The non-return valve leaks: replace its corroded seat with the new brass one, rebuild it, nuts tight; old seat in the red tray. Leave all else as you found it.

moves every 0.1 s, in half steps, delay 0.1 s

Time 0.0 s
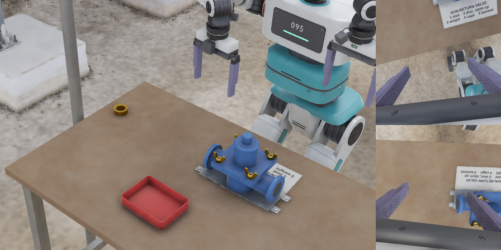C537 R529741616500600500571500430128e509686687 L620721580500600500428500570128e694667591

hold
B504500505
B516500517
B531501533
R497504495 B544502547
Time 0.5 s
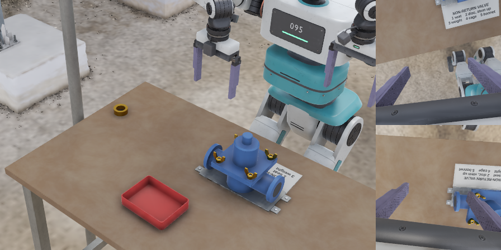C537 R529740610500600500574500433128e507686683 L622721577500600499426500567128e694667591

L500502496 B553503556
R501500497 B556503559
B554503558
R502500499 B548502552
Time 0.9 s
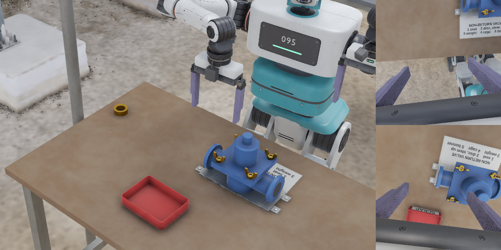C537 R529741576500600500584500446128e496686647 L626721560500600500416500554128e695667586

B538501541
B524501527
R499498504 B509501511
L501498504
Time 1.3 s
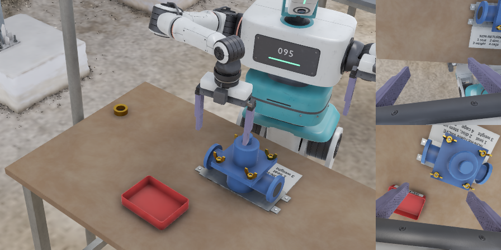C537 R533741554500600501590500456128e492686617 L631721549500600500410500544128e697667583

hold
R498500500
L500502498
hold
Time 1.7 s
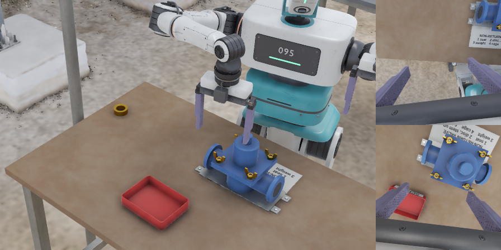C537 R533741556500600500590500456128e492686617 L631721550500600500410500544128e697667584

hold
E498500
E482503
E454508
E420514
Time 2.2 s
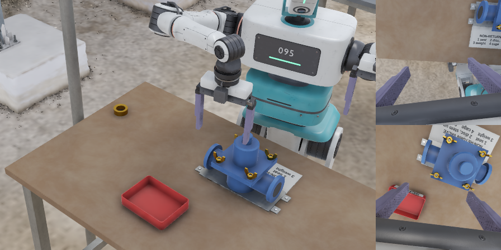C537 R533741555500600500590500456128e492686617 L631721550500600500410500544128e697667584

E393519
E379521
E383521
E402517
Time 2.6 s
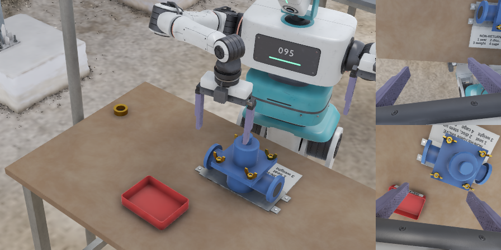C537 R533741555500600500590500456128e492686617 L631721550500600500410500544128e697667584

E435511
hold
hold
hold
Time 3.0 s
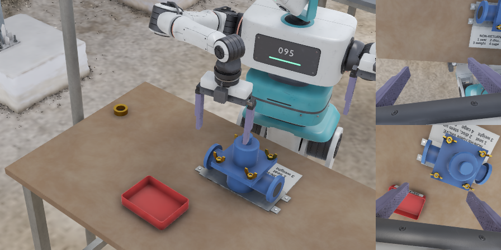C537 R533741555500600500590500456128e492686617 L631721550500600500410500544128e697667584

hold
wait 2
R508492503500516500460 L518500499
R516484505500532500460 L540500500
R524482508500536500460 L557500500
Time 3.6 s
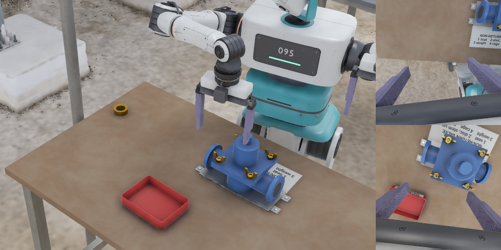C537 R533740556500600500587500451128e492685617 L632721550500600500410500544128e698668584

R523486510500536500500 L568500499
R523490510500536500460 L576500499
R526490509500534500460 L576500499e542556514
R527490508500534500460 L574500498e533542522
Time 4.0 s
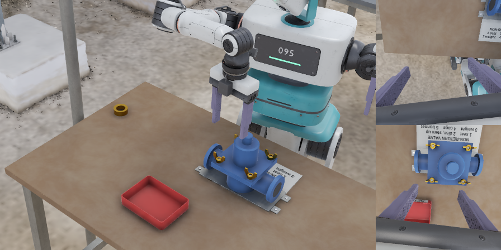C537 R538737558500600500570500429088e494682617 L647721550499600500410499544128e708680586

R526492509500536500460 L570500500e528534526
R526494509500536500473 L554500501e520522523
R526494509501536498500 L540498500e512506521
R526496509501536498500 L523498500e505498516
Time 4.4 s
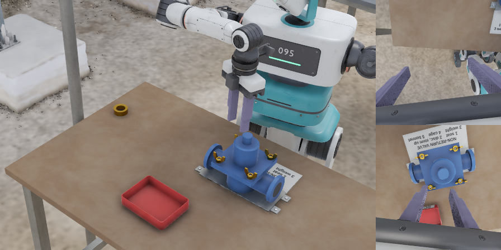C537 R544735560499600500548500412048e497679617 L661721550499600500410499544128e715688591

R526496509500536500500 L507500500
R526500509500534500500
R522504507500532500500
R512504504500520500500
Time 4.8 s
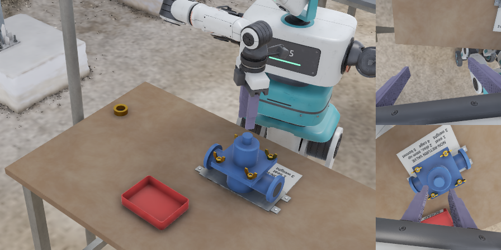C537 R550735562500600500523500403044e500676617 L664721550500600500410500544128e716688593

hold
hold
R500500500
R500498503498500499496
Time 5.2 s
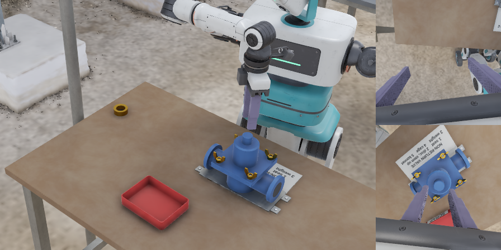C537 R552735563500600500514500401044e501676617 L664721550500600500410500544128e716688593

R496494519
R488492539e477486530
R483506562
R479528577
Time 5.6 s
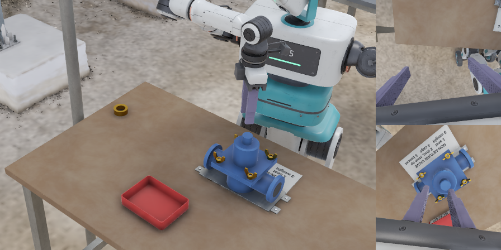C537 R550734569500600499514499401040e497674620 L664721550500600500410500544128e716688593

R481558568503502500500
R484582551
R492594527
R497592510500502500500e486532489
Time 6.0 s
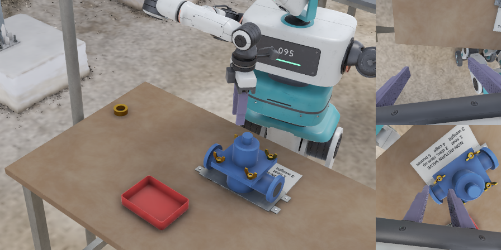C537 R546749582500600500513500401040e487678628 L664721550500600500410500544128e715688593

R500580503e494524488
R500564500e497522488
R500548500
R500532500
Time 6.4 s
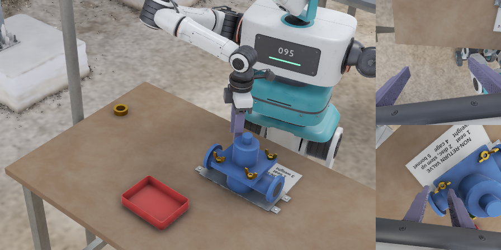C537 R546765582500600500512500401040e485684625 L664721550500600500410500544128e716688593

R500516500
hold
hold
hold
R533500502
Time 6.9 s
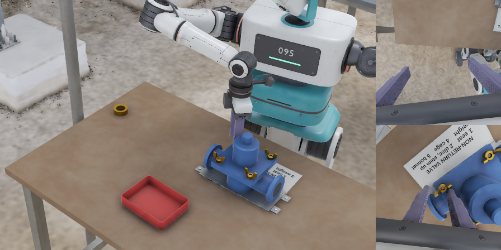C537 R546768583500600500512500401040e485686624 L664721550500600500410500544128e716688593

R561498508
R550498523
R522500537
R498500543
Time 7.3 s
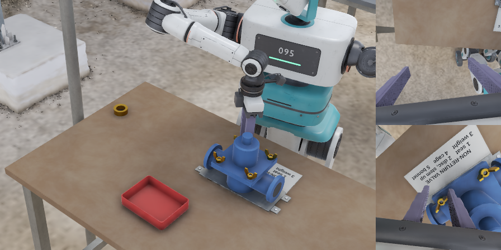C537 R555768585500600500512500401040e490685620 L664721550500600500410500544128e716688593

R480500540
R449500522e462502544
R424498498
R438500476
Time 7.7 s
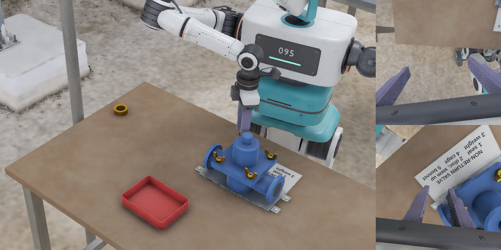C537 R550768592500600499512499401041e484684626 L664721550500600500410500544128e716688593

R473500462
R501500456
R518500459
R551500478
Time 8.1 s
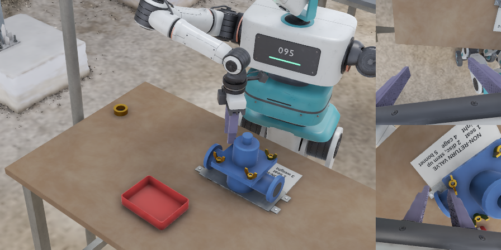C537 R542768586500600500512500401040e481687628 L664721550500600500410500544128e716688593

R577500501500500500500
R563498522e534482475
R527498538
R499500544
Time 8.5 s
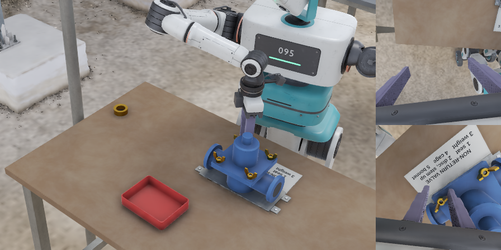C537 R555768585500600500512500401040e490684620 L664721550500600500410500544128e716688593

R482500541
R449500522
R424500498
R437500478
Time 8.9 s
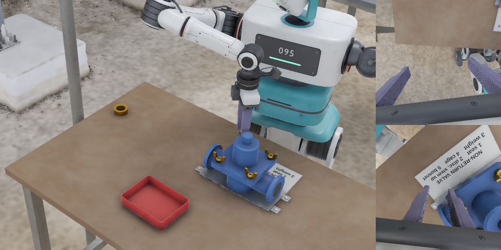C537 R550768592500600500512500401041e484684626 L664721550500600500410500544128e716688593

R473500462
R501500456
R520500460e527492468
R551500478
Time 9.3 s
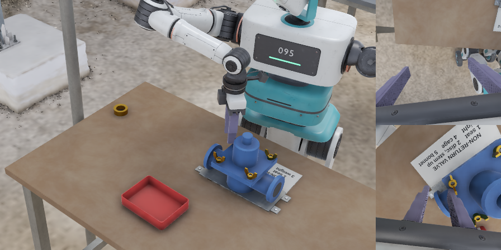C537 R542768586500600501512501401040e481687627 L664721550500600500410500544128e716688593

R577498501
R563498522
R527500538
R499500544
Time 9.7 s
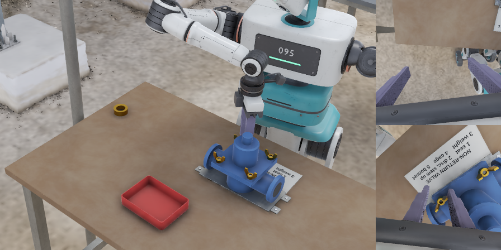C537 R555768585500600500512500401040e490684620 L664721550500600500410500544128e716688593

R482500541
R449500522
R424500498
R438500476e472510531
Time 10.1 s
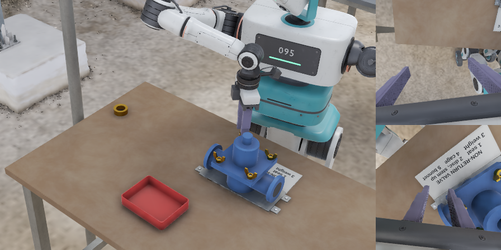C537 R550768592500600500512500401041e484685626 L664721550500600500410500544128e716688593

R473500462e500502500
R501498456
R518500459
R551500478
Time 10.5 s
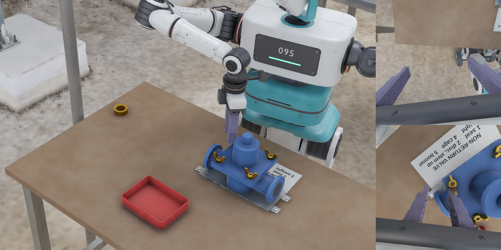C537 R542768586500600501512501401040e482686628 L664721550500600500410500544128e716688593

R578500503
R564500525
R527500538
R498500543
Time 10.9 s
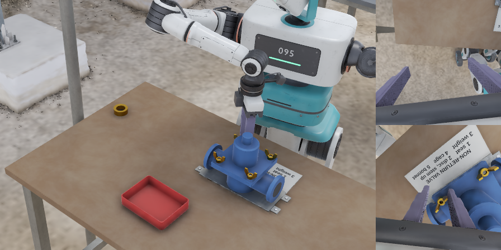C537 R555768585500600500512500401040e490685620 L664721550500600500410500544128e715688593

R480498540e477492530
R449498522
R424500498
R438502476
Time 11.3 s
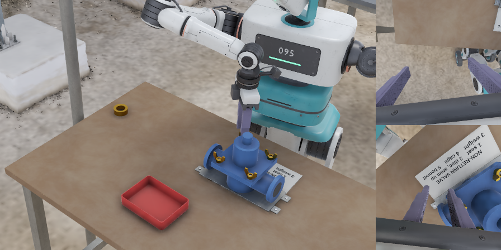C537 R550767592500600500512499401041e484684626 L664721550500600500410500544128e716688593

R473500462
R502498457
R520498460
R551500478
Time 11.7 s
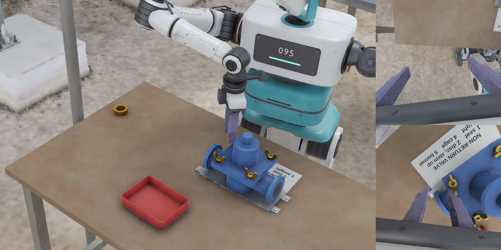C537 R543767586500600501512501401040e482687628 L664721550500600500410500544128e716688593

R574500501e548482456
R561500518
R525500524
R497500500
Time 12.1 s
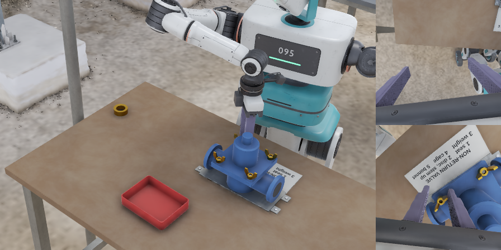C537 R555767585500600500512500401040e490684620 L664721550500600500410500544128e716688593

R485500476
R476500475
R469500484
R478500493
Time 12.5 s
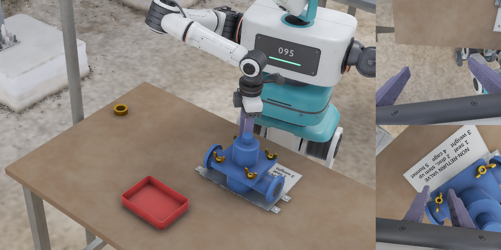C537 R552767582500600500512500401040e489685620 L664721550500600500410500544128e716688593

hold
hold
R500500500500500500460
hold
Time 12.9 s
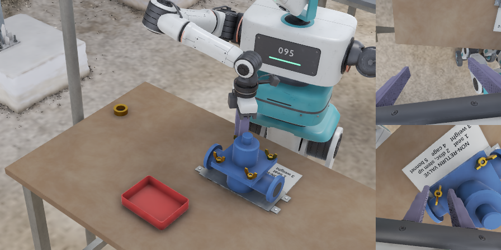C537 R549767581500600500512500401040e487686621 L664721550500600500410500544128e716688593

hold
hold
hold
hold
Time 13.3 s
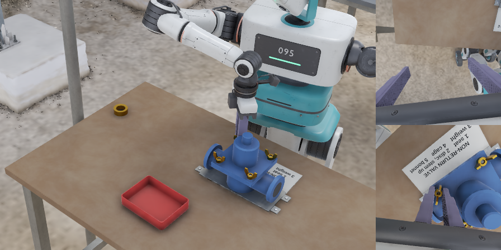C537 R549767581500600500512500401017e487686621 L664721550500600500410500544128e716688593

hold
R500492500
R500484500
R500488500
hold
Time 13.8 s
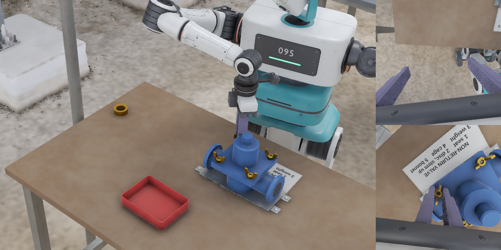C537 R549765581500600500512500401016e487685622 L664721550500600500410500544128e716688593

hold
R501492508
R506486519
R510494540
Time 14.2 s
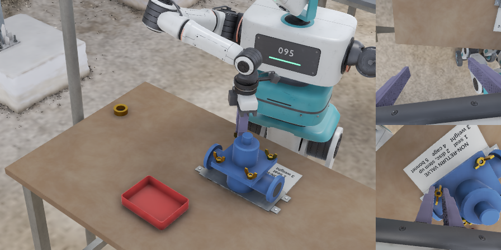C537 R549764582500600500512500401016e487685622 L664721550500600500410500544128e716688593

R514512558e494488515
R517536568
R517554568
R512568551
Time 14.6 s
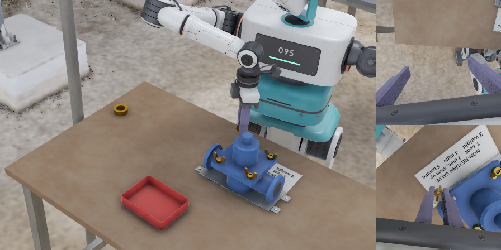C537 R552767594500600500512500401016e486683625 L664721550500600500410500544128e716688593

R509578532
R505570516
R502556504
R500540500e505516486
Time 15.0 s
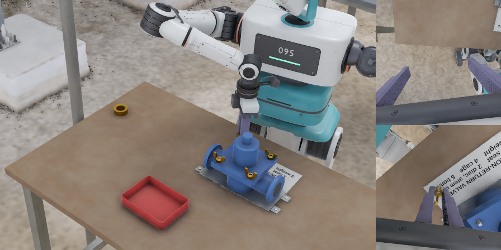C537 R554783602500600500512500401016e486689621 L664721550500600500410500544128e716688593

R498528499
R500522500
R500520500
R500512500
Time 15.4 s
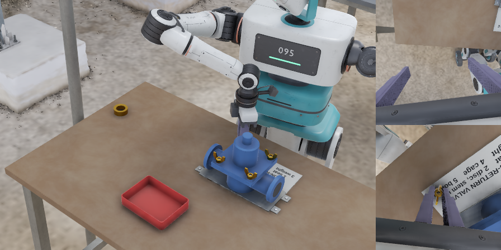C537 R554790602500600500512500401016e487693618 L664721550500600500410500544128e716688593

hold
hold
R500502500500500500515
hold
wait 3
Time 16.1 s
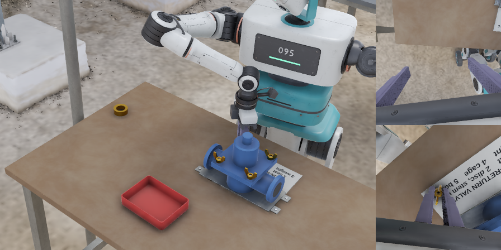C537 R554792602500600500512500401016e487694618 L664721550500600500410500544128e716688593

hold
R500488500
R500468500
R500444497500500500508
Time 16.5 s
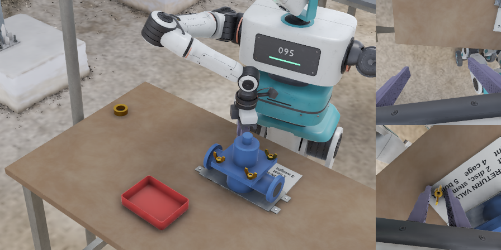C537 R554791602500600500512500401031e487693618 L664721550500600500410500544128e716688593

R499424494
R500412487
R501408478e505456524
R502410467e512460517
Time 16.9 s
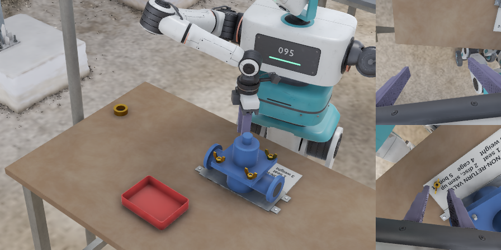C537 R554775600500600500512500401039e485686623 L664721550500600500410500544128e716688593

R502416454e515470506
R502422444
R502426437
R503432432
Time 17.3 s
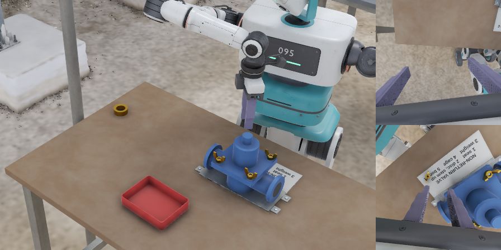C537 R554756591500600500512500401039e488679625 L664721550500600500410500544128e716688593

R504438425499500502500
R503446420
R504454415
R505464411
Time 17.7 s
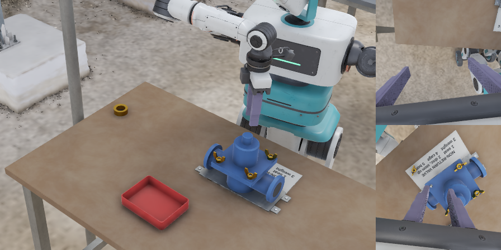C537 R556742574500600501512501401039e496676620 L664721550500600500410500544128e716688593

R504476405e557502460
R503498407e557510458
R503522412
R503548427
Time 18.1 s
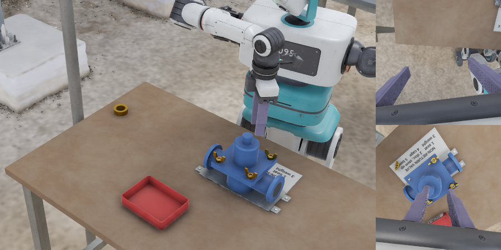C537 R557736554500600501512501401039e509677611 L664721550500600500410500544128e716688593

R501572448
R500586470
R500588487
R500578497
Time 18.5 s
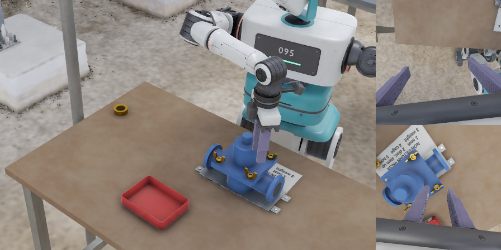C537 R558750542500600501512501401039e514686603 L664721550500600500410500544128e716688593

R500564500
R500550500
R500536500
R500522500
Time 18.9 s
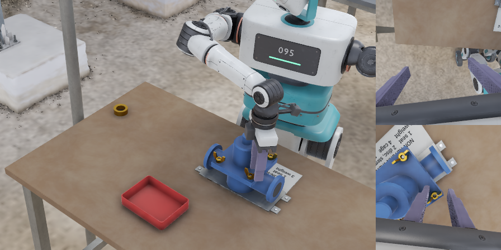C537 R558765542500600500512500401039e512693601 L664721550500600500410500544128e716688593

hold
R500502500
R500500500
hold
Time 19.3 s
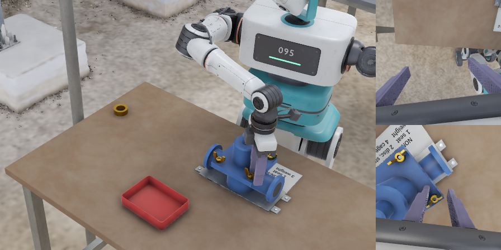C537 R558768542500600500512500401039e512694601 L664721550500600500410500544128e716688593

R481500498
R449500494
R442500484
R460500470
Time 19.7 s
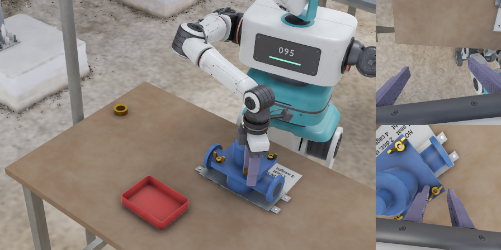C537 R551768541500600500512500401040e509694602 L664721550500600500410500544128e716688593

R490500460
R510498457
R536498469
R569500492
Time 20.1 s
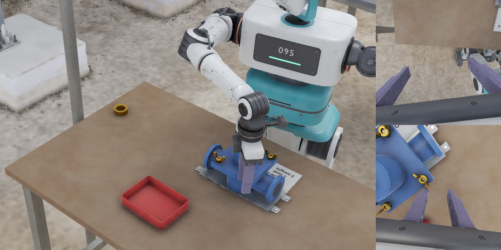C537 R550768533500600500512500401040e514697600 L664721550500600500410500544128e716688593

R575500514
R549500532e502480504
R513500542
R492500544
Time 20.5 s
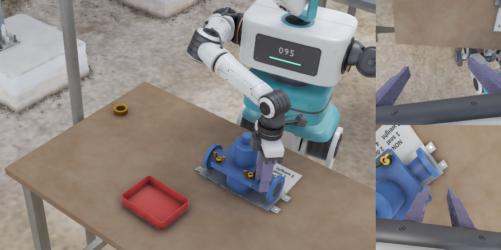C537 R561768537499600500512500401039e520696598 L664721550500600500410500544128e716688593

R466500532
R431500508
R427500487
R453500470
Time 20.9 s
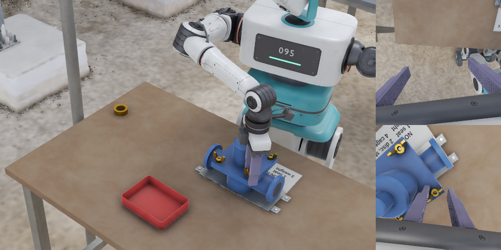C537 R551768541500600500512500401039e510694602 L664721550500600500410500544128e716688593

R488500459
R510500457
R534500468
R567500490
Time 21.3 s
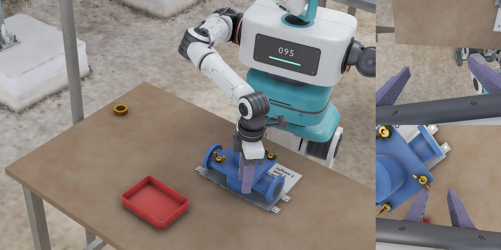C537 R550768533500600500512500401040e514697600 L664721550500600500410500544128e716688593

R573500512
R549498532
R512498541
R492498544
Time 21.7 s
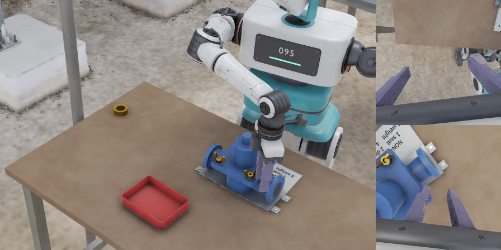C537 R561768537499600500512500401039e520696598 L664721550500600500410500544128e716688593

R468500533
R431500508
R425500486
R451500468
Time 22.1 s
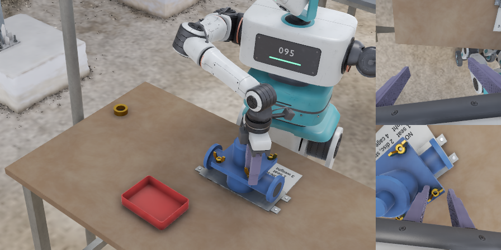C537 R551768541500600500512500401040e509694602 L664721550500600500410500544128e716688593

R488500459
R510500457
R534500468
R568500489
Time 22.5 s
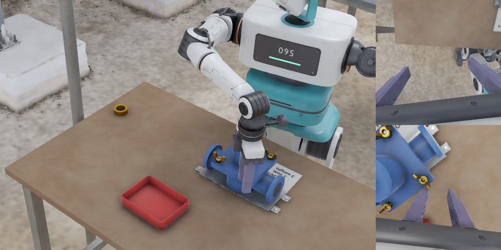C537 R550768533500600500512500401040e514697600 L664721550500600500410500544128e716688593

R573500512
R549500532e498480506
R512500541
R492500544
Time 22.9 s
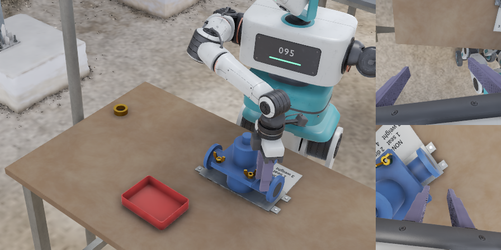C537 R561768537499600499512500401039e520696598 L664721550500600500410500544128e716688593

R466500532
R431498508
R425498486
R453500470
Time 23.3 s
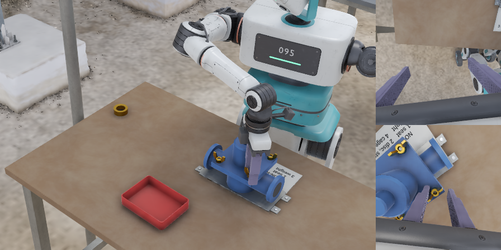C537 R551767541500600500512500401040e510693602 L664721550500600500410500544128e716688593

R488500459
R510500457
R534500468
R567500490
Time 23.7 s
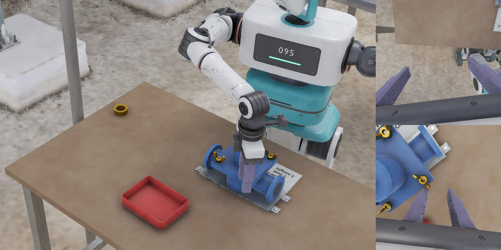C537 R550767533500600500512500401040e514697600 L664721550500600500410500544128e716688593

R573500512
R549500532
R512498541
R490498543
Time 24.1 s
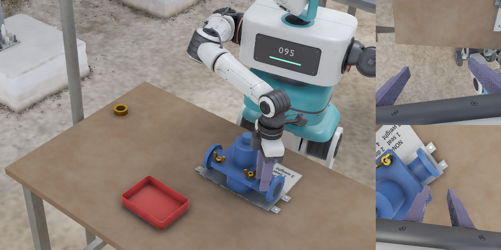C537 R561767537499600500512500401039e520696598 L664721550500600500410500544128e716688593

R466500532
R432500511
R427500490
R454500475
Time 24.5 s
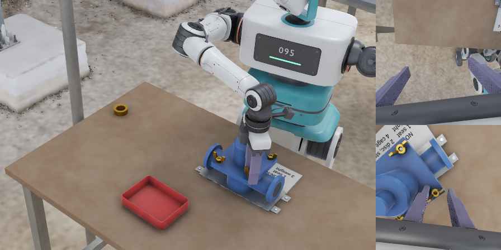C537 R552767541500600500512499401040e509694602 L664721550500600500410500544128e716688593

R490500487
R509500514e499488504
R520500527
R529498522
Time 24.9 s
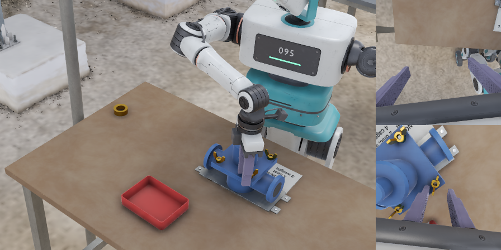C537 R550767541500600500512500401039e508694603 L664721550500600500410500544128e716688593

R527500510
hold
R503500500
R500500500500500500460
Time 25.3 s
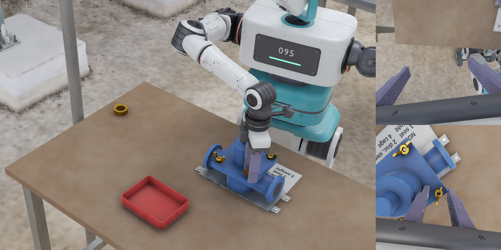C537 R554767543500600500512500401039e509693603 L664721550500600500410500544128e716688593

hold
hold
hold
hold
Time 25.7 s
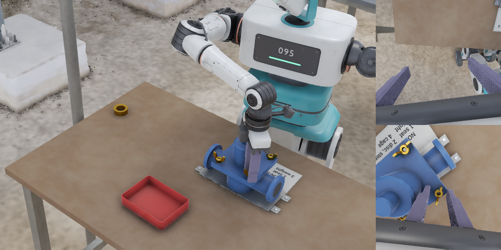C537 R554767543500600500512500401025e509693603 L664721550500600500410500544128e716688593

hold
R500498500
R500490500
R500484500
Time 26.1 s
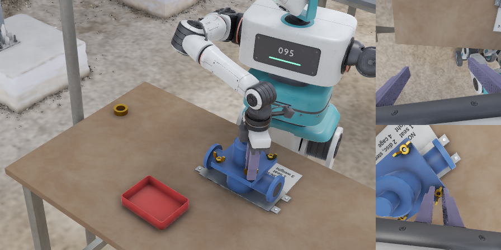C537 R554767543500600500512500401017e509693603 L664721550500600500410500544128e716688593

R500488500
hold
hold
hold
R495490494
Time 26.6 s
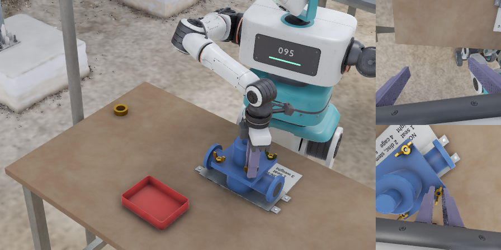C537 R554765543500600500512500401017e509692603 L664721550500600500410500544128e716688593

R487482488
R471494476
R456514462
R451542458
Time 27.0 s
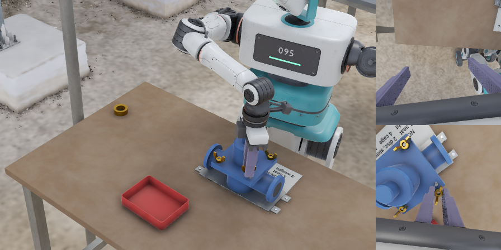C537 R550763540500600500512500401017e509692603 L664721550500600500410500544128e716688593

R454564461500500500500
R464578471
R477580480
R490570490
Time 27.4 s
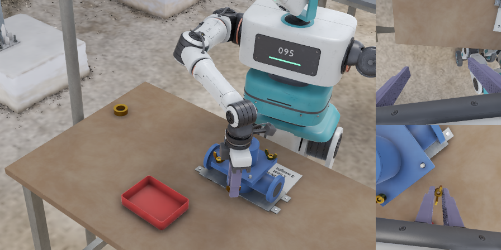C537 R541776532500600501512501401017e510702600 L664721550500600500410500544128e716688593

R495554496
R498538499
R500528500
R500524500
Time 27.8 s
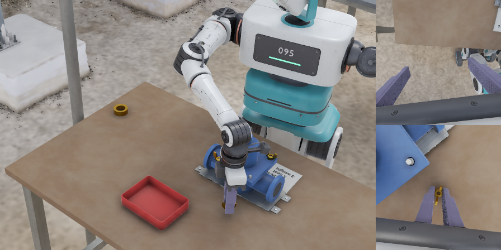C537 R539788531500600500512500401017e511708599 L664721550500600500410500544128e716688593

R500520500
R500512500
hold
hold
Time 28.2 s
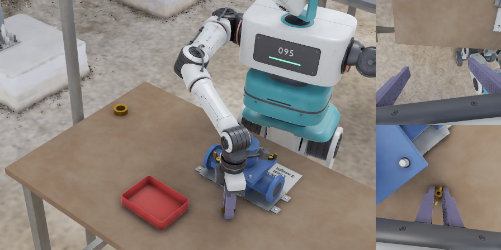C537 R539792531500600500512500401017e511711598 L664721550500600500410500544128e716688593

R500502500500500500515
hold
hold
hold
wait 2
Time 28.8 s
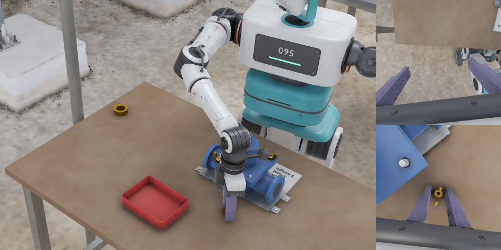C537 R539793531500600500512500401032e511711599 L664721550500600500410500544128e716688593

R500494500
R500478500
R500458500500502500500
R500442500500510500500
R500432500500518500500
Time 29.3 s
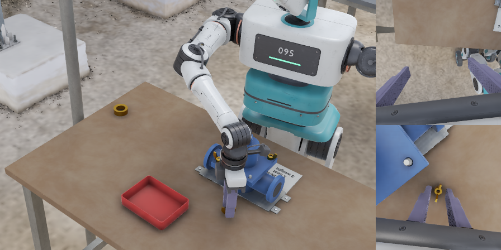C537 R539788531500600500511500401032e510708599 L664721550500600500410500544128e716688593

R500430500501526498500
R502432501501534498500e508456506
R506432505500536500500e507456508
R508432509500534500500
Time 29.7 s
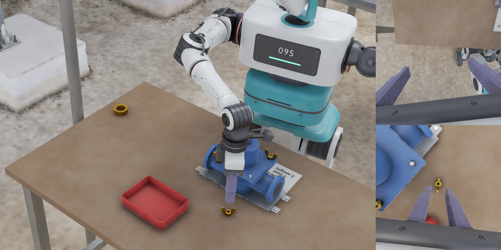C537 R540773531501600500492500400032e511700600 L664721550500600500410500544128e716688593

R514436515500534500500
R520440520502534501500
R528446526500534500500
R533452530500534500500
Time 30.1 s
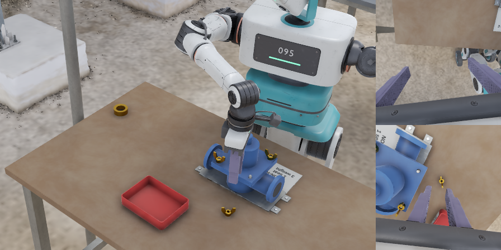C537 R542758534500600500465500406032e512691602 L664721550500600500410500544128e716688593

R535458536501536498500
R542468541501536498500
R546478545500534500500
R548484546502534501500
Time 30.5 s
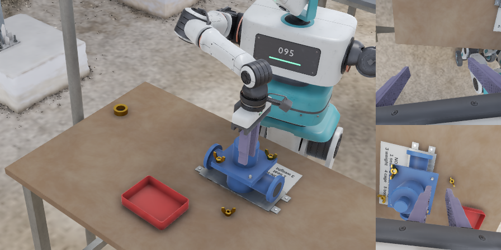C537 R551749542500600500441500419032e511683606 L664721550500600500410500544128e716688593

R548492546503536500500e508472513
R548500546501536498500e508472513
R548506546500534500500
R548510546500534500500
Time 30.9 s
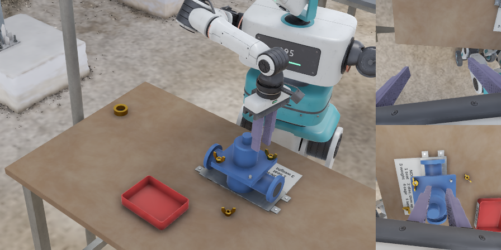C537 R561747552500600500422500438032e512677609 L664721550500600500410500544128e716688593

R548516546501534498500
R546520545501536498500
R545526544501536498500
R543532542501534498508
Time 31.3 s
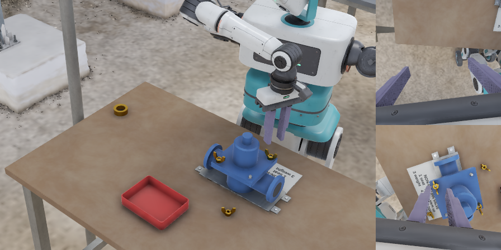C537 R572750563500600500408500461032e515673611 L664721550500600500410500544128e716688593

R536540535500534500500
R528546526500530500500
R515548514500518500500
R505546504e509508492
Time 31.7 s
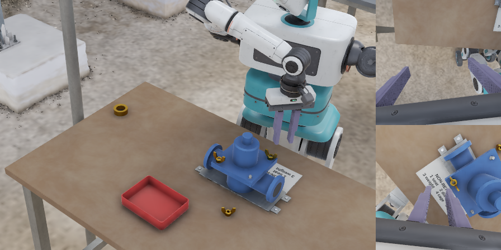C537 R580759571500600500401500485039e519671611 L664721550500600500410500544128e716688593

R502540501
R500530500
R498516499
hold
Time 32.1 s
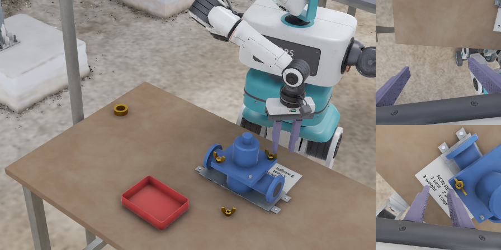C537 R580768572500600500401500488040e521673609 L664721550500600500410500544128e716688593

hold
hold
R485498504
R469498504
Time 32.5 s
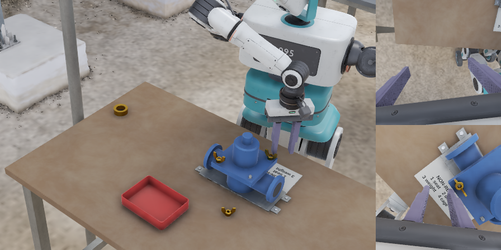C537 R580768572500600500401500487040e521673608 L664721550500600500410500544128e716688593

R462500497
R464500481500502500500
R480500450
R499500424
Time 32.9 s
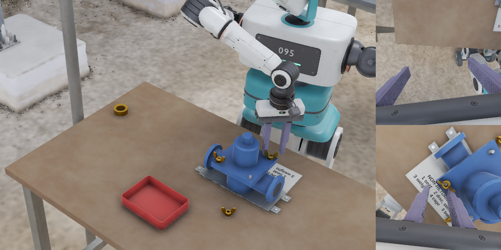C537 R572768569500600500401500488039e515674610 L664721550500600500410500544128e716688593

R522500437
R539500474
R544500501
R540500520
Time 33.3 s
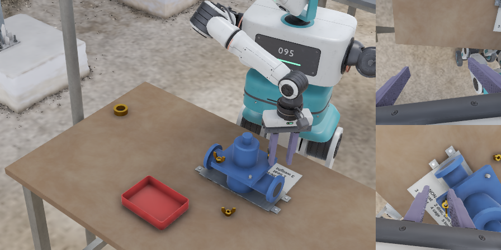C537 R578768559500600500401500488040e522679605 L664721550500600500410500544128e716688593

R523500552
R501500576
R477498560501500498500
R461498526
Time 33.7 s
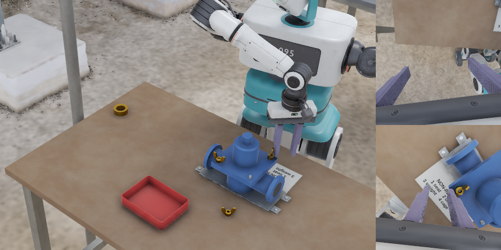C537 R580768571500600500401500488039e522675607 L664721550500600500410500544128e716688593

R456500499e469494514
R459502482
R478500449
R502500424
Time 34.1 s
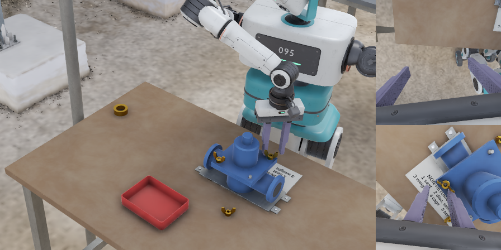C537 R572768569500600500401500488039e515673610 L664721550500600500410500544128e716688593

R524500438
R538500473
R543498500
R541500518
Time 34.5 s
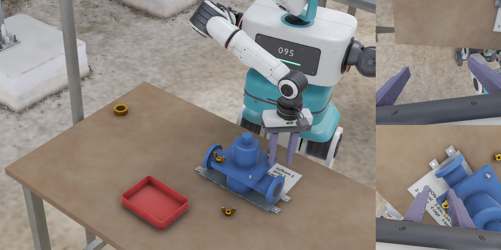C537 R578768559500600501401500488040e522679605 L664721550500600500410500544128e716688593

R523500552
R500500577
R477498560
R462498527
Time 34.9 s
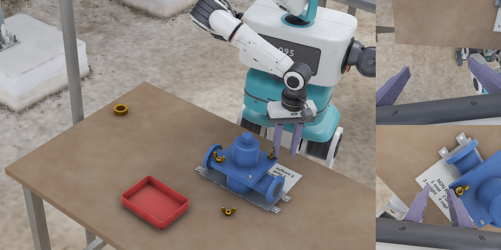C537 R580768571500600500401500488039e522675607 L664721550500600500410500544128e716688593

R456500499
R459500482
R478500449
R501500423
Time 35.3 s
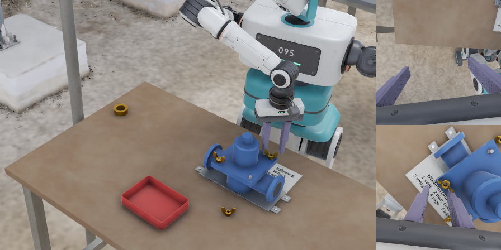C537 R572768569500600500401501488039e515674610 L664721550500600500410500544128e716688593

R522500437
R538500473
R544500501
R541500518e526486502
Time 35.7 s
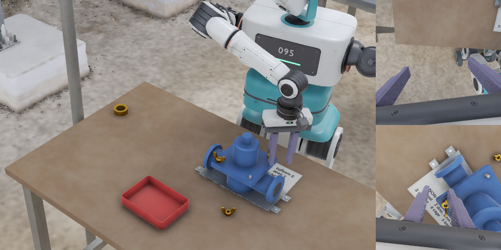C537 R578768559500600501401500488040e521679605 L664721550500600500410500544128e716688593

R523500552
R500498577
R479498562
R462498527
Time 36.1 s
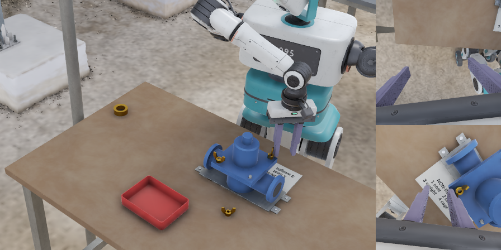C537 R580767571500600500401500488039e522674608 L664721550500600500410500544128e716688593

R456500499
R459502482
R476502449
R501500423
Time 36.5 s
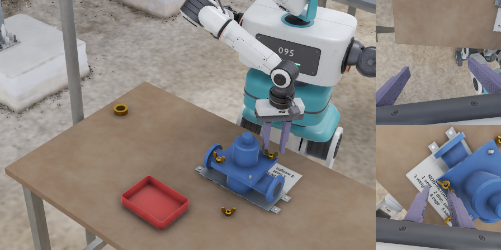C537 R572767569500600500401500488039e515673610 L664721550500600500410500544128e716688593

R522500437
R539500474
R544498501
R540500520
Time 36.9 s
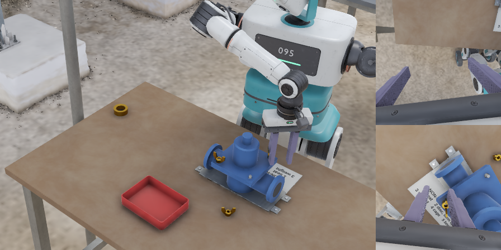C537 R578767559500600501401500488040e522678605 L664721550500600500410500544128e716688593

R522500551
R501500576
R479498562
R461498528
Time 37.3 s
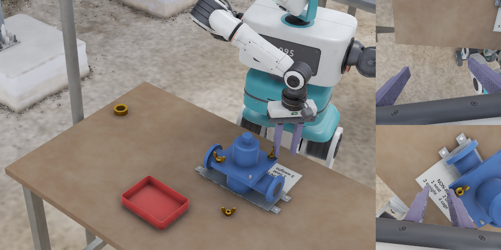C537 R581767570500600500401500488039e522674607 L664721550500600500410500544128e716688593

R456500499
R459500482
R477500448
R502500424
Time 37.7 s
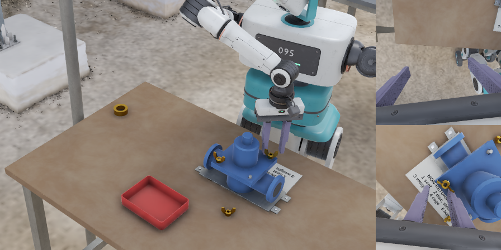C537 R572767569500600500401500488040e514674610 L664721550500600500410500544128e716688593

R519502444
R521500478
R500498503
R478500513e481486516
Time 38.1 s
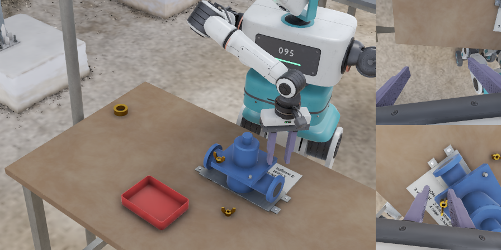C537 R575767559500600501401500488040e520679605 L664721550500600500410500544128e716688593

R475500524
R484500531
R492498521
hold
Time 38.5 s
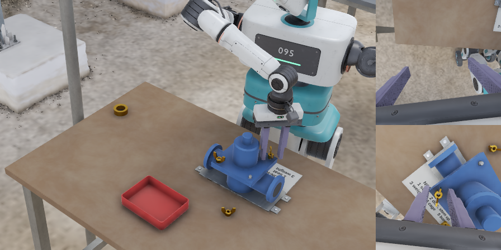C537 R571767564500600500401500488040e515676609 L664721550500600500410500544128e716688593

R500500500
R500502500500500500460
hold
R500500500
hold
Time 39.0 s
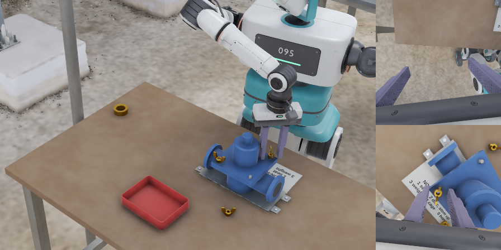C537 R570767565500600500401500488040e515675609 L664721550500600500410500544128e716688593

hold
hold
R500498500
R500490500
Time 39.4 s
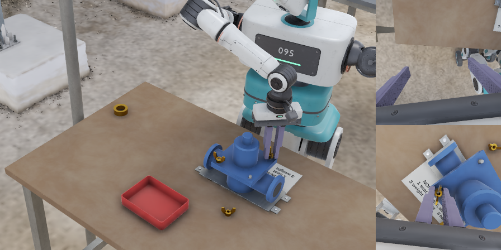C537 R570767565500600500401500488017e515675609 L664721550500600500410500544128e716688593

R500484500
R500488500
hold
hold
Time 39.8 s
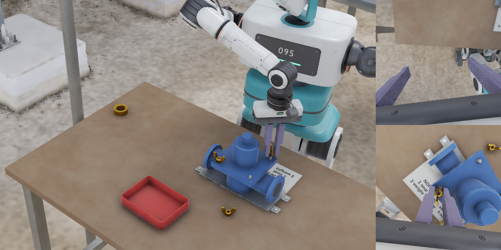C537 R571765565500600500401500488017e515674610 L664721550500600500410500544128e716688593

hold
R504492508
R510486517
R519496534
R527516550
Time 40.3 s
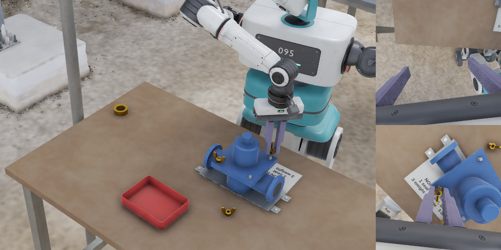C537 R571763566500600500401500488017e515673611 L664721550500600500410500544128e716688593

R531538558
R531556556
R523570542
R514578525
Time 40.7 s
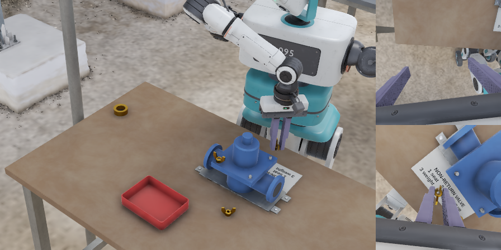C537 R578771578500600500401500488017e518672611 L664721550500600500410500544128e716688593

R504570511
R500554503
R500538500e514512488
R502526501
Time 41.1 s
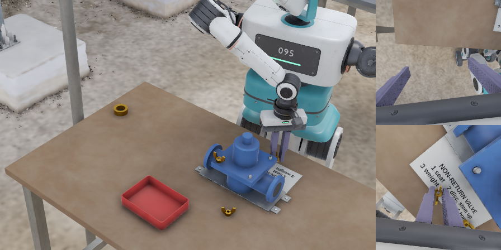C537 R579786582500600500401500488017e521677606 L664721550500600500410500544128e716688593

R500520500
R500520500
R498512499
hold
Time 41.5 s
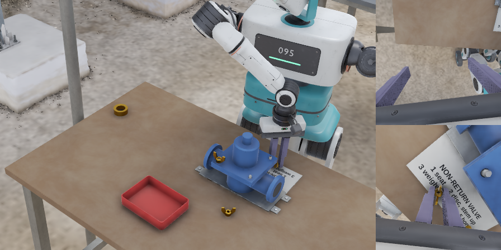C537 R579791582500600500401500488017e523679604 L664721550500600500410500544128e716688593

hold
R500502500500500500515
hold
hold
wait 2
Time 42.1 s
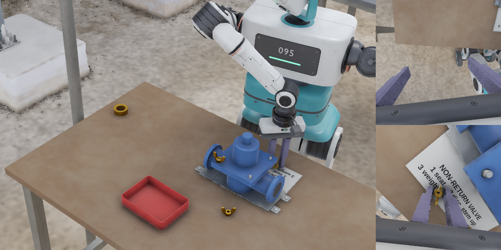C537 R579792582500600500401500488032e523679604 L664721550500600500410500544128e716688593

hold
R500486500
R501464498
R500438500500500500508
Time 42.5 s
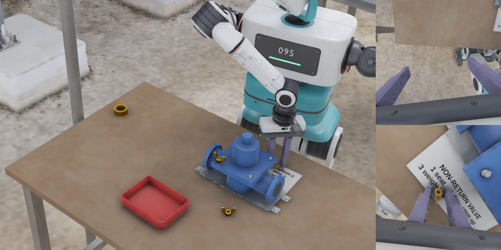C537 R579790582500600500401500488032e523679604 L664721550500600500410500544128e716688593

R500416500
R496404499
R491400496
R480402490
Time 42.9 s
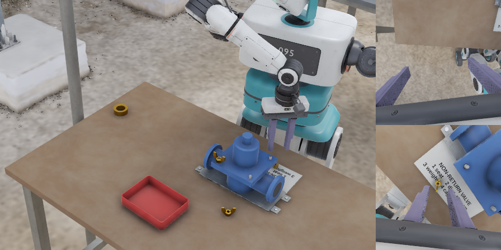C537 R579771582500600499401500488040e518671610 L664721550500600500410500544128e716688593

R468404483
R454412478
R440424470
R429438464
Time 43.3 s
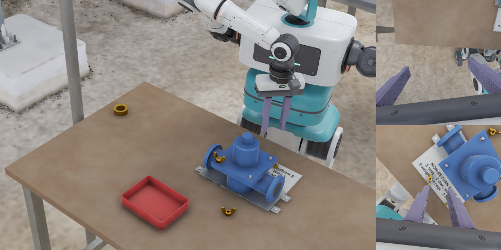C537 R571750577501600500401501488040e511666618 L664721550500600500410500544128e716688593

R419452461e468500523
R412468457
R409482454
R406498455
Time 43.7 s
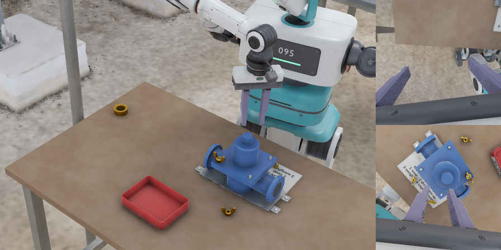C537 R552740568501600500401501488040e502667623 L664721550500600500410500544128e716688593

R408512456
R412530457
R418546459
R432562467
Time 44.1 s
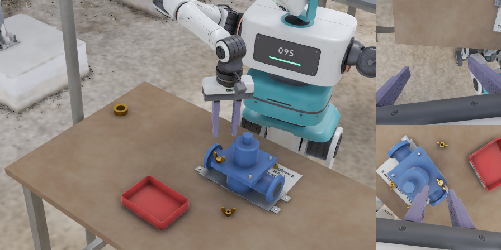C537 R532744558501600500401501488040e495673623 L664721550500600500410500544128e716688593

R452576477e483534490
R472578487e488528489
R489568494
R498554499
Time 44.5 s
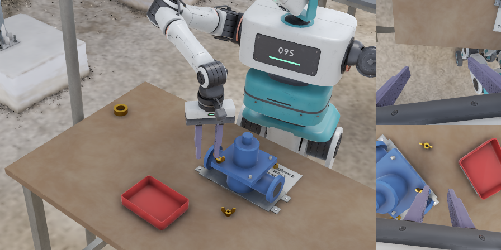C537 R523761553501600501401501488040e491681620 L664721550500600500410500544128e716688593

R500540500
R500524500
R502510501
hold
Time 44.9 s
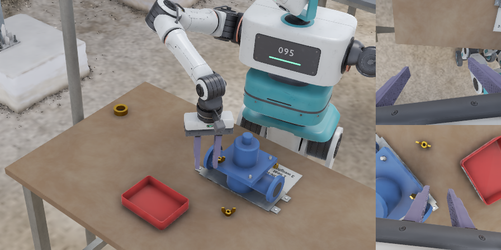C537 R523768553500600500401500488040e490685619 L664721550500600500410500544128e716688593

hold
hold
R514500495
R530500493
R539498502
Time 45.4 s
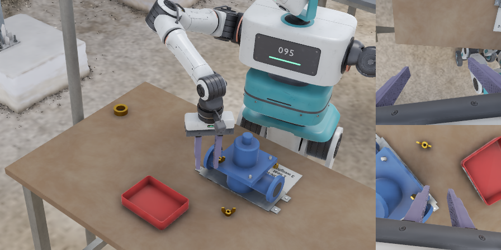C537 R524768553500600500401500488040e491685618 L664721550500600500410500544128e716688593

R537498520
R519500552
R498500576
R476500562
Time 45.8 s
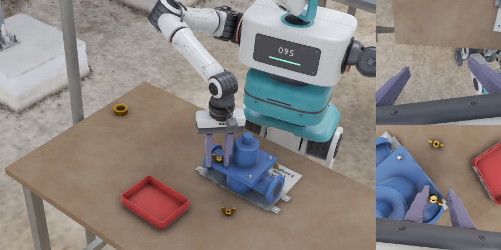C537 R531768558500600499401500488039e491683619 L664721550500600500410500544128e716688593

R462498527
R457500500e488502516
R459500482
R477500448
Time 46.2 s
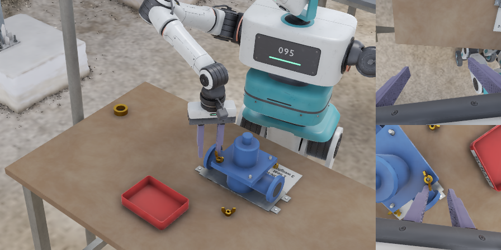C537 R525768565500600500401500488040e485682627 L664721550500600500410500544128e716688593

R501500423
R524500438
R540500473
R544498501
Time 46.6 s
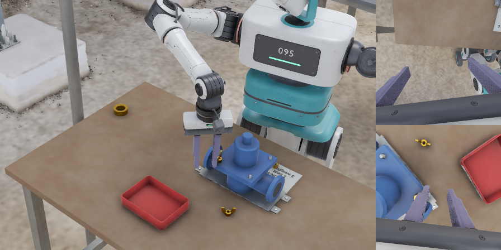C537 R524768553500600501401500488039e490685619 L664721550500600500410500544128e715688593

R540498517
R523500550
R500500577
R477500563e467484548
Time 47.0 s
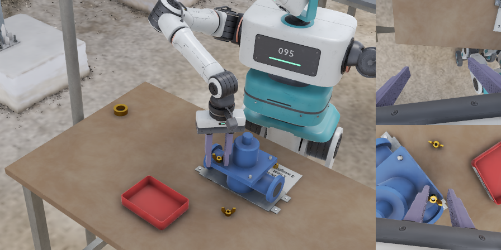C537 R531768557500600500401500488039e491683619 L664721550500600500410500544128e715688593

R462500527
R457500500
R459500482
R477500448
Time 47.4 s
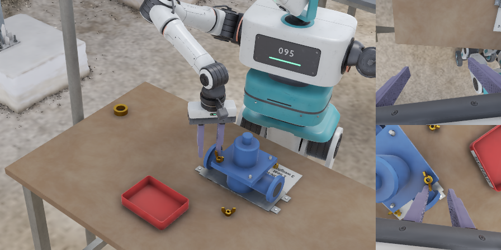C537 R525768565500600500401500488040e485681627 L664721550500600500410500544128e716688593

R502500424
R523500440
R538502473
R543500500
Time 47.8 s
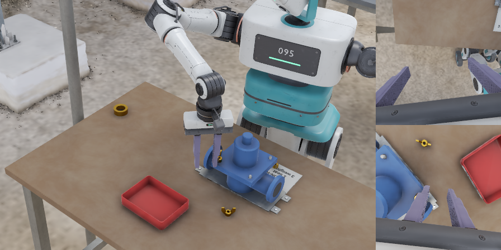C537 R524768553500600501401500488039e490685619 L664721550500600500410500544128e715688593

R541498518
R524498551
R498498576
R475500564e467482548
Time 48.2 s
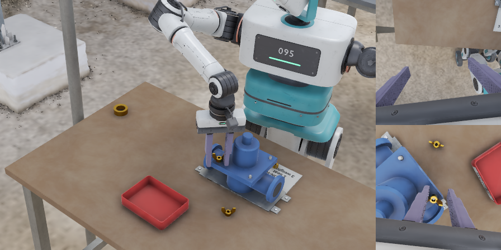C537 R531768557500600500401500488039e491683619 L664721550500600500410500544128e715688593

R461500528e476494532
R457500500
R462502481
R478500449
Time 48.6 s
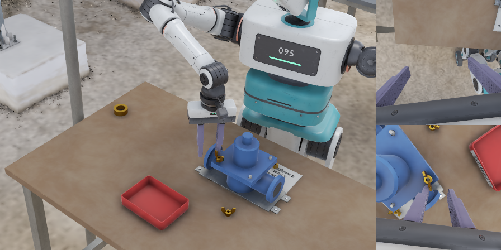C537 R524767565501600500401501488040e485681627 L664721550500600500410500544128e716688593

R501500423
R524500438
R539500474
R542498501
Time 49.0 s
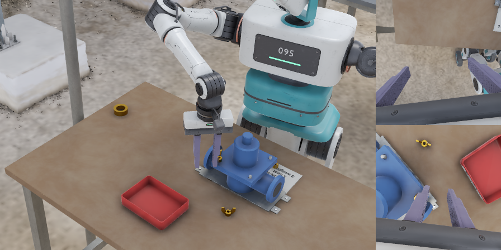C537 R524768553500600501401501488039e491685619 L664721550500600500410500544128e716688593

R540498517
R524500551
R500500577
R476500562
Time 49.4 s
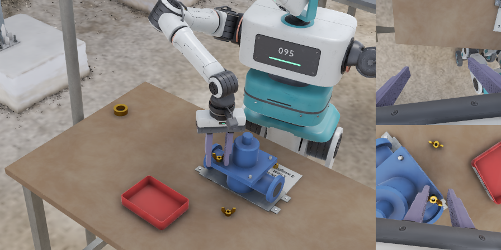C537 R531767558500600500401500488039e491682619 L664721550500600500410500544128e716688593

R462498527e476494532
R457500500
R459500482
R477500448
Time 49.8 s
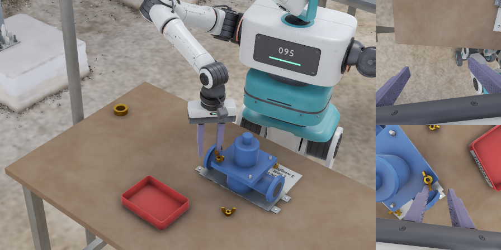C537 R524767565500600500401500488040e485681627 L664721550500600500410500544128e716688593

R502500424
R526500439
R539500474
R543500500
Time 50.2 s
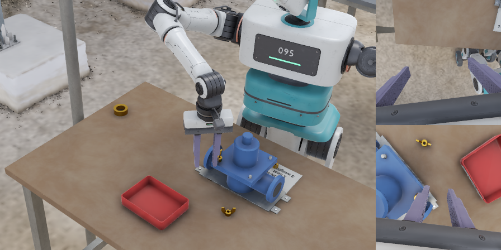C537 R524767553500600501401500488039e490685619 L664721550500600500410500544128e716688593

R540498517
R523498550
R499500574
R481500558
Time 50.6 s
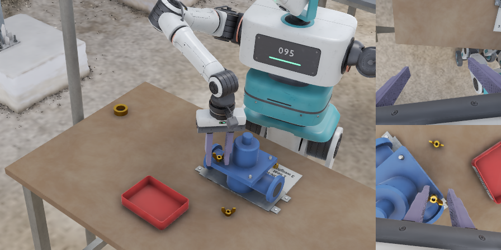C537 R531767558500600500401500488040e491682620 L664721550500600500410500544128e716688593

R478500523e485492524
R500500497
R525500486
R528500476
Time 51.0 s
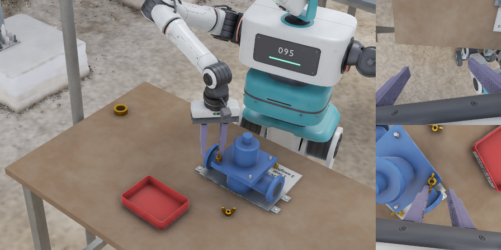C537 R528767565500600500401500488040e487680625 L664721550500600500410500544128e716688593

R516500469
R506500479
hold
R500500500
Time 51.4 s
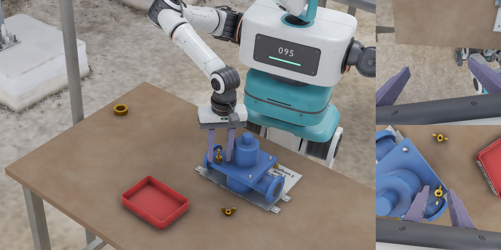C537 R533767560500600500401500488040e491681620 L664721550500600500410500544128e716688593

R500500500500500500460
hold
hold
hold
hold
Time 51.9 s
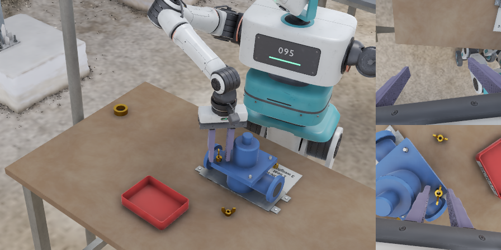C537 R533767560500600500401500488025e491681620 L664721550500600500410500544128e716688593

hold
hold
R500492500
R500484500
hold
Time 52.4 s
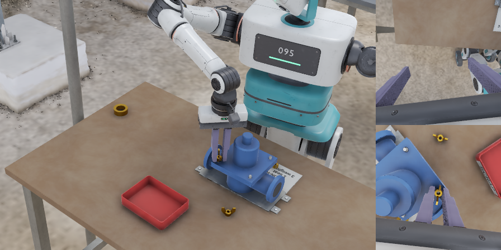C537 R533767560500600500401500488016e491681620 L664721550500600500410500544128e716688593

R500496500
hold
hold
R491490498
R478486496
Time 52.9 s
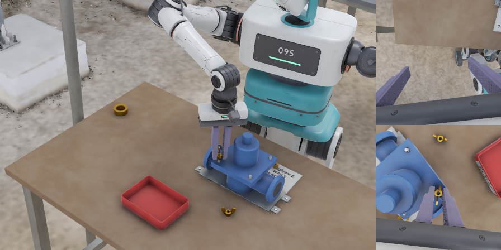C537 R533765560500600500401500488016e492680621 L664721550500600500410500544128e716688593

R459498492
R440516490
R430536487
R430554487
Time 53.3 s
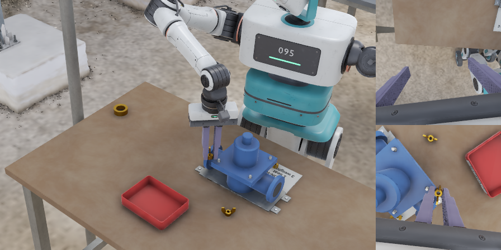C537 R524765558500600500401500488016e488682623 L664721550500600500410500544128e716688593

R446570489499500502500
R465580494
R482572497
R496558499e500520490
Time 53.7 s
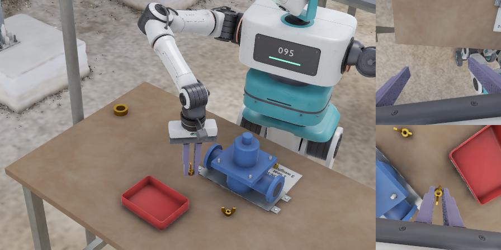C537 R512780556500600500401500488016e484691622 L664721550500600500410500544128e716688593

R500542500
R503528500
R500522500
R500520500
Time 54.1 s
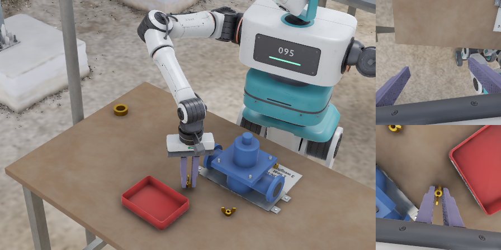C537 R511790556500600500401500488016e484695620 L664721550500600500410500544128e716688593

R500512500
hold
R500502500
hold
R500502500500500500515
hold
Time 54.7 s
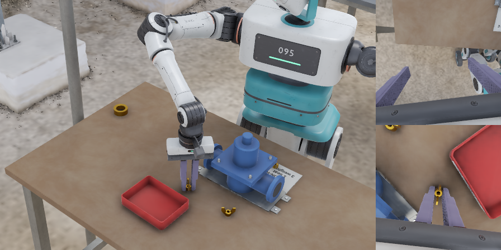C537 R511792556500600500401500488016e484696620 L664721550500600500410500544128e716688593

hold
hold
R500496500
R500476500
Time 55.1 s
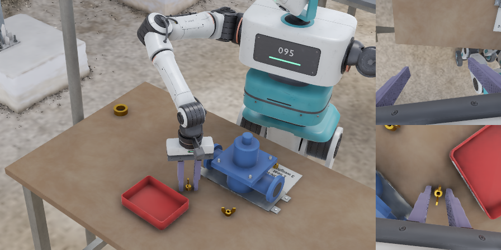C537 R511793556500600500401500488031e484696620 L664721550500600500410500544128e716688593

R500450500500498500500
R500426500500490500500
R502408501500480500500
R509400502500472500500
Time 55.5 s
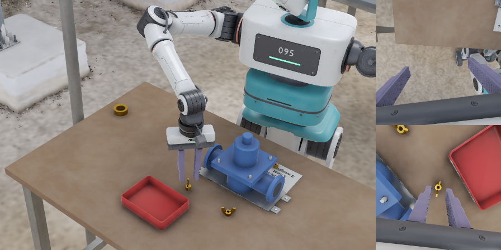C537 R511780556500600500402500483031e484692622 L664721550500600500410500544128e716688593

R516398502500468500540
R529402504503466500540e518460506
R544408505503466500540e526458499
R560420507500468500540e528462496
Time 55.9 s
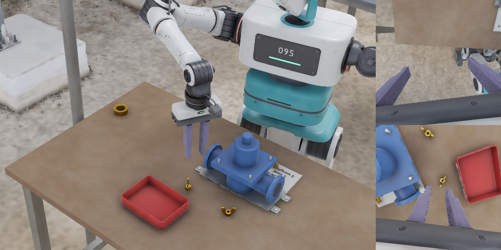C537 R516758557500600500409500459031e485683625 L664721550500600500410500544128e716688593

R573430510500468500540
R585444514502466501535
R592458514500466500500
R593474513500468500500
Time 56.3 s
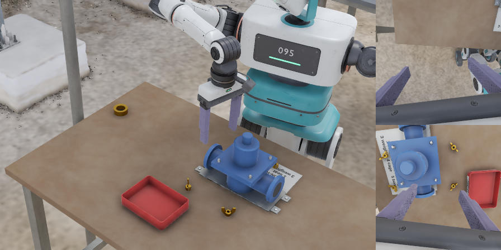C537 R533743559500600500423499437092e492676623 L664721550500600500410500544128e716688593

R588490513501472498500
R566508509501478498500
R542518504501484498500
R519514502
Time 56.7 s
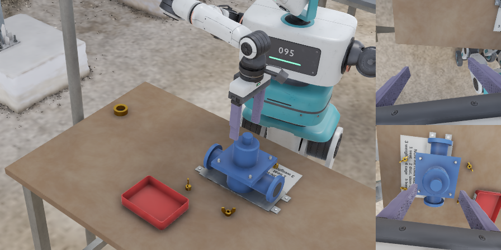C537 R550742562500600500437500423092e500673619 L664721550500600500410500544128e716688593

hold
R500500500498500499500
hold
hold
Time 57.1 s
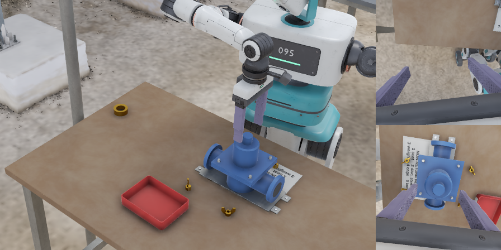C537 R552743562500600500438500421092e501674618 L664721550500600500410500544128e716688593

R500520500
R500544500e500510493
R500558500
R501562498
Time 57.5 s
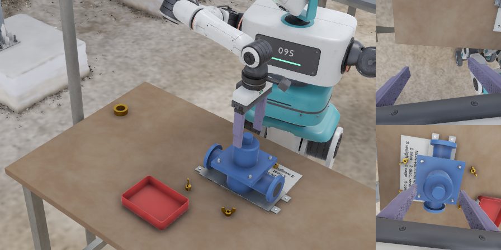C537 R552749562500600500438500421092e500675617 L664721550500600500410500544128e716688593

R500562500
R502556501
R500544500
R500530500
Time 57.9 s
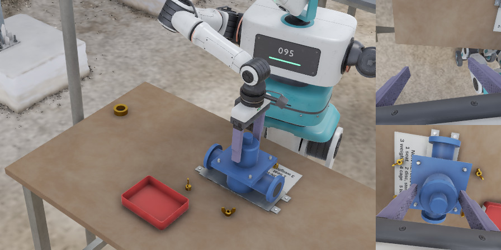C537 R552762562500600500438500421092e499680614 L664721550500600500410500544128e716688593

R500514500
R500504500
hold
R500500500500500500460
R500500500500500500460
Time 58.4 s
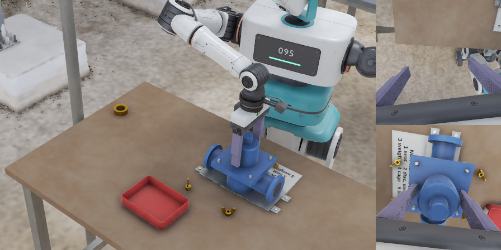C537 R552765562500600500438500421092e499682614 L664721550500600500410500544128e716688593

R500500500500500500460
R500500500500500500460
R500500500500500500490
R500500500500500500490
R500498500500500500490
R500488500
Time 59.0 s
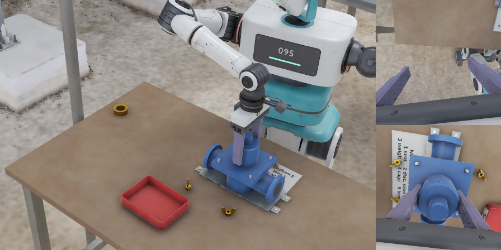C537 R552765562500600500438500421074e499682614 L664721550500600500410500544128e716688593

R500474500
R501458498
R500446500
R501438498
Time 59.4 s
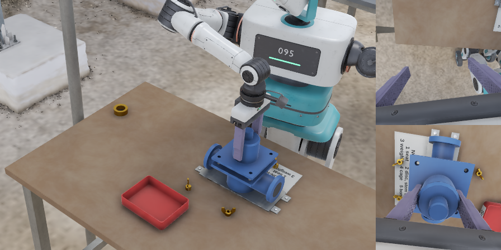C537 R552760562500600500438500421074e499681614 L664721550500600500410500544128e715688593

R500438500
R500450500e508476509
R500464500e508482506
R500480500e506492502
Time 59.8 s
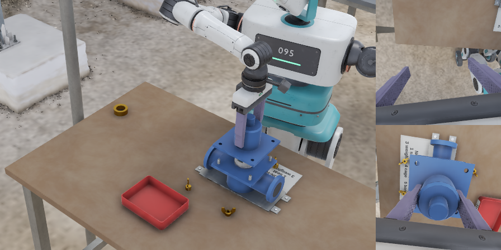C537 R552748562500600500438500421074e500676617 L664721550500600500410500544128e716688593

Re503498500
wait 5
R502496501
hold
hold
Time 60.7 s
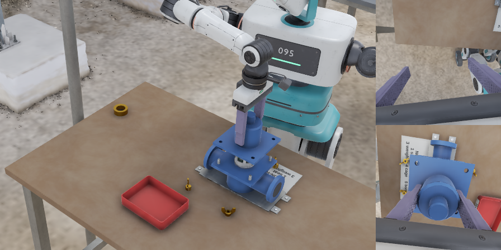C537 R552747562500600500438500421074e501675617 L664721550500600500410500544128e716688593

hold
R488486509
R474476521
R454482538
R438498553
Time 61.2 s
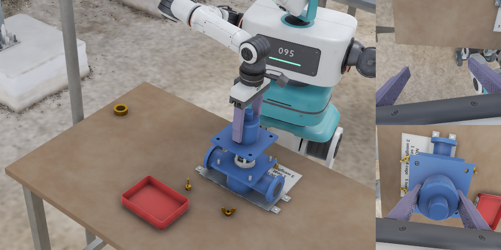C537 R549745564500600500438500421074e498674620 L664721550500600500410500544128e716688593

R427514560502500501500e438506563
R424522561e440512567
R424528561e441520568
R427534560e444526571
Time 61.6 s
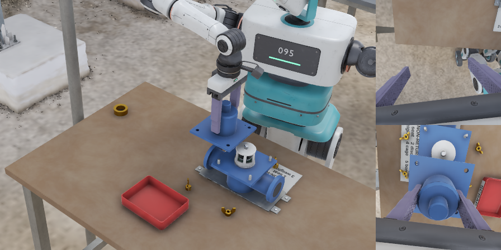C537 R533748576500600499438500421074e484676633 L664721550500600500410500544128e716688593

R428540559e450532570
R432546557e456536569
R436552552e461540566
R440560550e466542565
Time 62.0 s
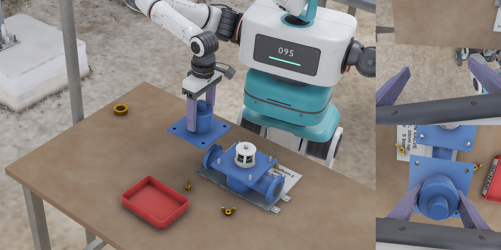C537 R517758589500600500438500421074e472683649 L664721550500600500410500544128e716688593

R446568545e472546557
R454572538e479544544
R468568526e487534528
R484558515e492526511
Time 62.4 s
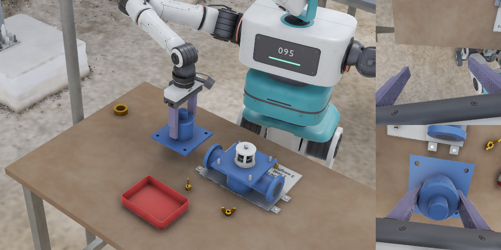C537 R505774599500600500438500421074e465694662 L664721550500600500410500544128e716688593

R495542506e496518499
R499528502e498510496
R500520500e499506494
R500516500e499506494
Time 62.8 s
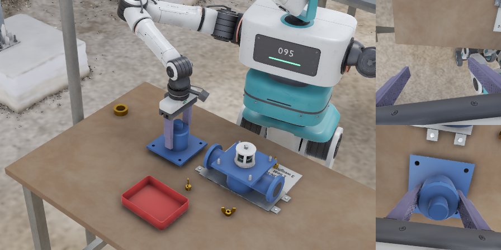C537 R502785601500600500438500421074e464699663 L664721550500600500410500544128e716688593

R500508500e500502497
hold
hold
hold
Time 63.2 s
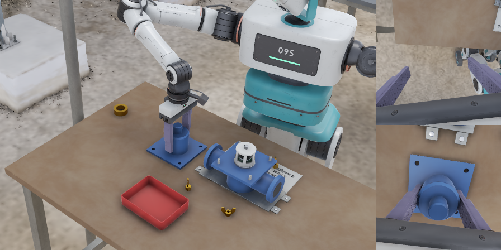C537 R502787601500600500438500421074e464699662 L664721550500600500410500544128e716688593

R502500501500500500518
hold
hold
R500500500
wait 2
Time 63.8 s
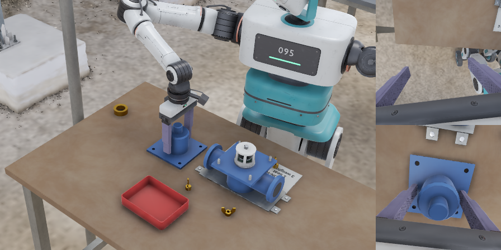C537 R502787601500600500438500421092e464699662 L664721550500600500410500544128e716688593

R500490500
R500468500
R500442500
R500422500
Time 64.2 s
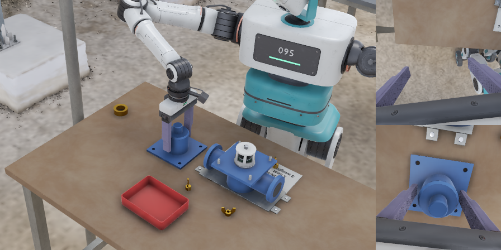C537 R502784601500600500438500421092e464698663 L664721550500600500410500544128e716688593

R500420500
R500432500e508472509
R509450494500500500484
R523468482
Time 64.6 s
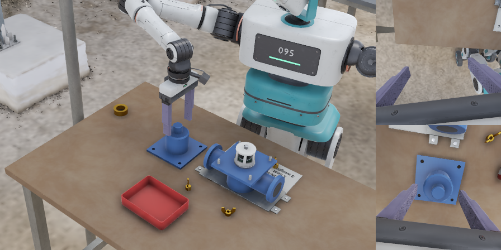C537 R502768601500600500438500421092e465693666 L664721550500600500410500544128e716688593

R540478467
R558480453
R569480444
R574482438e541462413
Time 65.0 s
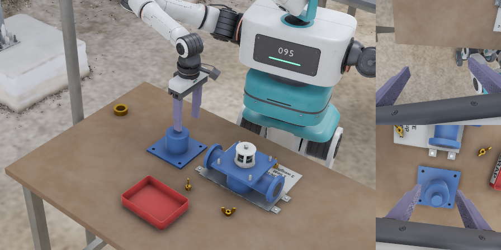C537 R511761594500600500438500421076e469687656 L664721550500600500410500544128e715688593

R577484438e548466413
R577484438e551476418
R577486438e553484422
R577486438e558486426
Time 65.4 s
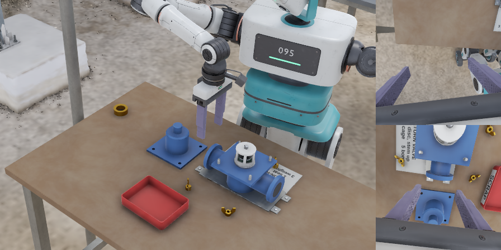C537 R528758581499600500438500421076e479680636 L664721550500600500410500544128e716688593

R573486440e562490431
R570490443e561494438
R559496452
R542500464
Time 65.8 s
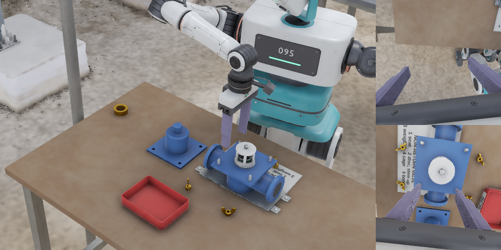C537 R545755568500600501438500421076e494678621 L664721550500600500410500544128e716688593

R526502479
R510502493
hold
R498500499
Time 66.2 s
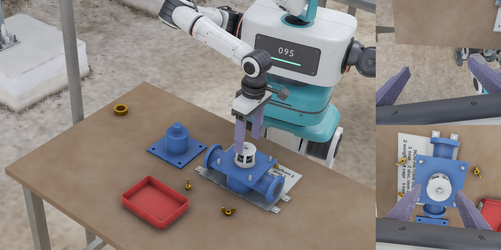C537 R552755563500600500438500421076e500678616 L664721550500600500410500544128e716688593

R498500499500500500500
hold
R500510500
R500530500
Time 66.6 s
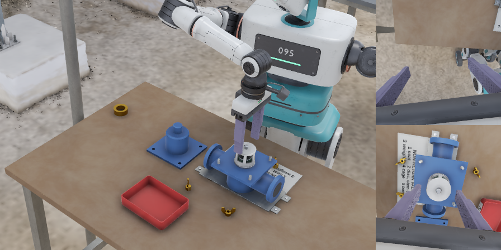C537 R552755562500600500438500421076e499678616 L664721550500600500410500544128e716688593

R500544497
R500550497
R500546500
R502534501
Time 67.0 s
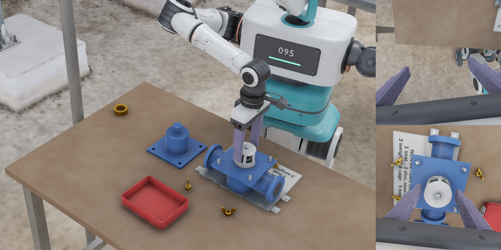C537 R552764562500600500438500421076e499682613 L664721550500600500410500544128e716688593

R500520500
R500508500
hold
hold
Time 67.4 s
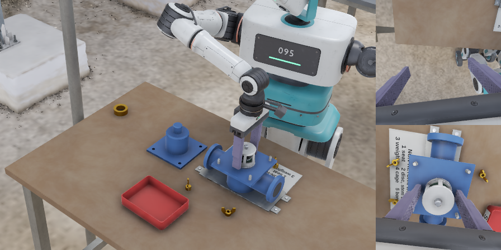C537 R552769562500600500438500421076e499684612 L664721550500600500410500544128e716688593

R500500500500500500460
R500500500500500500460
R500500500500500500460
hold
R500500500500500500460
R500500500500500500490
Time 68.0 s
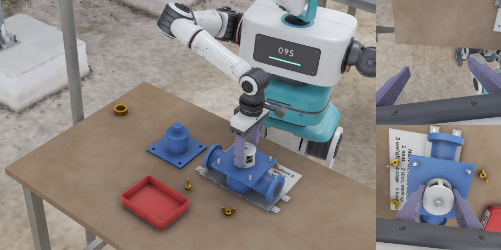C537 R552769562500600500438500421057e499684612 L664721550500600500410500544128e716688593

R500490500500500500490
R500476500500500500490
R498456499
R500440500e505470514
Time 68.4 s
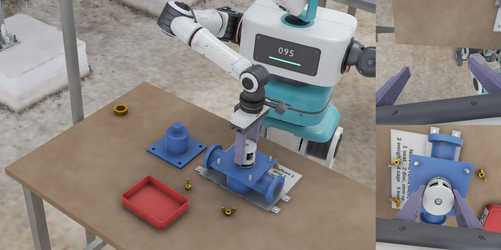C537 R552765562500600500438500421057e499683613 L664721550500600500410500544128e716688593

R500436500e508470513
R500446500e507478510
R500466500
R500486500
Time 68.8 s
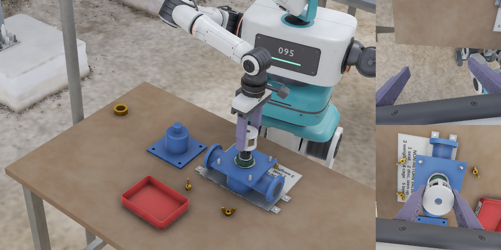C537 R552753562500600500438500421057e500678616 L664721550500600500410500544128e716688593

hold
R500500500
hold
R494496501
R480492503
R460496507
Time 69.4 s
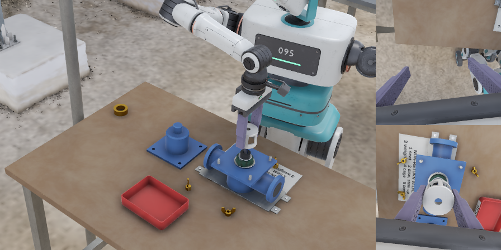C537 R551751562500600500438500421057e500677616 L664721550500600500410500544128e716688593

R437508510
R422522511
R413532512
R409540514
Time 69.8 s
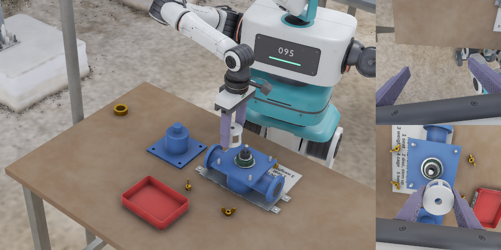C537 R538753564500600500438500421057e491679622 L664721550500600500410500544128e716688593

R409540514e456522539
R412542514e461522538
R413542512e462528537
R413544512e465528536
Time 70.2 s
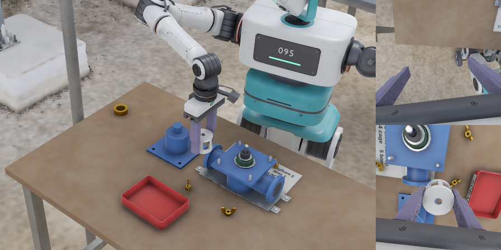C537 R518762567500600500438500421057e480685631 L664721550500600500410500544128e716688593

R413546512
R413546512
R415546513
R415548513
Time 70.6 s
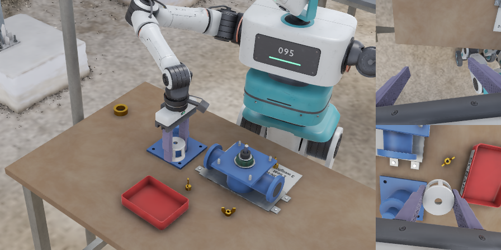C537 R499772569500600500438500421057e473692638 L664721550500600500410500544128e716688593

R416550512
R424546511
R437540510
R455534506
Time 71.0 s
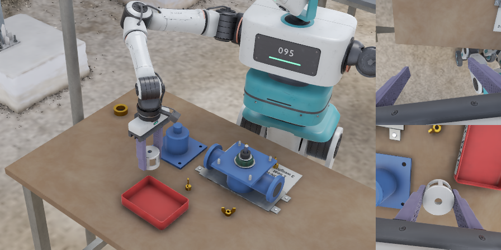C537 R480783572500600500438500421057e468699644 L664721550500600500410500544128e716688593

R475528504e498508499
R492524501
R500522500
R500516500
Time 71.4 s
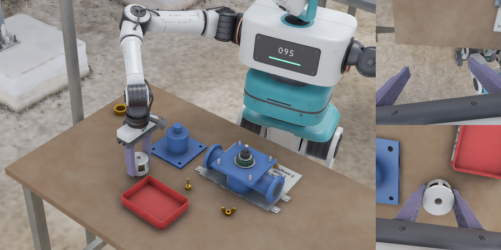C537 R474790572500600500438500421057e467702645 L664721550500600500410500544128e716688593

hold
R501500498
hold
hold
R500500500500500500519
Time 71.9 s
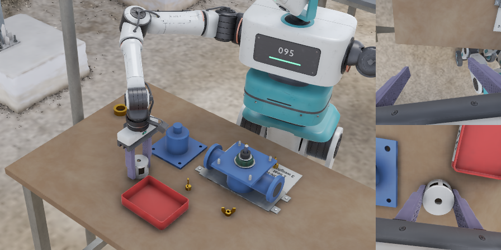C537 R474792572500600500438500421057e467703644 L664721550500600500410500544128e716688593

hold
hold
hold
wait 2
R500488500
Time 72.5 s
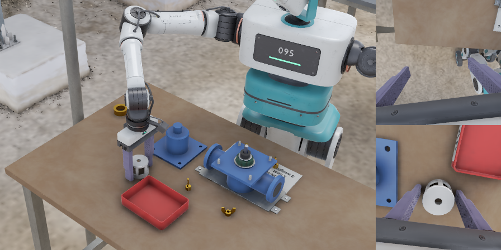C537 R474792572500600500438500421076e467703644 L664721550500600500410500544128e716688593

R500468500
R500450500
R502440501
R507444500500500500460
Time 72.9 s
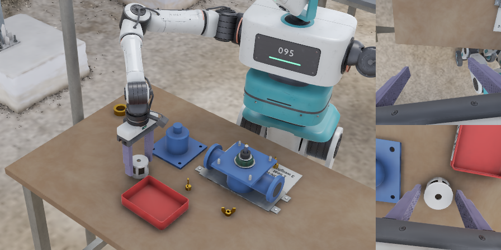C537 R474786572500600500438500421076e467701645 L664721550500600500410500544128e716688593

R520460497500500500460
R539468494503500500460
R563466490e514472481
R580464487500500500462e517470478
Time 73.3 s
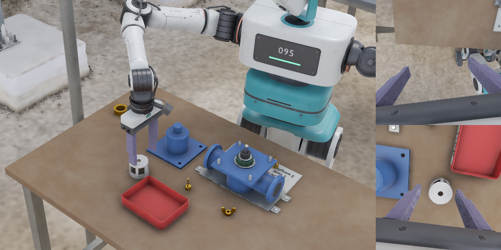C537 R478776572500600500438500421068e468697645 L664721550500600500410500544128e716688593

R588464486e519472474
R591464486e523474470
R592464487e526472465
R592466487e529472464
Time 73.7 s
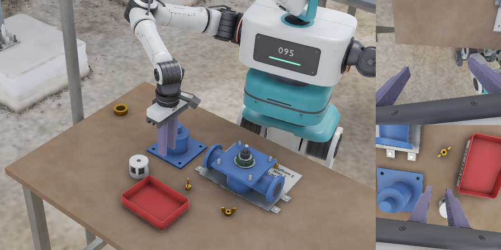C537 R497767569500600500438500421030e473690639 L664721550500600500410500544128e716688593

R594466485
R592468487
R592468487
R594470485
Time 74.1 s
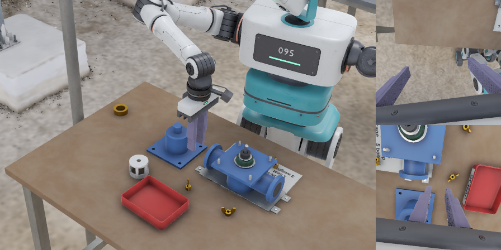C537 R518760567499600500438500421030e481684631 L664721550500600500410500544128e716688593

R594472485e551474458
R591476486
R587480488
R573488490
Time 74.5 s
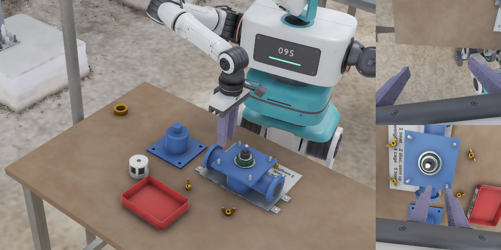C537 R539754564499600500438500421030e492679621 L664721550500600500410500544128e716688593

R552498491
R529504494
R511504498
hold
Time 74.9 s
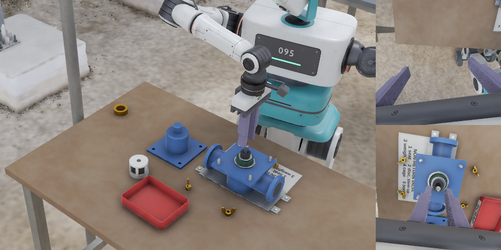C537 R551752562499600500438500421030e500677616 L664721550500600500410500544128e716688593

hold
hold
hold
R500520500
R500540500
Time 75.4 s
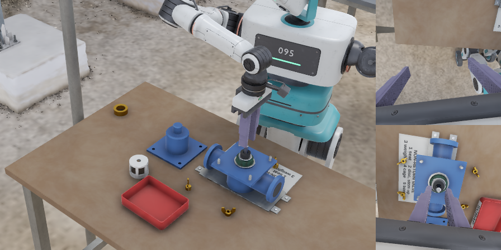C537 R552753562500600500438500421030e500678616 L664721550500600500410500544128e716688593

R500542500
R500530500
R500516500
hold
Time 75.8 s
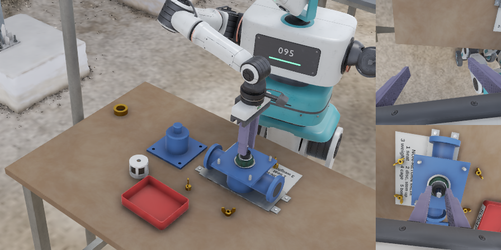C537 R552761562500600500438500421030e499681614 L664721550500600500410500544128e716688593

hold
R500498500500500500470
hold
hold
hold
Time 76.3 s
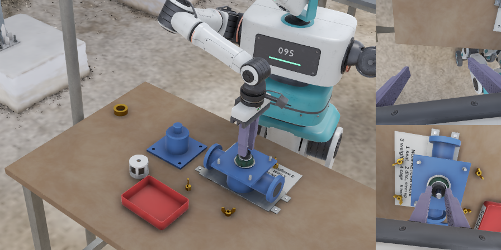C537 R552761562500600500438500421017e499681614 L664721550500600500410500544128e716688593

hold
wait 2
R500492500
R500482500
R501478498
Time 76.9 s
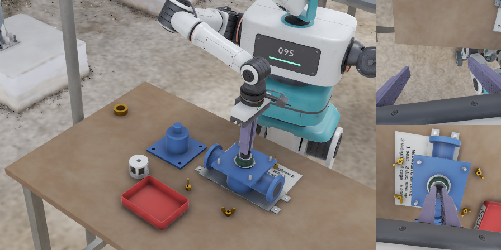C537 R552760562500600500438500421011e499681614 L664721550500600500410500544128e716688593

R501478498e504486505
R500486500e504488505
hold
hold
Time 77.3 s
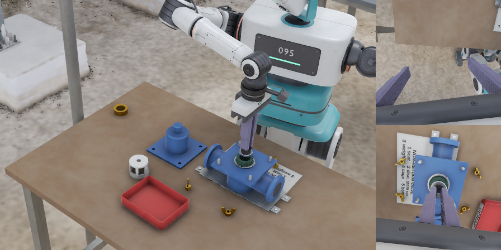C537 R552756562500600500438500421011e500679615 L664721550500600500410500544128e716688593

hold
R482492514
R462488531
R442486547
R428490559
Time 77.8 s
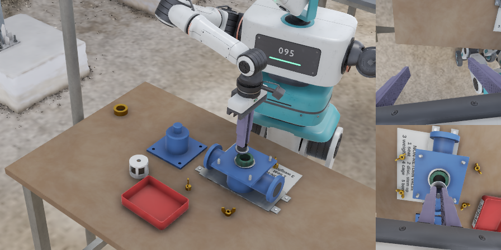C537 R548755565500600500438500421011e495678619 L664721550500600500410500544128e716688593

R421492565
R418494566e440504583
R418496566e445508586
R420498567e448518589
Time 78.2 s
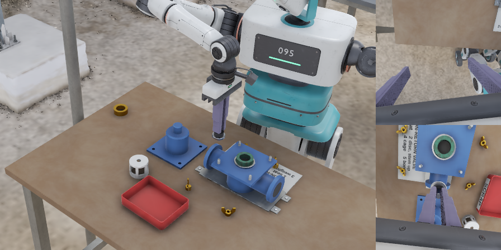C537 R530754579500600500438500421011e481679636 L664721550500600500410500544128e716688593

R418502566e454524591
R418506566e460530593
R418508566
R420512567
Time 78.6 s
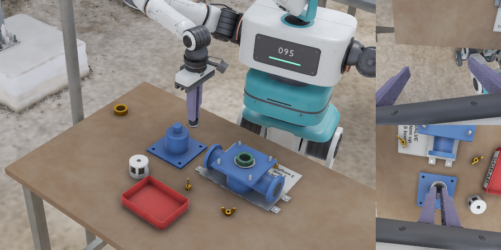C537 R512754593500600499438500421011e470684656 L664721550500600500410500544128e716688593

R421516565
R420522563
R422532561
R426542559
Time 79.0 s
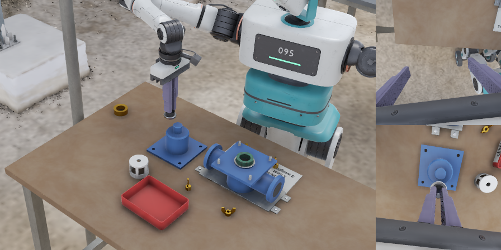C537 R494758608500600500438500421011e464696677 L664721550500600500410500544128e716688593

R437556550
R454570538
R474574521
R491568506
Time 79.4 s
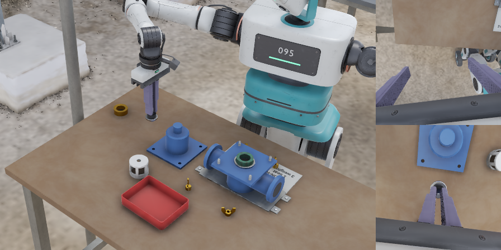C537 R480771619500600500438500421011e465709692 L664721550500600500410500544128e716688593

R497552500
R500534500
R500524500
R500522500
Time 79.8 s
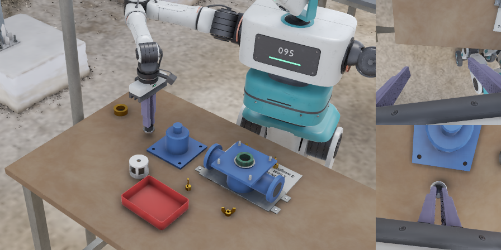C537 R479783620500600500438500421011e465712693 L664721550500600500410500544128e716688593

hold
R500502500
hold
hold
R500502500500500500519
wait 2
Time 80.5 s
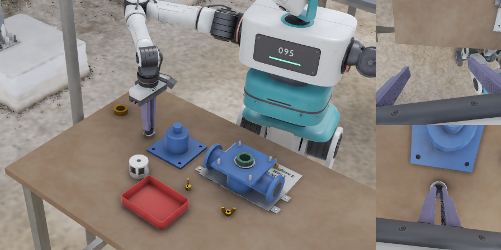C537 R479786620500600500438500421011e465712693 L664721550500600500410500544128e716688593

hold
hold
hold
R501488498
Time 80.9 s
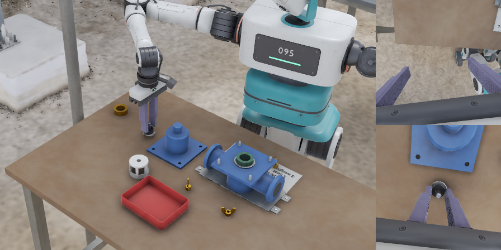C537 R479786620500600500438500421030e465712693 L664721550500600500410500544128e716688593

R501466498
R504448498500500500538
R509442494
R526444479e495466474
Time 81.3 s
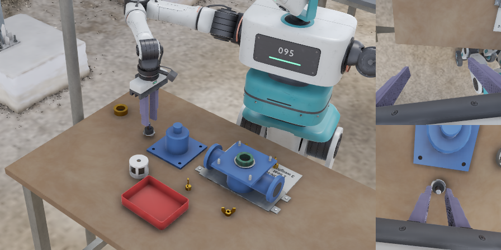C537 R479778619500600500438500421030e465712693 L664721550500600500410500544128e716688593

R547450460e491452446
R562458447e491446428
R572468441
R577472438
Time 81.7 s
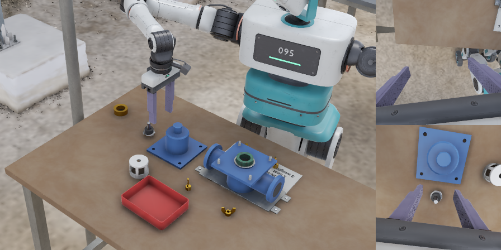C537 R491767610499600500438500421068e464702682 L664721550500600500410500544128e716688593

R580476437
R578480436e520452407
R578484436e527454408
R579486435e531462408
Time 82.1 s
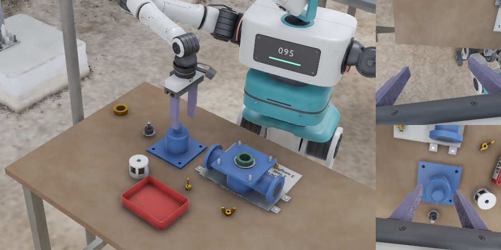C537 R508762596499600501438500421068e466691661 L664721550500600500410500544128e716688593

R579488435e539470409
R578490436e545476414
R578494436e550482417
R579496435e554488418
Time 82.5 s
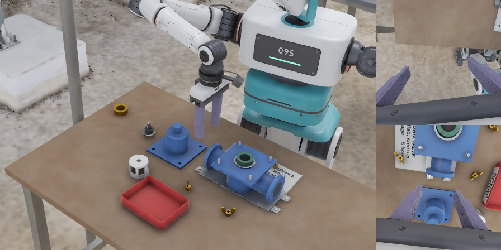C537 R526760582499600501438500421068e476683640 L664721550500600500410500544128e716688593

R579498435e559492422
R577504438e560498427
R572510441e558504436
R556516452e548508449
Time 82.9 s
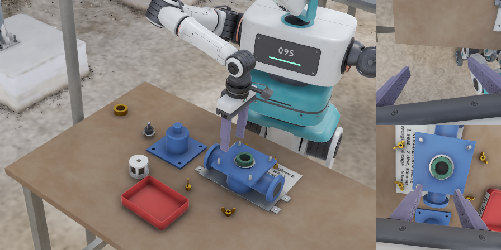C537 R544760568500600501438501421068e490681622 L664721550500600500410500544128e716688593

R536522469
R518520483
hold
R501500498
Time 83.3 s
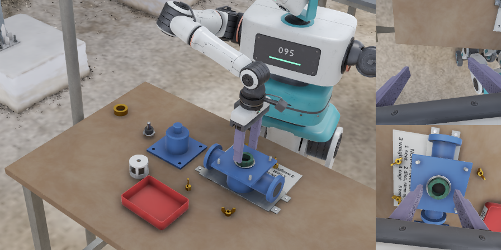C537 R552764562500600501438500421068e498683613 L664721550500600500410500544128e716688593

hold
hold
R500512500
R500524500
R500526500
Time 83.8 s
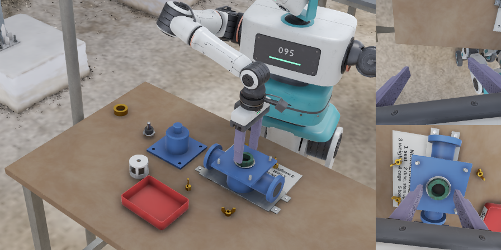C537 R552765562500600500438500421068e498684613 L664721550500600500410500544128e716688593

R500520500
R500510500
hold
R500500500
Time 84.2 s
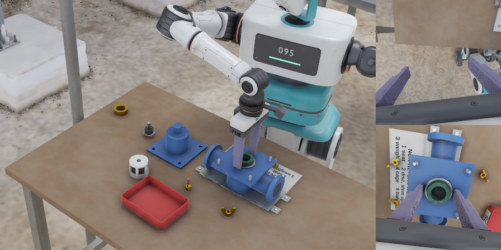C537 R552769562500600500438500421068e498686612 L664721550500600500410500544128e716688593

R500500500500500500460
R500500500500500500460
R500500500500500500460
hold
R500500500500500500460
R500500500500500500460
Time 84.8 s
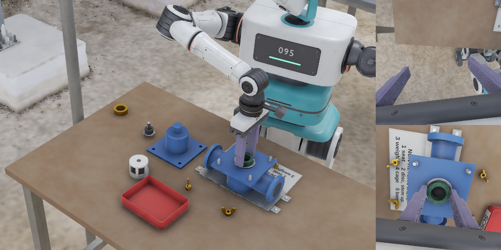C537 R552769562500600500438500421049e498686612 L664721550500600500410500544128e716688593

R500500500500500500490
R500500500500500500490
R500490500500500500490
R500474500
R497462498
R490458497
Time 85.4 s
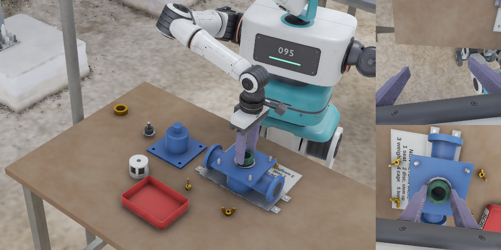C537 R552766562500600500438500421049e498685613 L664721550500600500410500544128e716688593

R472466491
R447482480
R425496473
R410508470
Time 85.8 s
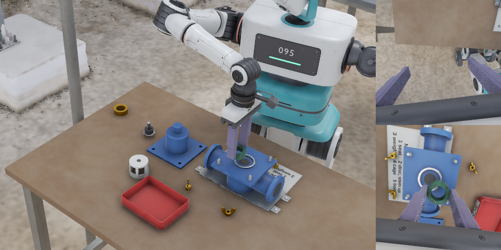C537 R543760559500600500438500421049e495683615 L664721550500600500410500544128e716688593

R405516466
R405520466e479518512
R407524467
R407526467
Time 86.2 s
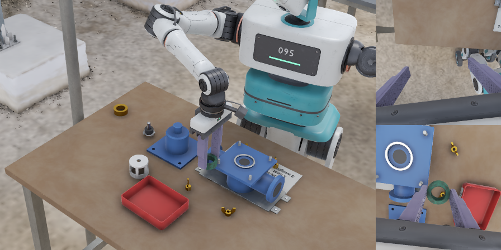C537 R522764551500600501438501421049e489688618 L664721550500600500410500544128e716688593

R407528467
R407530467
R413534469
R419536471
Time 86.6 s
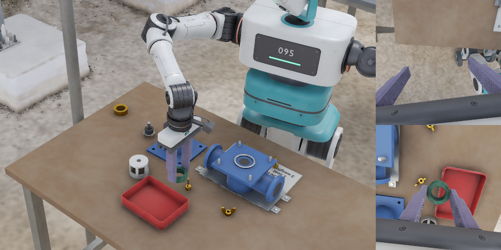C537 R501771544501600501438501421049e487695617 L664721550500600500410500544128e716688593

R435534476
R458530483
R477522490
hold
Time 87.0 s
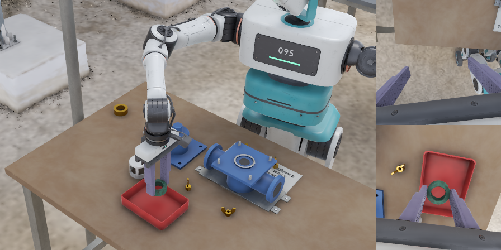C537 R489778539500600501438501421049e488703614 L664721550500600500410500544128e716688593

hold
R500498500
hold
R500510500
R501528498
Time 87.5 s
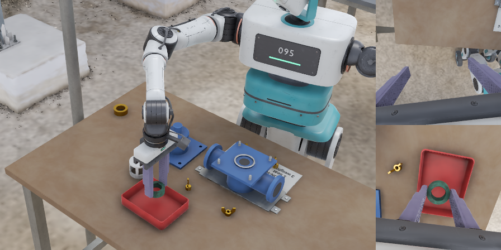C537 R488779539500600500438500421049e488703613 L664721550500600500410500544128e716688593

R500538500
R500538500
R502534501
R500526500
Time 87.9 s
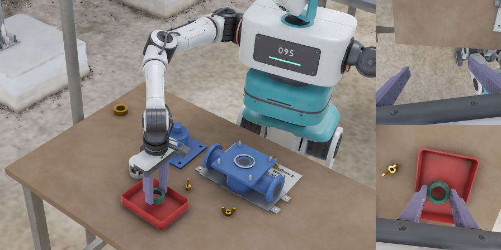C537 R488786539500600500438500421049e488707613 L664721550500600500410500544128e716688593

R500516500
R500506500
hold
hold
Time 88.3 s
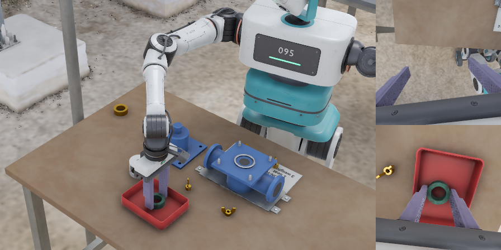C537 R488790539500600500438500421049e488709613 L664721550500600500410500544128e716688593

R500502500500500500511
hold
hold
hold
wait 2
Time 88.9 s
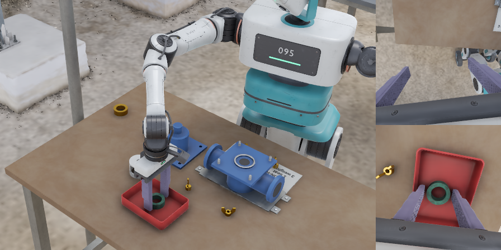C537 R488790539500600500438500421060e488709612 L664721550500600500410500544128e716688593

R500486500
R500466500
R500454503500500500508
R498458509
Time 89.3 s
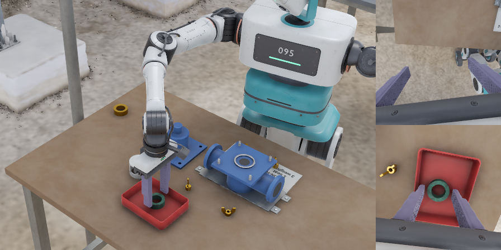C537 R488786539500600500438500421060e488708613 L664721550500600500410500544128e716688593

R491468526
R483480550e461472548
R476488572
R473492590
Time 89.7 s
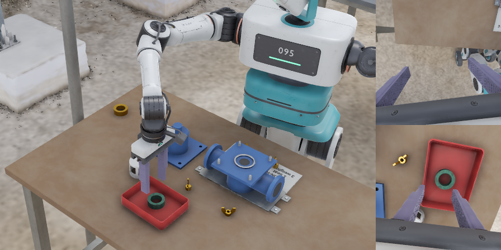C537 R485779547500600500438500421060e483702619 L664721550500600500410500544128e716688593

R469494597
R468498599
R468500599
R468500599
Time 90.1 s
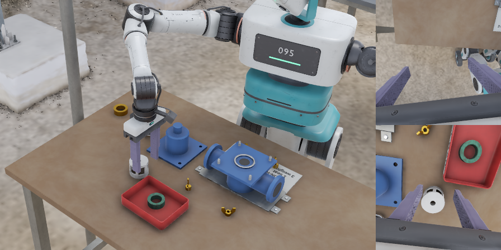C537 R478778568500600499438499421068e470699639 L664721550500600500410500544128e716688593

R468502599
R468504599e481508598
R468502599e488512599
R469502597e494522601
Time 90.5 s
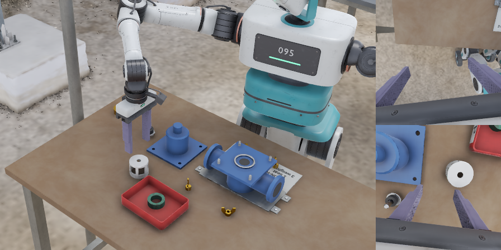C537 R471779590500600499438499421068e464700662 L664721550500600500410500544128e716688593

R468506599e500532603
R468506599
R469506597
R469508597
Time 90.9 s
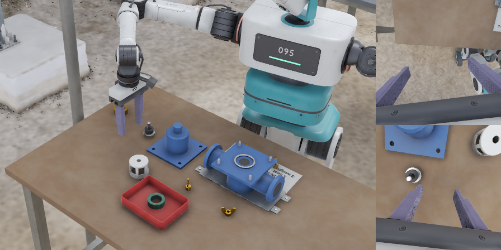C537 R463780612500600499438500421068e463707685 L664721550500600500410500544128e716688593

R469510597
R468510596
R467512593
R471514588e544552565
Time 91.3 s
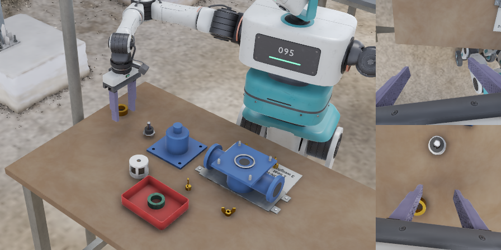C537 R456782634500600499438500421068e470719705 L664721550500600500410500544128e716688593

R478516573
R484518551
R491514528
R494506511
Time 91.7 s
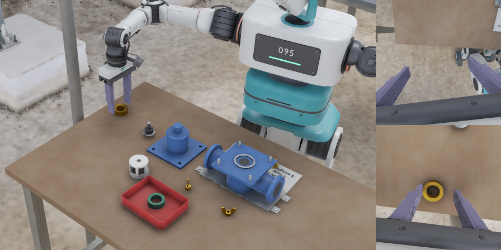C537 R452786648500600500438500421068e478728717 L664721550500600500410500544128e716688593

R499502502500500500500
hold
hold
R504508505
R508518513
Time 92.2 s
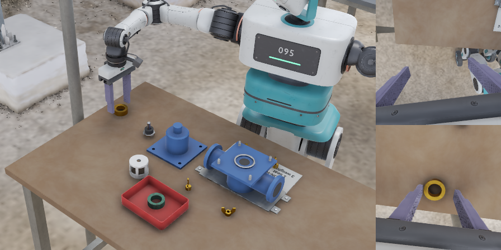C537 R451786649500600500438500421068e479728718 L664721550500600500410500544128e716688593

R507522510
R502522504
R500516500
hold
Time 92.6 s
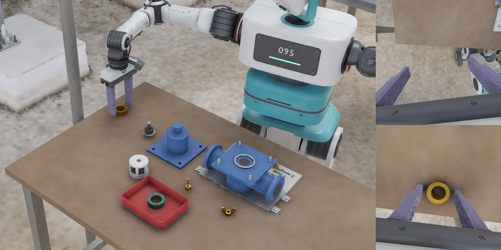C537 R452790650500600500438500421068e480729720 L664721550500600500410500544128e716688593

hold
R500498500500500500460
R500498500500500500460
R500500500500500500460
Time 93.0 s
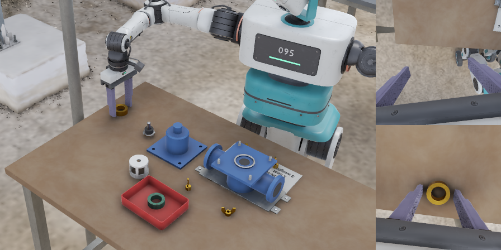C537 R452791650500600500438500421066e480729720 L664721550500600500410500544128e716688593

R500500500500500500460
R500500500500500500490
R500500500500500500490
R500498500500500500490
R500482500e500508497
R502460497
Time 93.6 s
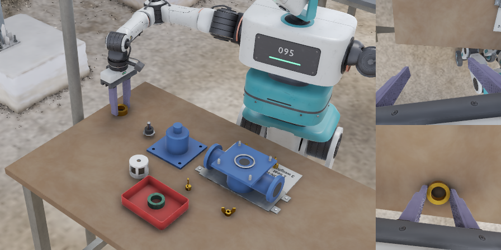C537 R452791651500600500438500421049e480729720 L664721550500600500410500544128e716688593

R516442485
R533434470
R549438454
R562448441
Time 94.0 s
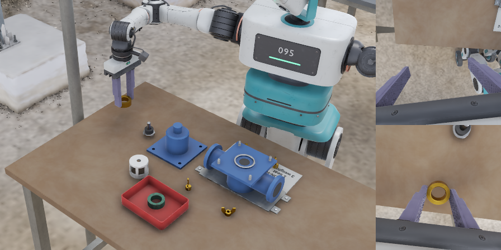C537 R457778646500600500438500421049e478728717 L664721550500600500410500544128e716688593

R568456436
R572464434
R573472433
R574474431
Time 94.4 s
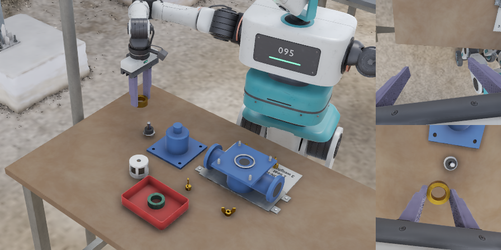C537 R473769632500600501438500421049e470719707 L664721550500600500410500544128e716688593

R574478431
R576480429e479436419
R576482429e486434412
R576484429e494440405
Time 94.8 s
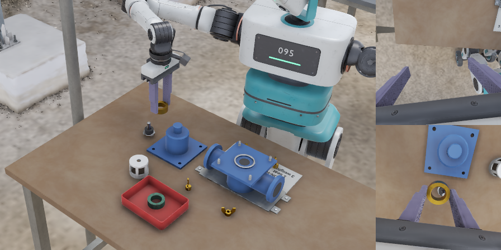C537 R490764617500600501438500421049e464706689 L664721550500600500410500544128e716688593

R577488431e502446401
R576488429e510448400
R575488426
R575490427
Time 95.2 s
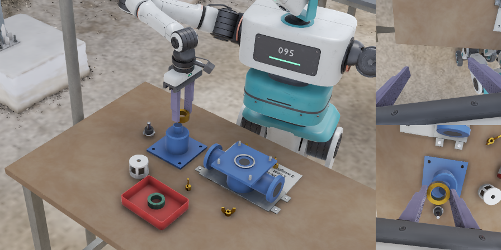C537 R507761602500600501438500421049e465693666 L664721550500600500410500544128e716688593

R577492428
R577494428e542470404
R577494428e550474407
R575496426e555482411
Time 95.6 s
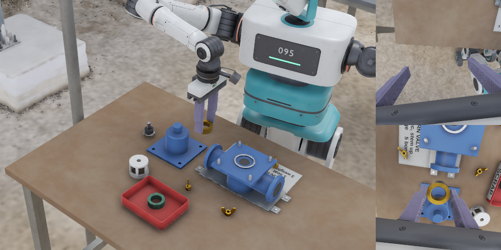C537 R525760587500600501438501421049e473686644 L664721550500600500410500544128e716688593

R575500426e558490413
R574500428e560494420
R572502431e561498428
R564506438
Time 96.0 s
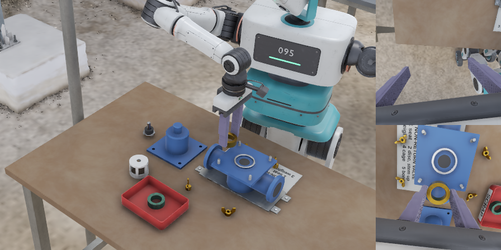C537 R542760571500600501438501421049e486683624 L664721550500600500410500544128e716688593

R548512453
R530512470
R514506485
R502502494
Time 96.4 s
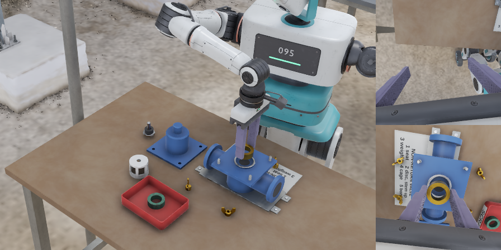C537 R552762563500600500438500421049e497684614 L664721550500600500410500544128e716688593

R498500499
hold
R500500500
R500512500
R498524499
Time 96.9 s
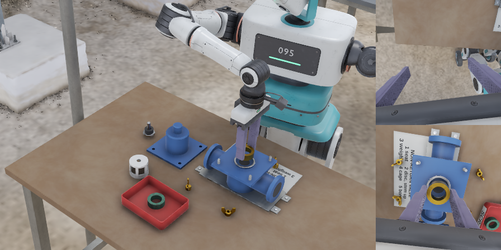C537 R552763562500600500438500421049e497685613 L664721550500600500410500544128e716688593

R498522499
R500516500
R500514500
R500514500
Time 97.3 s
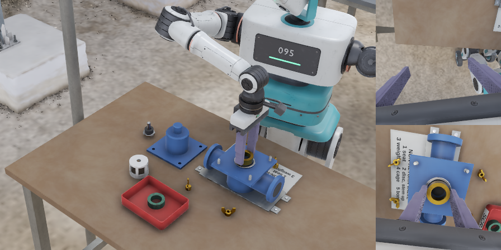C537 R552767562500600500438500421049e497687612 L664721550500600500410500544128e716688593

hold
hold
hold
R500502500500500500519
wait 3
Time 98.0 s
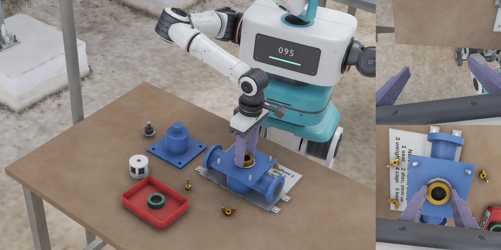C537 R552769562500600500438500421049e497688612 L664721550500600500410500544128e716688593

hold
R500500500
R500488500
R500470500
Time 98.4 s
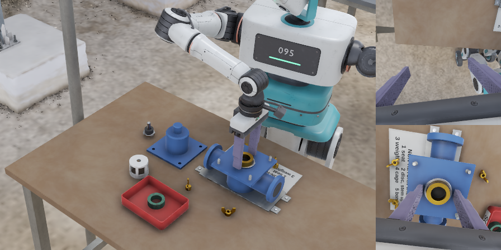C537 R552769562500600500438500421068e497688612 L664721550500600500410500544128e716688593

R492466507500500500462
R477474518
R458484533
R440488550e447488558
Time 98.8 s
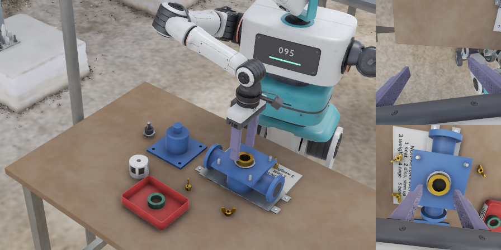C537 R548763565500600500438500421068e495685615 L664721550500600500410500544128e716688593

R426492562e440492570
R421496565e439500577
R421498565502500501500
R419498564
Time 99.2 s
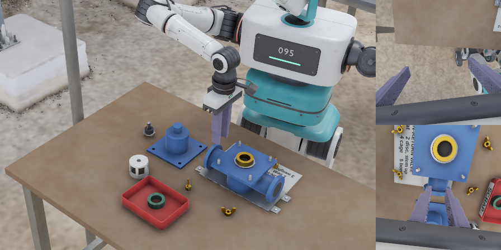C537 R531761578501600499438500421030e481684630 L664721550500600500410500544128e716688593

R419500564
R421502565
R421504565
R419508564e472528597
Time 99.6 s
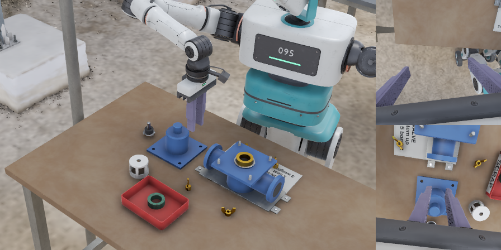C537 R513761592500600499438500421030e469689650 L664721550500600500410500544128e716688593

R419512564
R422514564
R422518564
R423524562
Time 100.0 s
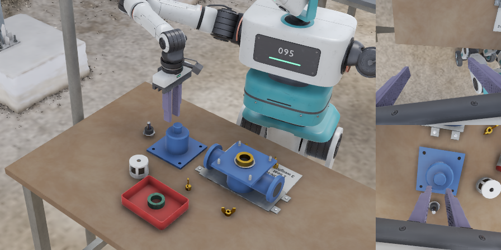C537 R495764606501600499438500421030e464697672 L664721550500600500410500544128e716688593

R430534557
R438544549
R456546535
R478540519
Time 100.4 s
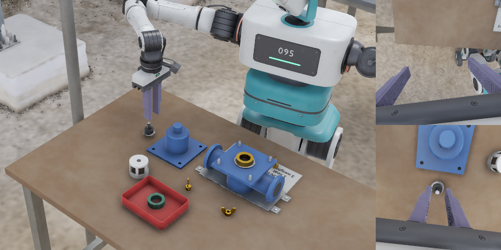C537 R480772618501600500438500421030e464709690 L664721550500600500410500544128e716688593

R492528507
hold
hold
hold
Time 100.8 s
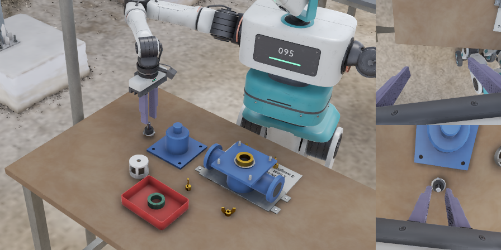C537 R479777619500600500438500421030e465712693 L664721550500600500410500544128e716688593

hold
R500520500
R500540500
R500540500
R500530500
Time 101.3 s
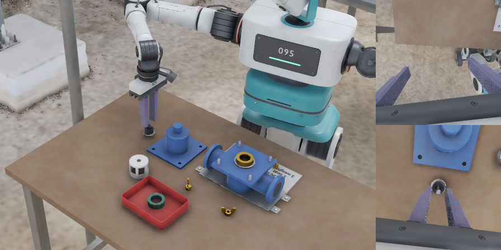C537 R479782619500600500438500421030e465712693 L664721550500600500410500544128e716688593

R500516500
hold
hold
R500500500500500500470
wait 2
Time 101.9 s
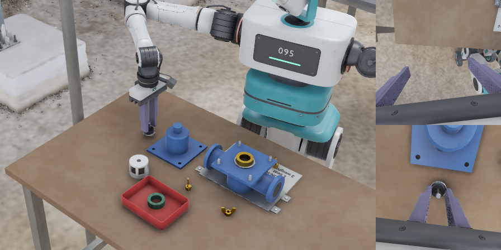C537 R479786619500600500438500421030e465713693 L664721550500600500410500544128e716688593

hold
hold
hold
R500496500
R500482500
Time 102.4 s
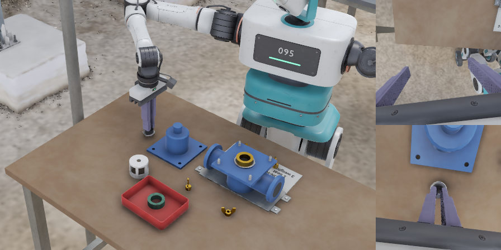C537 R479786619500600500438500421011e465713693 L664721550500600500410500544128e716688593

R500462500
R501442498
R505428496e500482497
R516424485e496468479
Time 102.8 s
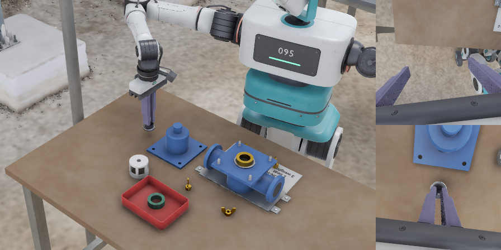C537 R479778619500600500438500421011e465712693 L664721550500600500410500544128e716688593

R532428474e493458462
R550440460
R563450450
R569462442
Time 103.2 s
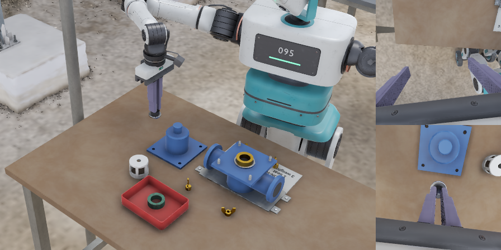C537 R486763614500600500438500421011e464703685 L664721550500600500410500544128e716688593

R572472441
R574480441
R573484440e518456416
R574486438e525456416
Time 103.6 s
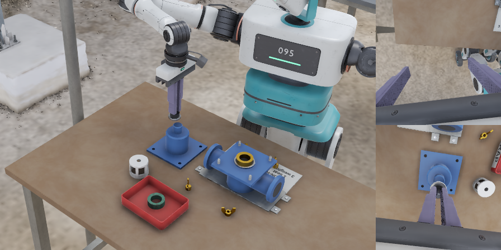C537 R502756601500600501438500421011e465692666 L664721550500600500410500544128e716688593

R574490438e532462414
R576494439e535468416
R574496438e541474418
R574496438
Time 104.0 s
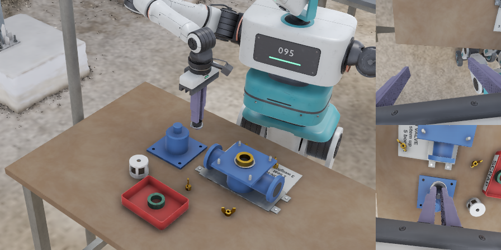C537 R519754588500600501438500421011e473683647 L664721550500600500410500544128e716688593

R574498441
R576502439
R573504440
R568506443
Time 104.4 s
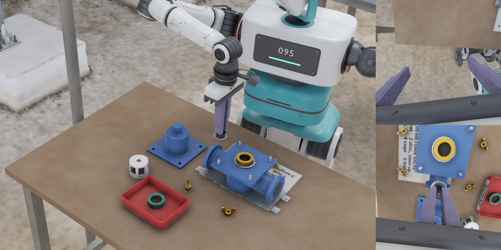C537 R536754575500600501438500421011e485680628 L664721550500600500410500544128e716688593

R561506448e554498448
R547508460e543498462
R532508474
R514506488
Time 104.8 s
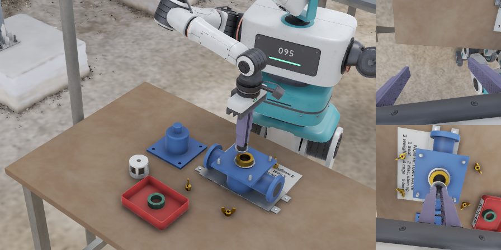C537 R550755564500600501438500421011e497680616 L664721550500600500410500544128e716688593

hold
R500498500
hold
hold
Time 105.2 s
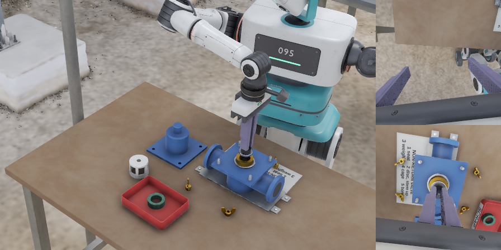C537 R552756562500600500438500421011e499681615 L664721550500600500410500544128e716688593

hold
R499510502
R500520503
R502522501
R500518500
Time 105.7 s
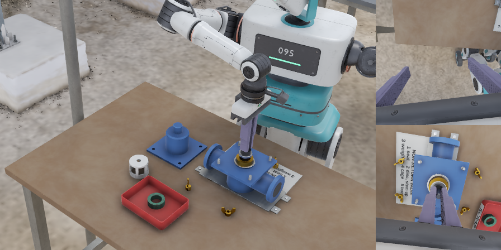C537 R552759562500600500438500421011e498682614 L664721550500600500410500544128e716688593

R500510500
hold
hold
R500502500500500500519
hold
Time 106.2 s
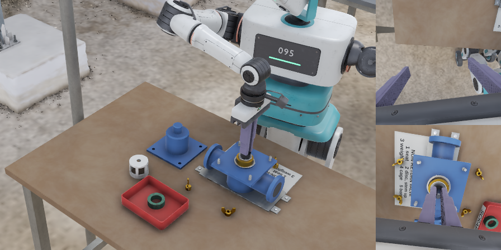C537 R552761562500600500438500421011e498683614 L664721550500600500410500544128e716688593

hold
hold
hold
hold
R500486500
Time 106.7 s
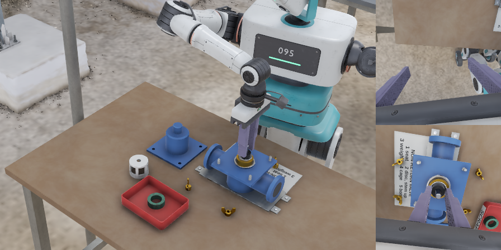C537 R552761562500600500438500421030e498683614 L664721550500600500410500544128e716688593

R500464500
R496456499500500500540
R490462500500500500540
R472476504500500500540
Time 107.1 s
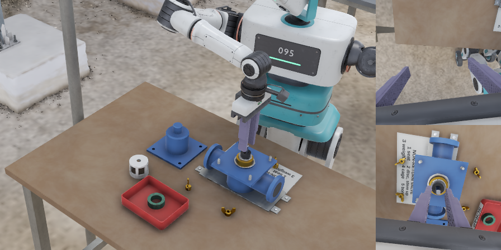C537 R551755562500600500438500421030e498681615 L664721550500600500410500544128e716688593

R448494509500500500540
R423512512500500500536
R408524513e446514545
R404528515
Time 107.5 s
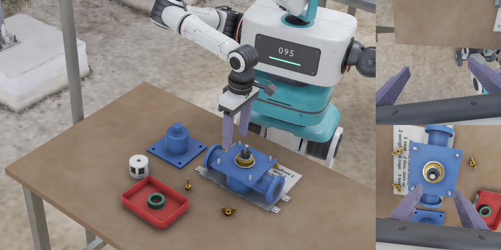C537 R540753564500600500438500421070e491681620 L664721550500600500410500544128e716688593

R401528515
R401532515
R402534514
R402534514
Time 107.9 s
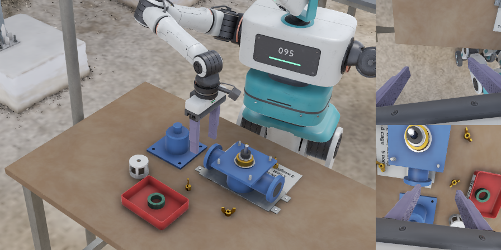C537 R518760567500600500438500421076e479687631 L664721550500600500410500544128e716688593

R404534515
R405536513e474522538
R405538513e479520532
R408538513e480524530
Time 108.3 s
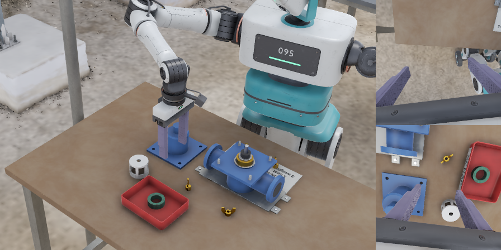C537 R497768569500600500438500421076e472693640 L664721550500600500410500544128e716688593

R412538514e484524525
R427532510
R448526506
R469518504
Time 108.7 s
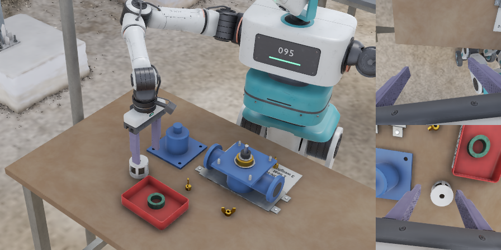C537 R478776572501600500438500421076e468698646 L664721550500600500410500544128e716688593

hold
hold
hold
R500500500
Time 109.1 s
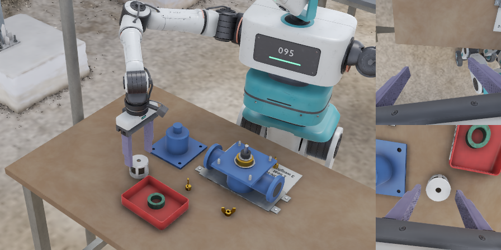C537 R474778573500600500438500421076e467699647 L664721550500600500410500544128e716688593

R500504500
R500520500
R500538500
R501548498
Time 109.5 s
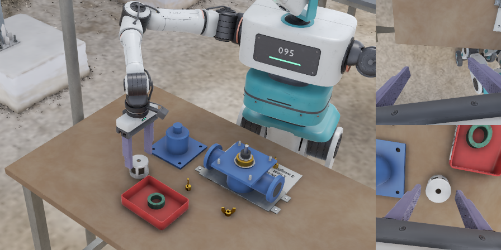C537 R474781572500600500438500421076e467700646 L664721550500600500410500544128e716688593

R501550498
R500540500
R500528500
R500514500
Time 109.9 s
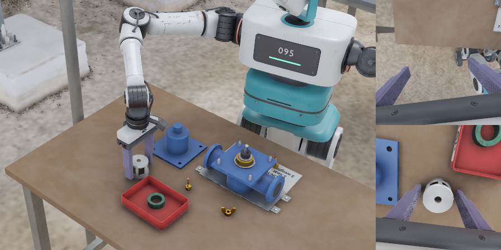C537 R474791572500600500438500421076e467704645 L664721550500600500410500544128e716688593

hold
hold
R500500500500500500460
R500500500500500500460
R500500500500500500460
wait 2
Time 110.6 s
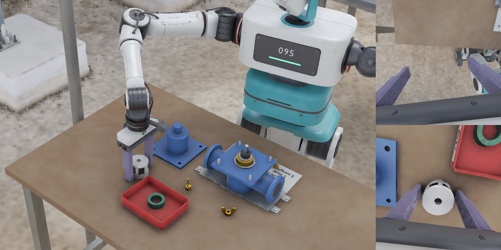C537 R474792572500600500438500421068e467705645 L664721550500600500410500544128e716688593

R500500500500500500460
R500500500500500500490
R500500500500500500490
R500490500500500500490
R503476500
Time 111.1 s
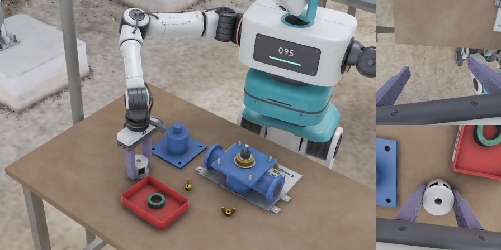C537 R474792572500600500438500421057e467705645 L664721550500600500410500544128e716688593

R515464496
R535462496
R558460493e510472487
R574452488
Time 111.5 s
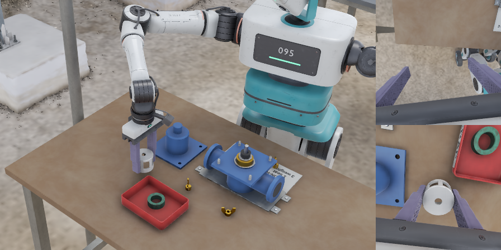C537 R479784572500600500438500421057e467702645 L664721550500600500410500544128e716688593

R582448487
R587450488
R587452488
R587452488
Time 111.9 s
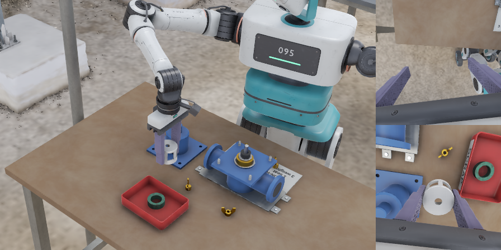C537 R498773569499600500438500421057e471696640 L664721550500600500410500544128e716688593

R587452488e532464464
R588454486
R590456487
R590456487
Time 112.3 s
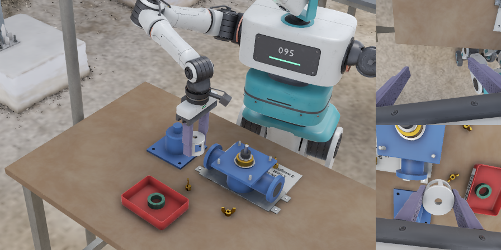C537 R518763567499600500438500421057e478688632 L664721550500600500410500544128e716688593

R591458486
R591460486
R588464486e553472462
R584472488e554474465
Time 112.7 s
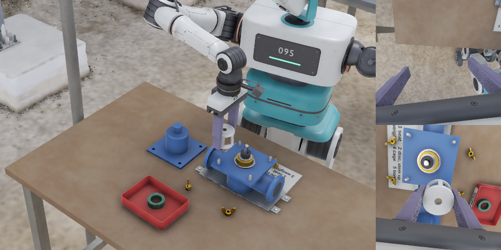C537 R538753564500600500438500421057e488682622 L664721550500600500410500544128e716688593

R570486490
R546502492
R526508495
hold
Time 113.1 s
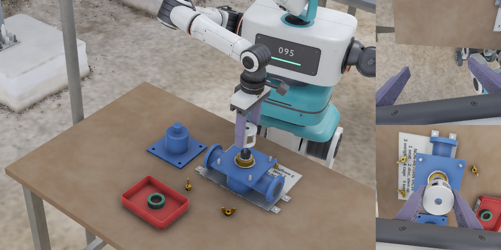C537 R551751562500600500438500421057e498679616 L664721550500600500410500544128e716688593

hold
hold
hold
R498520499
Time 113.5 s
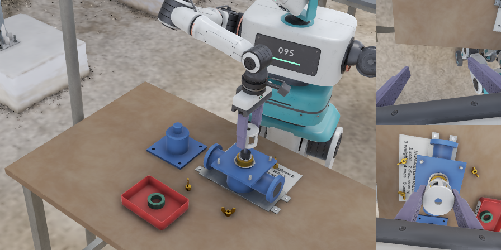C537 R552752562500600500438500421057e499679615 L664721550500600500410500544128e716688593

R497540500
R499550502
R500550500
R501540498
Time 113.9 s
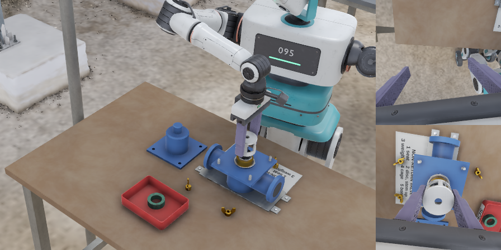C537 R552760562500600500438500421057e498682614 L664721550500600500410500544128e716688593

R500528500
R500520500
R500516500
R500516500
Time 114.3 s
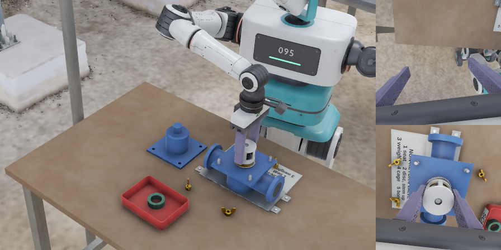C537 R552767562500600500438500421057e497685613 L664721550500600500410500544128e716688593

R500516500
hold
hold
R500502500500500500519
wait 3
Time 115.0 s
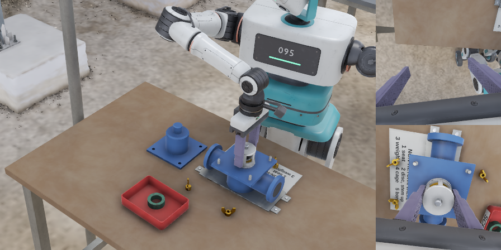C537 R552769562500600500438500421057e497687612 L664721550500600500410500544128e716688593

hold
hold
R500496500
R500476500
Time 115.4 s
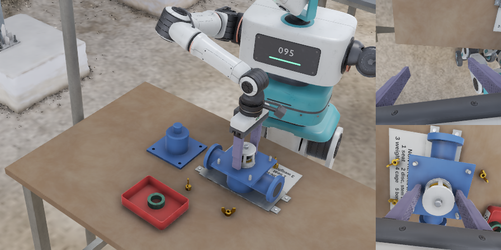C537 R552769562500600500438500421076e497687612 L664721550500600500410500544128e716688593

R500454500
R500442500
R498440503500500500516e505470514
R486460512e494476521
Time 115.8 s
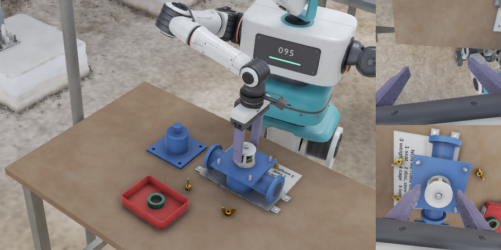C537 R552761562500600500438500421076e497683614 L664721550500600500410500544128e716688593

R472482521
R451498538
R435504554
R426510562
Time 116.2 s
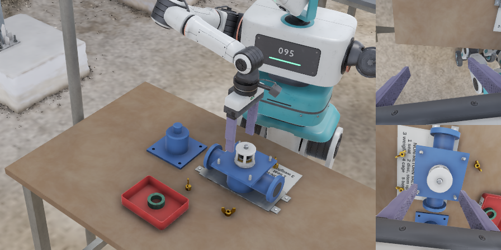C537 R545755567500600500438500421092e492680620 L664721550500600500410500544128e716688593

R423514562
R420514563e444512578
R420516563
R422518564
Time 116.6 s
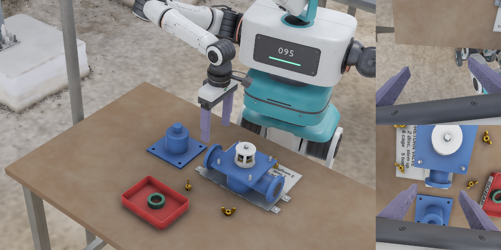C537 R528758581500600499438500421092e477683637 L664721550500600500410500544128e716688593

R425518563
R427518560
R432518554
R449518542e486522559
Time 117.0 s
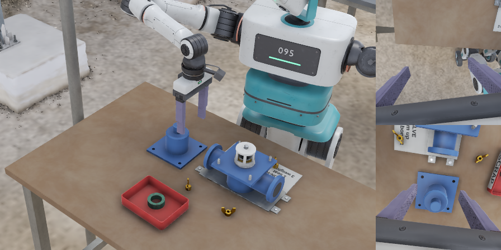C537 R511762594500600499438500421092e467690656 L664721550500600500410500544128e716688593

R467518528
R483510512
hold
hold
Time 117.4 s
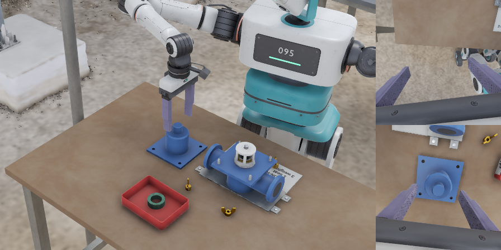C537 R502765601500600499439500421092e465695666 L664721550500600500410500544128e716688593

hold
hold
R502522501
R502544501
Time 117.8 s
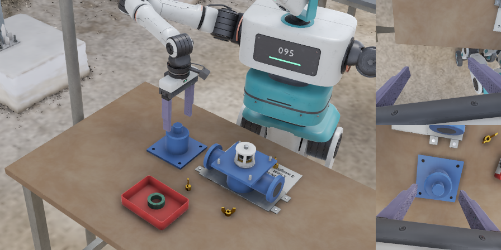C537 R502765601500600500438500421092e465694666 L664721550500600500410500544128e716688593

R500556500
R499562502
R500562500
R500556500e498512493
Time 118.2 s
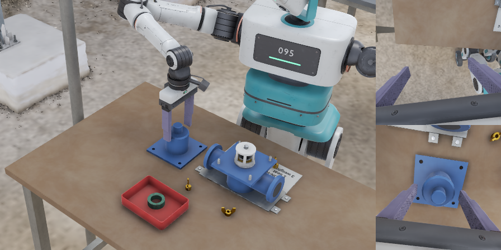C537 R502777601500600500438500421092e464699665 L664721550500600500410500544128e716688593

R500542500
R500528500
R500516500
hold
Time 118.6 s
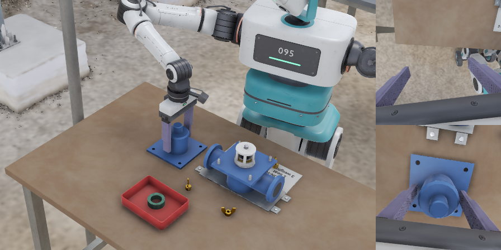C537 R502787601500600500438500421092e463701663 L664721550500600500410500544128e716688593

hold
R500498500500500500460
R500498500500500500460
R500500500500500500460
hold
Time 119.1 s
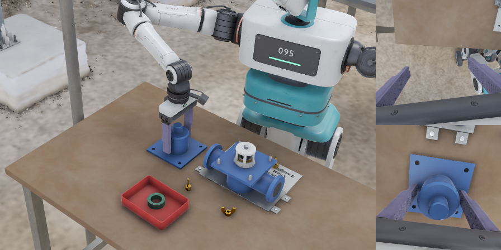C537 R502787601500600500438500421081e463702663 L664721550500600500410500544128e716688593

R500500500500500500460
R500500500500500500490
R500498500500500500490
R500482500500500500490
R503460500
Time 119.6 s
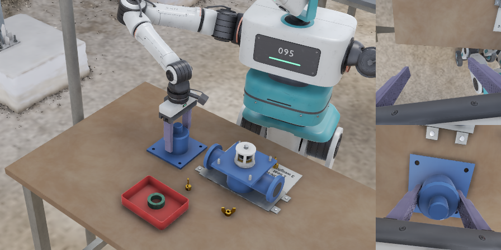C537 R502787601500600500438500421074e463702663 L664721550500600500410500544128e716688593

R510436490
R519418484
R530412473
R543418462e520450453
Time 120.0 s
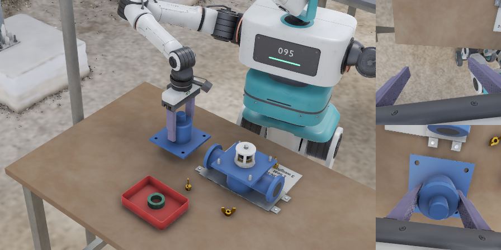C537 R505773599500600500438500421074e464697662 L664721550500600500410500544128e715688593

R554426455e528446439
R562432451e534452435
R564440448e539458432
R568446443e545460431
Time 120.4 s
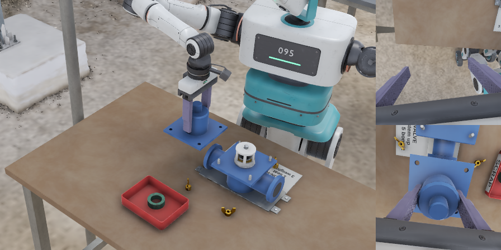C537 R518757589500600500438500421074e470687649 L664721550500600500410500544128e716688593

R570452443e550464430
R573458442e554470431
R573464440e559476432
R573470440e562482434
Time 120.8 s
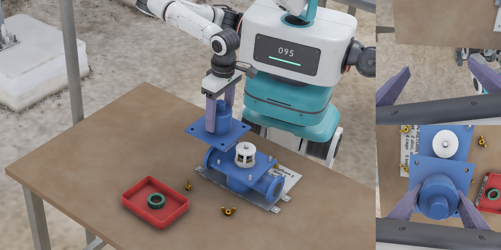C537 R534748576500600501438500421074e482679633 L664721550500600500410500544128e716688593

R570480443e563488440
R565490446e560494447
R547504460e543502460
R527514478e524506475
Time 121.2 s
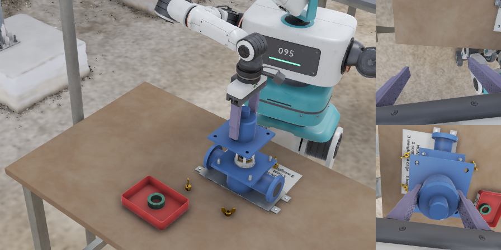C537 R549745564500600500438500421074e496676620 L664721550500600500410500544128e716688593

R512510491e507504490
Re501500498
hold
hold
R497518500
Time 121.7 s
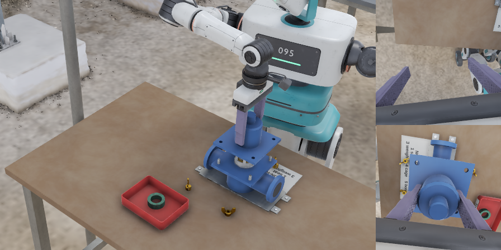C537 R552747562500600500438500421074e500677616 L664721550500600500410500544128e716688593

R497540500
R499552502
R500548500
R500536500
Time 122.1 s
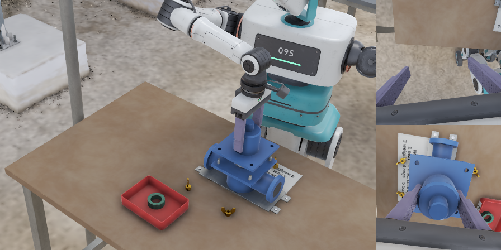C537 R551755562500600500438500421074e498680615 L664721550500600500410500544128e716688593

R502522501
R500518503
R500514500
R500512500
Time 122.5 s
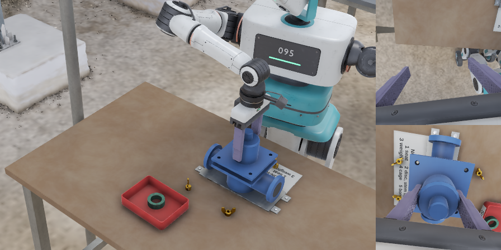C537 R551763562500600500438500421074e498683614 L664721550500600500410500544128e716688593

R500512500
R500506500
hold
hold
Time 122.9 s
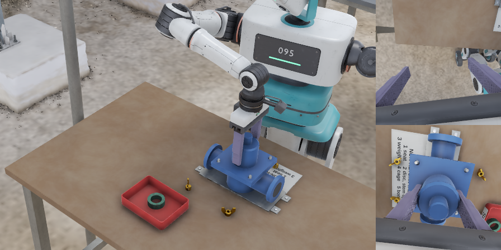C537 R551765562500600500438500421074e497685613 L664721550500600500410500544128e716688593

R502502501500500500518
hold
hold
hold
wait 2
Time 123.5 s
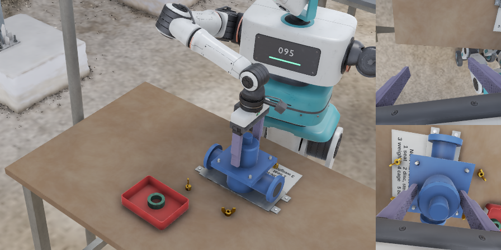C537 R552766562500600500438500421092e497685613 L664721550500600500410500544128e716688593

R498488499
R498468499e504480508
R500444500
R502424501
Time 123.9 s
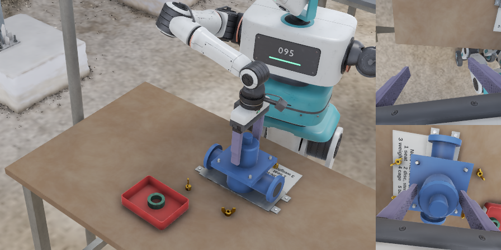C537 R551762562500600500438500421092e498683614 L664721550500600500410500544128e716688593

R500420500
R500430500
R500446510502496501460
R500464523502492501460
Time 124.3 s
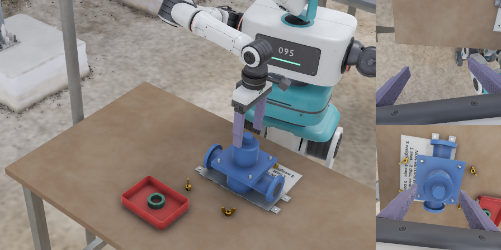C537 R552746562500600500438500421092e499677617 L664721550500600500410500544128e716688593

R503480542500486500460
R506494569500480500500
R506508585500476500460e467490540
R507522590501472498463e466496539
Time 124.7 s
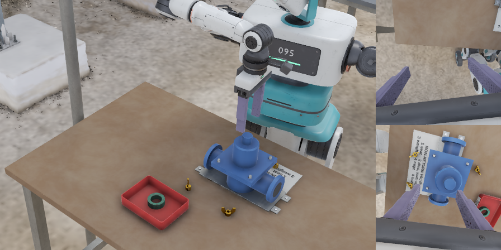C537 R552741572500600500447499415068e496674622 L664721550500600500410500544128e716688593

R507536590503472500500
R506548585503472500500
R506562572501472498500
R506574559501472498500
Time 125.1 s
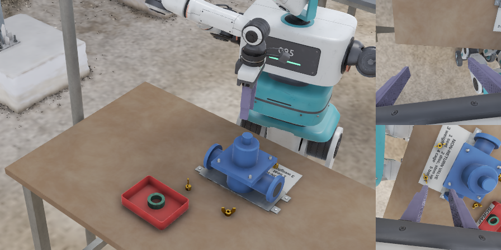C537 R553748592500600500467499406035e488675629 L664721550500600500410500544128e716688593

R503584542503472500500
R502592524502472501500e495536476
R502592511500474500500e500538473
R502582504500478500500e499540472
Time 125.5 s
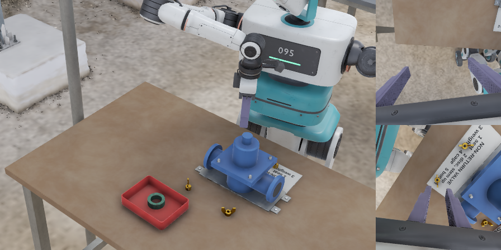C537 R554767601500600500488500401031e485682626 L664721550500600500410500544128e716688593

R500566500500482500500e501534476
R498546499500486500500
R500526500500492500500
hold
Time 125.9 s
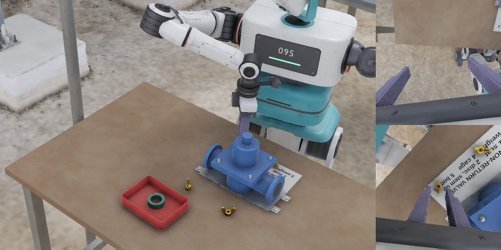C537 R554782602500600500503500400031e486690621 L664721550500600500410500544128e716688593

hold
hold
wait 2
R498500499
hold
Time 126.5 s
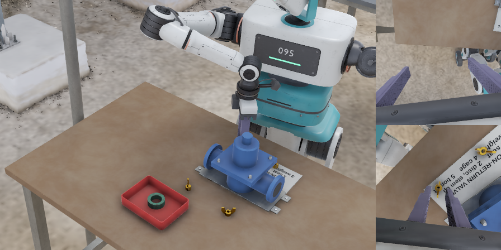C537 R554783602500600500504500400031e486690620 L664721550500600500410500544128e716688593

hold
hold
R500520500
R500540500
R500540500
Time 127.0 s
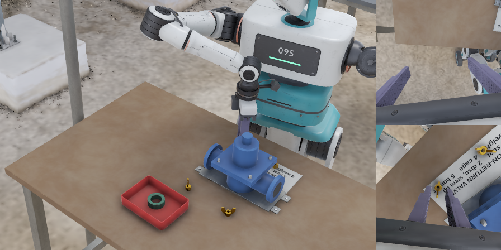C537 R554785602500600500504500400031e486691620 L664721550500600500410500544128e716688593

R500530500
R500516500
hold
R500500500
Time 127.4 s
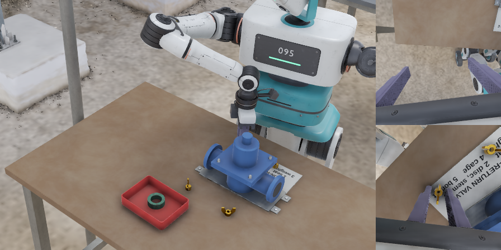C537 R554792602500600500504500400031e486696618 L664721550500600500410500544128e716688593

R500500500500500500468
hold
hold
hold
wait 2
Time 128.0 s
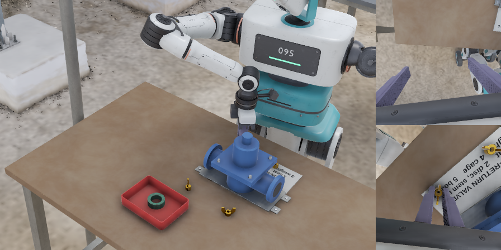C537 R554792602500600500504500400017e486696618 L664721550500600500410500544128e716688593

R500496500
R500480500500498500500
R500458497500494500500
R498436493500486500500
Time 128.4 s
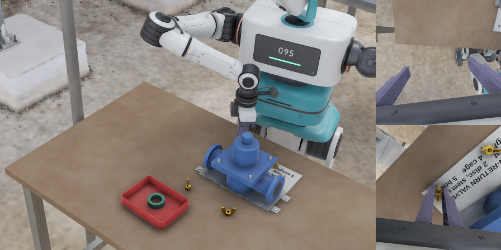C537 R554789602500600500505500400016e486695618 L664721550500600500410500544128e716688593

R496420485500480500500e495458526
R494414471500476500500e496460525
R489416454500474500500e500474517
R484436438502476501500e506486502
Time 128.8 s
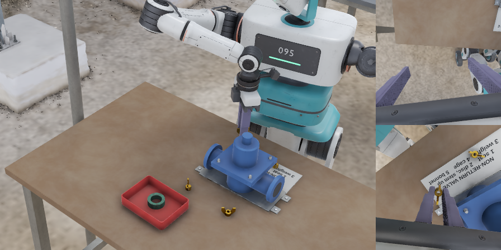C537 R553771597500600499521499402016e485687624 L664721550500600500410500544128e716688593

R483458430502478501500
R487484438500482500500
R490504457498486499500
R494508478
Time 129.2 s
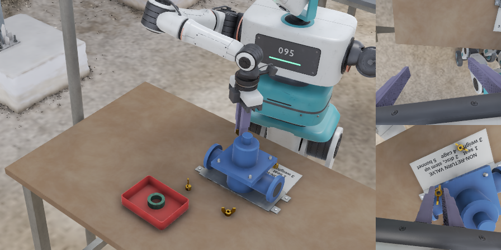C537 R550763583500600501536501407016e486686622 L664721550500600500410500544128e716688593

hold
R501500498499500502500
R500500500
hold
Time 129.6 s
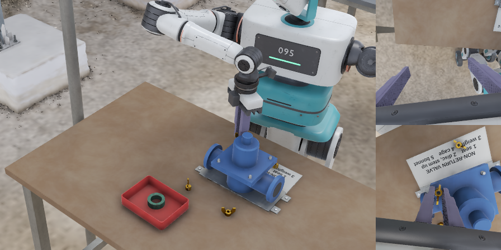C537 R549764581500600500538500407016e486687621 L664721550500600500410500544128e716688593

R498508499
R498516499
R500516500
R500512500500504500500
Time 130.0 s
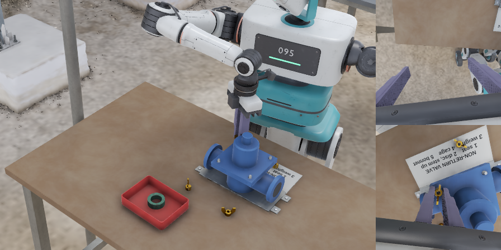C537 R549766581500600500537500407016e486688621 L664721550500600500410500544128e716688593

R500506500500528500500
R500502500500556500500
R500500500500566500500e506482505
R500500500500562500523
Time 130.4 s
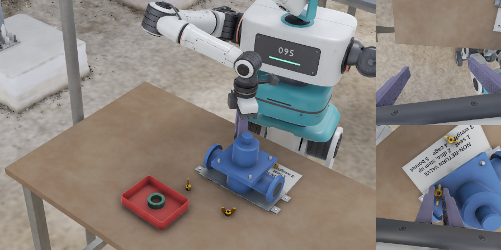C537 R549767581500600500510500400016e487688621 L664721550500600500410500544128e716688593

R500500500500540500500
hold
hold
hold
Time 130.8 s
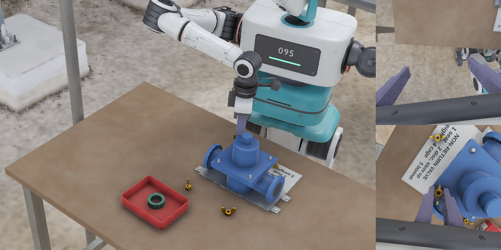C537 R549767581500600500486500401029e487685622 L664721550500600500410500544128e716688593

hold
R497500500
R483500510500498500500
R467502520500496500500
R472500531500494500500
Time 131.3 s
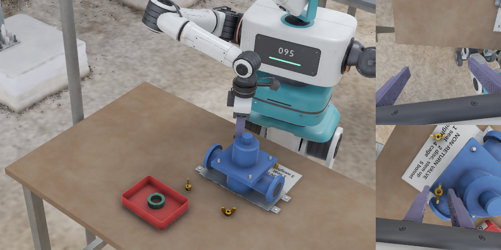C537 R547767582500600500487500401039e486685623 L664721550500600500410500544128e716688593

R486500539500494500500
R502500541500494500500
R518500539
R550500520502496501500e525484474
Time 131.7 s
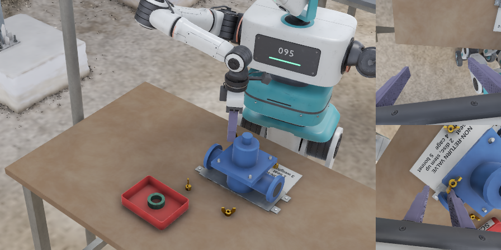C537 R544767589500600499491500400040e481686629 L664721550500600500410500544128e716688593

R574500498500494500500e551482448
R560500480501494498500e546492452
R526500465500494500500
R500500457500494500500
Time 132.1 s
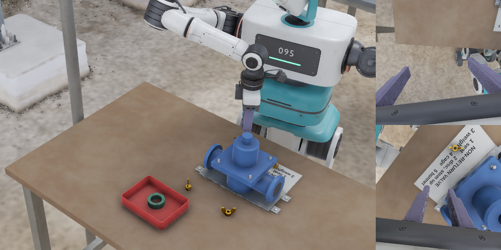C537 R555767591500600500494500400039e489683621 L664721550500600500410500544128e716688593

R483500460498494499500
R449500474498494499500
R421502495500496500500
R434502518500496500500
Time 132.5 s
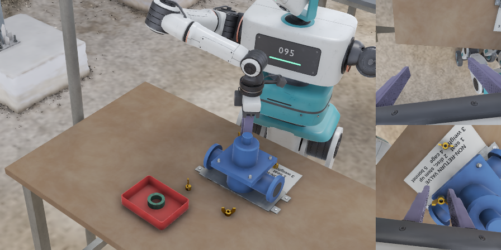C537 R552767583500600500499500400039e488686621 L664721550500600500410500544128e716688593

R471502536500494500500
R496500542500494503500
R512500541502496501500
R545500526500496500500e524482481
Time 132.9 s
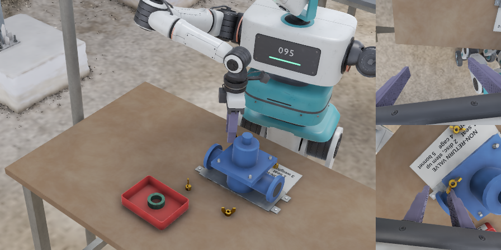C537 R543768589500600500503500400040e480687629 L664721550500600500410500544128e716688593

R574500508500494500500
R564500485
R532500467501494498500
R506500459500494497500
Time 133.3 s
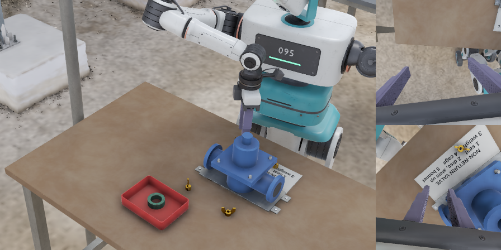C537 R554768591499600500506500400039e488684622 L664721550500600500410500544128e716688593

R487500460498494499500
R453500470500494500500
R424500485500496500500
R433500509499496502500
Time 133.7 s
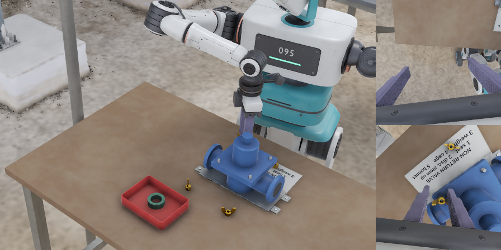C537 R551768583500600501511501401039e487687621 L664721550500600500410500544128e716688593

R464502531500494500500
R490500540500494500500e484492528
R508500543
R544500535502496501500
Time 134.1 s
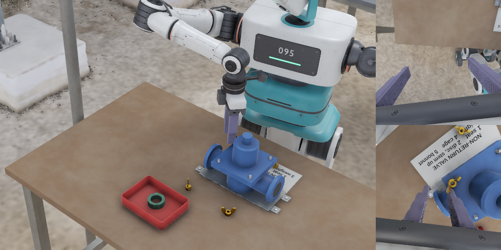C537 R542768588501600500515500401040e480688629 L664721550500600500410500544128e716688593

R572500517502494501500
R564500491500494500500
R534500471500494500500
R510500460500494500500
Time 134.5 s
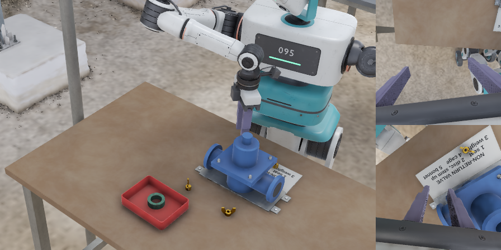C537 R553768592500600500519500402039e486685623 L664721550500600500410500544128e716688593

R492500457498494499500
R458500463498494499500
R426502479500496500500
R430502503500496500500e462506544
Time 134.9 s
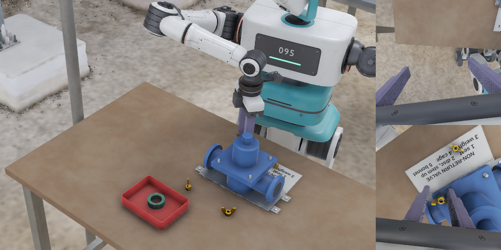C537 R551768583500600500523500403039e487688621 L664721550500600500410500544128e716688593

R461500526500494500500
R486500539
R505500544500496500500
R540500537500494500500
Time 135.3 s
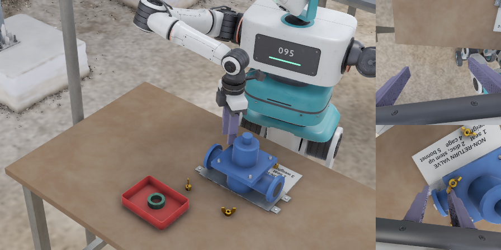C537 R541768587500600500526500404040e480689629 L664721550500600500410500544128e716688593

R569500525502494501500
R564500501502494501500
R538500476500494500500
R514500461
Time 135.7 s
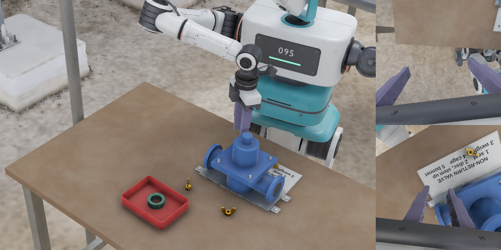C537 R552768592499600500531500405039e485687623 L664721550500600500410500544128e716688593

R501500458500494497500
R479500464498494499500
R464500475500494500500e485504514
R473500482500496500500
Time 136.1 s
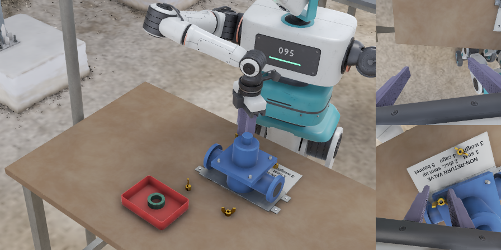C537 R552768584500600500534500406039e487688620 L664721550500600500410500544128e716688593

R494500485499496502500
hold
hold
R500500500
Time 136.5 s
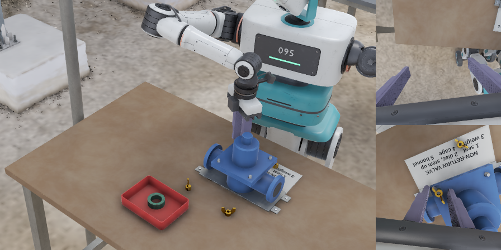C537 R549768581500600500537500407039e487689620 L664721550500600500410500544128e716688593

R500500500500500500460
hold
R500500500
hold
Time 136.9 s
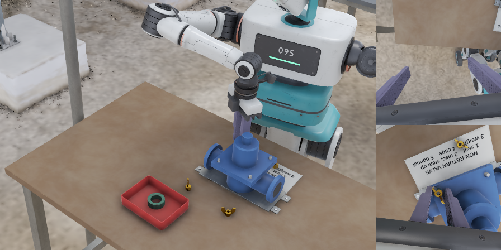C537 R549768581500600500537500407018e487689620 L664721550500600500410500544128e716688593

hold
hold
R500500500500524500500
R500500500500566500500
R500500500500594500500
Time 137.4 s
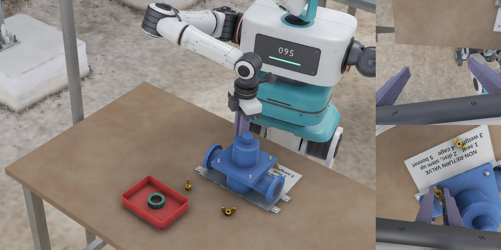C537 R549768581500600500530500405017e487688620 L664721550500600500410500544128e716688593

R500500500500602500500e508474506
R500500500500604500500
R500500500500604500500
R500500500500582500500
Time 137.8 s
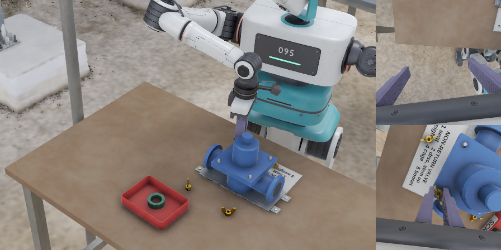C537 R549768581500600500458500409017e488684621 L664721550500600500410500544128e716688593

R500500500500544500500
hold
hold
R500500500500510500515
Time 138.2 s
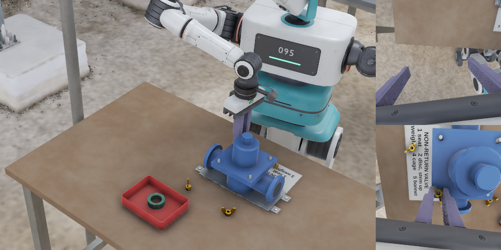C537 R549768581500600500430500428017e489682622 L664721550500600500410500544128e716688593

hold
R500500500500508500500
hold
R500496500
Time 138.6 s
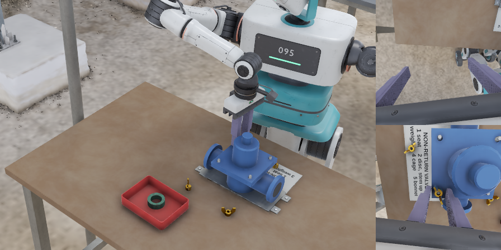C537 R549768581500600500429500430032e489682622 L664721550500600500410500544128e716688593

R500478500e503484510
R500454500500500500500
R500428500500494500500
R498412499500486500500
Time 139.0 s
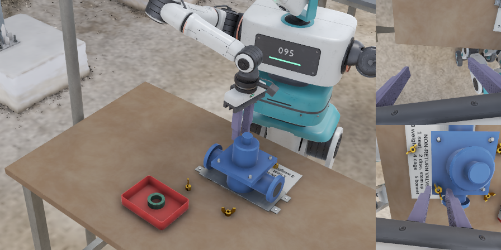C537 R549761581500600500428500430032e490679624 L664721550500600500410500544128e716688593

R497406490500480500500
R495408476500478500500
R491428456502478501500
R487454438502478501500e529494474
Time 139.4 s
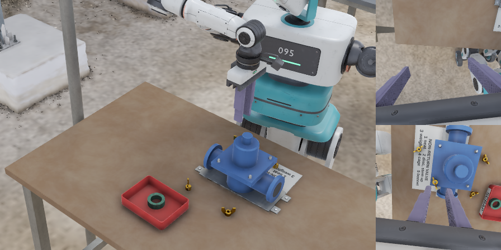C537 R548740577500600499440500420032e491674627 L664721550500600500410500544128e716688593

R483486420500478500500
R481510408500478500500
R480534407499478502500
R480548410499476502500
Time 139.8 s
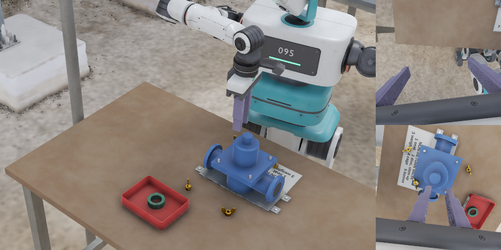C537 R545738559501600501454501411032e497676619 L664721550500600500410500544128e716688593

R483560417499476502500
R485570424497476500500
R484578431497476500500
R487582438497476500500
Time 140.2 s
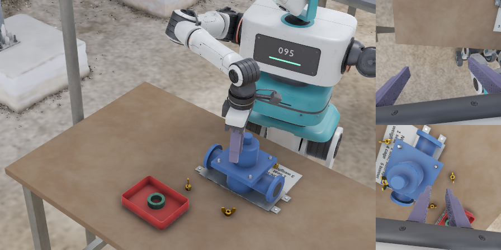C537 R542752542500600501472501404032e504687608 L664721550500600500410500544128e716688593

R490590450497478500500
R493594460497478500500
R495590474497478500500
R497582488499480502500
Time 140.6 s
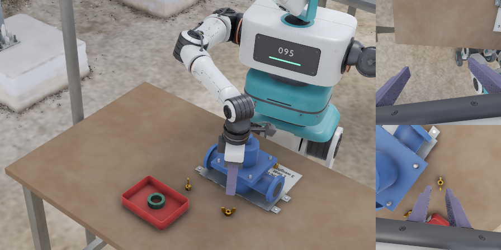C537 R540772531500600501489501401032e510699601 L664721550500600500410500544128e716688593

R500562497499486502500
R500540500497492500500
R500518500498496499500
hold
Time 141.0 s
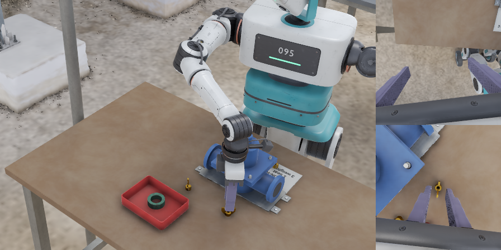C537 R539784531500600500498500400032e510707599 L664721550500600500410500544128e716688593

R500500500
R500500500
R500504500
R500522500e503500500
R500538500e506510495
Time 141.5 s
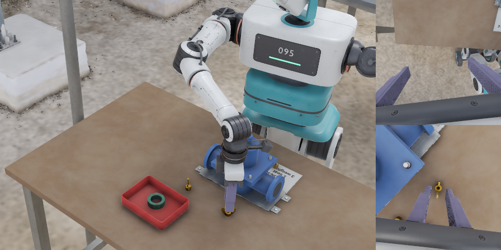C537 R539784530500600500499500400032e510707599 L664721550500600500410500544128e716688593

R500538500e502518497
R500530500e500520497
R500516500
hold
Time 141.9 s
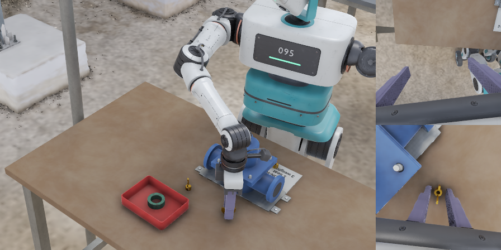C537 R540792530500600500499500400032e511711599 L664721550500600500410500544128e716688593

hold
R500498500500500500468
hold
hold
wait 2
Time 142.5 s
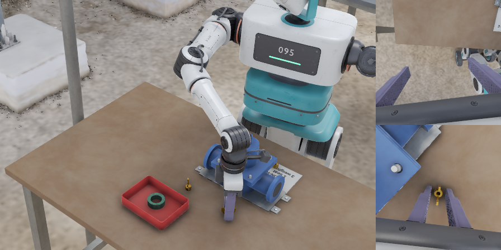C537 R540792531500600500499500400022e511711599 L664721550500600500410500544128e716688593

hold
R500496500
R500480500500498500500
R500458500500494500500
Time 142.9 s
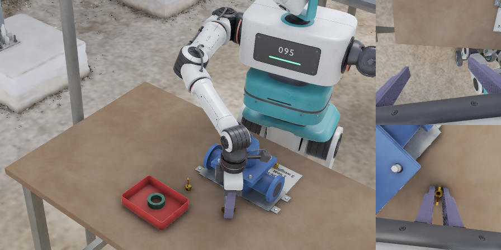C537 R540792531500600500499500400016e511711599 L664721550500600500410500544128e716688593

R502434501500484500500
R505416504500476500500
R516408515502474501500
R530412527502472501500
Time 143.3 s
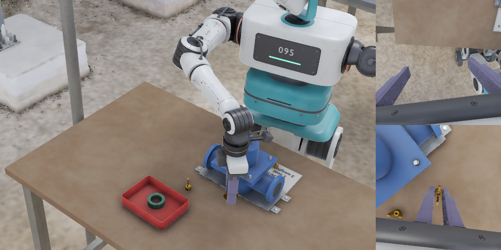C537 R540776531500600500512500401016e510704600 L664721550500600500410500544128e716688593

R546432539500472500500
R556458549500474500500
R548486543503478500500
R536504529503486500500
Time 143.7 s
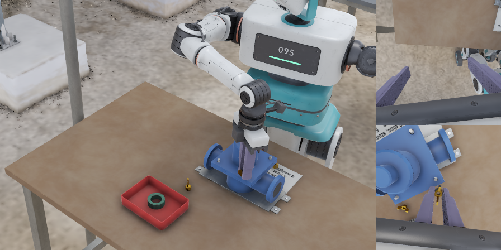C537 R551763540499600499533499406016e508695603 L664721550500600500410500544128e716688593

R519508514501492498500
R506504505
hold
hold
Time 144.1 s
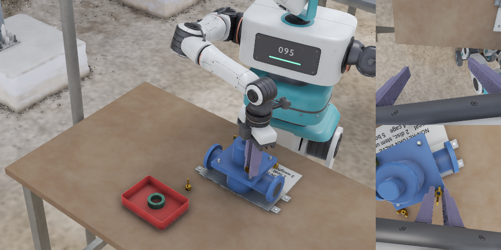C537 R554764543500600500538500407016e508694603 L664721550500600500410500544128e716688593

R498508499
R498516499
R500516500
R500512500500506500500
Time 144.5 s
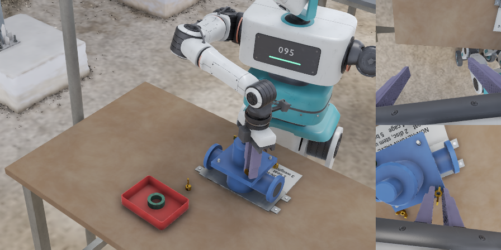C537 R554766543500600500538500407016e508695603 L664721550500600500410500544128e716688593

R500506500500530500500e504492501
R500502500500554500500
R500502500500566500500
R500502500500564500523
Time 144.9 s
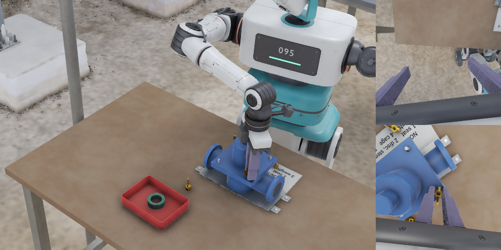C537 R554767543500600500510500400016e508694603 L664721550500600500410500544128e716688593

R500502500500538500500
R500502500500512500500
hold
hold
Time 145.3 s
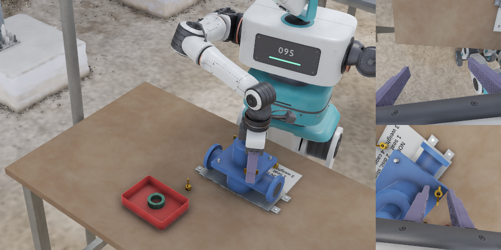C537 R554767543500600500486500401039e508693603 L664721550500600500410500544128e716688593

hold
R502500497
R517500490500498500500
R534500481500496500500
R530500470499494502500
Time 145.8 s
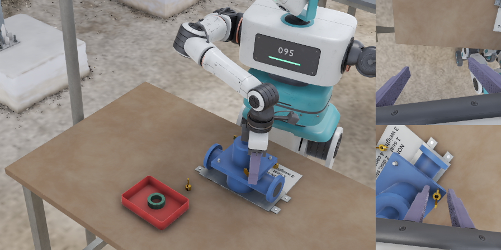C537 R557767542500600500487500401039e510694602 L664721550500600500410500544128e716688593

R515500464499494502500
R497500460500496500500
R482500461500496500500
R450500477500494500500
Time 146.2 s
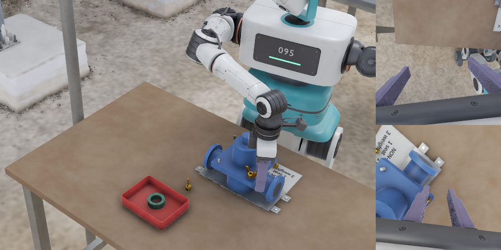C537 R559767534500600501491501400040e519697598 L664721550500600500410500544128e716688593

R426500499498494499500
R436500522497496500500
R472502537499494502500
R500500543502494501500
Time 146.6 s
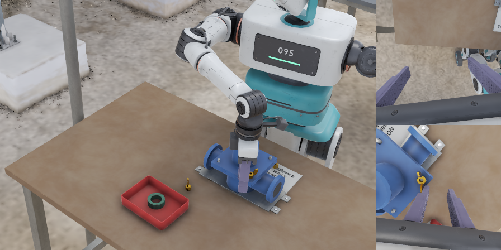C537 R547767535500600499495499400039e512697600 L664721550500600500410500544128e716688593

R517500540502494501500
R550500523500494500500
R578500503
R566500482501496498500
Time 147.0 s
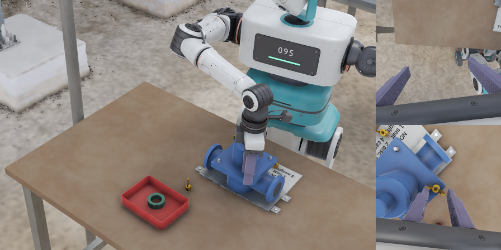C537 R554768542499600499499499400040e508695603 L664721550500600500410500544128e716688593

R534500465501494498500
R506502459500494500500
R487500460500494500500
R453500472498496499500
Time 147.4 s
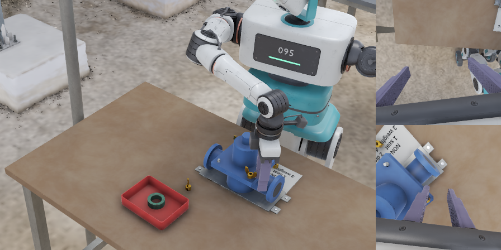C537 R560768535500600501503501400040e519697598 L664721550500600500410500544128e716688593

R424500491498496499500
R434502515499494502500e449486522
R468502533499494502500e452482524
R496500542500494500500
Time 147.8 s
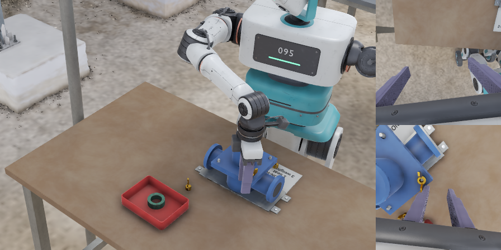C537 R548768534500600500507500400039e513697600 L664721550500600500410500544128e716688593

R512500541
R546500529502496501500
R578500513502494501500
R570500490501494498500
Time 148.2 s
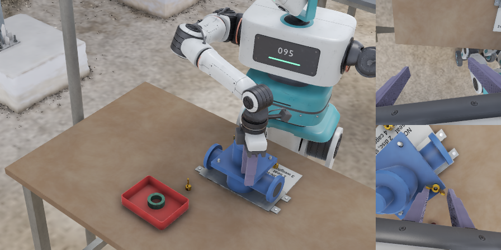C537 R554768542499600500511500401039e509695602 L664721550500600500410500544128e715688593

R537500470500494500500
R510500460500494500500
R492500457498494499500
R458500466498496499500
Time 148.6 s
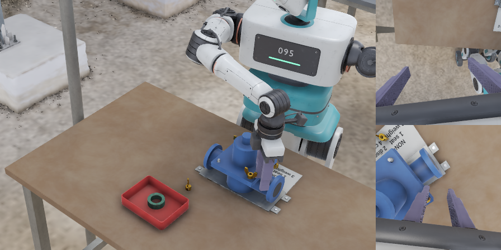C537 R561768536499600501515501401040e519697598 L664721550500600500410500544128e715688593

R428500483500496500500
R432500507500496500500
R463502530500494500500
R490500540499494502500
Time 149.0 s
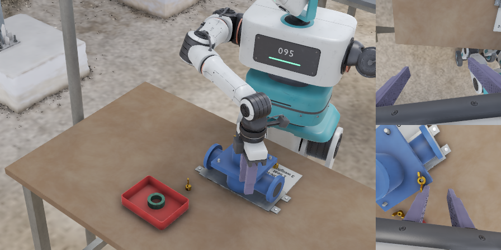C537 R549768534501600500519500402039e515699599 L664721550500600500410500544128e716688593

R506500542499494502500
R544500535500494500500
R574500521501494498500
R570500497503494500500
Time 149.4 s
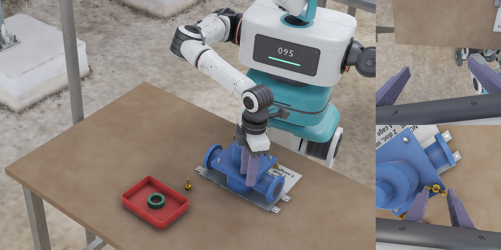C537 R554768542500600499523499403039e508696602 L664721550500600500410500544128e715688593

R541500476502496501500
R516500462500496500500
R497500458498494499500
R462502461498494499500
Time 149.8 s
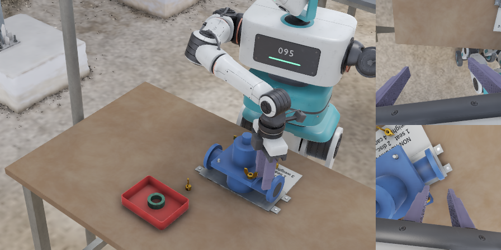C537 R562768537500600501527501404040e518698598 L664721550500600500410500544128e715688593

R430502473500496500500
R434500498499496502500
R461500526500494500500e452484521
R484500541500494500500
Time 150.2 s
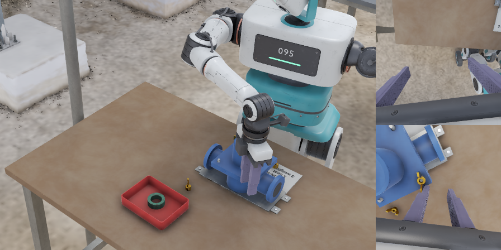C537 R551768533500600500531500405039e516699598 L664721550500600500410500544128e716688593

R499500542500496500500
R519500534500496500500
R538500523500494500500
R527500518502494501500
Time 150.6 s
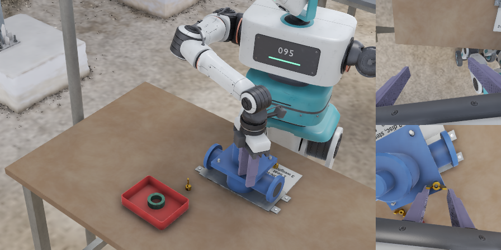C537 R552768541500600499534499406039e508696602 L664721550500600500410500544128e716688593

R508500513503494500500
R497500508
hold
hold
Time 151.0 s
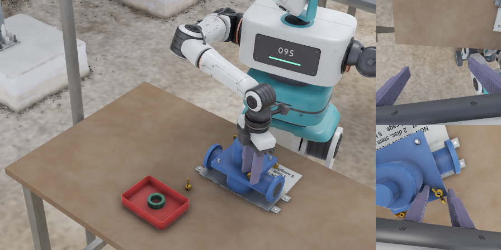C537 R554768543500600500537500407039e508696602 L664721550500600500410500544128e716688593

R501500498500500500460
hold
hold
hold
hold
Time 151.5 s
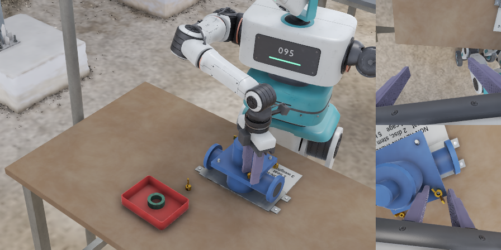C537 R554768543500600500537500407039e508696602 L664721550500600500410500544128e716688593

hold
R500498500500508500500
R500498500500544500500
R500498500500584500500
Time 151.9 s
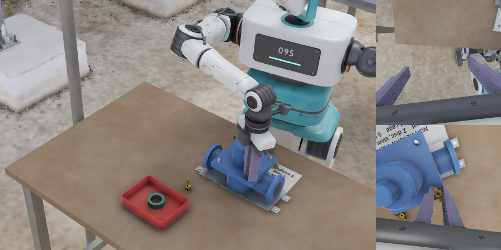C537 R554768543500600500535500406017e508696602 L664721550500600500410500544128e716688593

R500498500500600500500
R500498500500604500500
R500498500500604500500e508480503
R500498500500598500500
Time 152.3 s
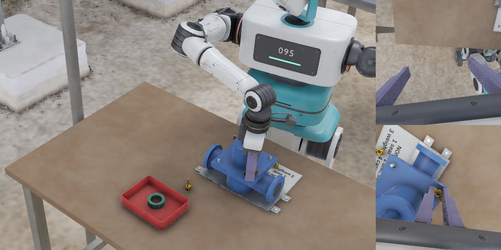C537 R554768543500600500466500406017e509694603 L664721550500600500410500544128e716688593

R500498500500562500500
R500498500500524500500
R500498500500510500500
hold
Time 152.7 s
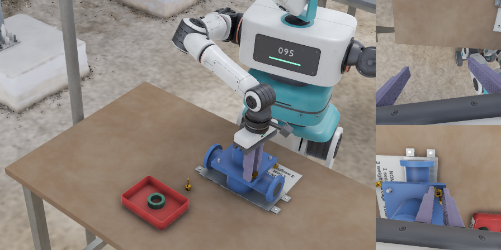C537 R554768543500600500430500429017e510691603 L664721550500600500410500544128e716688593

R500498500500508500515
hold
hold
hold
hold
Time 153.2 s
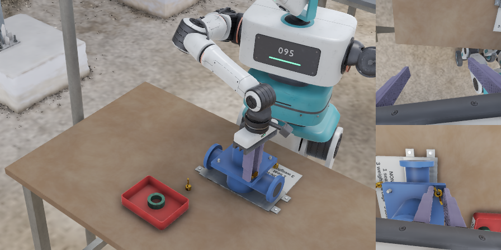C537 R554768543500600500429500430031e510691603 L664721550500600500410500544128e716688593

hold
R500498500
R500478500
R500456500
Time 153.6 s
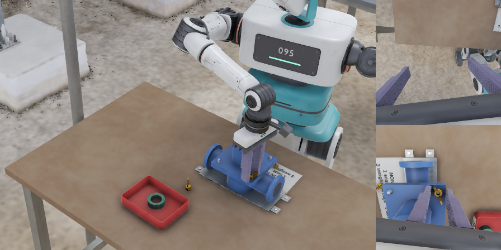C537 R554768543500600500427500431032e510691603 L664721550500600500410500544128e716688593

R500436500500506500500
R500426503500512500500
R507434510500514500500
R516450522500516500500
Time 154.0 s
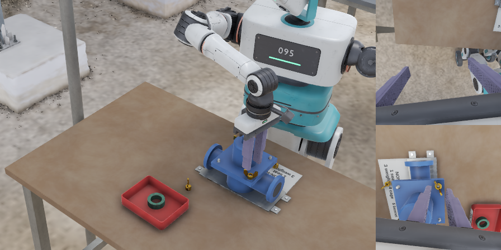C537 R554755543500600500424500435032e511685605 L664721550500600500410500544128e716688593

R532464544500520500500
R545474566502522501500
R553490580502524501500e500460527
R556506582500526500500e502462524
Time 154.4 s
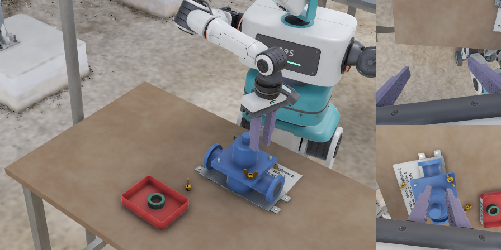C537 R560746553500600500416500447032e511678609 L664721550500600500410500544128e716688593

R555524579500526500500e504474515
R552540574501526498500e508484509
R547556568501526498500
R540570557501526498500
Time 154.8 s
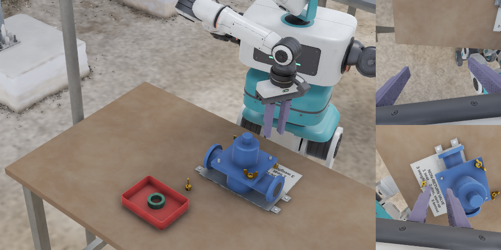C537 R572751571500600499407499464032e512671614 L664721550500600500410500544128e716688593

R529584542501526498500
R521590528501524498500
R511588516501522498500
R504578505500520500500
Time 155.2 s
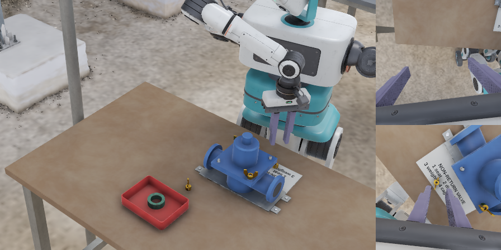C537 R579769581500600500401500483032e516673610 L664721550500600500410500544128e716688593

R502558501500516500500
R500538500500510500500
R500520500
hold
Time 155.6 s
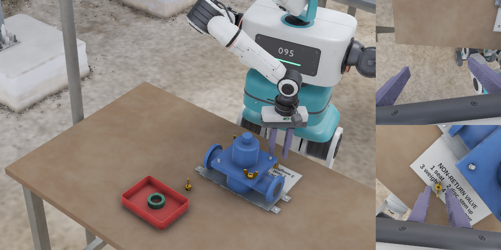C537 R579782582500600500400500496032e520677606 L664721550500600500410500544128e716688593

hold
hold
R500518500
R500538500500502500500
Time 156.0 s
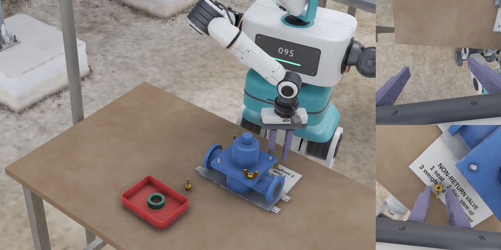C537 R580784582500600500400500496032e520677606 L664721550500600500410500544128e716688593

R500540500
R500530500e512508491
R498516499
hold
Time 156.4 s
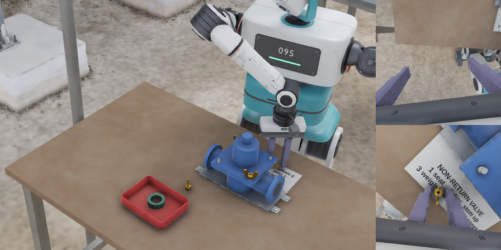C537 R579791582500600500400500497032e522681604 L664721550500600500410500544128e716688593

hold
R500500500500500500468
hold
hold
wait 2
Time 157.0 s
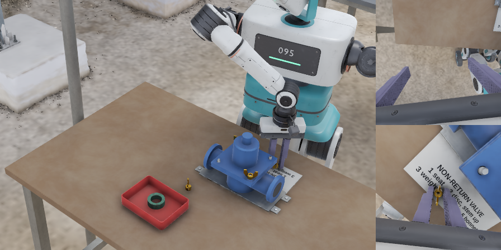C537 R579792582500600500400500497017e522681604 L664721550500600500410500544128e716688593

hold
R500496500
R500480500500498500500
R500460500500494500500
R498438496500486500500
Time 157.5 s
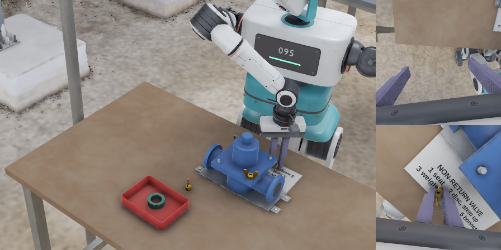C537 R579790582500600500400500496016e522680604 L664721550500600500410500544128e716688593

R494422488500480500500
R486414475500476500500
R480416463500476500500
R473434450500476500500
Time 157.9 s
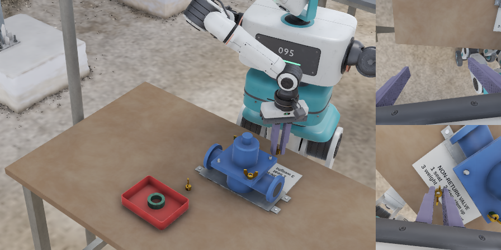C537 R578773579500600499402500482016e516675609 L664721550500600500410500544128e716688593

R467456440500476500500
R471482448500482500500
R479502462500488500500
R488506479
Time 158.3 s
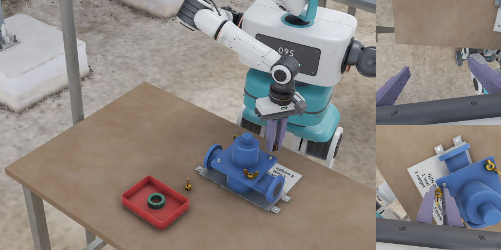C537 R572763567501600500406501466016e512677609 L664721550500600500410500544128e716688593

R496504495499498502500
hold
hold
R501508498
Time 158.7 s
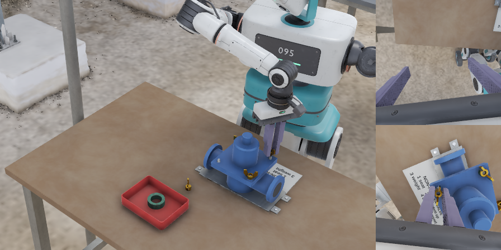C537 R570764565500600500407500463016e512678608 L664721550500600500410500544128e716688593

R501516498
R500516500
R500512500500504500500
R500506500500528500500
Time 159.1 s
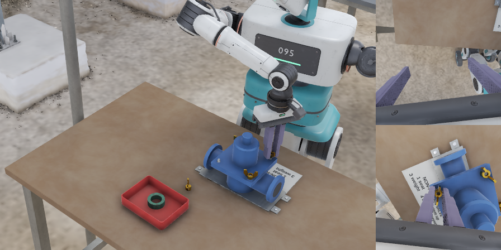C537 R570766564500600500407500463016e512679608 L664721550500600500410500544128e716688593

R500502500500554500500
R500500500500566500500e515478506
R500502500500564500524
R500500500500538500500
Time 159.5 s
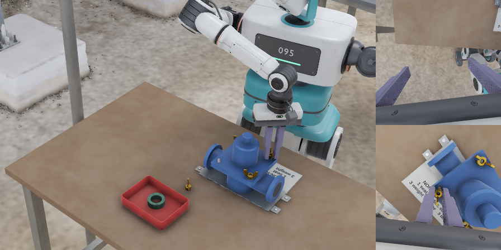C537 R571767564500600500400500497016e514677608 L664721550500600500410500544128e716688593

R500500500500512500500
hold
R500500500500500500500
hold
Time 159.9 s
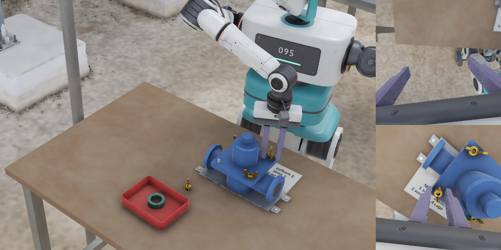C537 R571767564500600500401500514039e515675609 L664721550500600500410500544128e716688593

R502500504
R510500520500498500500
R519500534500496500500
R530500530500494500500
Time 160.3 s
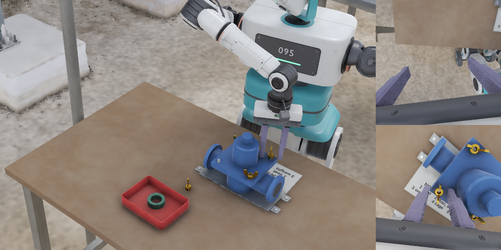C537 R571767566500600500401500514040e515675609 L664721550500600500410500544128e716688593

R539500514500494500500
R541500498500494500500
R540500483501494498500
R522500451501494498500
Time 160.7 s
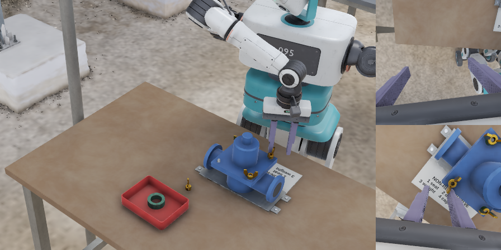C537 R579767570499600500400500509040e520674608 L664721550500600500410500544128e716688593

R498502426
R478502439498496499500
R463502472500494500500
R456500499499494502500
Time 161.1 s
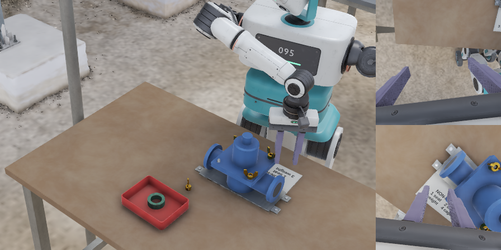C537 R580768558500600501400500506040e524679604 L664721550500600500410500544128e716688593

R458500519497494500500
R474500551500494500500
R495500576500494500500e474468531
R519500564
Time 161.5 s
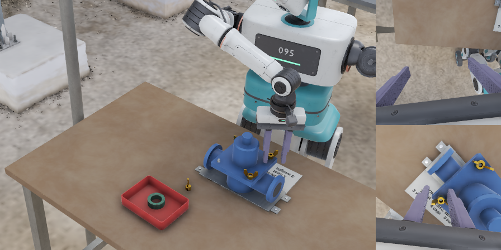C537 R572768562500600500400500501040e516678607 L664721550500600500410500544128e716688593

R536498532500496500500
R544500505503494500500
R541500486503494500500
R529500452500494500500
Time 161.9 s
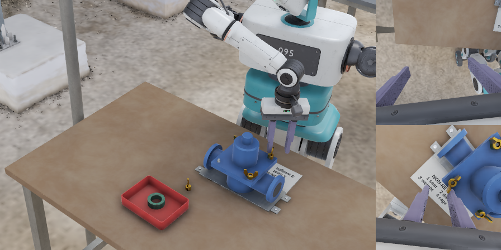C537 R578768571500600500400500498040e518674609 L664721550500600500410500544128e716688593

R510500427500494500500
R487502438498494499500
R466502469
R455500494498496499500
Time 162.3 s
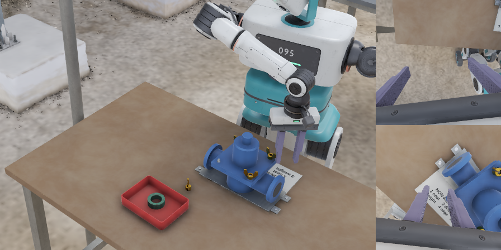C537 R581768560500600501400500493040e524680604 L664721550500600500410500544128e716688593

R456500512499494502500
R470500547499494502500
R488500576500494500500
R510500567
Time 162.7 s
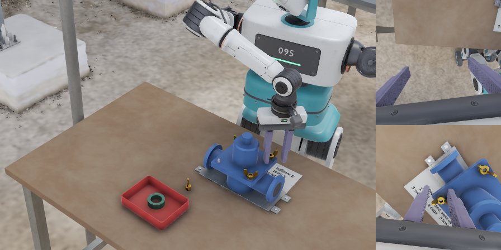C537 R573768563500600499401500489040e516678607 L664721550500600500410500544128e716688593

R529500534502496501500
R543500510502494501500
R543500492501494498500
R534500458501494498500
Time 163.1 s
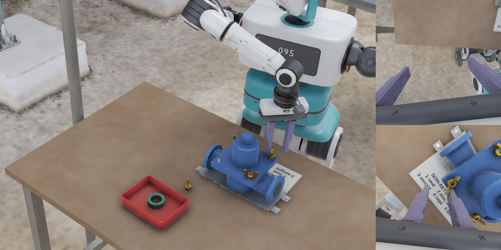C537 R577768572499600500401499486040e517675608 L664721550500600500410500544128e716688593

R518502429500494500500
R495502436498494499500
R470500467500496500500
R458500489500496500500e476496509
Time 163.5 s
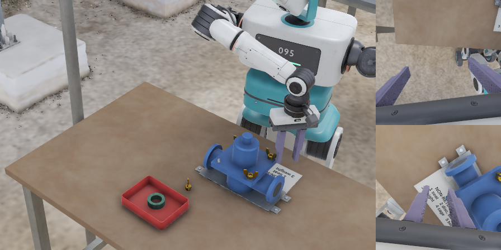C537 R581768561500600501402500481040e523681603 L664721550500600500410500544128e716688593

R455500506497494500500
R463500542499494502500
R476500575500494500500
R502500567
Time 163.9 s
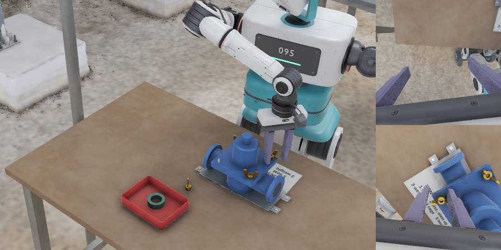C537 R573768563500600500403500477040e515679607 L664721550500600500410500544128e716688593

R527500538502496501500
R541500516502494501500
R544500498500494500500
R539500462501494498500
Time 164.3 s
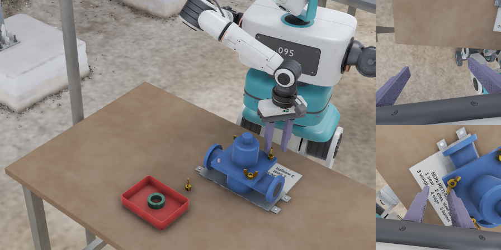C537 R576768573500600500404500474040e515676609 L664721550500600500410500544128e716688593

R527500430501494498500
R502500437
R475502464500496500500
R459500484497494500500
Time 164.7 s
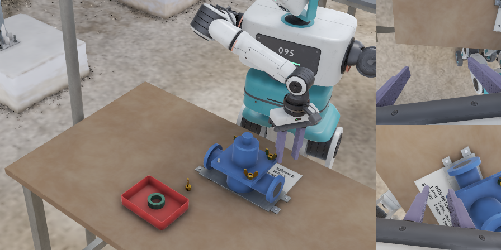C537 R582768562500600501405500470040e522681604 L664721550500600500410500544128e716688593

R455500496497494500500
R463500520500494500500
R475500536500494500500
R484500525499494502500
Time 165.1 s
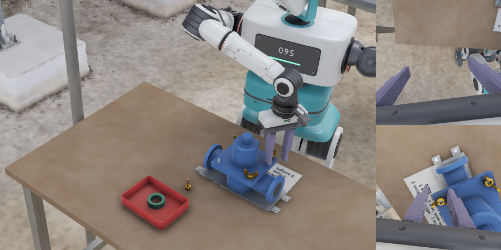C537 R573768562501600500406501466040e515681606 L664721550500600500410500544128e716688593

R486500505502496501500
hold
hold
hold
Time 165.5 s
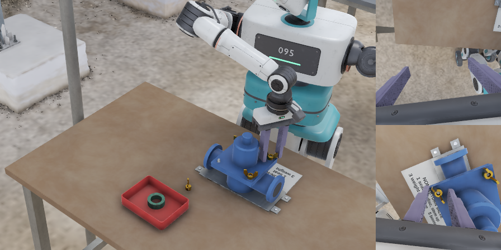C537 R571768564500600500407500463040e512680607 L664721550500600500410500544128e716688593

R500500500500500500460
hold
hold
hold
hold
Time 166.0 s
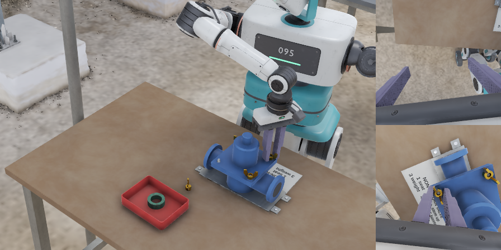C537 R571768565500600500407500463017e512680607 L664721550500600500410500544128e716688593

hold
R500500500500506500500
R500500500500544500500
R500500500500584500500e517472510
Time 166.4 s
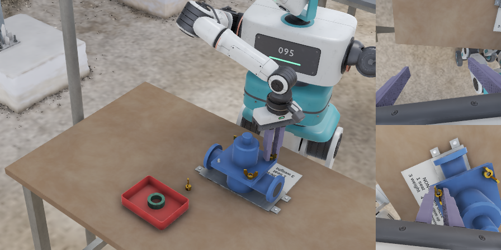C537 R571768565500600500405500469017e512680607 L664721550500600500410500544128e716688593

R500500500500600500500
R500500500500602500500
R500500500500604500500
R500500500500598500500
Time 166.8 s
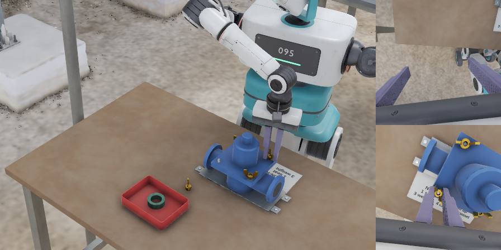C537 R571768565500600500410500543017e516674609 L664721550500600500410500544128e716688593

R500500500500562500500
hold
hold
hold
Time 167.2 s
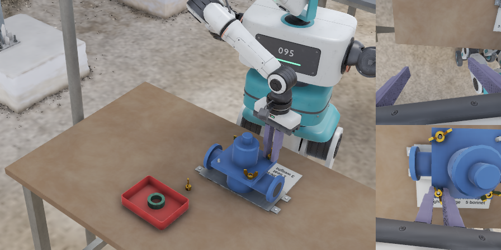C537 R571768565500600500429500571017e519671611 L664721550500600500410500544128e716688593

R500500500500506500515
hold
hold
hold
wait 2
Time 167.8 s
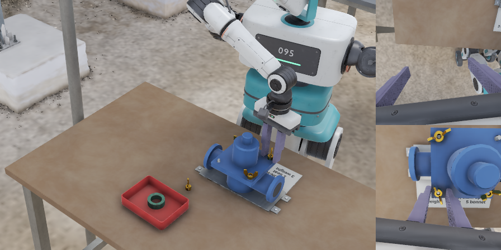C537 R571768565500600500431500572032e519671611 L664721550500600500410500544128e716688593

R500486500
R500464500
R500438500500496500500
R500416500500488500500
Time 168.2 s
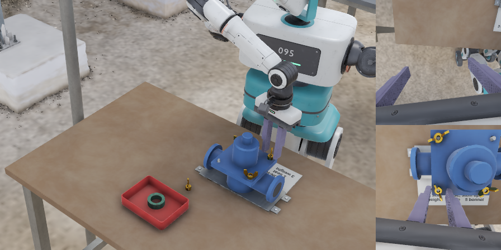C537 R571763565500600500431500572032e519669612 L664721550500600500410500544128e716688593

R493406500500480500500
R480406497500476500500
R458422493502476501500
R434448491502476501500
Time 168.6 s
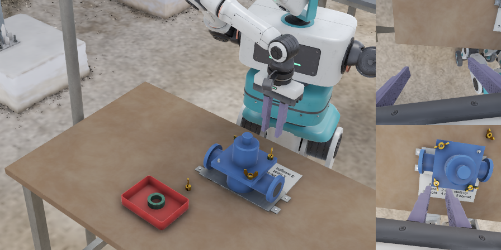C537 R567742564500600500420501561032e516664617 L664721550500600500410500544128e716688593

R416480489500476500500
R404506488500474500500e444516518
R402526487500474500500e445522516
R405542486500474500500
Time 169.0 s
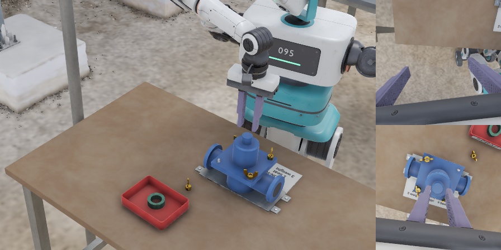C537 R548739561500600500410500544032e505666621 L664721550500600500410500544128e716688593

R410552487499474502500
R413558489500474503500
R420564490502474501500
R424570488500474500500
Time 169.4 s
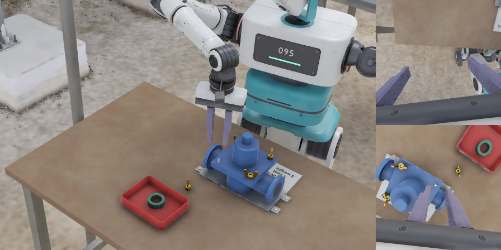C537 R528751558500600500403500525032e494674623 L664721550500600500410500544128e716688593

R430576490499474502500
R438582493499474502500
R455586494500474500500
R475586496500476500500e489536492
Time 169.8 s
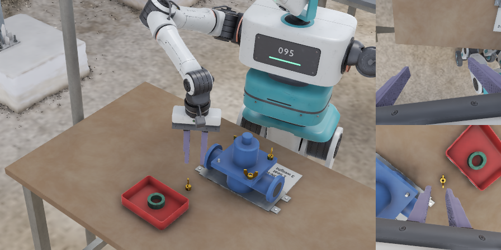C537 R514769556500600501400500505032e486685624 L664721550500600500410500544128e716688593

R491572498497482500500e493528492
R498550499497486500500
R498528499
R500510500500498500500
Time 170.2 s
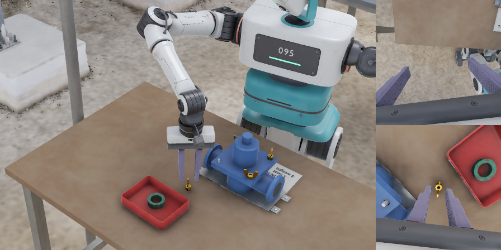C537 R511783556500600500400500492032e483693622 L664721550500600500410500544128e716688593

hold
hold
R500500500
R500504500
R500522500
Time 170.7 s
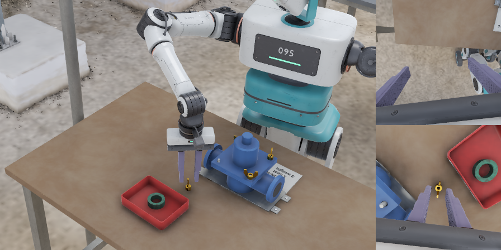C537 R511784556500600500400500491032e483693622 L664721550500600500410500544128e716688593

R500538500
R500540500
R500530500
R500516500
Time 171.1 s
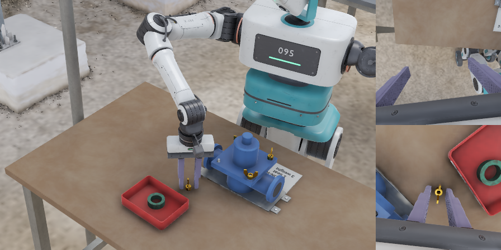C537 R512791556500600500400500491032e483697620 L664721550500600500410500544128e716688593

hold
R500500500
R500500500500500500468
hold
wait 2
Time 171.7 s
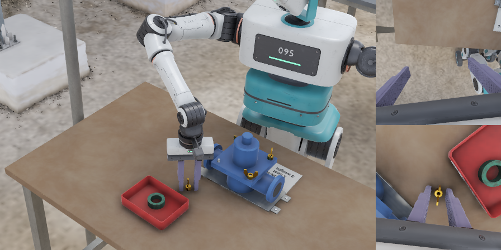C537 R511792556500600500400500491028e483698620 L664721550500600500410500544128e716688593

hold
hold
R500496500
R500480500500498500500
R502458501500496500500
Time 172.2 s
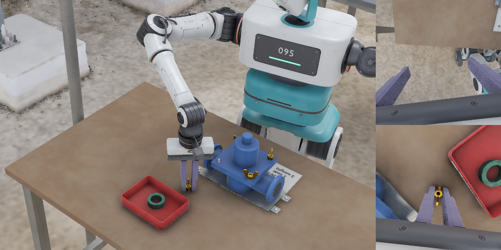C537 R511792556500600500400500491016e483698620 L664721550500600500410500544128e716688593

R506434502500490500500
R515416504500482500500
R532410507502478501500
R548416509502478501500e520454503
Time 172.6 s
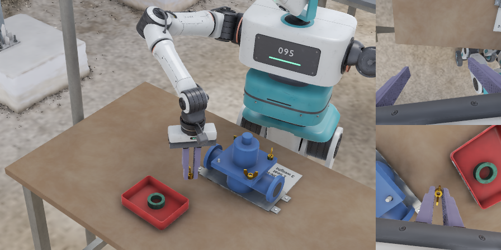C537 R513779556500600500401500483016e483692623 L664721550500600500410500544128e716688593

R564434511500480500500e525458496
R575456514501482498500
R563482512501484498500
R545500506500488500500
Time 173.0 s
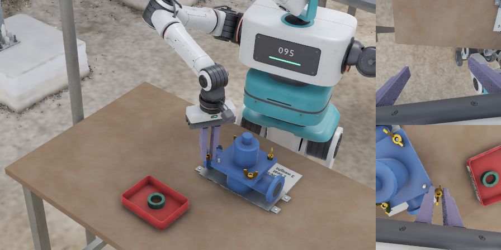C537 R527764559500600500405500468016e488683622 L664721550500600500410500544128e716688593

R525506504
hold
hold
hold
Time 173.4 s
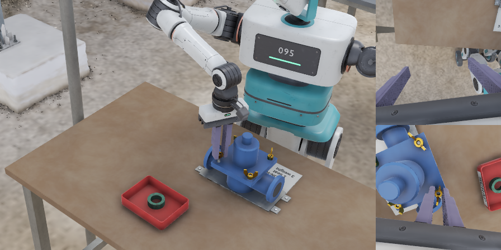C537 R533764560500600500407500463016e490682620 L664721550500600500410500544128e716688593

R498508499
R498516499
R500516500
R500512500500504500500
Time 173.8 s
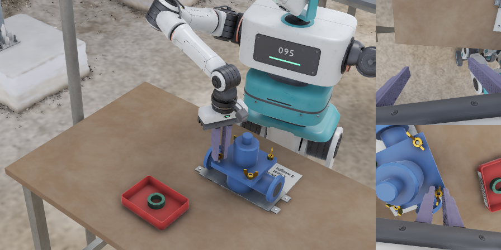C537 R533766560500600500407500463016e490683620 L664721550500600500410500544128e716688593

R500506500500528500500
R500502500500554500500
R500502500500566500500
R500502500500564500524
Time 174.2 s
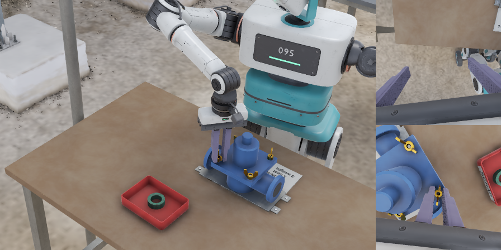C537 R533767560500600500401500483016e491683620 L664721550500600500410500544128e716688593

R500502500500540500500
hold
hold
hold
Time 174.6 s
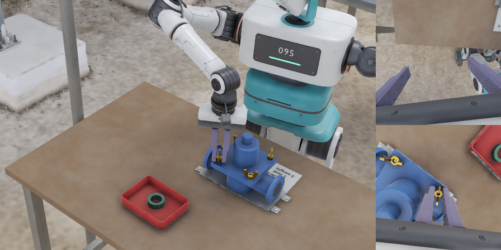C537 R533767560500600500401500514016e491681620 L664721550500600500410500544128e716688593

hold
R500500500
hold
R498498496
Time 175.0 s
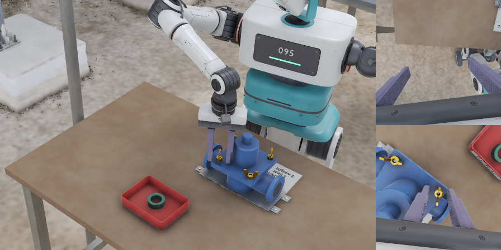C537 R533767560500600500401500514040e491681620 L664721550500600500410500544128e716688593

R490500480500498500500e508500493
R480500467500496500500
R469500472500494500500
R461500486500494500500
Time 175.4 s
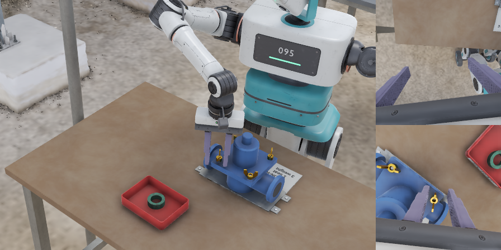C537 R530767555500600500401500512040e493682618 L664721550500600500410500544128e716688593

R459500502500496500500
R461500518499496502500
R479502552499494502500
R502502574500494500500
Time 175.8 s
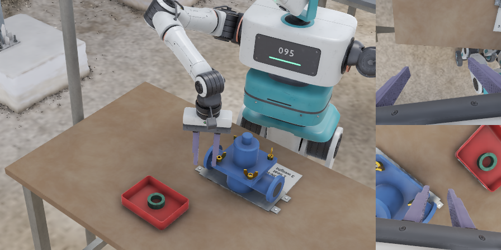C537 R522767557500600500400500508040e489684621 L664721550500600500410500544128e716688593

R523500560502494501500
R536498525500494500500
R543500500501494498500
R540500483
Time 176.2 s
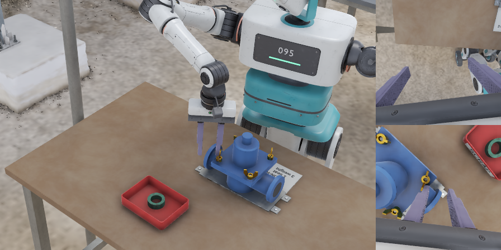C537 R526768567500600499400500504040e485681627 L664721550500600500410500544128e716688593

R526500449501496498500
R505500424500494500500
R482500434500494500500e524514468
R466502469500494500500
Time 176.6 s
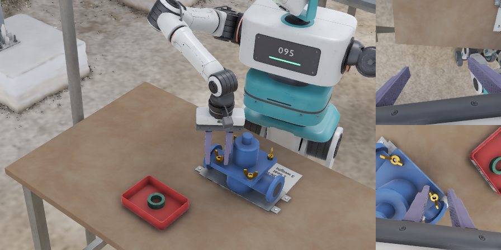C537 R530767555500600500400500500040e491683619 L664721550500600500410500544128e716688593

R456500495497496500500
R458500513497496500500
R471500546500494500500
R490500573500494500500
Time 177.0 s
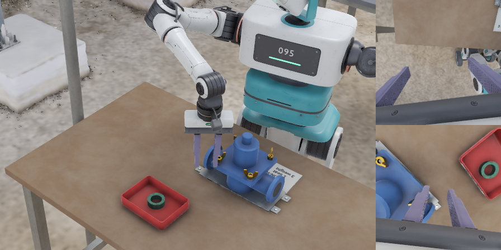C537 R522768556500600500400500496040e489685620 L664721550500600500410500544128e716688593

R513500562500494500500
R533500532500494500500
R544502505502496501500
R542502487503494500500
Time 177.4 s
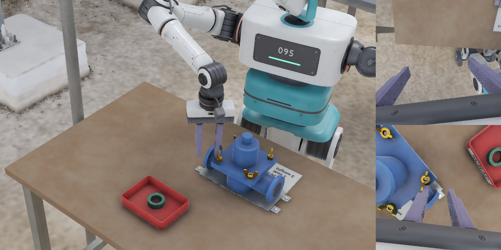C537 R526768566500600499400500492040e484682627 L664721550500600500410500544128e716688593

R530500453501494498500
R514500425500496500500
R489500434500496500500
R471500466500494500500
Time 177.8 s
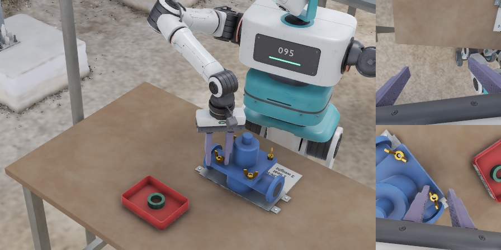C537 R531768555500600501401500488040e491684618 L664721550500600500410500544128e716688593

R457500490497494500500e488502509
R456500509497496500500e479496522
R466500542500496500500e466490542
R481500571500494500500
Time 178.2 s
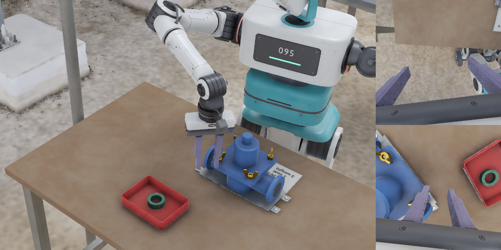C537 R523768554500600500401500484040e490686619 L664721550500600500410500544128e716688593

R505500564500494500500
R528500536502494501500
R542502511502494501500
R545502494503494500500
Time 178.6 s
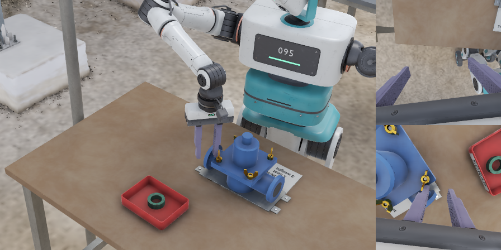C537 R525768565500600499402500480040e484683627 L664721550500600500410500544128e716688593

R537500458501494498500
R524500425500496500500
R499500432500496500500
R474500461500494500500
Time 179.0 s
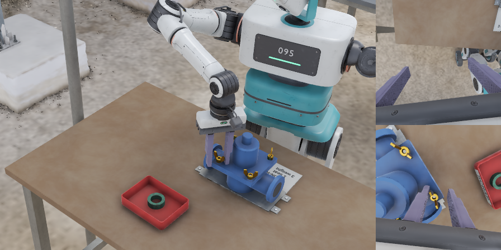C537 R532768555500600501403500476040e491685618 L664721550500600500410500544128e716688593

R458500486498494499500
R455500504497496500500
R461500538499496502500
R474500571500494500500
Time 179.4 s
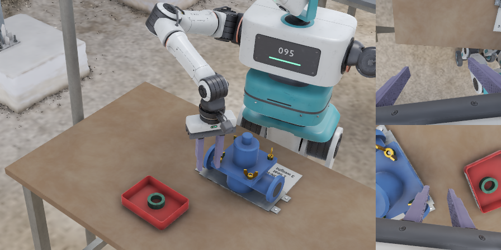C537 R524768553500600500404500472040e490687618 L664721550500600500410500544128e716688593

R496500565500494500500e472482544
R524500538500494500500
R542500514
R544502501503494500500
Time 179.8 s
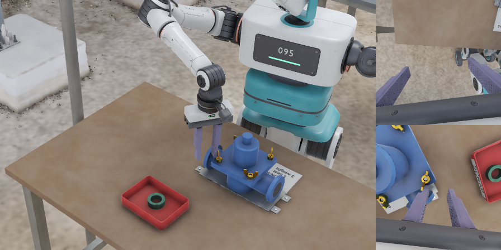C537 R524768564500600499405500469040e484684626 L664721550500600500410500544128e716688593

R536500479
R523500462500494500500
R518500473500494500500
R514500495498496499500
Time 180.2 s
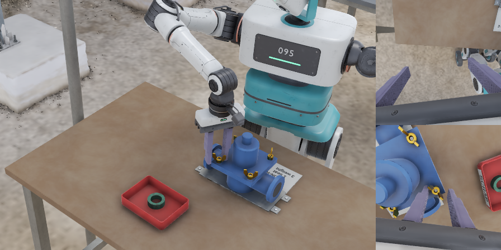C537 R531768560500600500407500464040e489684620 L664721550500600500410500544128e716688593

R505500504498498499500
hold
R500500500
R500500500500500500460
hold
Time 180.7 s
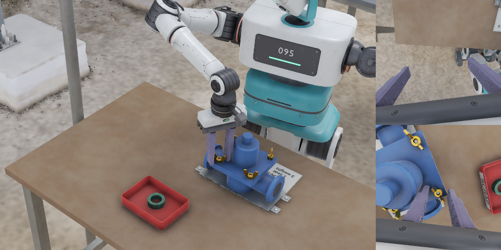C537 R533768560500600500407500463040e490685620 L664721550500600500410500544128e716688593

R500500500
hold
hold
hold
hold
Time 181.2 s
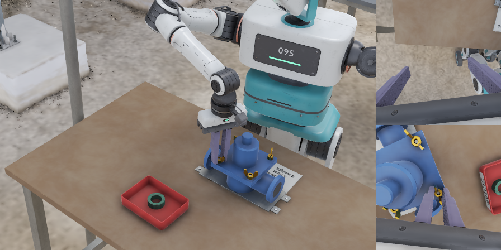C537 R533768560500600500407500463017e490685620 L664721550500600500410500544128e716688593

hold
R500500500500508500500
R500500500500544500500
R500500500500582500500
R500500500500600500500e516474502
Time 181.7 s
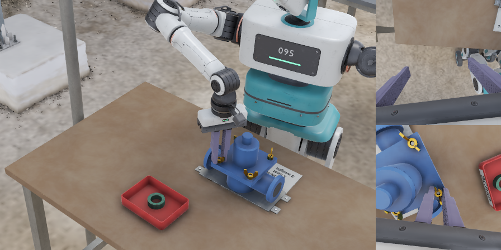C537 R533768560500600500403500477017e490684620 L664721550500600500410500544128e716688593

R500500500500604500500
R500500500500604500500
R500500500500596500500
R500500500500562500500
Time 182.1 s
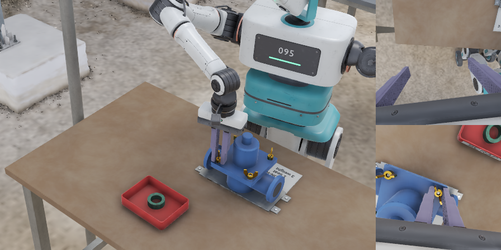C537 R533768560500600500414500551017e493679620 L664721550500600500410500544128e716688593

hold
hold
hold
R500500500500506500515
hold
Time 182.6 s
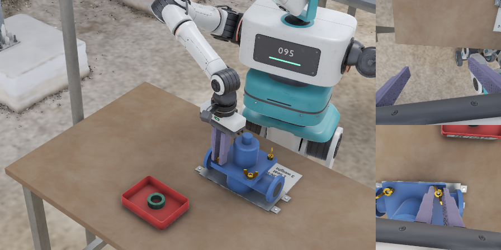C537 R533768560500600500429500571017e494677620 L664721550500600500410500544128e716688593

hold
hold
hold
hold
R500488500
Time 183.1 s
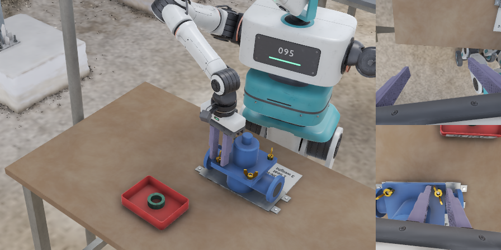C537 R533768560500600500431500572032e494677620 L664721550500600500410500544128e716688593

R500468500
R500444500500496500500
R498424499500486500500
R500412500500478500500
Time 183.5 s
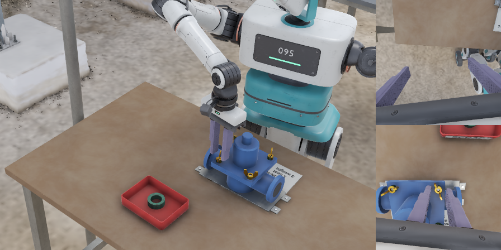C537 R533761560500600499430500571032e495675622 L664721550500600500410500544128e716688593

R500408503502472501500e511472516
R505416514502470501540e508472519
R513428532500472500540e500474527
R520444553501472498540e492476537
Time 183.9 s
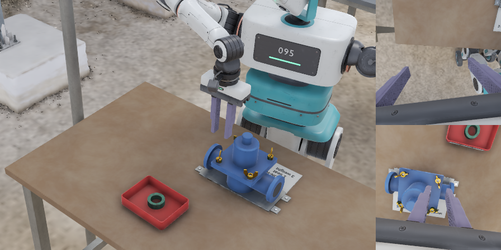C537 R533742561500600500417500556032e496669626 L664721550500600500410500544128e716688593

R527460573501468498536
R533478582500468500500
R531492581502470501500
R527502568503474500500
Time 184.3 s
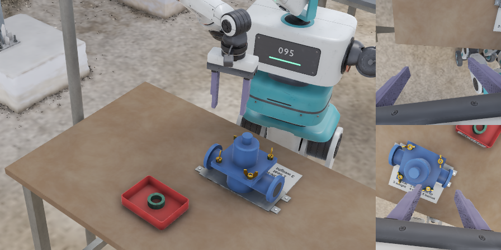C537 R539732576500600499406500535081e492664636 L664721550500600500410500544128e716688593

R521510548501482498500
R513512530501490498500
hold
R502502501502498501500
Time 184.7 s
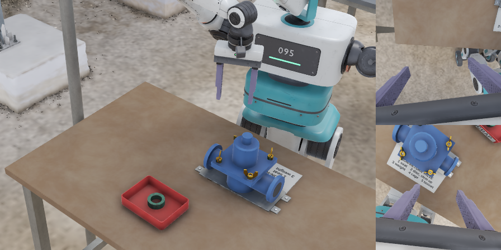C537 R543734588500600499402500521080e489664641 L664721550500600500410500544128e716688593

hold
R500500500500500500500
hold
hold
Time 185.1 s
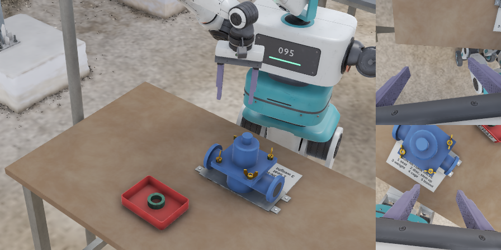C537 R543734588500600500402500520080e490664641 L664721550500600500410500544128e716688593

hold
hold
hold
hold
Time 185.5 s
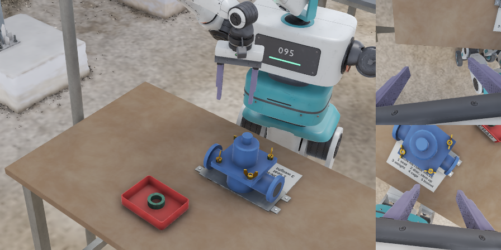C537 R543734588500600500402500520080e490664641 L664721550500600500410500544128e716688593

hold
hold
hold
hold
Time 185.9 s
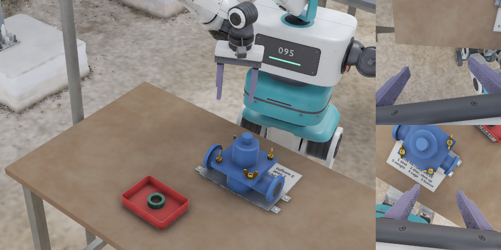C537 R543734588500600500402500520080e490664641 L664721550500600500410500544128e716688593

done
